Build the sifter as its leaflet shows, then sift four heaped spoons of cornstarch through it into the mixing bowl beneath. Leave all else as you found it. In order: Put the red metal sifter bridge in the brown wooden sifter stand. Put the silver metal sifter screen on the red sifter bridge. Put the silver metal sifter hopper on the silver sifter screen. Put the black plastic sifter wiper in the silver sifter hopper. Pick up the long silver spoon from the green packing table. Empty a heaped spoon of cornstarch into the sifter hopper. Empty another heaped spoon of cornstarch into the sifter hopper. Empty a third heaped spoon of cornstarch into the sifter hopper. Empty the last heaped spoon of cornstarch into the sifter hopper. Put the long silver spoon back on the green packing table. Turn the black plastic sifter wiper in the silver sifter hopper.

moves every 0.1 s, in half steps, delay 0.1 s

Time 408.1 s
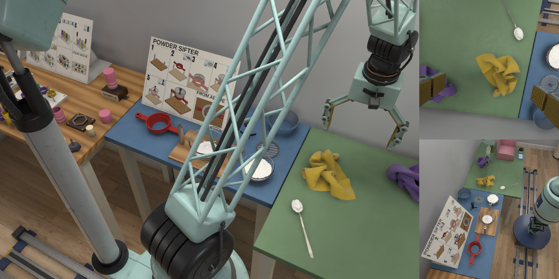C548 R610711441500600500412500548176e556532395

hold
B500502500
B500509500
B500519500
B500529500
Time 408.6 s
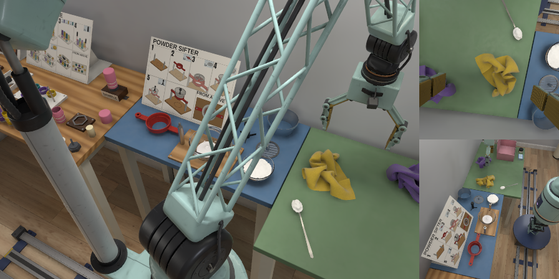C548 R608711442500600500412500548176e555532395

B500537500
B500544500
B500551500
B500558500
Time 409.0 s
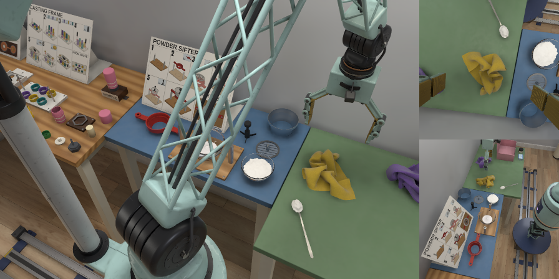C548 R594711450500600500412500548176e543532402

B500563500
B500566500
B500567500
B500568500
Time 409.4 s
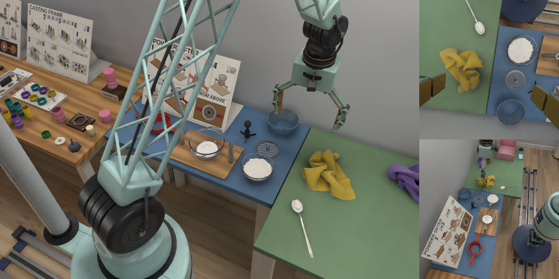C548 R571711462500600500412500548176e521532414

B499567500
B499566500
B500562500
B501558500
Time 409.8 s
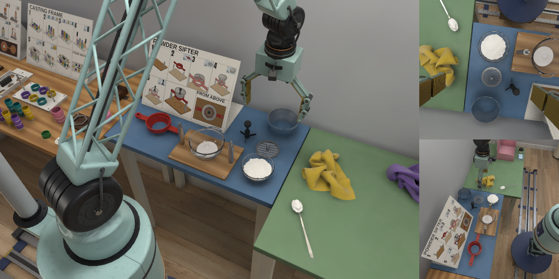C548 R546710475500600500412500548176e496532428

B500552500
B499545500
B500537500
B501529500
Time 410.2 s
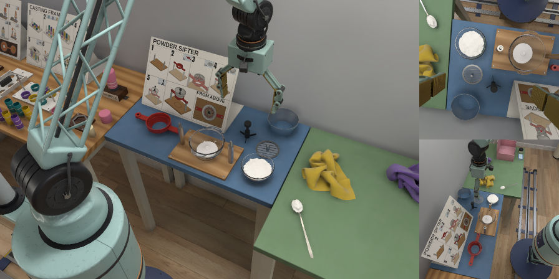C548 R528710486500600500412500548176e476532438

B500520500
B499510500
hold
hold
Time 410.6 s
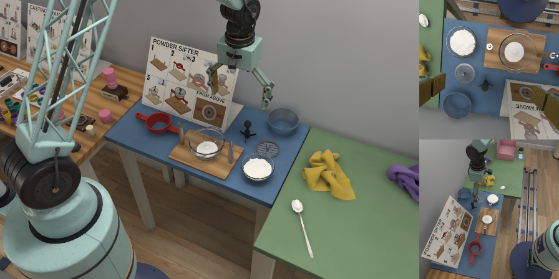C548 R522711489500600500412501548176e468531443

hold
hold
hold
R489500504500494500460
R472502512500484500460
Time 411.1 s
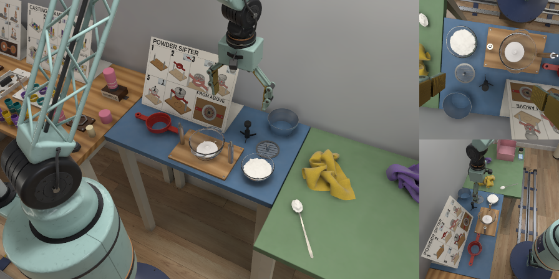C548 R522711489500600500412500548176e469532442

R445504521500470500460
R424504529500458500460
R411504534500450500470
R406504539500448500500
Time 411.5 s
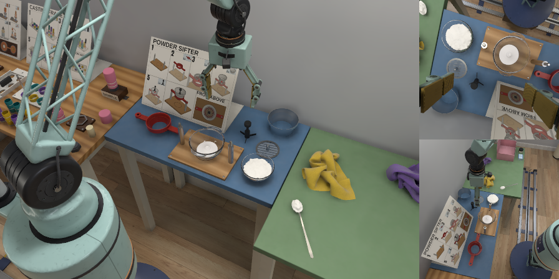C548 R512711493500600500404500530143e463530445

R403508537500446502500
R401506537500446502500
R403506537501446504500
R401506537501446504500
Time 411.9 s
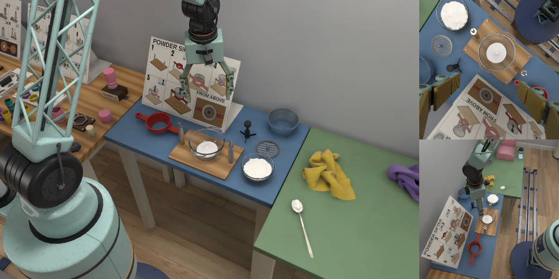C548 R492713501502600499400502491128e452528451

R404506539501446504500
R403506537501446504500
R403506537501446504500
R403506537501448506500
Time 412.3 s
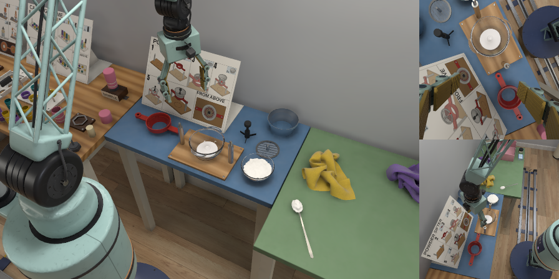C548 R472714509502600499412502453128e441527457

R405506537501448506500
R411508536501450504500
R424506529501458504500
R439504524501468504500
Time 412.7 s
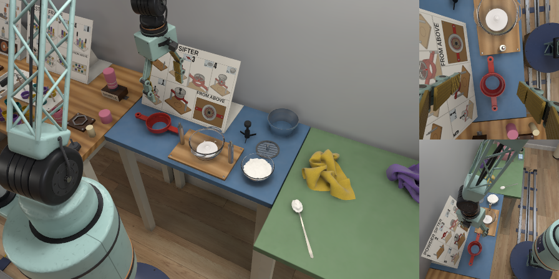C548 R452715516502600499435501424128e430528463

R460502516501478506500
R476502511501486506500
hold
hold
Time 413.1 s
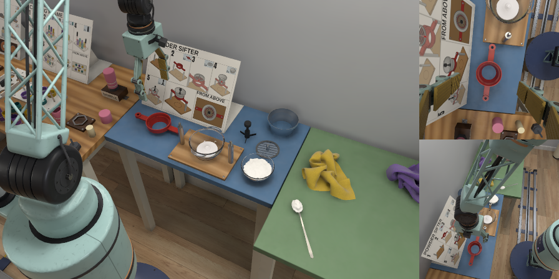C548 R443716520501600499450500413128e425528465

R500500500
R500500500
hold
R500508500e500506500
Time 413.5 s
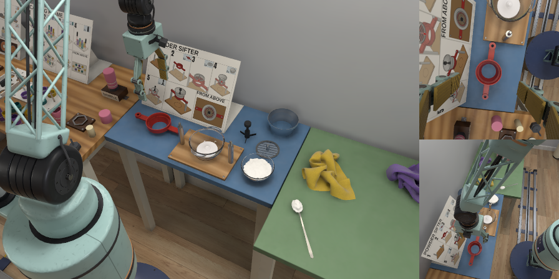C548 R442716520500600500451500413128e425528465

R500520500e498520500
R500534500e498534498
R500544500e498544500
R500554500e501550506
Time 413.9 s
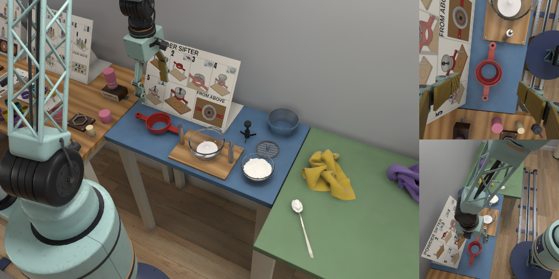C548 R443720520500600500451500413128e425532465

R500558500e502552510
R500550500e501546504
R500542500e498542500
R500540500e498540498
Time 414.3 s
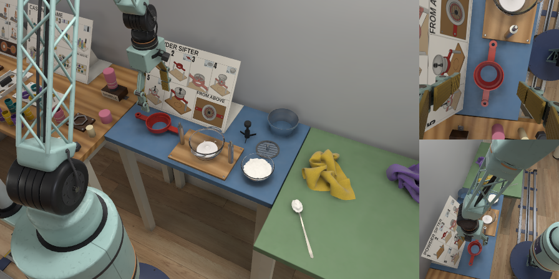C548 R443732520500600500451500413128e426544467

R500542500e498542500
R500542498e498542498
R500542500e498542498
R500542500e498542498
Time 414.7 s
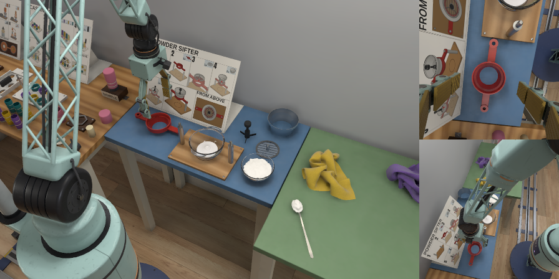C548 R443739520500600500451500413128e426551466

R500542500e498542498
R500540500e497542496
R500532500e496538491
R500518500e496524491
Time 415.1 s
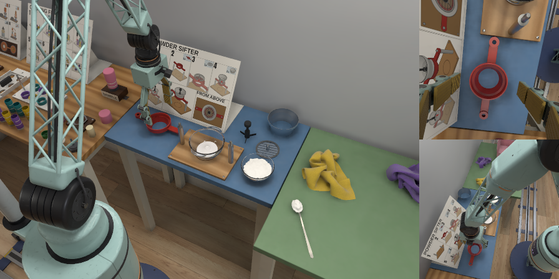C548 R443748520500600500451500413128e425560466

hold
hold
hold
hold
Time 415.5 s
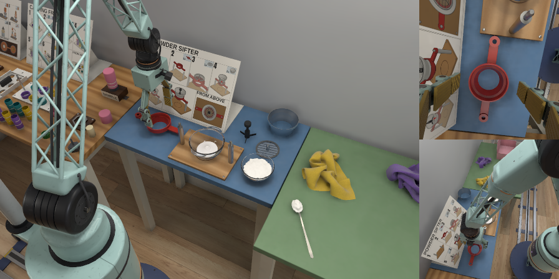C548 R443750520500600500451500413128e425563465

R500502500
R500506500500500500495
R498514500
R496526503
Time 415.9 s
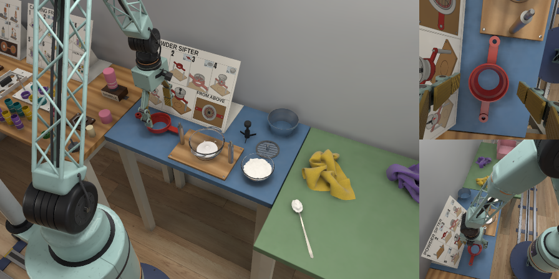C548 R443751520500600500451500413128e425563465

R494538503
R496546503
R498544502
R498536500
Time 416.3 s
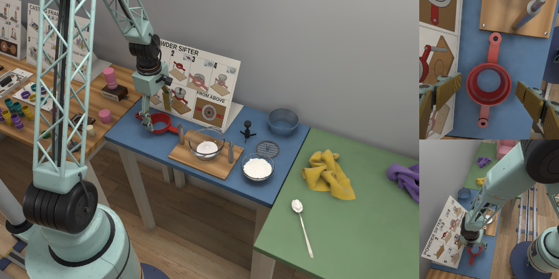C548 R442758521500600499451499413123e426567471

R498526500502498500500
R500514498
hold
R500502500
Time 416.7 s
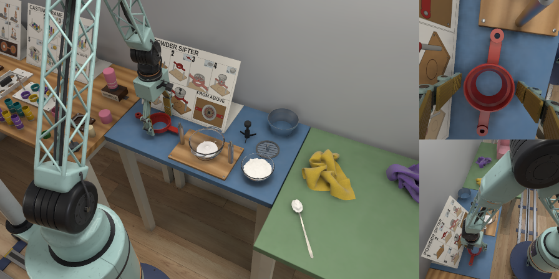C548 R441764521500600500451500413123e428571476

hold
R500500500500500500472
R500500500
hold
hold
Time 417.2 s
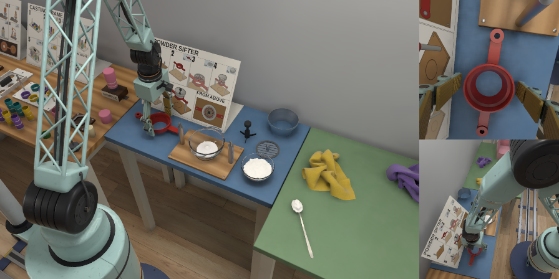C548 R441764521500600500451500413123e428571476

hold
hold
hold
hold
R500486500
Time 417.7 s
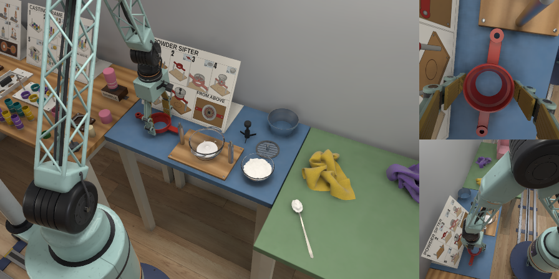C548 R441764521500600500451500413105e428571476

R500470500
R500442500
R502420500
R507406493
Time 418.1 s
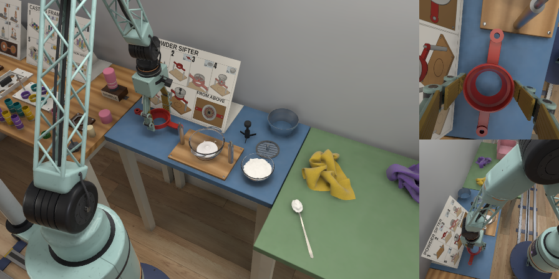C548 R441756521500600500451500413105e426567471

R514406489
R523416483
R532424475
R544434465
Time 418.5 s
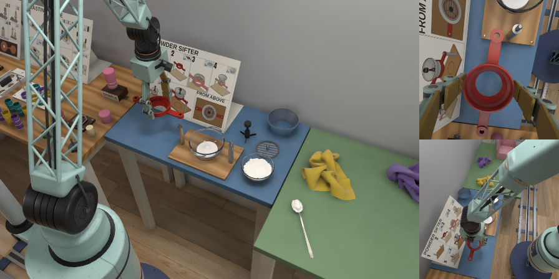C548 R445737518500600501451501413105e423557455

R556442454
R569452446498500498500
R576462438
R584470431
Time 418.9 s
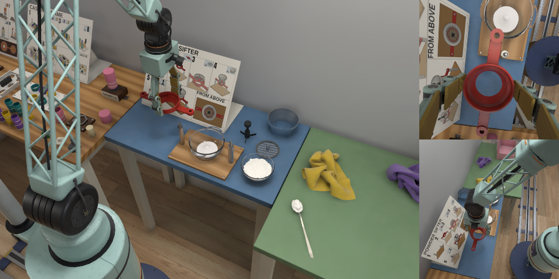C548 R457726508499600501452501412105e425551440

R591480425
R595490424
R595504424495498497500
R591518425495498495500
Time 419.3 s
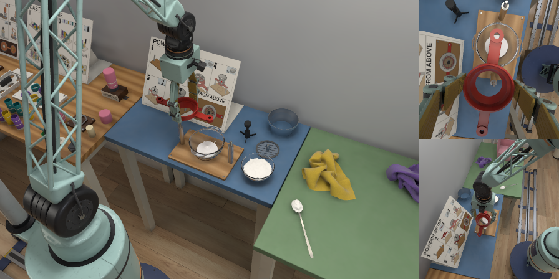C548 R476722493498600502452501412105e431548429

R584530431
R558540452
R532546474
R511540492
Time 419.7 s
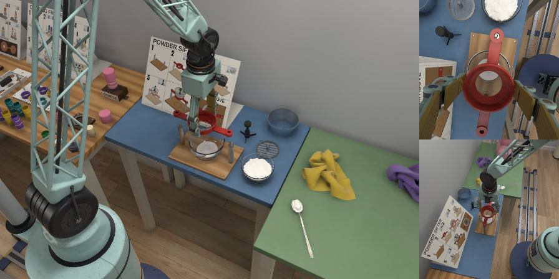C548 R490728481498600501452500412105e441550427

R502530498
R498516500
hold
hold
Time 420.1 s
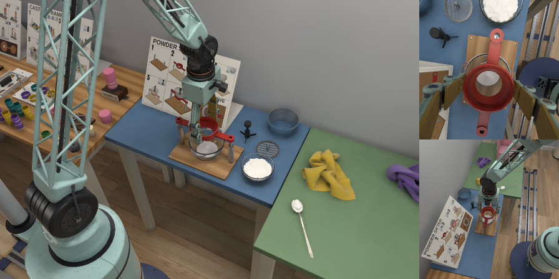C548 R491734480500600500452500412105e445552431

hold
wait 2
R500502502
R500506502
R498510502500498500500
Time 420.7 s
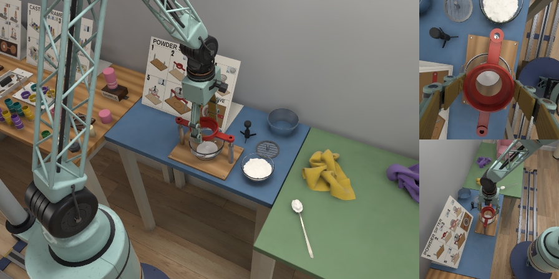C548 R491734480500600500452500412105e445552431

R498510500
R500510500
R500510500
R500510500
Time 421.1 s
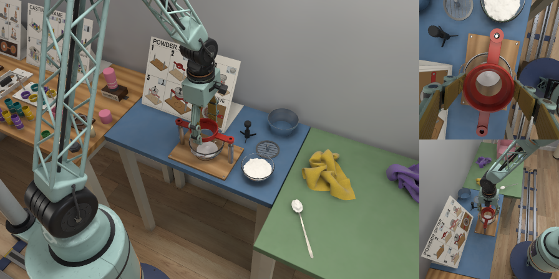C548 R491736481500600500453500412105e446553433

R500508500
R500510500
R500510502
R500510500
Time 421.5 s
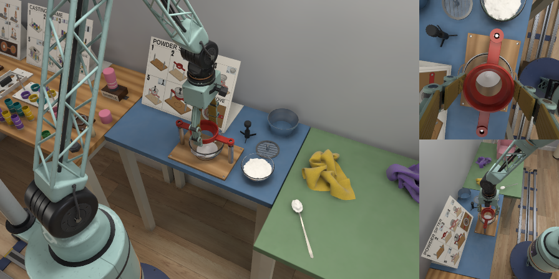C548 R491738481500600500453500412105e448554434

R500510500
R500510500
R500508500
R500504500
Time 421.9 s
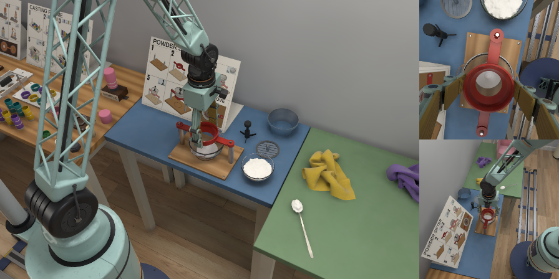C548 R491741481500600500453500412105e449555436

hold
hold
hold
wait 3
R500500500500500500516
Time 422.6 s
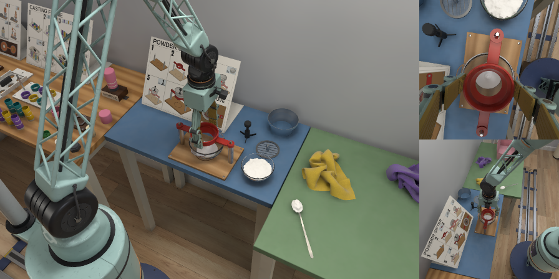C548 R491741481500600500453500412105e449556436

hold
hold
hold
hold
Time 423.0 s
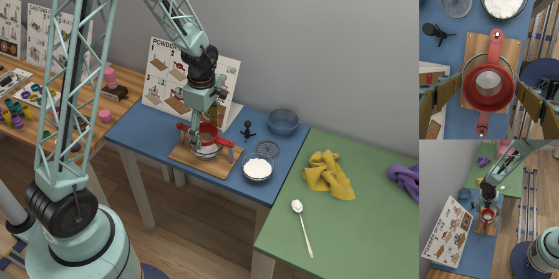C548 R491741481500600500453500412121e449556436

hold
R502474500
R510450500500500500460
R533442502500500500460
R562456504500500500460
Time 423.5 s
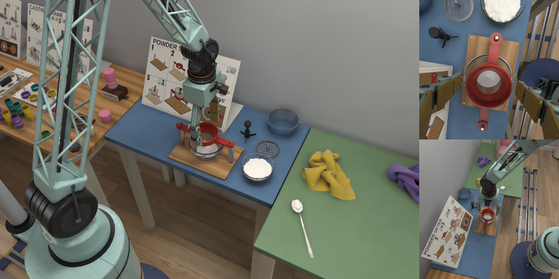C548 R492735481501600500453501412120e447553433

R593474504498500502460
R611488505500502500460
R624506509500502500473
R621512505
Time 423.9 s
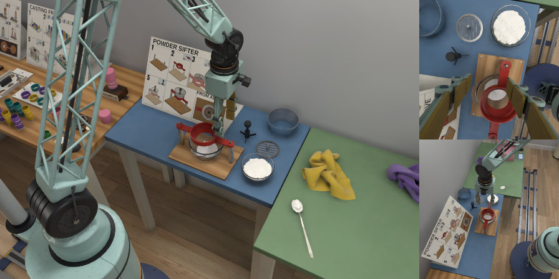C548 R512730482499600500453500412077e452555430

R617524506
R609538505
R603554504
R596568504
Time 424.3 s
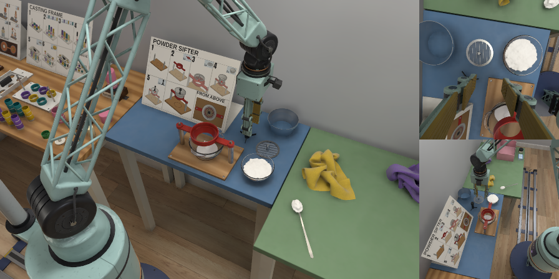C548 R535735483498600500453499412060e469564434

R578578503
R560580503
R531568502
R512552500
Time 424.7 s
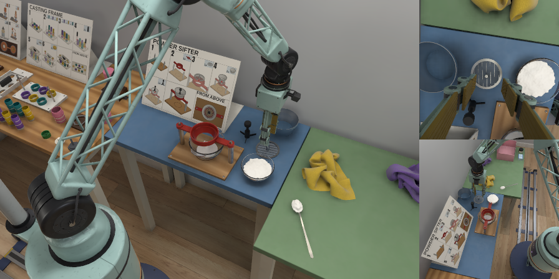C548 R550750484498600500453498412060e486576440

R500528498
hold
hold
hold
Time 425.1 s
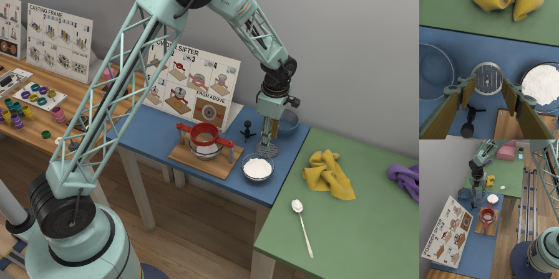C548 R551755484500600500453500412060e489579442

hold
R499512504500488500470
R499524506500478500500
R502534508500476500500
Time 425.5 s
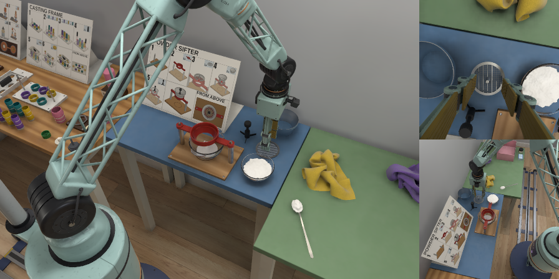C548 R551758484500600500460500408058e490580443

R501534506500480500500
R501534504500488500500
R498528500
R498520500
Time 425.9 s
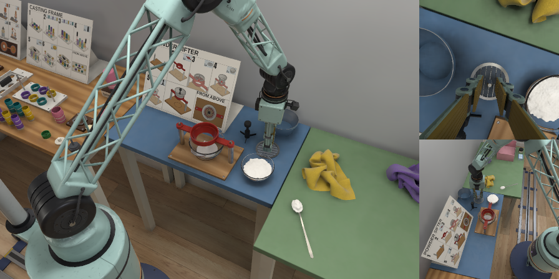C548 R551764485499600500469499405030e493584445

R500512500
hold
hold
R500502500
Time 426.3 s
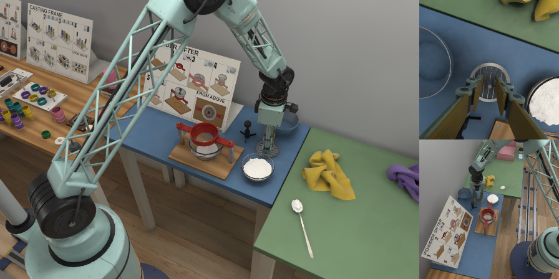C548 R551766485500600500469500405030e494585446

R500502500500500500471
hold
hold
hold
hold
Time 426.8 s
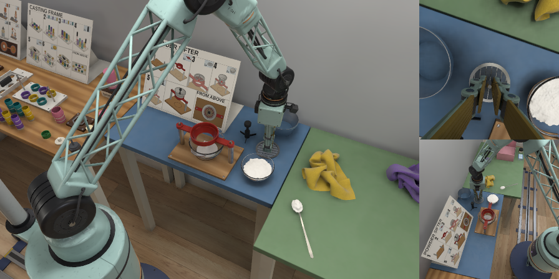C548 R551766485500600500469500405011e494585446

hold
hold
hold
R500474500
R496448501
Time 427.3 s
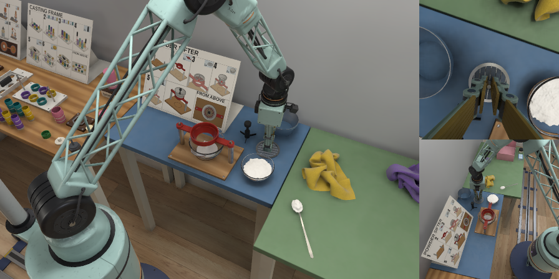C548 R551766485500600500469500405010e494585446

R484420499
R469410498
R450400495
R438400496
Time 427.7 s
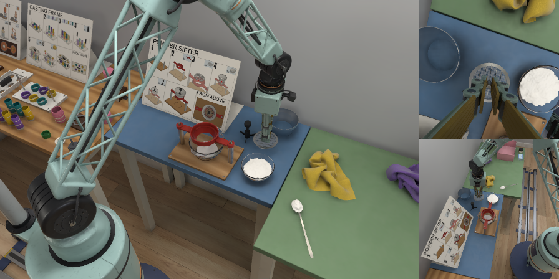C548 R546749485501600501469501405010e485576441

R426414496
R418426496
R409442493
R401454493
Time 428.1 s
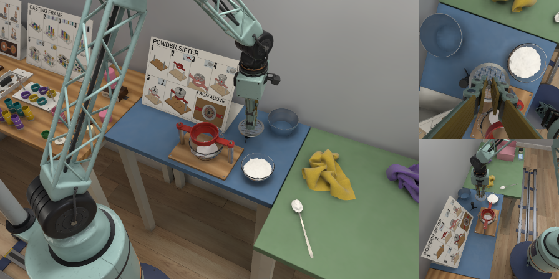C548 R530732484502600501469501405010e467562434

R393470494
R387484493
R382496492
R382506490
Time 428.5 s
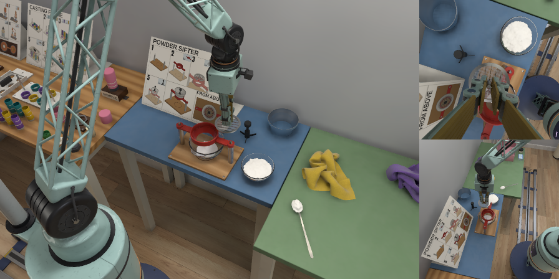C548 R508726482502600500469501405010e451554429

R403518494
R432528497
R465532497
R489530498
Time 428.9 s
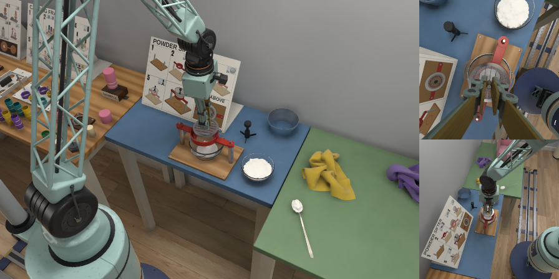C548 R490730481502600500469500405010e441550429

R500518498
hold
hold
hold
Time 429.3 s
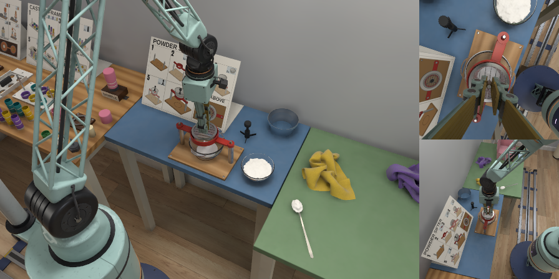C548 R490733481500600500469500405010e444552431

hold
R500504502
R500508502
R500510502
R500510500
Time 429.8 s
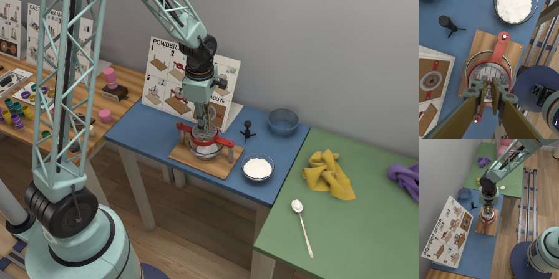C548 R490734481500600500469500405010e444552432

R500510500
R500510500
R500508500
R500508500
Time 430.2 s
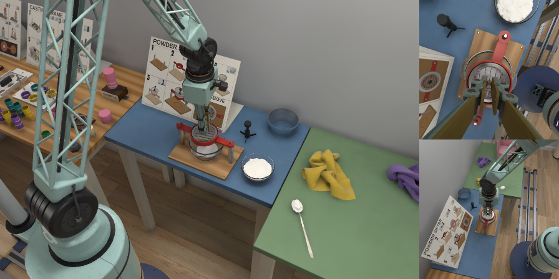C548 R490736481500600500469500405010e446553433

R500508500
R500508500
R500506500
hold
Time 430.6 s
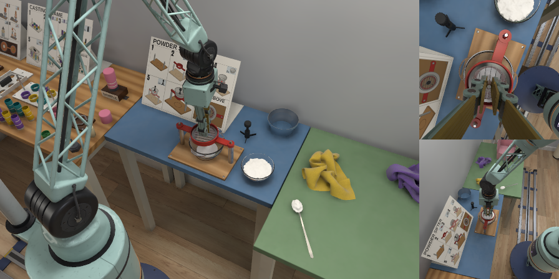C548 R490738481500600500469500405010e447554434

hold
R500502500500500500516
hold
hold
hold
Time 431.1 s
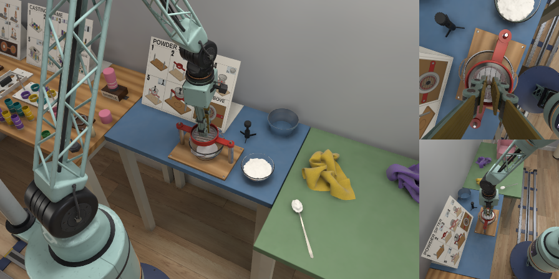C548 R490738481500600500469500405017e447554434

hold
hold
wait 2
R502474502
R509450502500504500540
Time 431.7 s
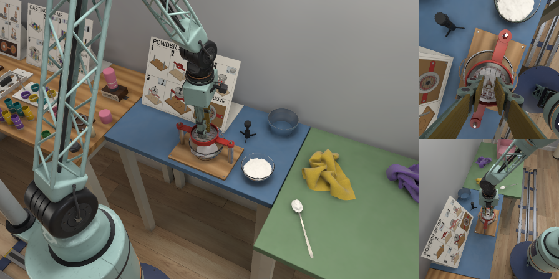C548 R490738481500600500469500405027e447554434

R526444509502518500540
R547466519502532502540
R571490529503544504540
R584506533503552504540
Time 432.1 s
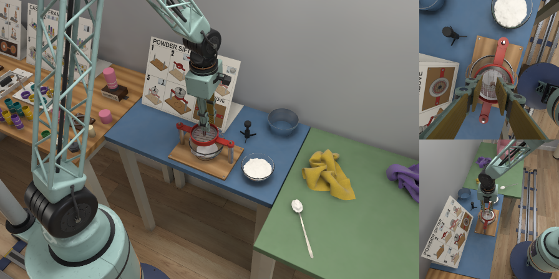C548 R495729483500600501458501409038e444552430

R590518535503556504540
R590518535504558501540
R590516535506558499540
R590516535506558499540
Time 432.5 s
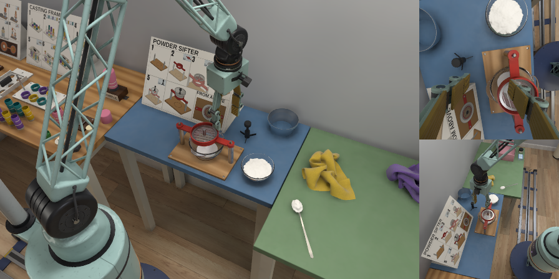C548 R513731490497600503426500432096e457558435

R588516536506556499537
R590516535506556499500
R590518535506556497500
R591520537506558497500
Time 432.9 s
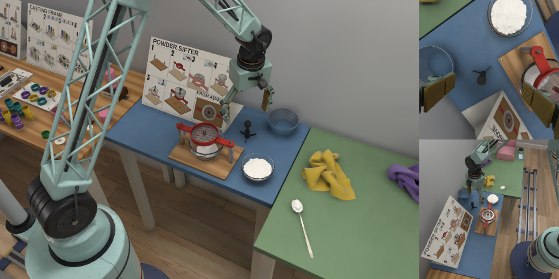C548 R534734498497600507404499473147e472568441

R589520538506558497500
R590520535506556497500
R588522536507556495500
R586524534507556495500
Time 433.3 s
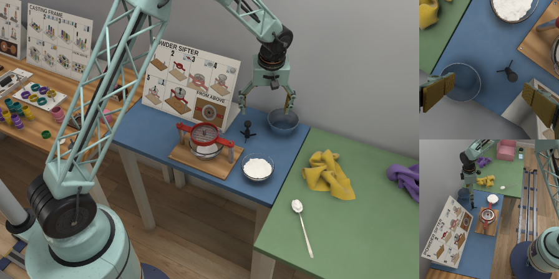C548 R550738505499600509400499509147e480574444

R577530530507550495500
R564538524505540495500
R536544515503524495500
R514542508
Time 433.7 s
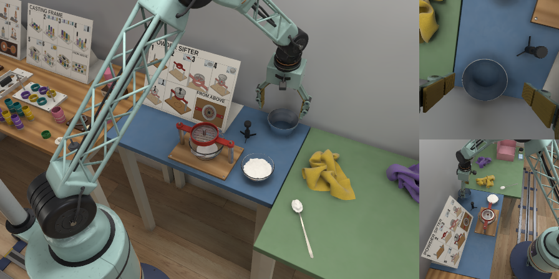C548 R566744511504599511410498543147e490583449

R502528502
R500510500
R498500498501500496500
hold
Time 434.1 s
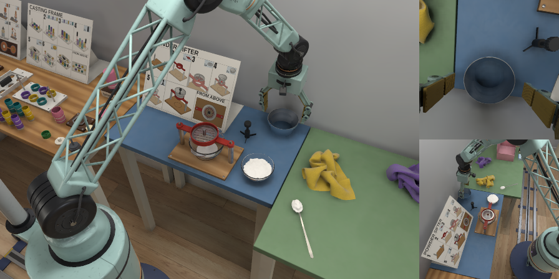C548 R568750512506599512412499547147e492587451

R500500500
hold
hold
R503516506500500500495
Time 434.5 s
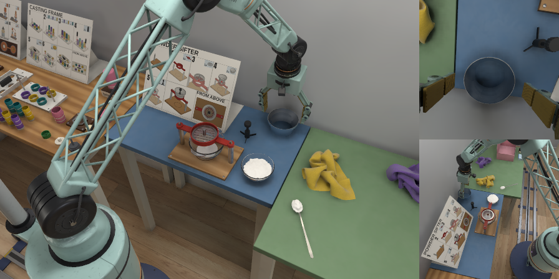C548 R568750512507599512412500547147e492586450

R506532509
R508544509
R505540503
R502528500
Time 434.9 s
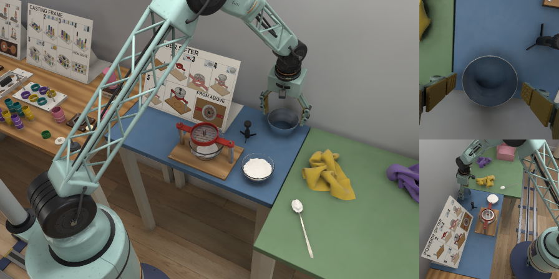C548 R568755513506599512412500547142e494590453

R498518498
hold
R500502500
hold
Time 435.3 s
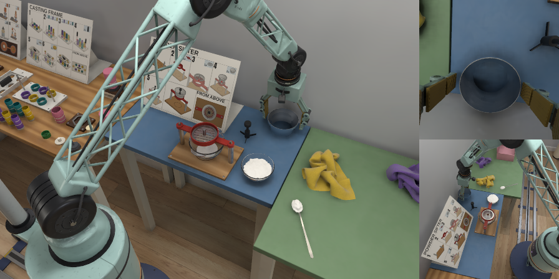C548 R569760513507599512412500547142e496592454

R500500500500500500476
hold
hold
hold
hold
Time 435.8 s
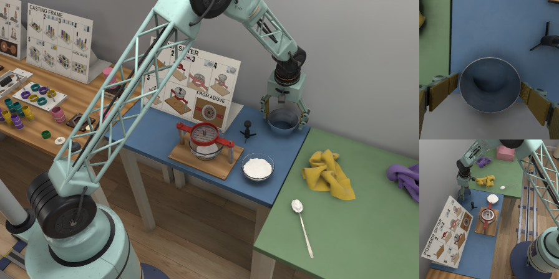C548 R569760513507599512412500547129e496592454

hold
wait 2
R500478500
R496452499
R480426492
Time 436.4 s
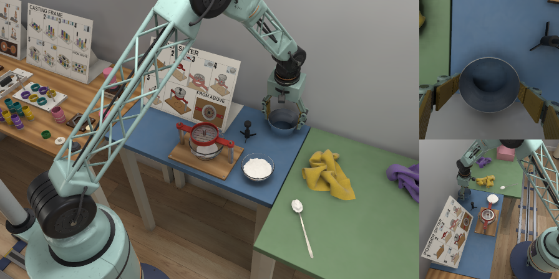C548 R569759513507599512412501547123e495591453

R465418486
R441416477
R424420468
R412426464
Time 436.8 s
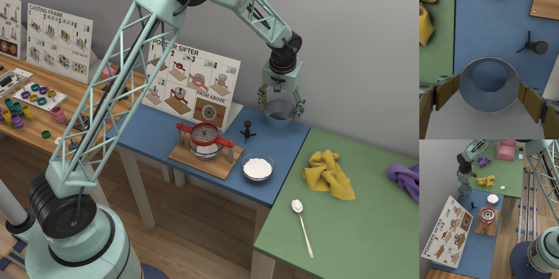C548 R562742511508599513412501547123e485579447

R407434463
R403444462
R401454460
R396462457
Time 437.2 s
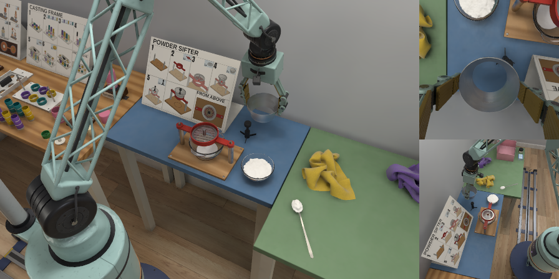C548 R540727502509599513412502547123e464561435

R392470458
R387478455
R385484455
R385486453
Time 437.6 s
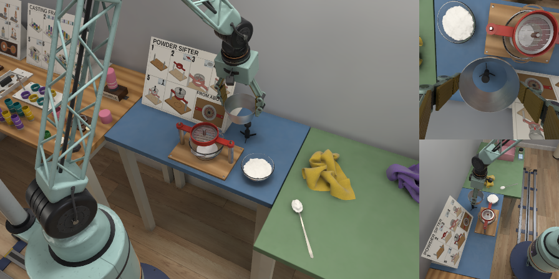C548 R521722494509599513412502547123e451554428

R387488453
R398496459
R414506466
R442522477
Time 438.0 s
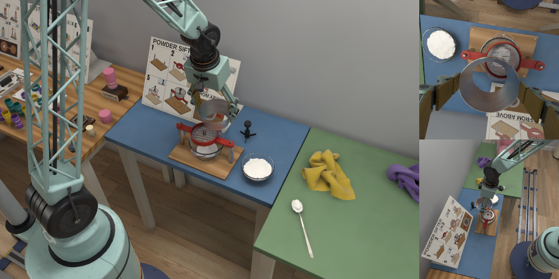C548 R498720485509599513412502547123e436546419

R467532486
R487536496
R496526499
R500514498
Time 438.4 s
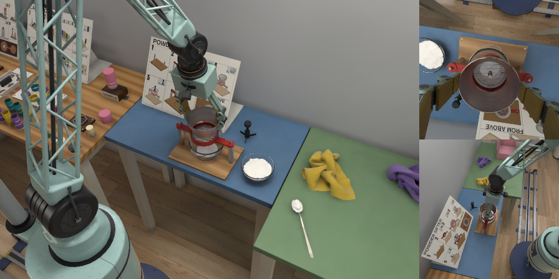C548 R490725482507599512412501547123e435546420

hold
hold
hold
R500502500
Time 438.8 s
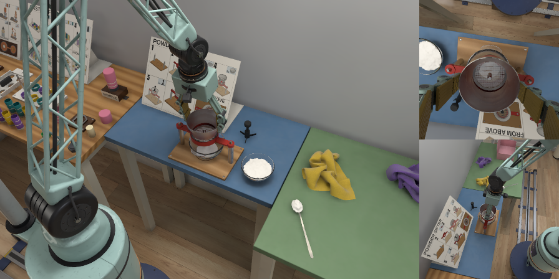C548 R490727481507599512412500547123e436547421

R500506500
R500508500
R500508500
R500508500
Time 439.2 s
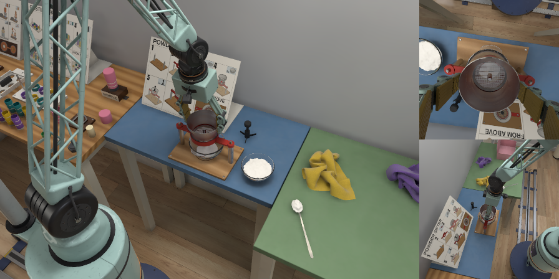C548 R490728481507599512412500547123e437547422

R500510500
R500510500
R500508500
R500506500
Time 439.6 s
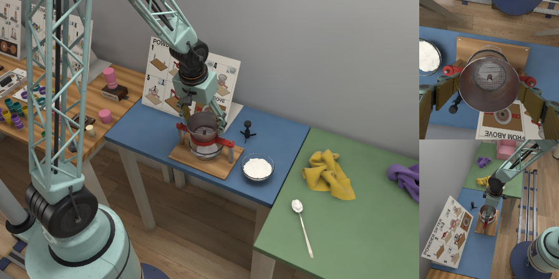C548 R490730481507599512412500547123e438548424

hold
R500502500
hold
hold
R500500500
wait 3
R500500500500500500517
hold
hold
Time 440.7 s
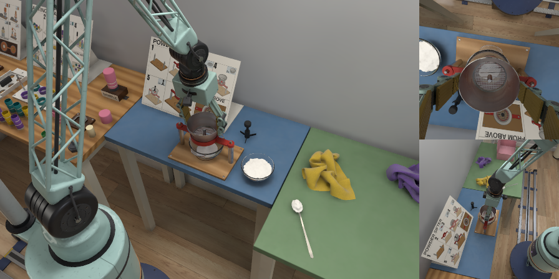C548 R490731481507599512412501547123e439548424

hold
hold
hold
R502476502
R507454505500500500460
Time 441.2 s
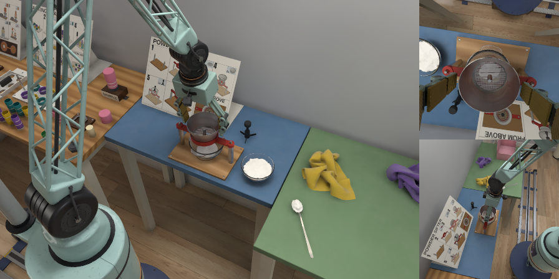C548 R490731481507599512412501547140e439548424

R525446512498500502460
R550460525496500503460
R579480540493500503500
R595498549493500503460
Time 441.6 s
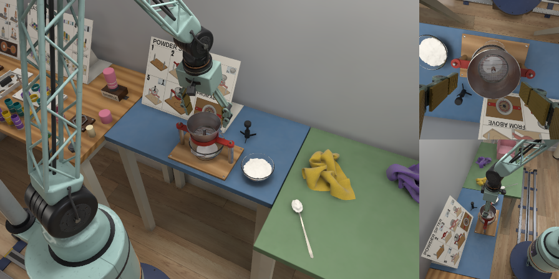C548 R495721484506599511412500547130e437547420

R604516555493500503460
R604528553493500503460
R599540550492500502467
R590554546492500500500
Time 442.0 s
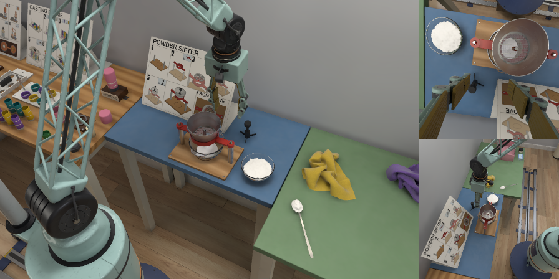C548 R515723494501600505412499547079e452555432

R572566537496500499500
R552572527498500498500
R529564513
R511548504
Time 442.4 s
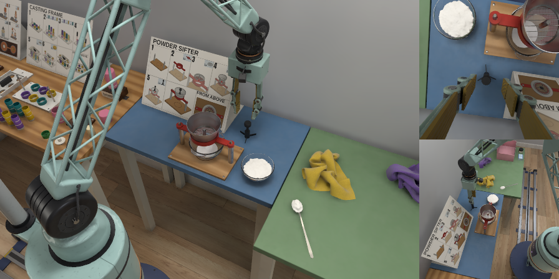C548 R530735502498600500412498547060e469568445

R502524498
hold
R498502500
hold
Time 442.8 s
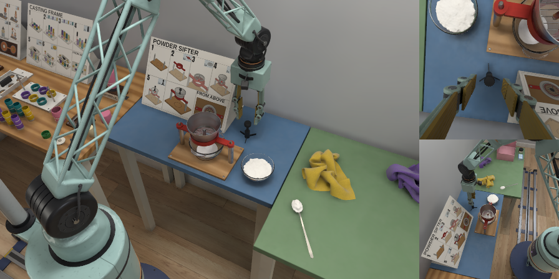C548 R531742503499600500412499547060e472571448

hold
hold
R502514500500500500484
R502530502
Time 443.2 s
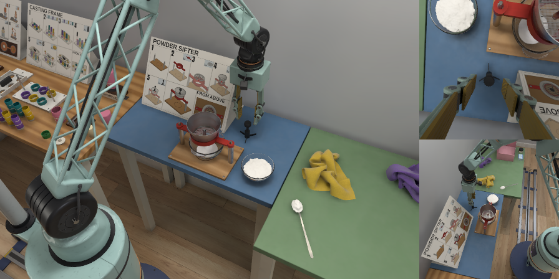C548 R531742503500600500412500547060e472571448

R502540502
R502536502
R502532500
R500528500
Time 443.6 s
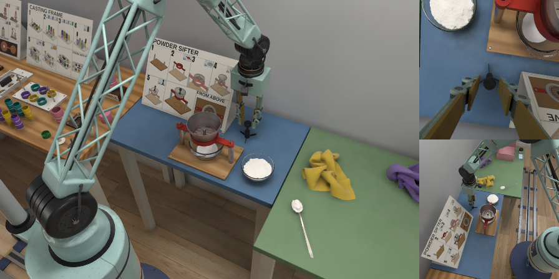C548 R532749503500600500412500547044e475575451

R500518500
R500510500
hold
R500502500
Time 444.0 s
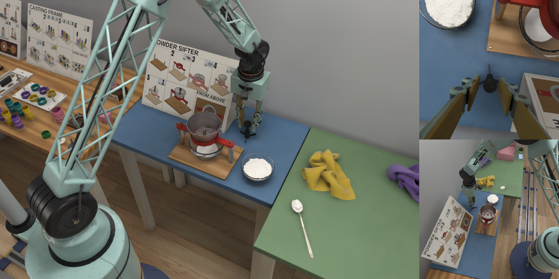C548 R532753503500600500412500547044e477577453

R500500500500500500472
hold
hold
hold
hold
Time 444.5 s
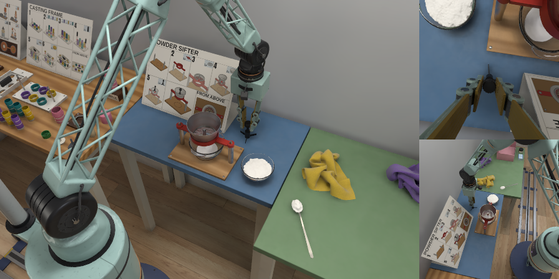C548 R532753503500600500412500547026e477577453

hold
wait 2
R500480500
R498454498
R491426494
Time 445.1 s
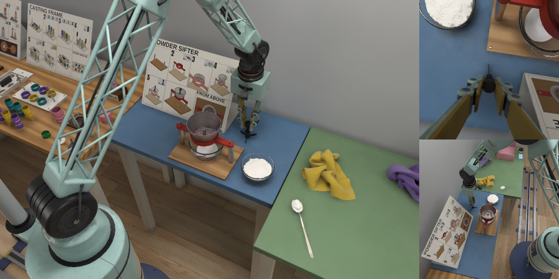C548 R532752503500600500412500547025e476576452

R482410491
R464404483
R450402475
R437402467
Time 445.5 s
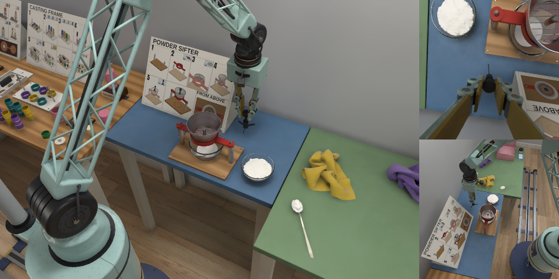C548 R528734501501600501412500547025e466566444

R426400463
R419402461
R417404459
R414418456
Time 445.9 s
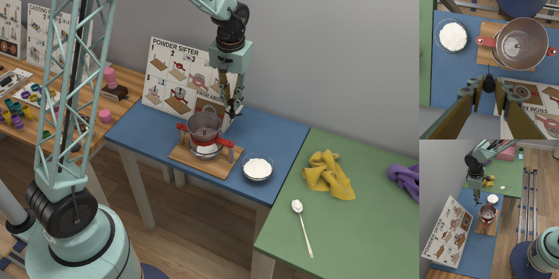C548 R513714494502600501412501547025e448553430

R410438454
R412476456
R425512462497500505500
R455546478
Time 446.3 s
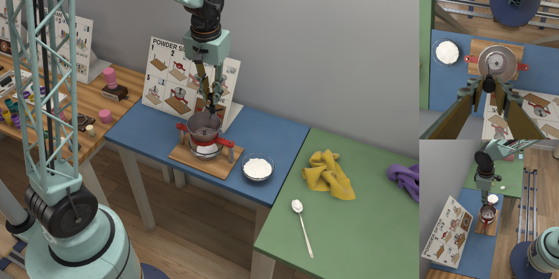C548 R495701484502600501412501547025e430544415

R482560491
R500560500
R502548500
R500532500
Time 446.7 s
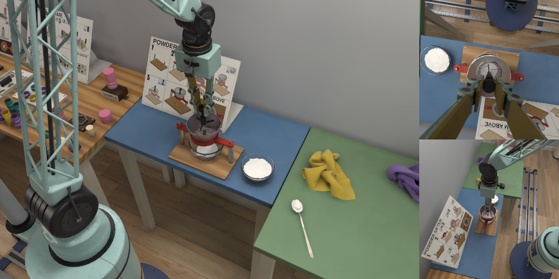C548 R490712481500600500412500547025e432545419

R500520500
hold
hold
hold
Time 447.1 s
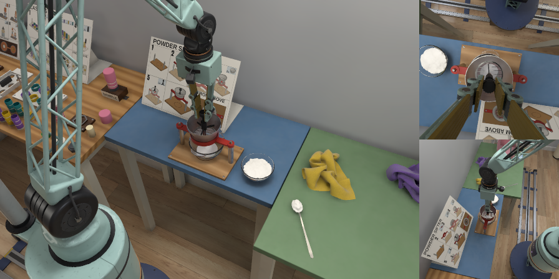C548 R490717481500600500412500547025e435547421

R500502500
R500506500
R500510500
R500512500
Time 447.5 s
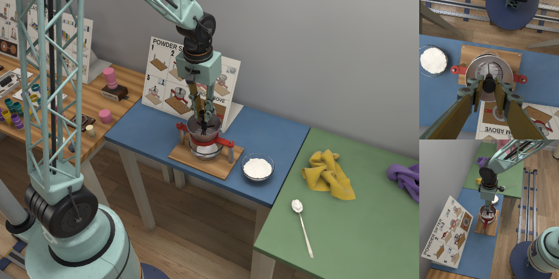C548 R490717481500600500412500547025e435547421

R498510500
R500510500
R500508500
R500510500
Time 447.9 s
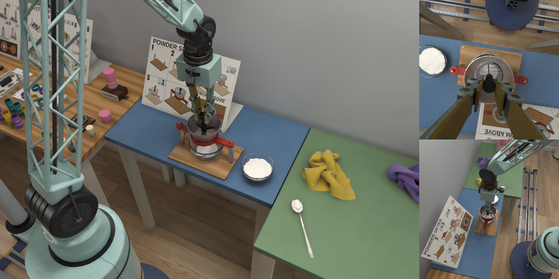C548 R490719481500600500412500547025e436547423

R500510500
R500510500
R500510500
R500510500
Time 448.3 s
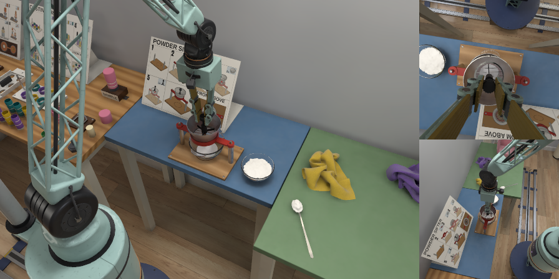C548 R490722481500600500412500547025e437548424

R500510500
R500510500
R500508500
hold
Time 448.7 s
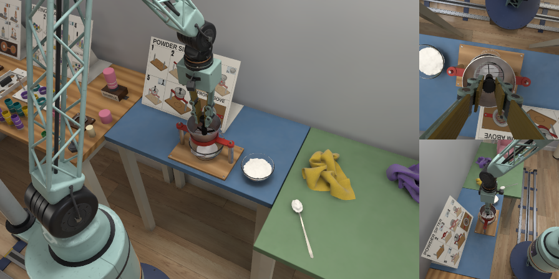C548 R490724481500600500412500547025e438549425

hold
R500502500500500500517
hold
hold
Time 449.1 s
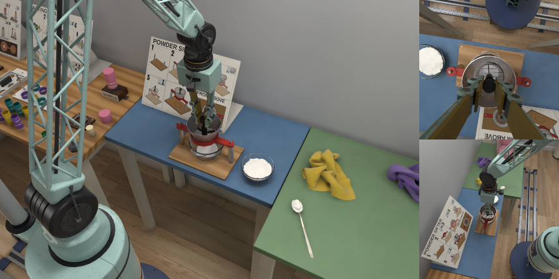C548 R490724481500600500412500547026e439549426

hold
hold
hold
R502472498
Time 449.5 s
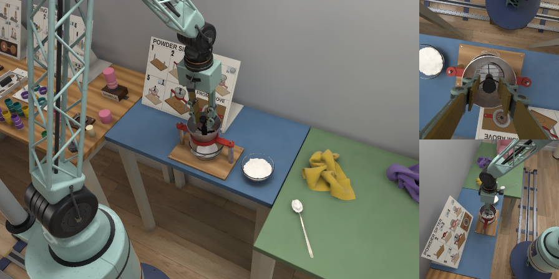C548 R490724481500600500412500547042e439549426

R508448490500498500500
R524448469500494500497
R547476450500490500500
R569504427498486500500
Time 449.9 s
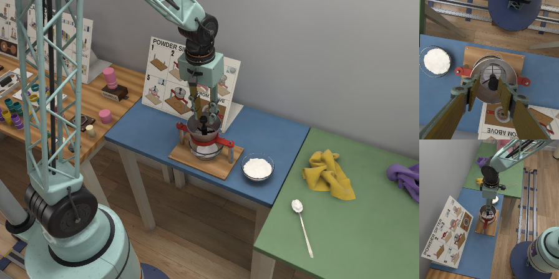C548 R493716477500600500410500544039e435546420

R582522411498484500500
R590532405498482498500
R589534401498482498500
R587532404497482496500
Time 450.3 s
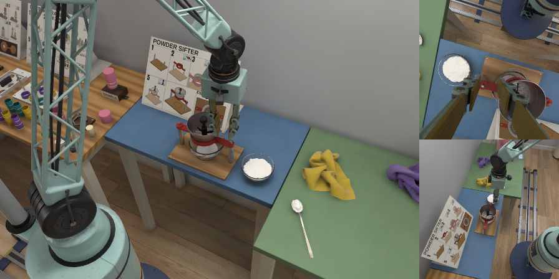C548 R510720459498600501406498533039e444548414

R589534403497482494500
R589534403495482495500
R589534401495482495500
R589534403495482495500
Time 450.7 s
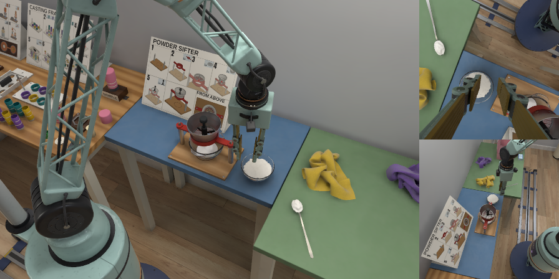C548 R528727439498600502402497521039e458551409

R587534402495482495500
R589534401495482495500
R589534401495482495500
R589532403495482495500
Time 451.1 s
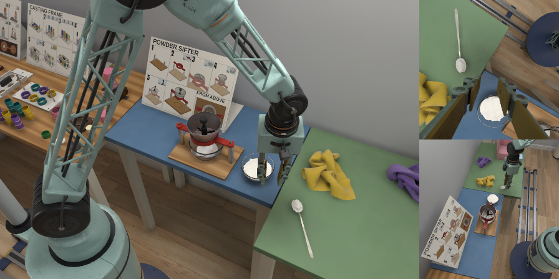C548 R546734419498600502400498507039e473557401

R588534406495482495500
R582538411495482495500
R574544418495484495500
R554556441495490495500
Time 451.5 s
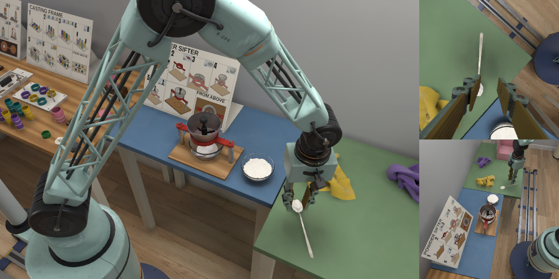C548 R563741400498600502400498494039e488565392

R534566465495494495500
R515560485
R503546495
R498524500
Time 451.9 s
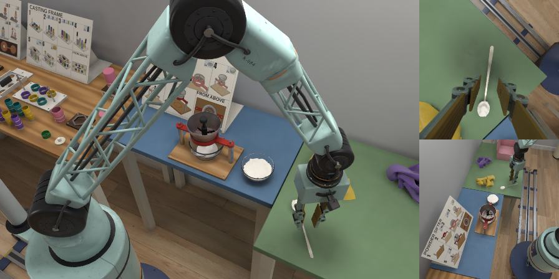C548 R570753393499600501400499490039e500573388

hold
hold
hold
R502508502500500500480
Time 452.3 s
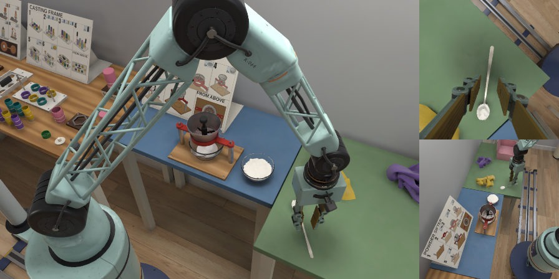C548 R569755394500600500400500490039e501574389

R502516502
R504530501
R504536499
R504538499
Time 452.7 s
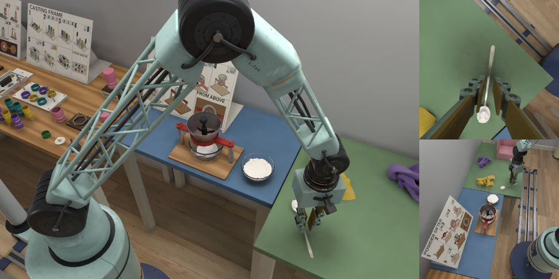C548 R570759394500600500400500490019e504576389

R502534502
R502528502500498498500
R502522500
R500514500
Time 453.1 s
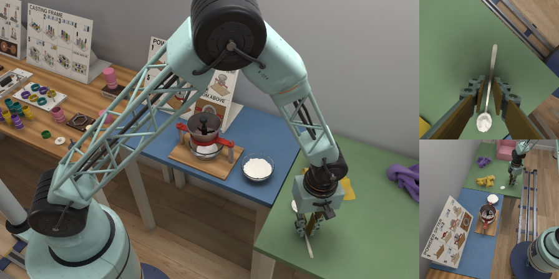C548 R570766394500600500401500490019e509581390

R500508500
R500508500500500500490
R500508500500500500490
R500508500500500500490
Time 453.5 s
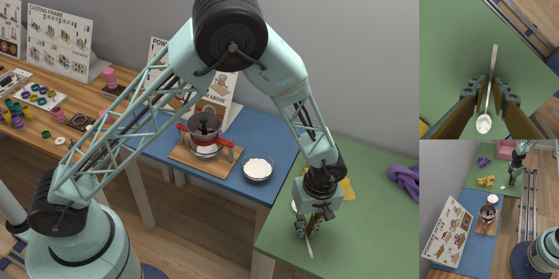C548 R571767394500600500401500489015e509581390

R500506500500500500491
hold
hold
hold
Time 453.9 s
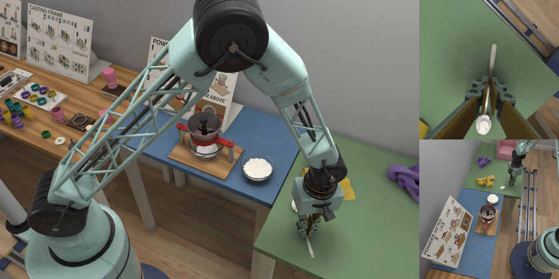C548 R570767394500600500401500489005e510582390

hold
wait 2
R500500500
R500494500
R500482500
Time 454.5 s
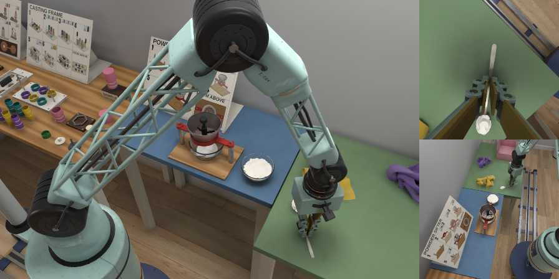C548 R570767394500600500401500489005e509582390

R500470500
R500458500
R498450500
R494442503
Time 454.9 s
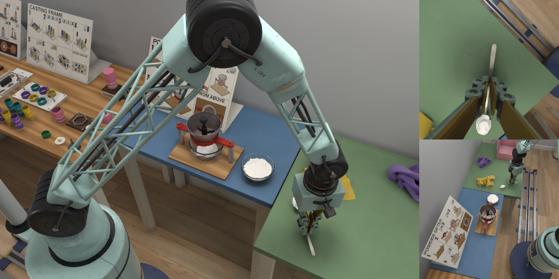C548 R570762394500600500401500489005e506578389

R489440508
R481440516500498500500
R472442522498496500500
R461444530498494500500
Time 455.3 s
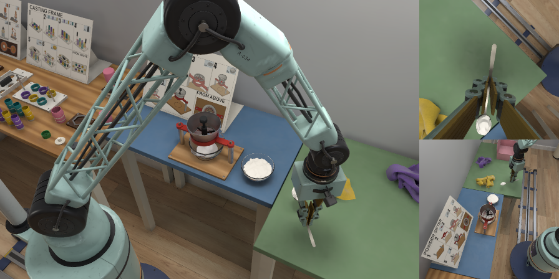C548 R568749395501600500401501489005e496571390

R452446538498492502500
R441448544498492502500
R433450552499490504500
R428450557500490502500
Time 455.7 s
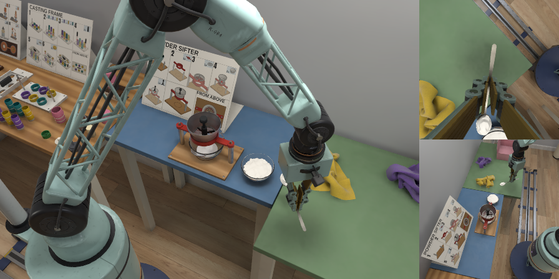C548 R559738403502600498401502484005e483562394

R424450560501488504500
R422452560501488504500
R424452560499490504500
R422452560499490504500
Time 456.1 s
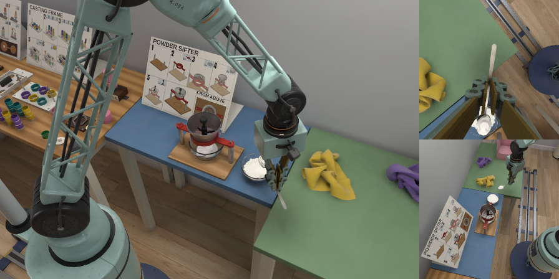C548 R543728415503600497403502476005e466553399

R422452560501488504500
R422458560501488504500
R420466560501490506500
R418478563501490506500
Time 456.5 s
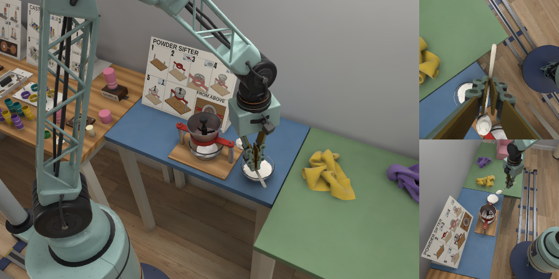C548 R527718427504600495405502468005e449547402

R419488565501488504500
R419500565501488504500
R418510563501490504500
R426516557503492506500
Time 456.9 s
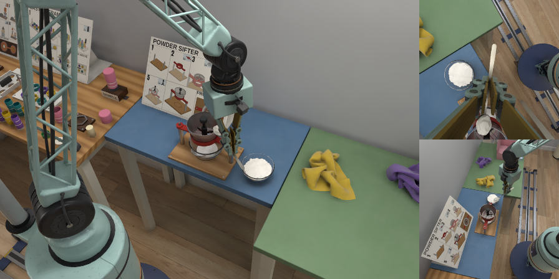C548 R510715440505600493408502461005e437544405

R438516549503492506500
R457512533503494506500
R474508521
R487504509503498504500
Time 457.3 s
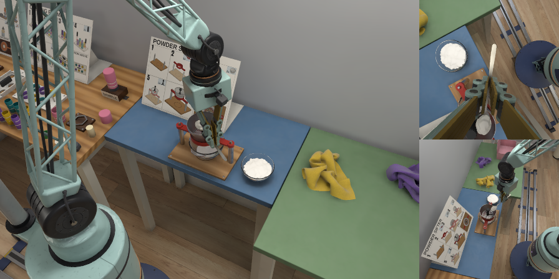C548 R498717450504600493410501456005e433544409

hold
hold
hold
hold
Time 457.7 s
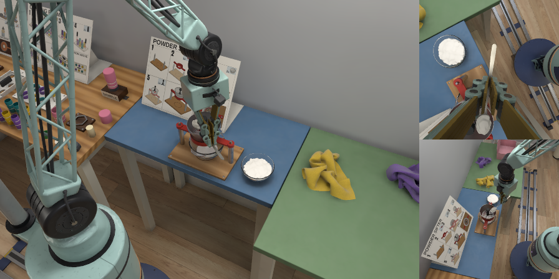C548 R496718451503600494411500455005e433544409

hold
hold
R500496502497500496500
R501492504492498491500
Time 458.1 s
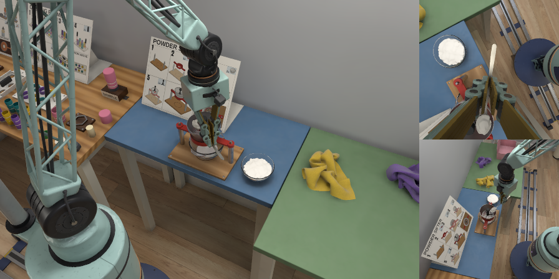C548 R496718451503600494411500455005e433544409

R501484506483494485500
R502478510477492478500
R501474514472490473500
R499474515472490469500
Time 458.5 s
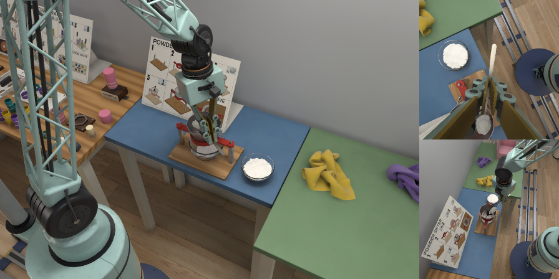C548 R496714453515597482413505451005e428543413

R497476517470490469500
R495476517470490469500
R494478522470490469500
R492478522468490470500
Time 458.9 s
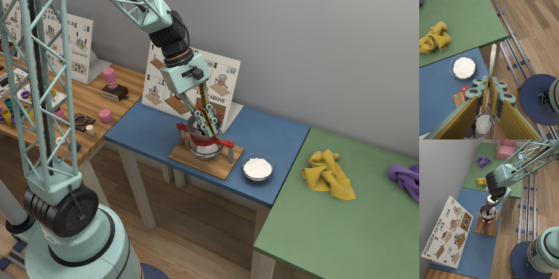C548 R496709456538586465419512443005e424545424

R490480522465490468500
R487482525465488466500
R485484527462488463500
R481486528462488463500
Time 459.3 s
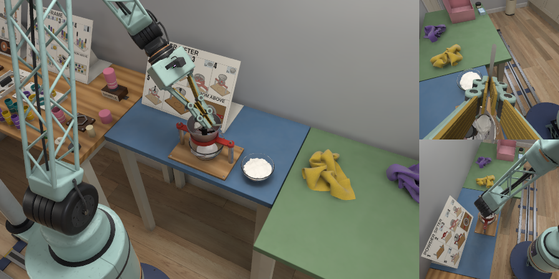C548 R494705460556569453426516435005e421549438

R479490530462488463500
R477492527462490463500
R479498529462490463500
R479500527463490464500
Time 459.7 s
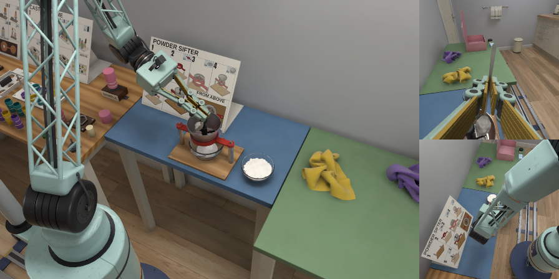C548 R490702466574539446437516424005e416562465

R476504525465490466500
R476506523467490466500
R478508521467490468500
R478510521467492468500
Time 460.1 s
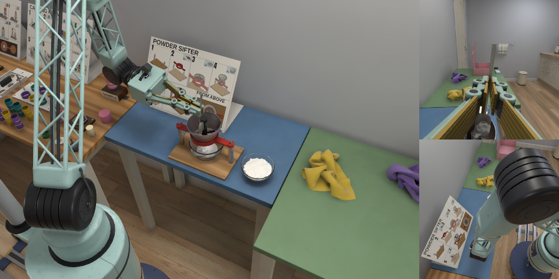C548 R485703472584507447446511416005e411581492

R479512518470492469500
R481514518472492473500
R486510511480494479500
R491508508488498488500
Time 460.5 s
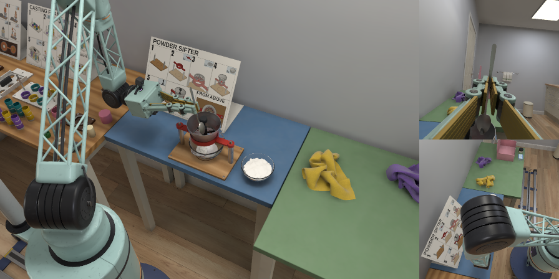C548 R481705476586478454454503411005e408605513

R496504503495500495500
hold
hold
hold
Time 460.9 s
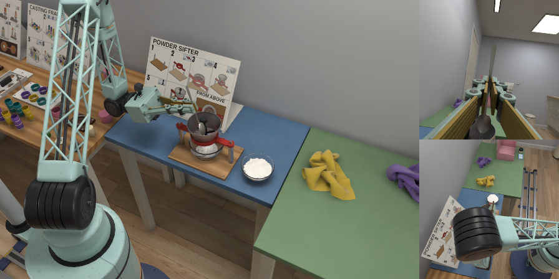C548 R479706477585471457455501411005e408612518

hold
hold
R506474497500502502500
R519454492503504506500
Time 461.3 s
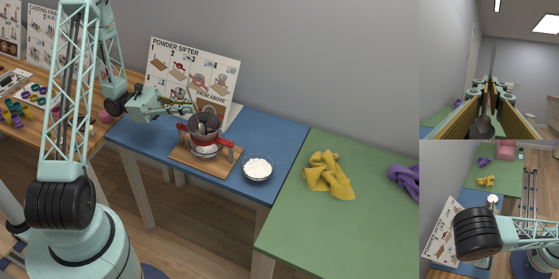C548 R479706477586471457455501411005e407612518

R550460476513510516500
R583486464521516524500
R603508452524522530500
R610520446527522533500
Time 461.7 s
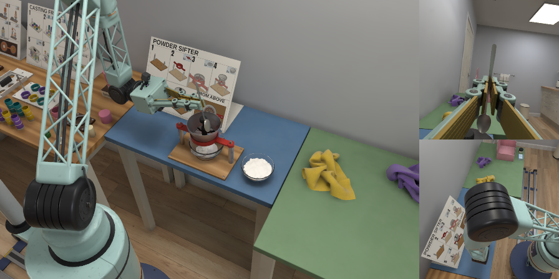C548 R489699473584483448448503415005e416596505

R608528446527518533500
R604530447529516533500
R598530448529516533500
R594534447530516531500
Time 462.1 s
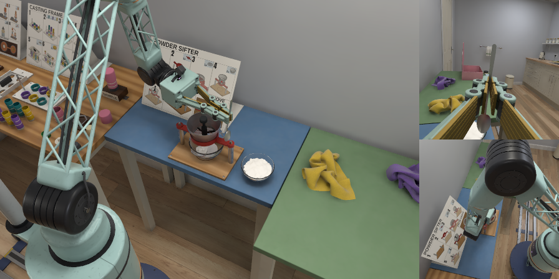C548 R511704462574511433433505426005e437582486

R590538448530516531500
R586542449530516527500
R581544448531516524500
R579550446531516524500
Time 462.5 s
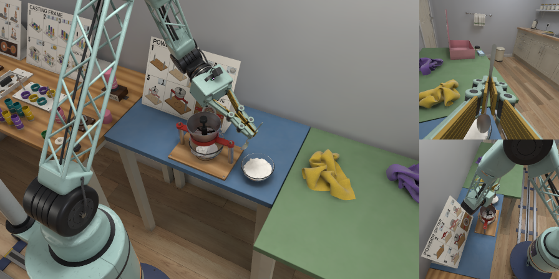C548 R530712451558539428421503438005e453573467

R575554447533516524500
R573558447535516522500
R559564456530514517500
R541570468523510512500
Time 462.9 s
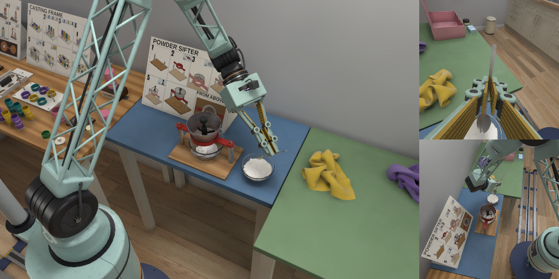C548 R546723440539562432413500451005e468571452

R519552484513504504500
R507524495
R498504500502498500500
hold
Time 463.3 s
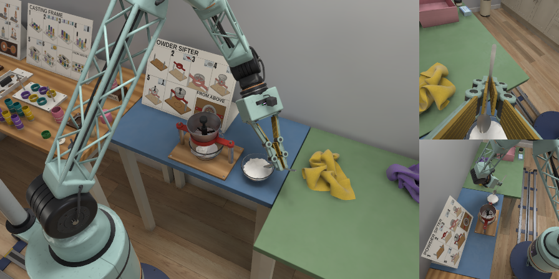C548 R552733435532571437411501455005e476574448

hold
R518502468
R533508441
R529526450502500502500
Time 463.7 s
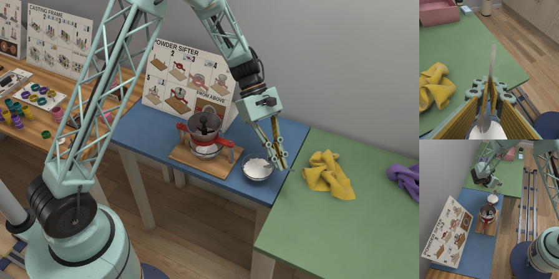C548 R553733434532570437411501455005e477573447

R509540484
R499546506504498499500
R498546511507498503500
R498542511513500506500
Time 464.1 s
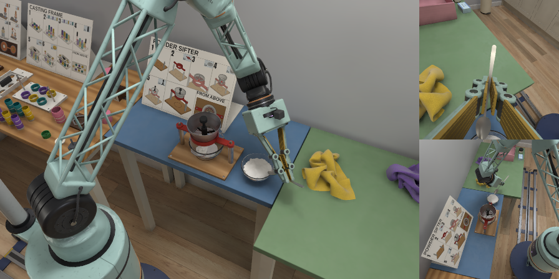C548 R557740428532572438411501455005e483576445

R498538511516500509500
R496532511520500510500
R494526513525500512500
R495518507529500515500
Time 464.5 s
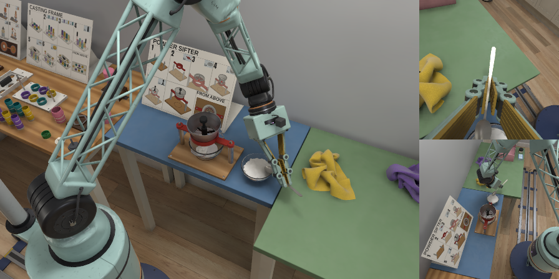C548 R556748430528579445411500455005e486578444

R500510500534500518500
R503502493538500519500
R504498489540500519500
R502496487538500519500
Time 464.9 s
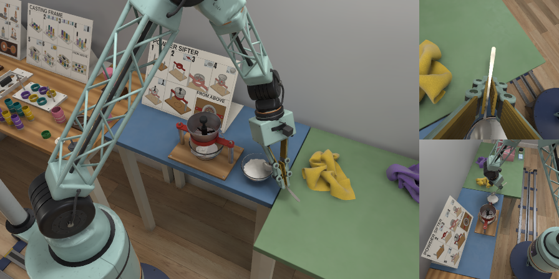C548 R556751431519591462411500455005e487573432

R502494487538500519500
R498492488536500517500
R496492489534500516500
R495492493527500513500
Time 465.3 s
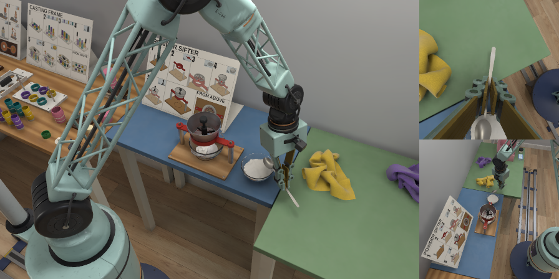C548 R556750428507599486411500455005e488569416

R497496496520500510500
hold
hold
hold
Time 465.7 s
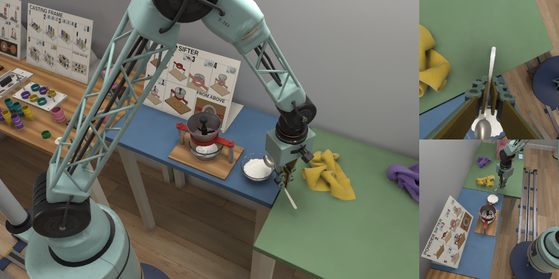C548 R555749427500600500411500455005e489568408

R508504486500500500500
R516510468
R531520439
R543528416
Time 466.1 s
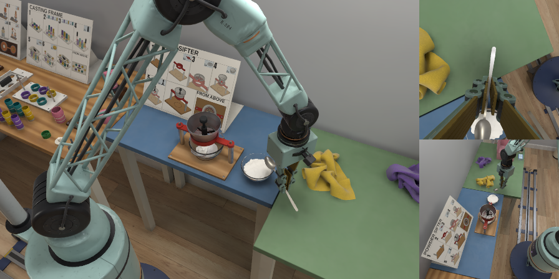C548 R556750424500600500411500455005e491569407

R552534400
R552538398498498498500
R540538421
R523538451
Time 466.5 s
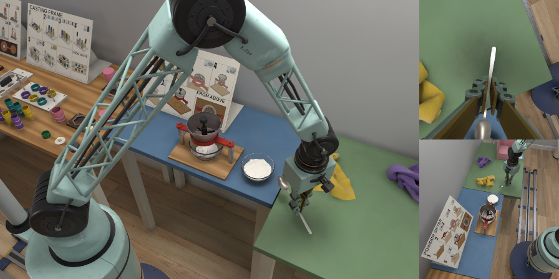C548 R566757405499600502411499454005e501575395

R508530480
R501522496
R498516502
R498518502
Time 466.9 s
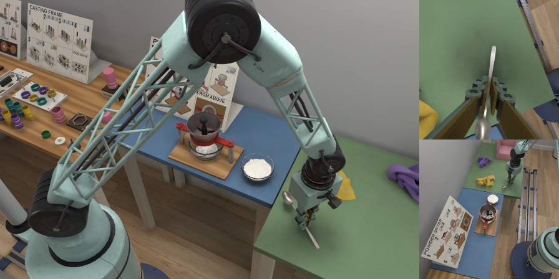C548 R569763399500600500411500454005e506579392

R500518500
R500516500
R500512500502500500500
R500508500
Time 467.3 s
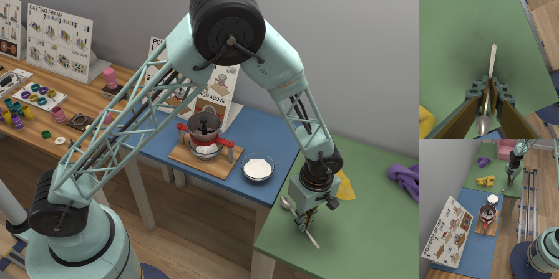C548 R569767399500600499411500454005e508581393

hold
hold
hold
R500504500
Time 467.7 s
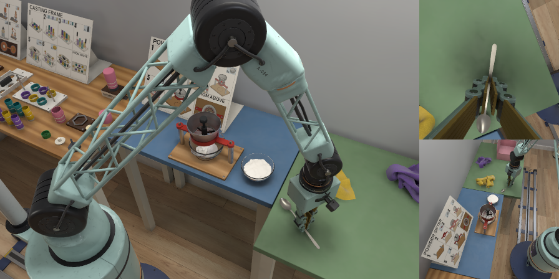C548 R569767399500600500411500454005e509581393

hold
R500500500
R500488500
R500468500
R498438500
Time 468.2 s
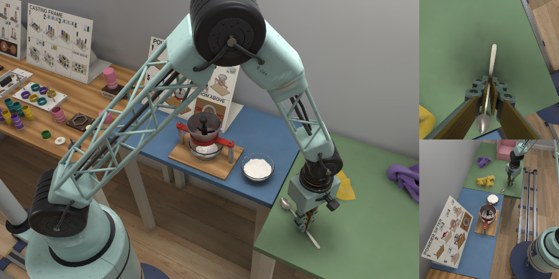C548 R569766399500600500411500454005e508581393

R497416505496500499500
R491406518487500494500
R486414531478500490500
R480432543469502488500
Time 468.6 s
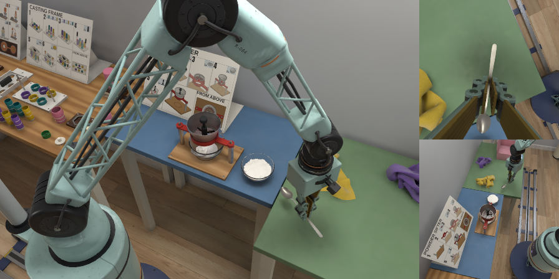C548 R568749401504600495411502454005e497571394

R477444549467502486500
R474460556464500484500
R473468560464500484500
R474478564464500485500
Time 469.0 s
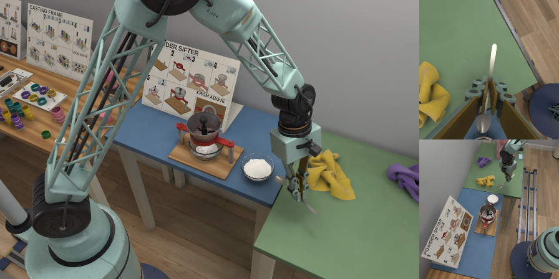C548 R563738411515595474411501454005e483564408

R472484565464502484500
R470488567466500482500
R470490567466500482500
R470490565468500484500
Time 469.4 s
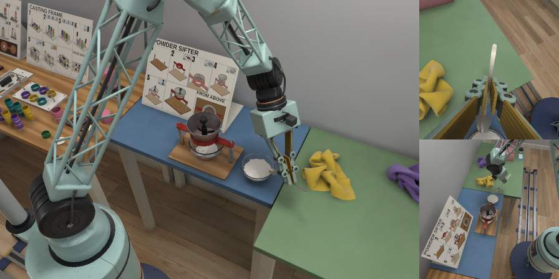C548 R557734424525584452411501455005e478566427

R475494558471502487500
R481498540478502492500
R488500525487500494500
hold
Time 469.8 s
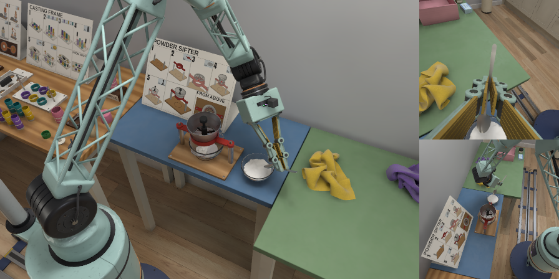C548 R552733435532572438411501455005e476572445

R498500502500500500500
hold
hold
R498516500
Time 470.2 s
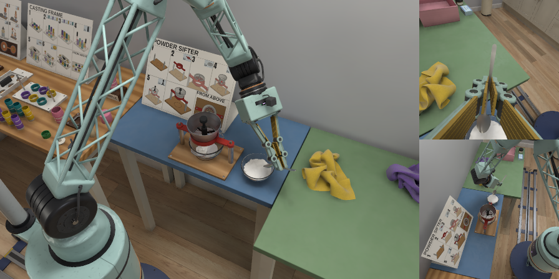C548 R552733436532571437411501455005e476573447

R496532503
R497542505502500502500
R497542505505500503500
R499540506509500504500
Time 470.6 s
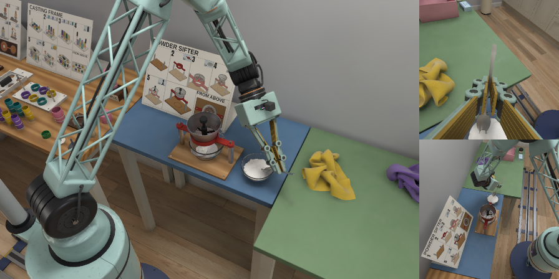C548 R551739436532571438411501455005e479576450

R500538508511500506500
R498534511516500507500
R496530513518498509500
R494526513522498510500
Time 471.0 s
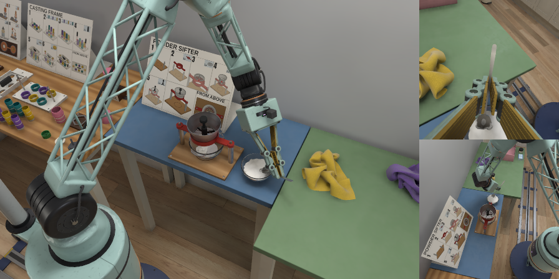C548 R551747438529577443410500455005e482579450

R494520511525500513500
R498512500530500517500
R501506494534500518500
R504500489538500517500
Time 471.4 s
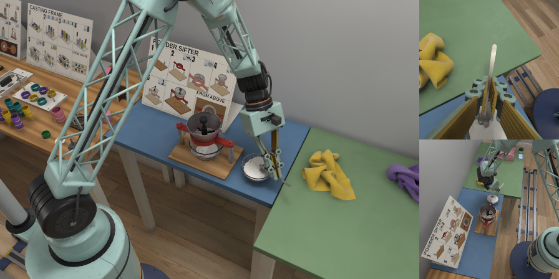C548 R550751439522588457411500455005e483576443

R502496487538500519500
R502494487536500519500
R500494488536502519500
R498494490534502518500
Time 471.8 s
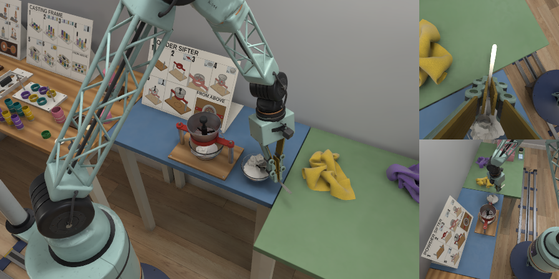C548 R550750437510597479411500455005e484570427

R496492491531500514500
R497494494525500512500
R497496496516500507500
R500498500509500504500
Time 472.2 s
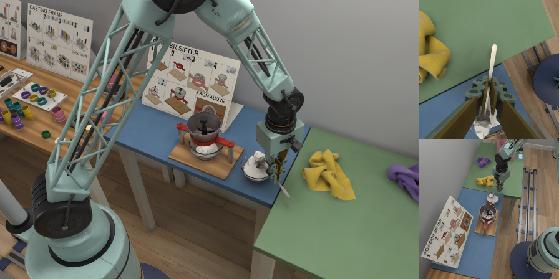C548 R550749436501600498411500455005e486567415

hold
R500500500
hold
hold
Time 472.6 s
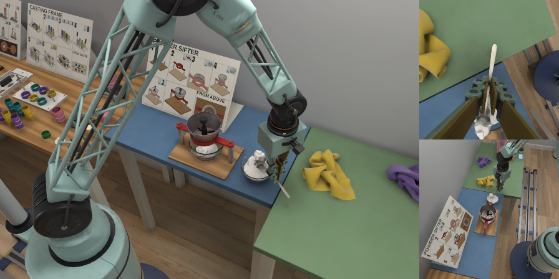C548 R550749436500600501411500455005e487567413

hold
R496472501
R490442502
R471422508498500500500
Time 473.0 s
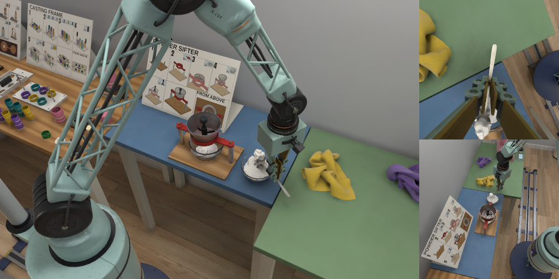C548 R549746436500600501411500455005e485566412

R452426515496500501500
R435430521496500501500
R427432520496500501500
R423442521
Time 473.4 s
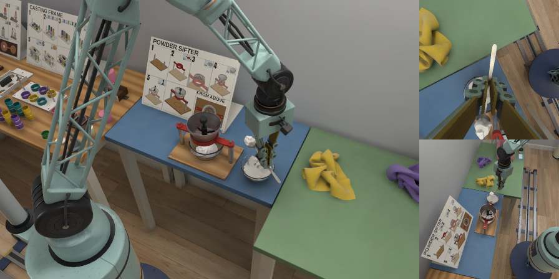C548 R539730439502600499411502455005e469556411

R419448524496500503500
R415456525
R409460526
R407468526499500504500
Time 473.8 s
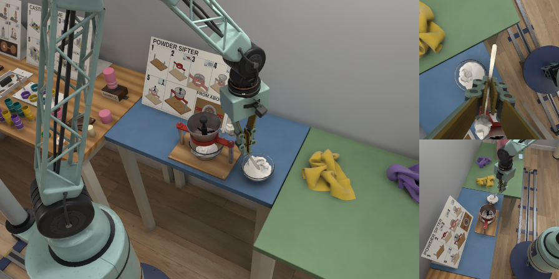C548 R522719444504600496411502455005e451549409

R406472528499500504500
R406476529496500503500
R411482525
R439506520496498501500
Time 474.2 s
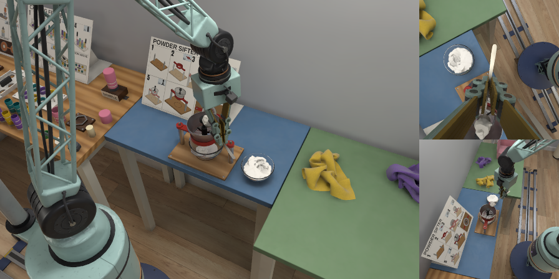C548 R503713449505600494411502455005e435544407

R468526512491496498500
R490516510484494489500
R498490511475492478500
R498472513472490471500
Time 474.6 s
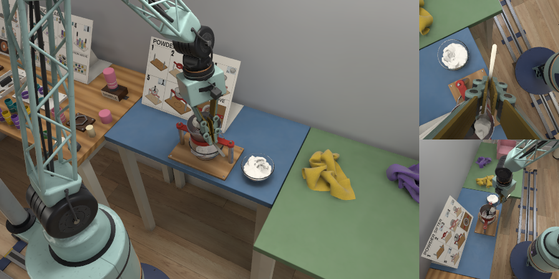C548 R496716452511598486412503452005e431543411

R499474516472490469500
R497476517470490471500
R496478519470490469500
R494478522468490470500
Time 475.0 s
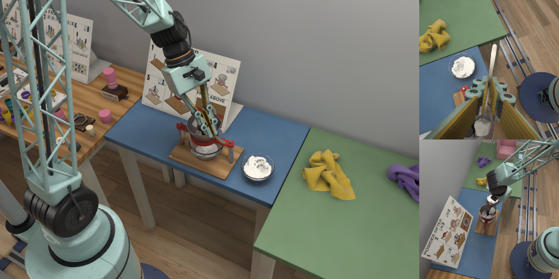C548 R496710455533589468418511444005e425544418

R490478522467490468500
R490480524467488466500
R487482525465488464500
R483484528463488464500
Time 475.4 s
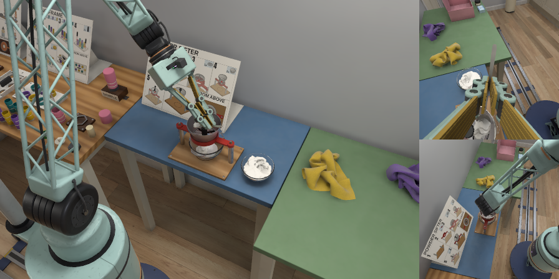C548 R494705460555570454426516435005e422548434

R481488528462488463500
R481490528462490463500
R479494529463490464500
R477498529463490464500
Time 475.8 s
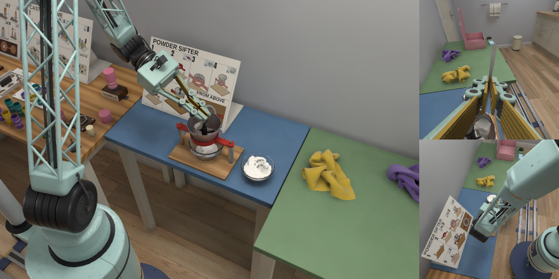C548 R490703466573541446436516425005e418559460

R477500527465488464500
R476504525466488464500
R476506525467490466500
R476510525467490468500
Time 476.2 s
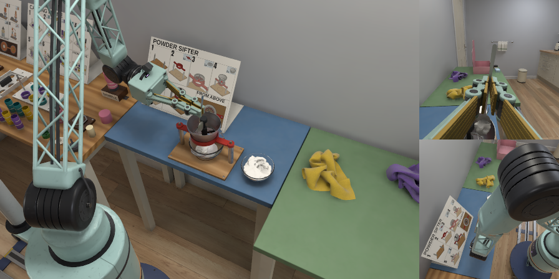C548 R485703472585506447447511416005e411582493

R478512523467492468500
R481512518470492469500
R483512516475492474500
R488510511482494481500
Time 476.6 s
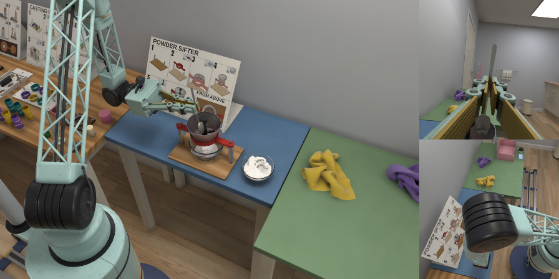C548 R481705476586480453453504412005e408600510

R493508505489498488500
R498504502495500495500
hold
hold
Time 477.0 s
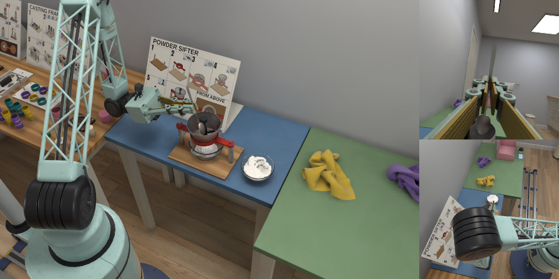C548 R480706477585471457455501411005e408613518

hold
hold
hold
R504474497500502502500
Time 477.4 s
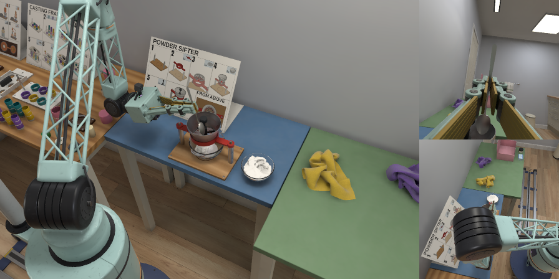C548 R480706477585471457455501411005e408612518

R515454491503504506500
R546460473513510516500
R576486459521516524500
R596510447524522530500
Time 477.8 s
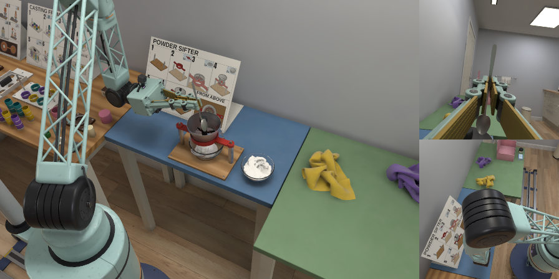C548 R486699474585480451450503413005e411601510

R601522442527522535500
R600528440529520535500
R594530439529518535500
R589532442529518533500
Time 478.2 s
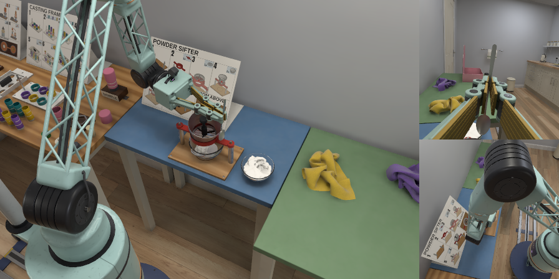C548 R506704462575509435434505425005e431584491

R583534443528516531500
R581538444530516529500
R574542443532516526500
R572546443532516526500
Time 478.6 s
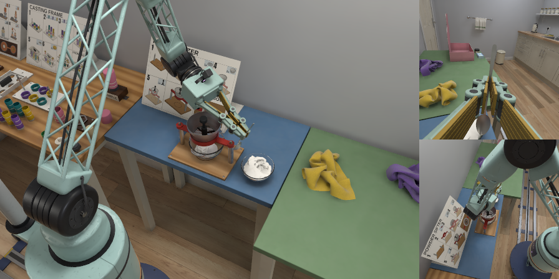C548 R524711450560536429423503436005e447573471

R568548442531516524500
R564552443533518522500
R563556445533518522500
R550564454528514517500
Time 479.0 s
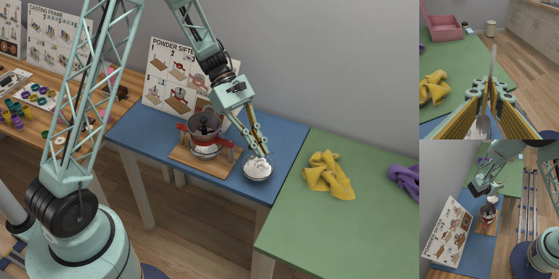C548 R538722438542559431414502449005e461569454

R534568467523508512500
R515550483513502504500
R505522493506500501500
hold
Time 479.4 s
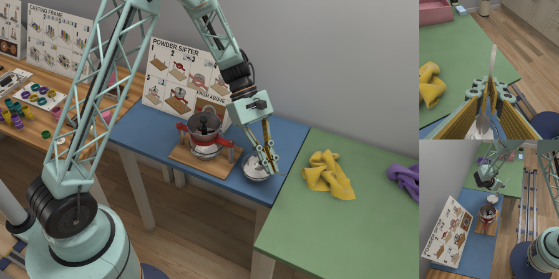C548 R544733431532571437411501455005e472571446

hold
hold
hold
R498514502498500500500
R499530504
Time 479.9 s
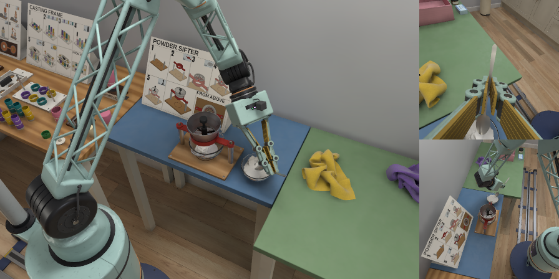C548 R544733431533571438411501455005e472570446

R497542505
R495542505502500500500
R493540505507500503500
R493538505511500506500
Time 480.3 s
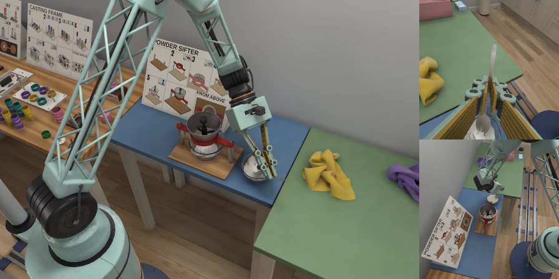C548 R543740432532570437411501455005e476575451

R491534508516500507500
R492532510518500509500
R492526510523500512500
R494522509525500513500
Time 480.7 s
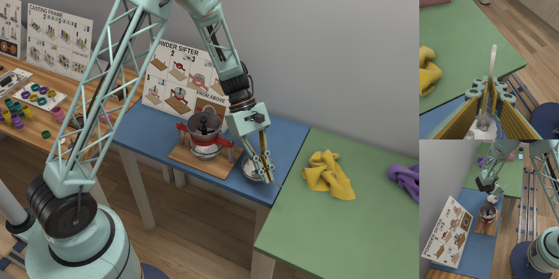C548 R542748434530577443411501455005e479576450

R498512502532500516500
R503504495534500518500
R506498489538500519500
R508496490538500519500
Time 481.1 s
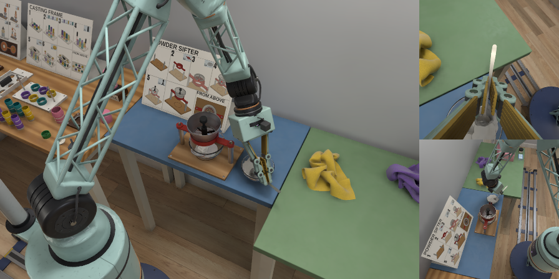C548 R541751435521588458411500455005e479571439

R511496492536500517500
R511494496534500518500
R512494498532500516500
R512492498529500515500
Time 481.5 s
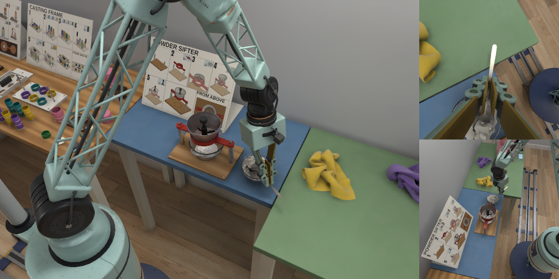C548 R543750433510598480411500455005e481566423

R510494500525500512500
R506496501518500509500
hold
hold
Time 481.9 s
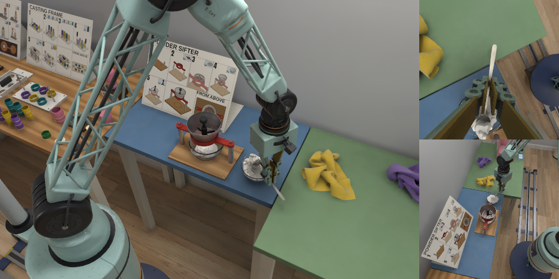C548 R545749433502600497411500455005e484565414

hold
hold
hold
hold
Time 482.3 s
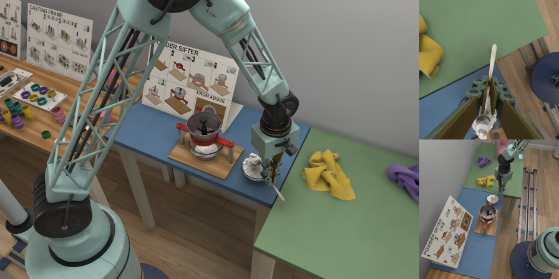C548 R545749433501600498411500455005e484565413

hold
R498472502
R493444503
R473422509
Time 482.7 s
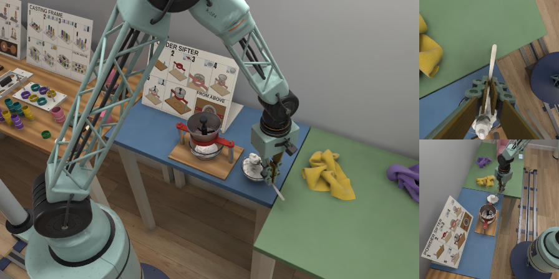C548 R545748433501600498411500455005e483564413

R454424517498500500500
R439426522496500501500
R434432525496500501500
R428442526
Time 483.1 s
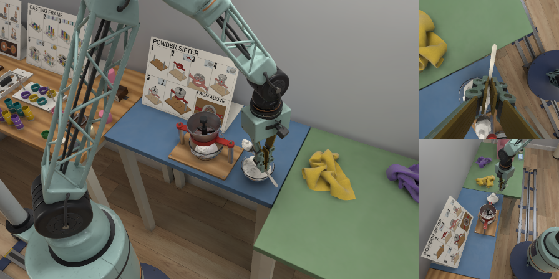C548 R537732436503600497411501455005e466555410

R422448529498500502500
R419454532498500502500
R415460533496500503500
R413466533
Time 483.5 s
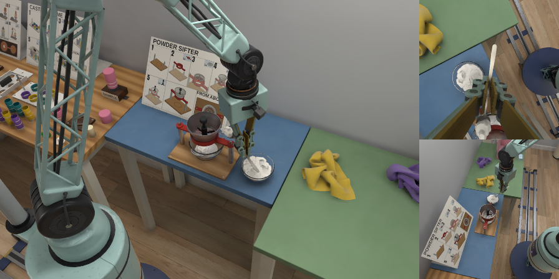C548 R521720442505600495411502455005e448548409

R409472534499500504500
R414478531498500502500
R422488529498500502500
R449506522494498499500
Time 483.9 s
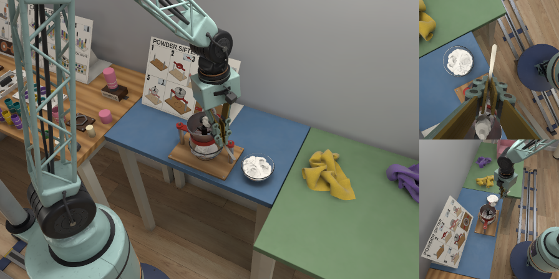C548 R503714449506599492411502455005e433543408

R476520513488496492500
R494510511480494483500
R498486513475492476500
R499472515470490471500
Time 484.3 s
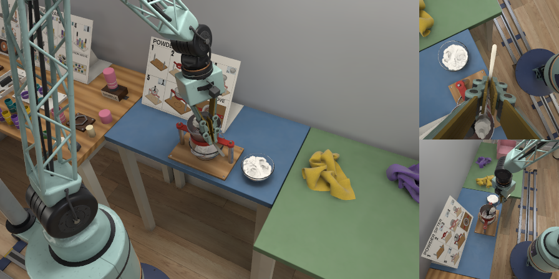C548 R496716452513598484412504452005e430543412

R499474516470490469500
R498476519470488469500
R494476522467488468500
R492476522467490468500
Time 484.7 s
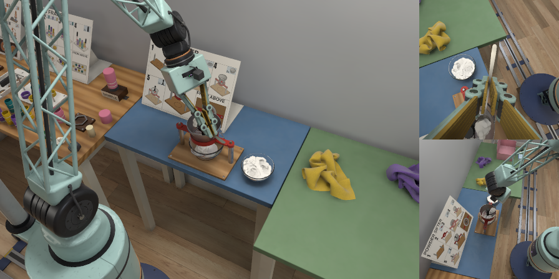C548 R496710455534588467418511445005e425545421

R490478524465490466500
R487482525465488466500
R485484529463488464500
R483486528462488463500
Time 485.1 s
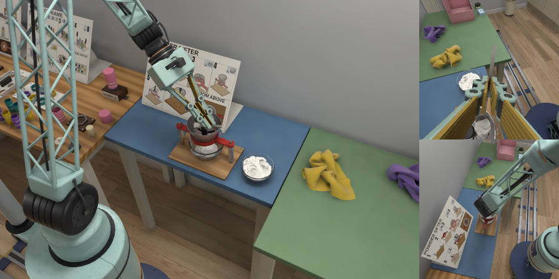C548 R494705460556568452426515435005e422550439

R481490528462488463500
R479492529464488462500
R479496529464490464500
R479498527465490466500
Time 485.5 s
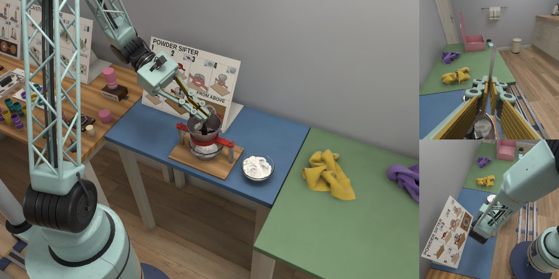C548 R489703467576535445437516424005e416566472

R477502527465490466500
R476504525467490466500
R476510525467490466500
R478510523467490468500
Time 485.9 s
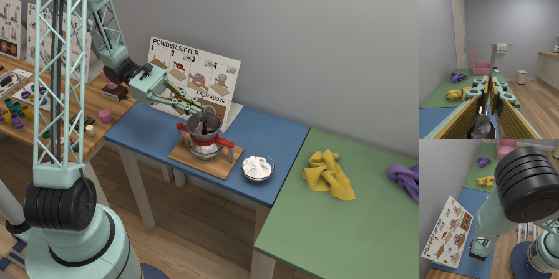C548 R485703471584508446445512417005e412581491

R479512520470490469500
R481514518472492473500
R484512513477494478500
R489510508485496485500
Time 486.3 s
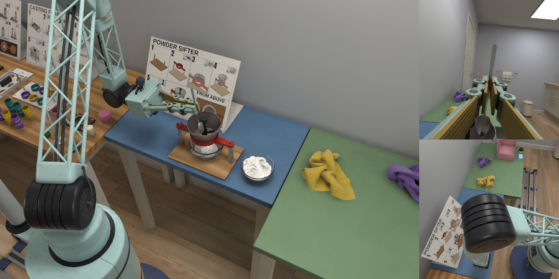C548 R481705476586479454453504412005e408605513

R494504503492498491500
hold
R500500500
hold
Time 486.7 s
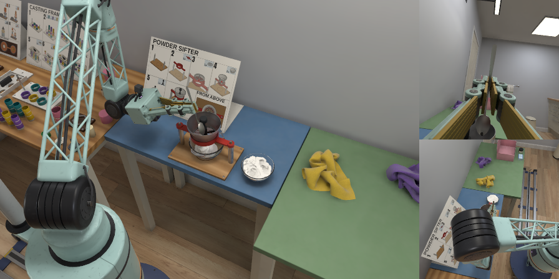C548 R479706477585469457455501410005e408614520

hold
hold
R506474497502502502500
R517454491505504505500
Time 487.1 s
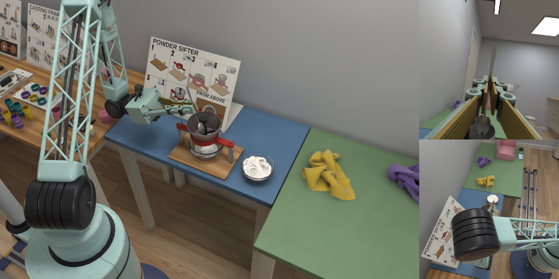C548 R480706477585469457455501411005e408612518

R548460474513510516500
R578486460519516525500
R600508450522522530500
R603520443527522533500
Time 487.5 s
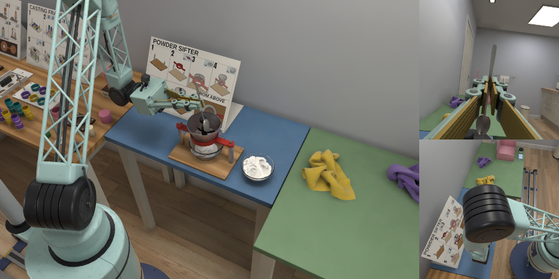C548 R488699473584481448448504415005e417598507

R603528443527518533500
R599530442529516533500
R593532445529516533500
R589534444530518531500
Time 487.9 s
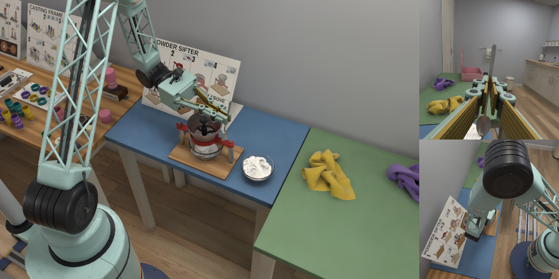C548 R510704461574509434433505426005e437583488

R585538445530516531500
R581542444530516529500
R577546444532516526500
R575550445531516524500
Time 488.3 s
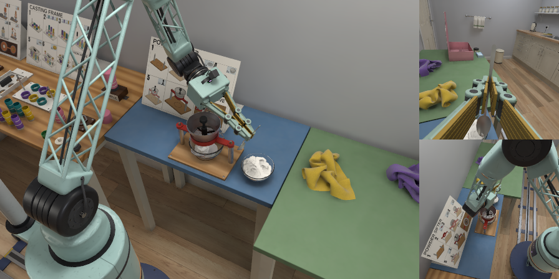C548 R528712449559537428422503438005e452574468

R571552445533516522500
R567554444532516520500
R554562453530514517500
R538570466523510512500
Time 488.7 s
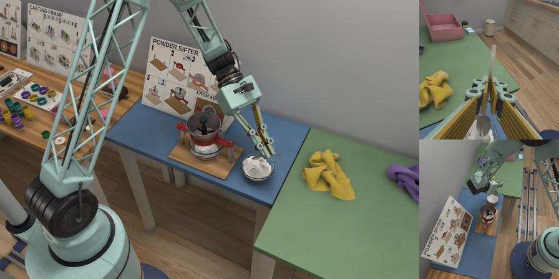C548 R543723437540560431413501450005e467571452

R521554482513504506500
R507526495
R498504500
hold
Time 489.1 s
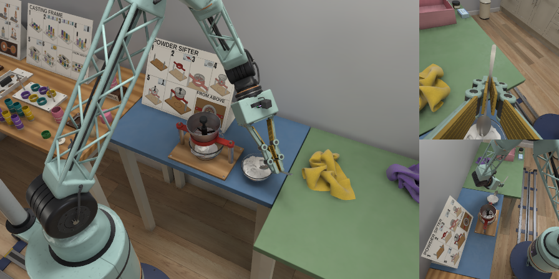C548 R549733433533569435411501455005e475573448

hold
hold
hold
hold
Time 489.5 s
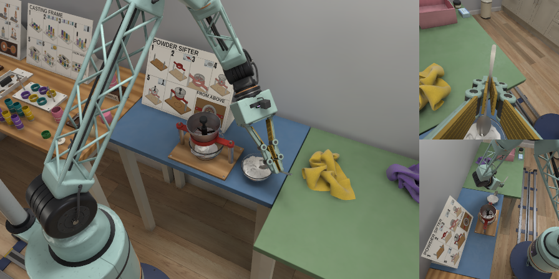C548 R548733433534569436411501455005e475573448

R498516502498500500500
R496530503
R497542507
R495540507
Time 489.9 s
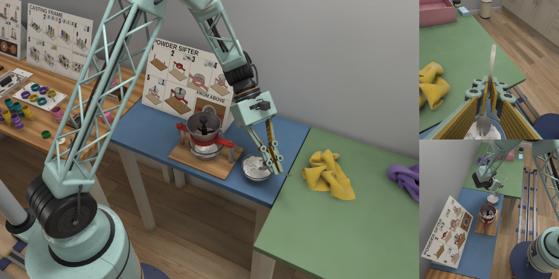C548 R548736433533569435411501455005e476575450

R494540511504500501500
R492536514509500504500
R493534516511500506500
R492532514514500508500
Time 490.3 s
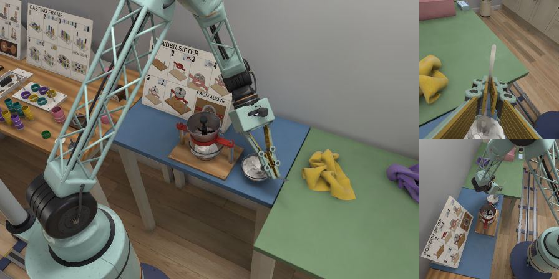C548 R547744435533570436411501455005e480579454

R493530516518500509500
R492526514523500512500
R495516507529500515500
R500506500534500518500
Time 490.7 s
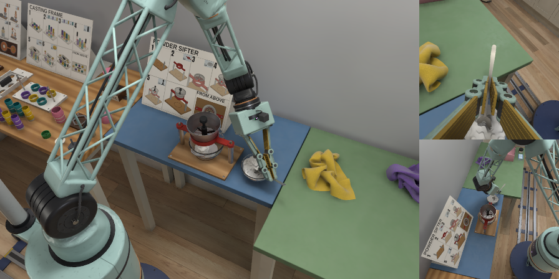C548 R545751438529578444411500455005e481579452

R503498493538500519500
R506494491539500521500
R508492486539500521500
R508492488538500519500
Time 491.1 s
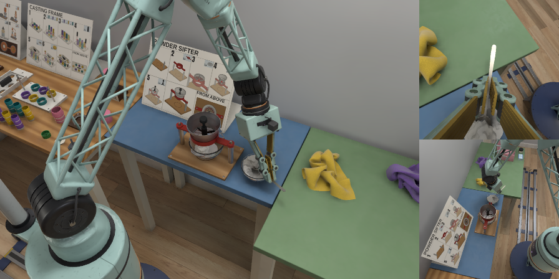C548 R545751438518591463411500455005e481571437

R508492488536502517500
R508490490534502516500
R507492493527500513500
R503496495520500508500
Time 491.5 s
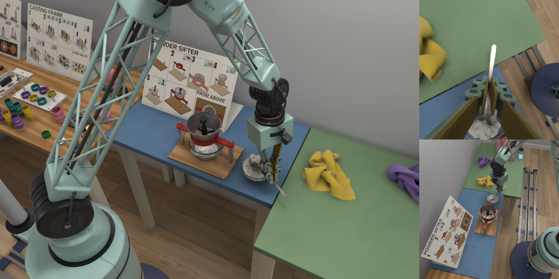C548 R547750435507599486410500455005e483567421

R502498498511500504500
hold
hold
hold
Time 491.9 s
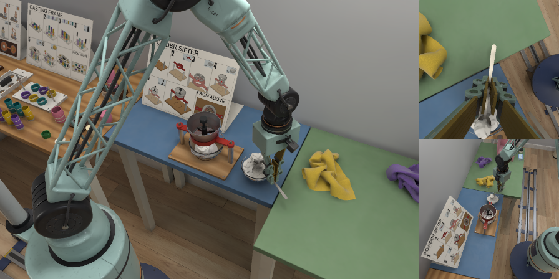C548 R547749435503600495411500455005e484566415

hold
hold
R498470500
R493440503
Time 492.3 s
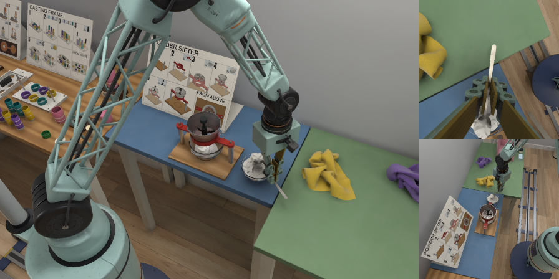C548 R547749435503600495411500455005e484566415

R475416507498500500500
R460416514
R446418517496500501500
R439424520496500501500
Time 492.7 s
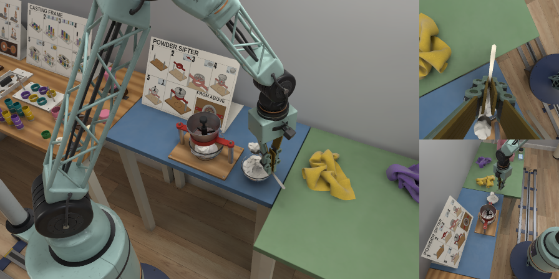C548 R543735436504600495411501455005e471558412

R433434523
R427442522496500503500
R421452523496500503500
R416462529496500503500
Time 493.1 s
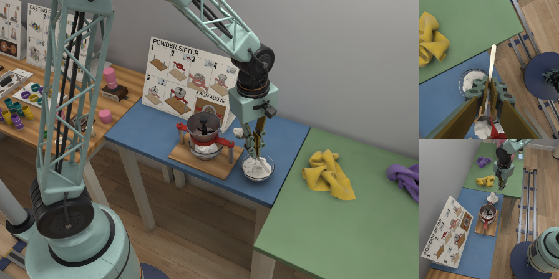C548 R529720441506600492411502455005e453549410

R410474530496500503500
R406480530496500503500
R404488531
R406494530497500505500
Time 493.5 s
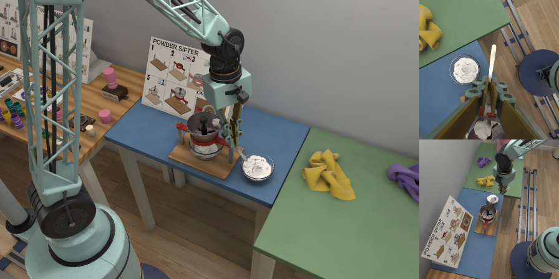C548 R509713448508599489411502455005e434544409

R429516524496500503500
R456534515494500499500
R482522510486496492500
R494492509478492480500
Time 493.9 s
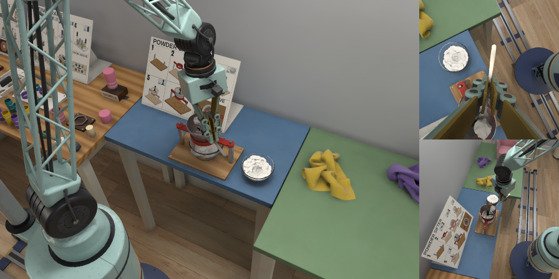C548 R497716452510598485411502455005e431544412

R498472513472490471500
R501472516469490467500
R500476518468490470500
R496476519467488468500
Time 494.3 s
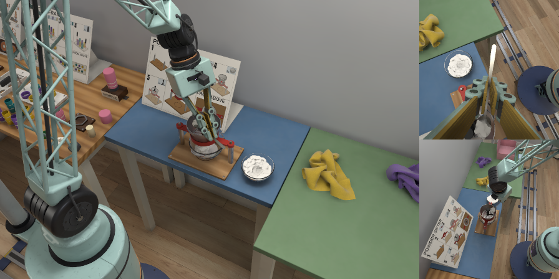C548 R496712454527591470415508448005e427544419

R494476520467488466500
R490476524465488464500
R489480527463488464500
R487482527462488463500
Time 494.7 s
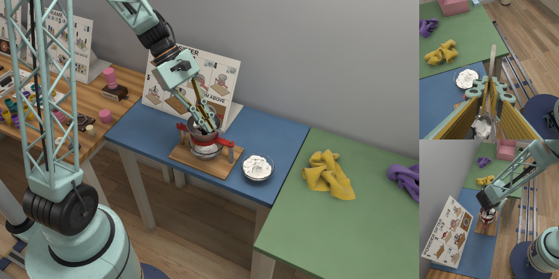C548 R495707458550574454422514439005e423548435

R485484527462488463500
R481488530462488463500
R479490530462488463500
R479494529462488463500
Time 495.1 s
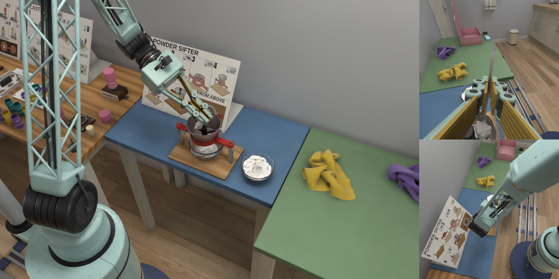C548 R492704464569546445432516429005e419559460

R479498527462490463500
R479500527465490464500
R477502527467490466500
R476506523467490468500
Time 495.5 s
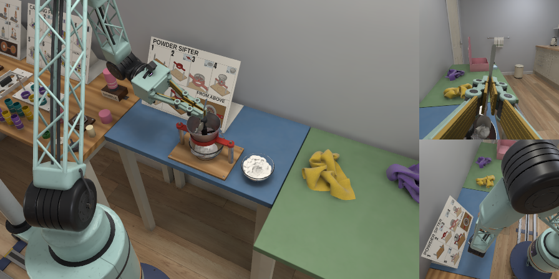C548 R487703470581513443442513420005e414577487

R478510523467490468500
R480512522469490467500
R481512520472492471500
R483512516475492474500
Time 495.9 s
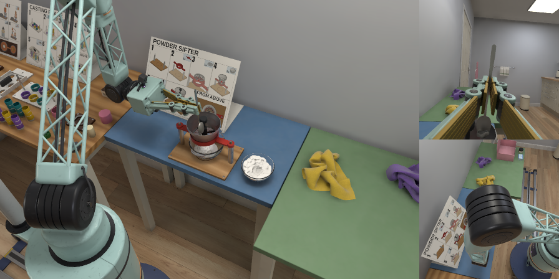C548 R483704474585483450451507413005e410600510

R488510511482494481500
R493508505489496488500
R498504500495500495500
R500500500
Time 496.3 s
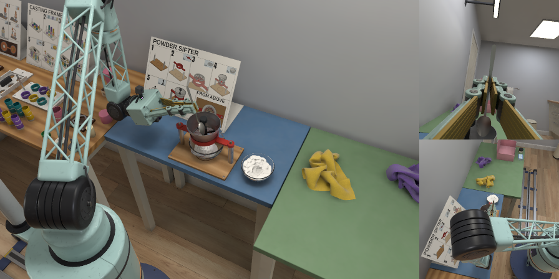C548 R480706477584465458456502410005e410618521

hold
hold
hold
hold
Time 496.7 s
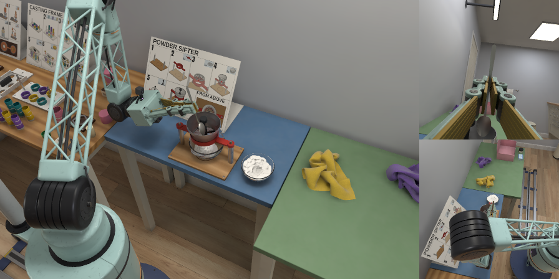C548 R480706477583464458455501411005e410618522

R504474497500502502500
R513450491503504506500
R536450475513508514500
R561470460521512522500
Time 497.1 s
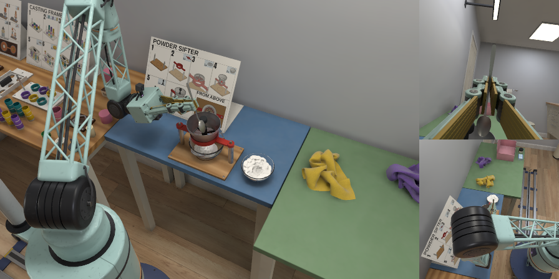C548 R481701476583466456454501411005e411612518

R587492444526518530500
R599508434532520537500
R597518432532520539500
R591520433532518537500
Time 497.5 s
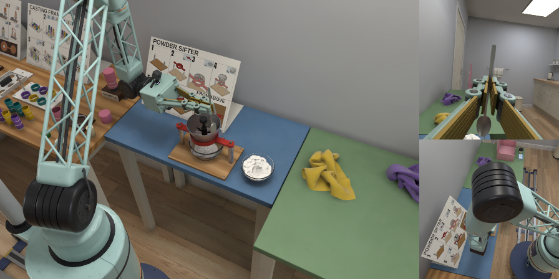C548 R497698466580490441442506419005e425589498

R586522438531514535500
R580524440531514533500
R576526440528514531500
R572528439530514529500
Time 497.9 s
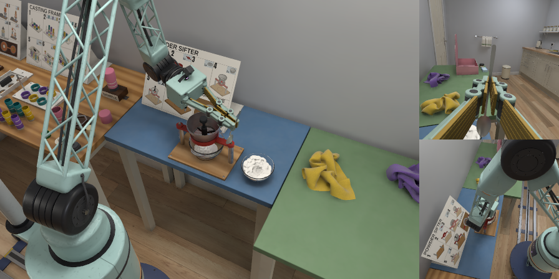C548 R515703452569522431429507430005e440573474

R570528440532514526500
R566528440531512524500
R564530441531512523500
R560532440532514520500
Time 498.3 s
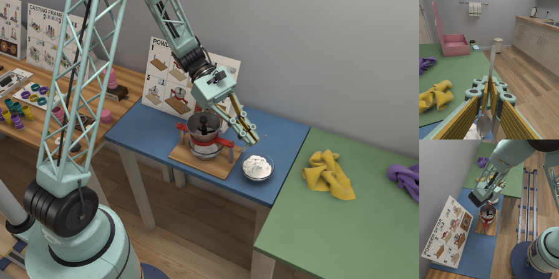C548 R530709440554547431420505441005e451564454

R558534440532514518500
R556536442534512518500
R554538443534512516500
R550538443533514514500
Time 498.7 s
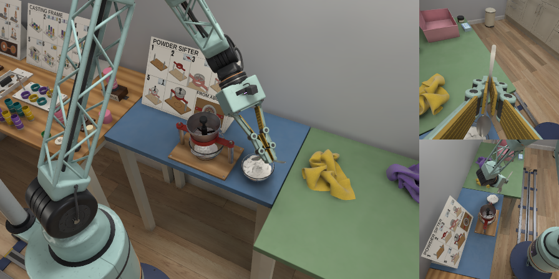C548 R542716427538568438413504451005e460560436

R548540444535514512500
R546540444535514512500
R544542443535514512500
R544546445535516512500
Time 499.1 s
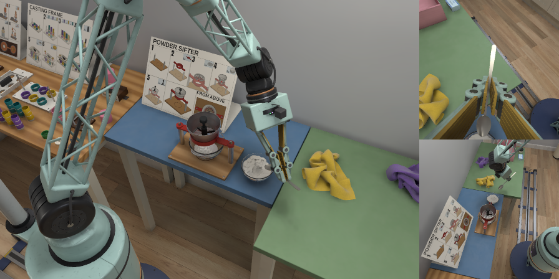C548 R552724416524584452407505463005e469559421

R545546447535516512500
R545550447537516511500
R545554448537516511500
R541562451536516509500
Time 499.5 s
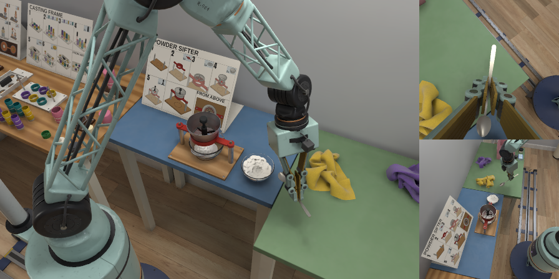C548 R561733404511595472403503475005e480562406

R537572458532516508500
R528578466526514507500
R520586478519510504500
R510586488511504502500
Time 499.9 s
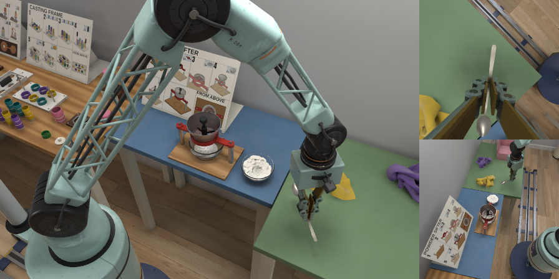C548 R569747396501600493401500487005e496570393

R501582496506502499500
R498564500502500498500
R496542501
R498522502
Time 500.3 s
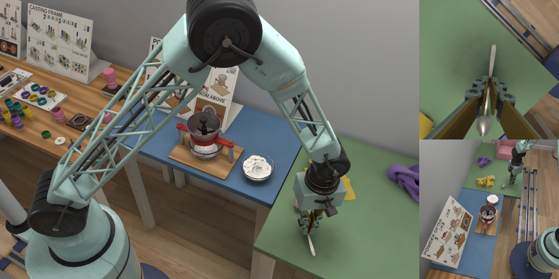C548 R571764394499600499401499489005e507580390

R498514500
hold
hold
hold
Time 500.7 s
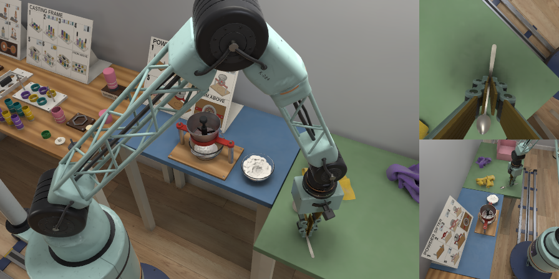C548 R571767394500600499401500489005e509582390

R500500500500500500513
hold
hold
hold
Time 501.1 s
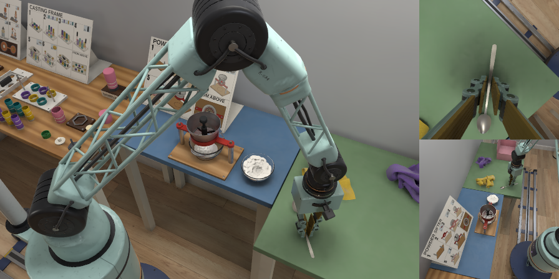C548 R571767394500600499401500489018e509581390

hold
hold
R498478500
R496452503
R490426510500494500500
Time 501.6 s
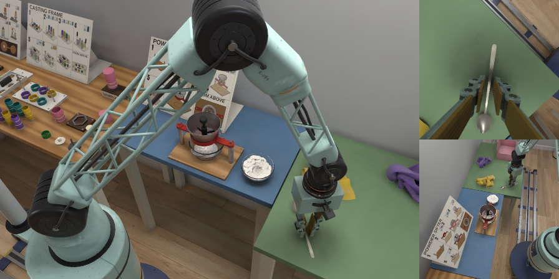C548 R571766394500600499401500489019e508581390

R482420522500488500540
R463424540500478502540
R446436557500468502540
R433450574498458502540
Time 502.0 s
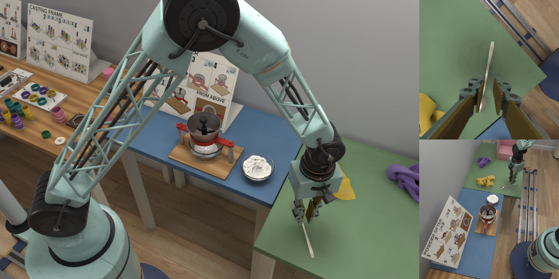C548 R566750398501600499402501481025e496570392

R423456584500452502540
R419460589501448504537
R418460589501448504500
R418460589501450504500
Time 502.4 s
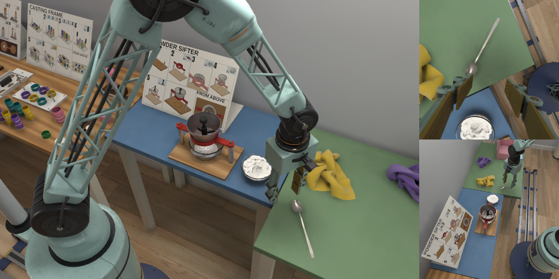C548 R551740415502600498413501450082e480561400

R416460590503450506500
R418460589503448506500
R418460589503448506500
R416460592503450506500
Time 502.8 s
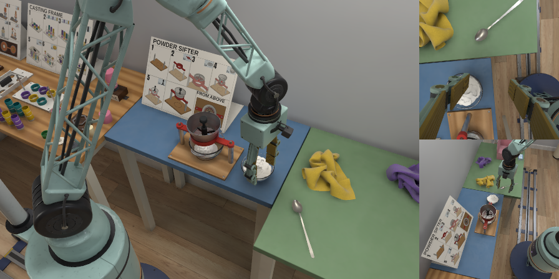C548 R534732433503600498437500422090e465554408

R416460590503450506500
R418462589503450506500
R418460589503450506500
R418460591503448507500
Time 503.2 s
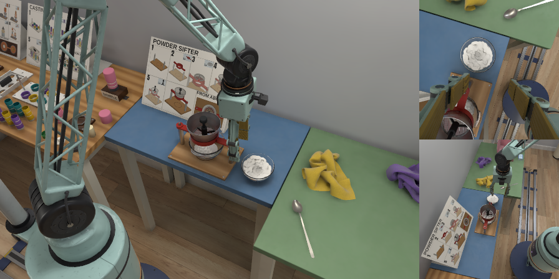C548 R517723451503600498469499405090e449549413

R418460591503448507500
R418460591503450507500
R419464587503452506500
R434480572505460505500
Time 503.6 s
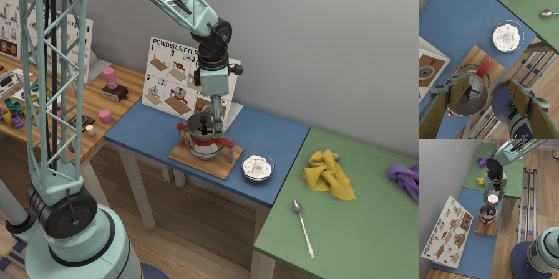C548 R500714470502600498506498400090e437546416

R453496550505470505500
R477504527
R492502510503494506500
hold
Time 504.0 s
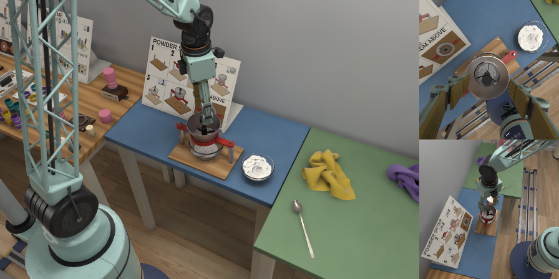C548 R490712481502600499527498404090e431545419

hold
R500516502502502502460
R500530502502502502460
R501540504500500500460
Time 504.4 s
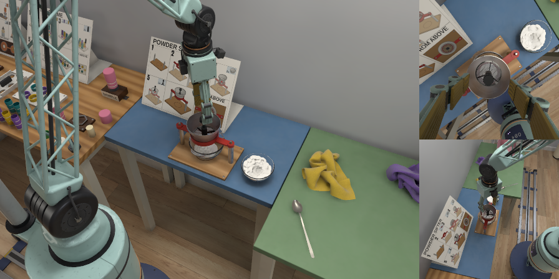C548 R490713481500600500528500404090e433546419

R500538500500500500460
R500536500500500500469
R500530500
R498520500
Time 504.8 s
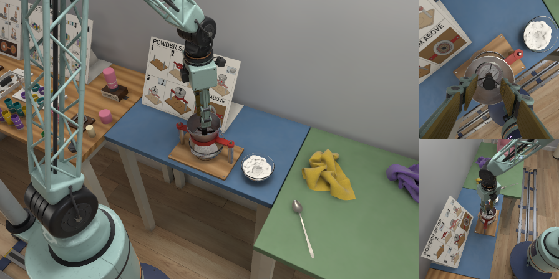C548 R490721482500600500528500404050e437548424

R500512500
R500504500
hold
R500500500
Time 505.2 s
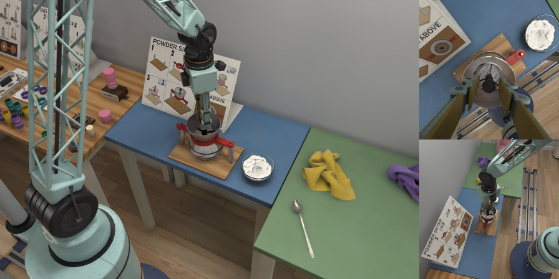C548 R490724482500600500528500404044e439549426

R500500500500500500479
hold
hold
hold
hold
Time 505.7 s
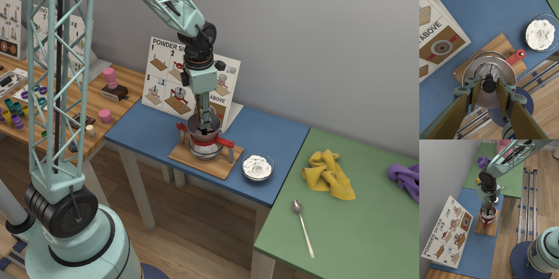C548 R490724482500600500528500404028e439549426

hold
hold
hold
hold
R500500500500514500500
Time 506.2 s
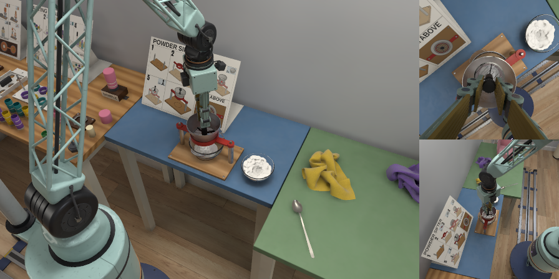C548 R490724482500600500528500404026e439549426

R500500500500532500500
R500500500500556500500
R500500500500574500500
R500500500500584500500
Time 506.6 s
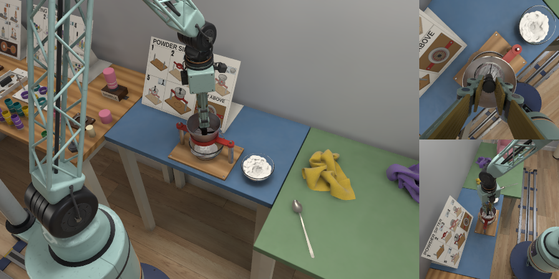C548 R490724482500600500506500400026e439549426

R500500500500584500500
R500500500500584500500
R500500500500584502500
R500500500500584502500
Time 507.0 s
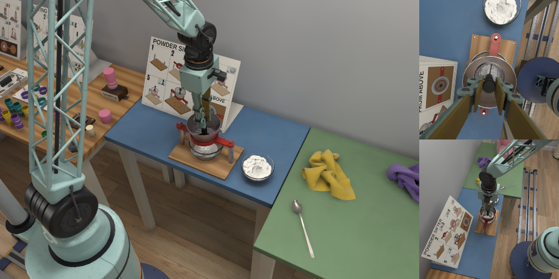C548 R490724482500600500447500415026e439549426

R500500500500584500500
R500500500500584500500
R500500500500584500500
R500500500500584500500
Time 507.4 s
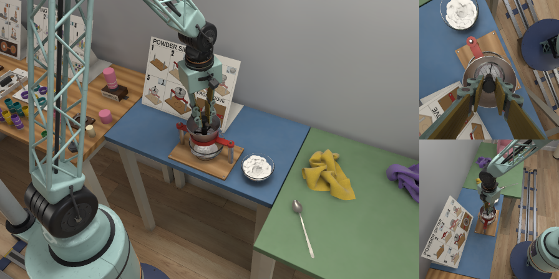C548 R490724482499600500408500461026e439549426

R500500500500584500500
R500500500500582500500
R500500500500584502500
R500500500500584502500
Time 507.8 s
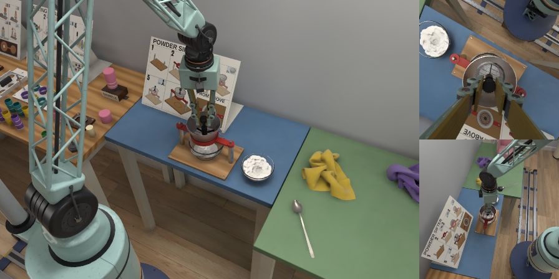C548 R490724482500600500402500521026e439549425

R500500500500584500500
R500500500500584500500
R500502500500584500500
R500500500498582502500
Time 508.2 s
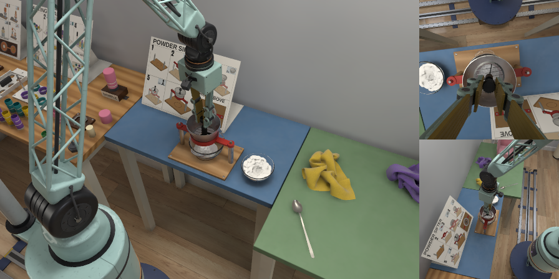C548 R490724482500600501433499574026e439549425

R500500502498582502500
R502500500500584500500
R500502500500584500500
R500500500500584500500
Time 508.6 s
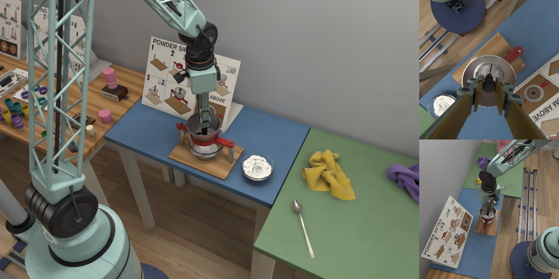C548 R490724482499600500487500599026e439549425

R500500500498584500500
R500500500500584500500
R500502500500584500500
R500500500500584502500
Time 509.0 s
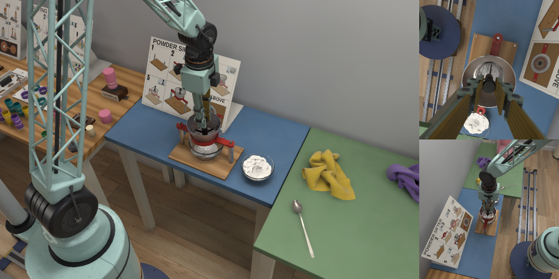C548 R490724482500600500553500585026e439549426

R500500500500584502500
R500500500500584500500
R500500500500584500500
R500500500498584500500
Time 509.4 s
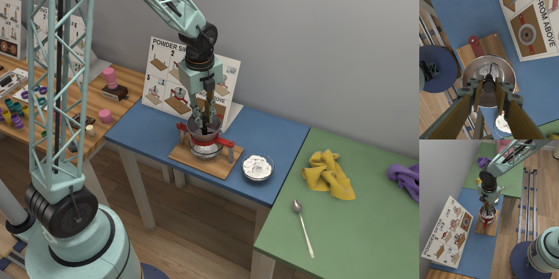C548 R490724482499600501589500545026e439549425

R500500500498582500500
R500500500500582500500
R500500500500568500500
R500500500500550500500
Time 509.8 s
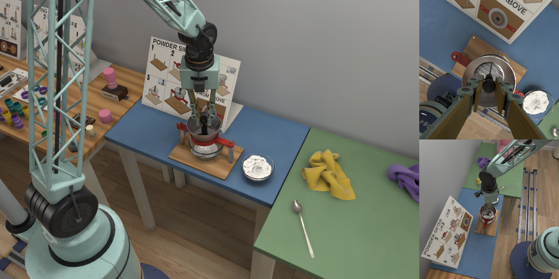C548 R490724482500600500599500486026e439549426

R500500500500528500500
hold
hold
hold
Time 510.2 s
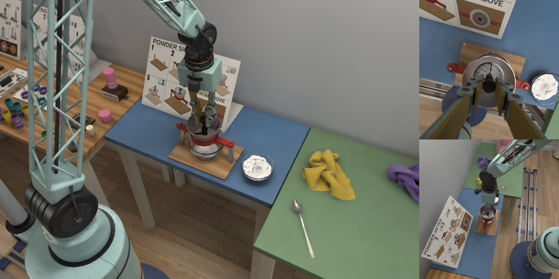C548 R490724482500600501593500463026e439549425

hold
R500500500500500500516
hold
hold
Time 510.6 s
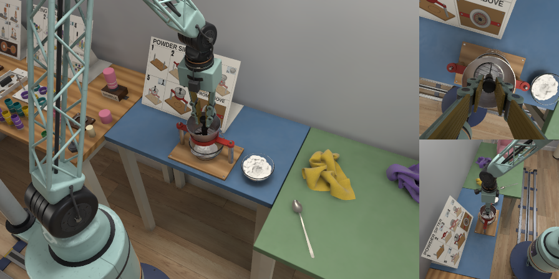C548 R490724482500600500593500463026e439549425

hold
hold
hold
R500500500500500500540
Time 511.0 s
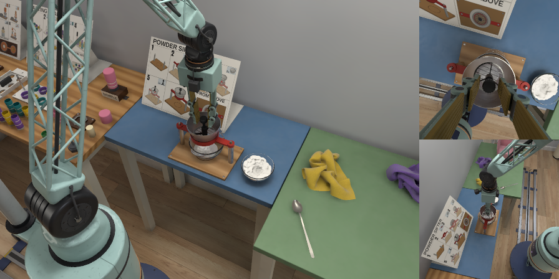C548 R490724482500600500593500463042e439549425

R500492500500500500540
R500480500500500500540
R500456500500500500540
R500438500500500500540
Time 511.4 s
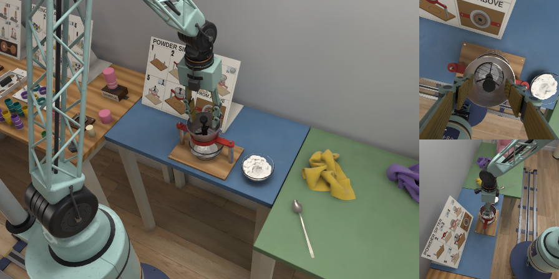C548 R490722482500600501593500463080e438548424

R500422500500500500540
R500416500500500502532
R502418500
R502424500
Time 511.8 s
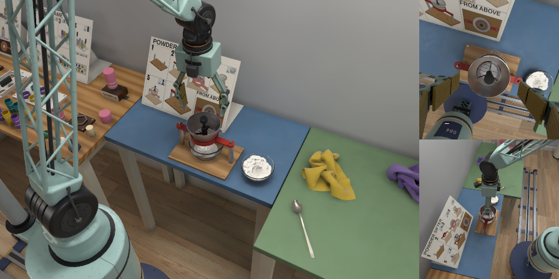C548 R490707482500600501593500463137e430544416

R500444500
R500464500
R500484500
hold
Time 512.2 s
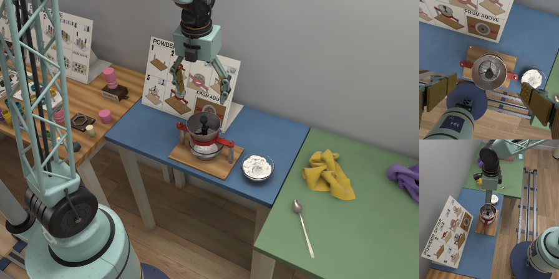C548 R490694481500600502593501463140e424542409

hold
hold
hold
hold
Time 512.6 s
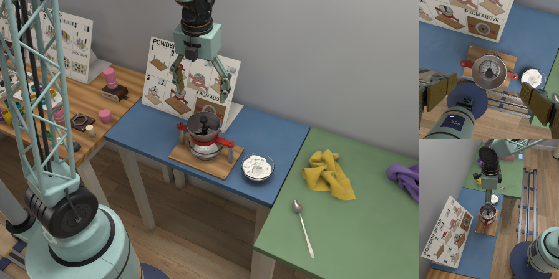C548 R490694481499600501593501463140e424542409

hold
hold
hold
hold
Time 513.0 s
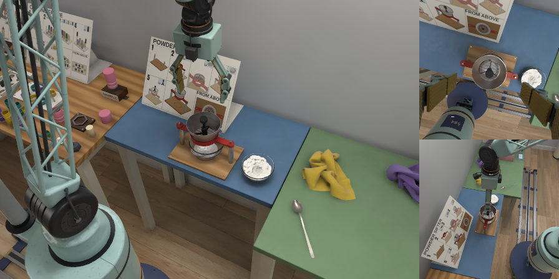C548 R490694481499600501593501463140e424542410

hold
hold
hold
hold
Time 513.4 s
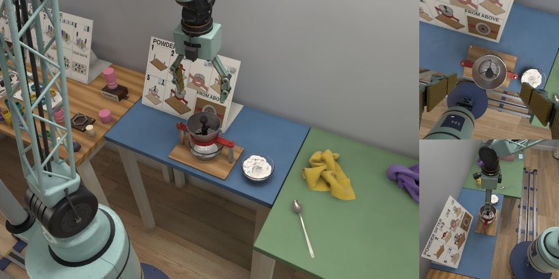C548 R490694481499600501593501463140e424542410

done
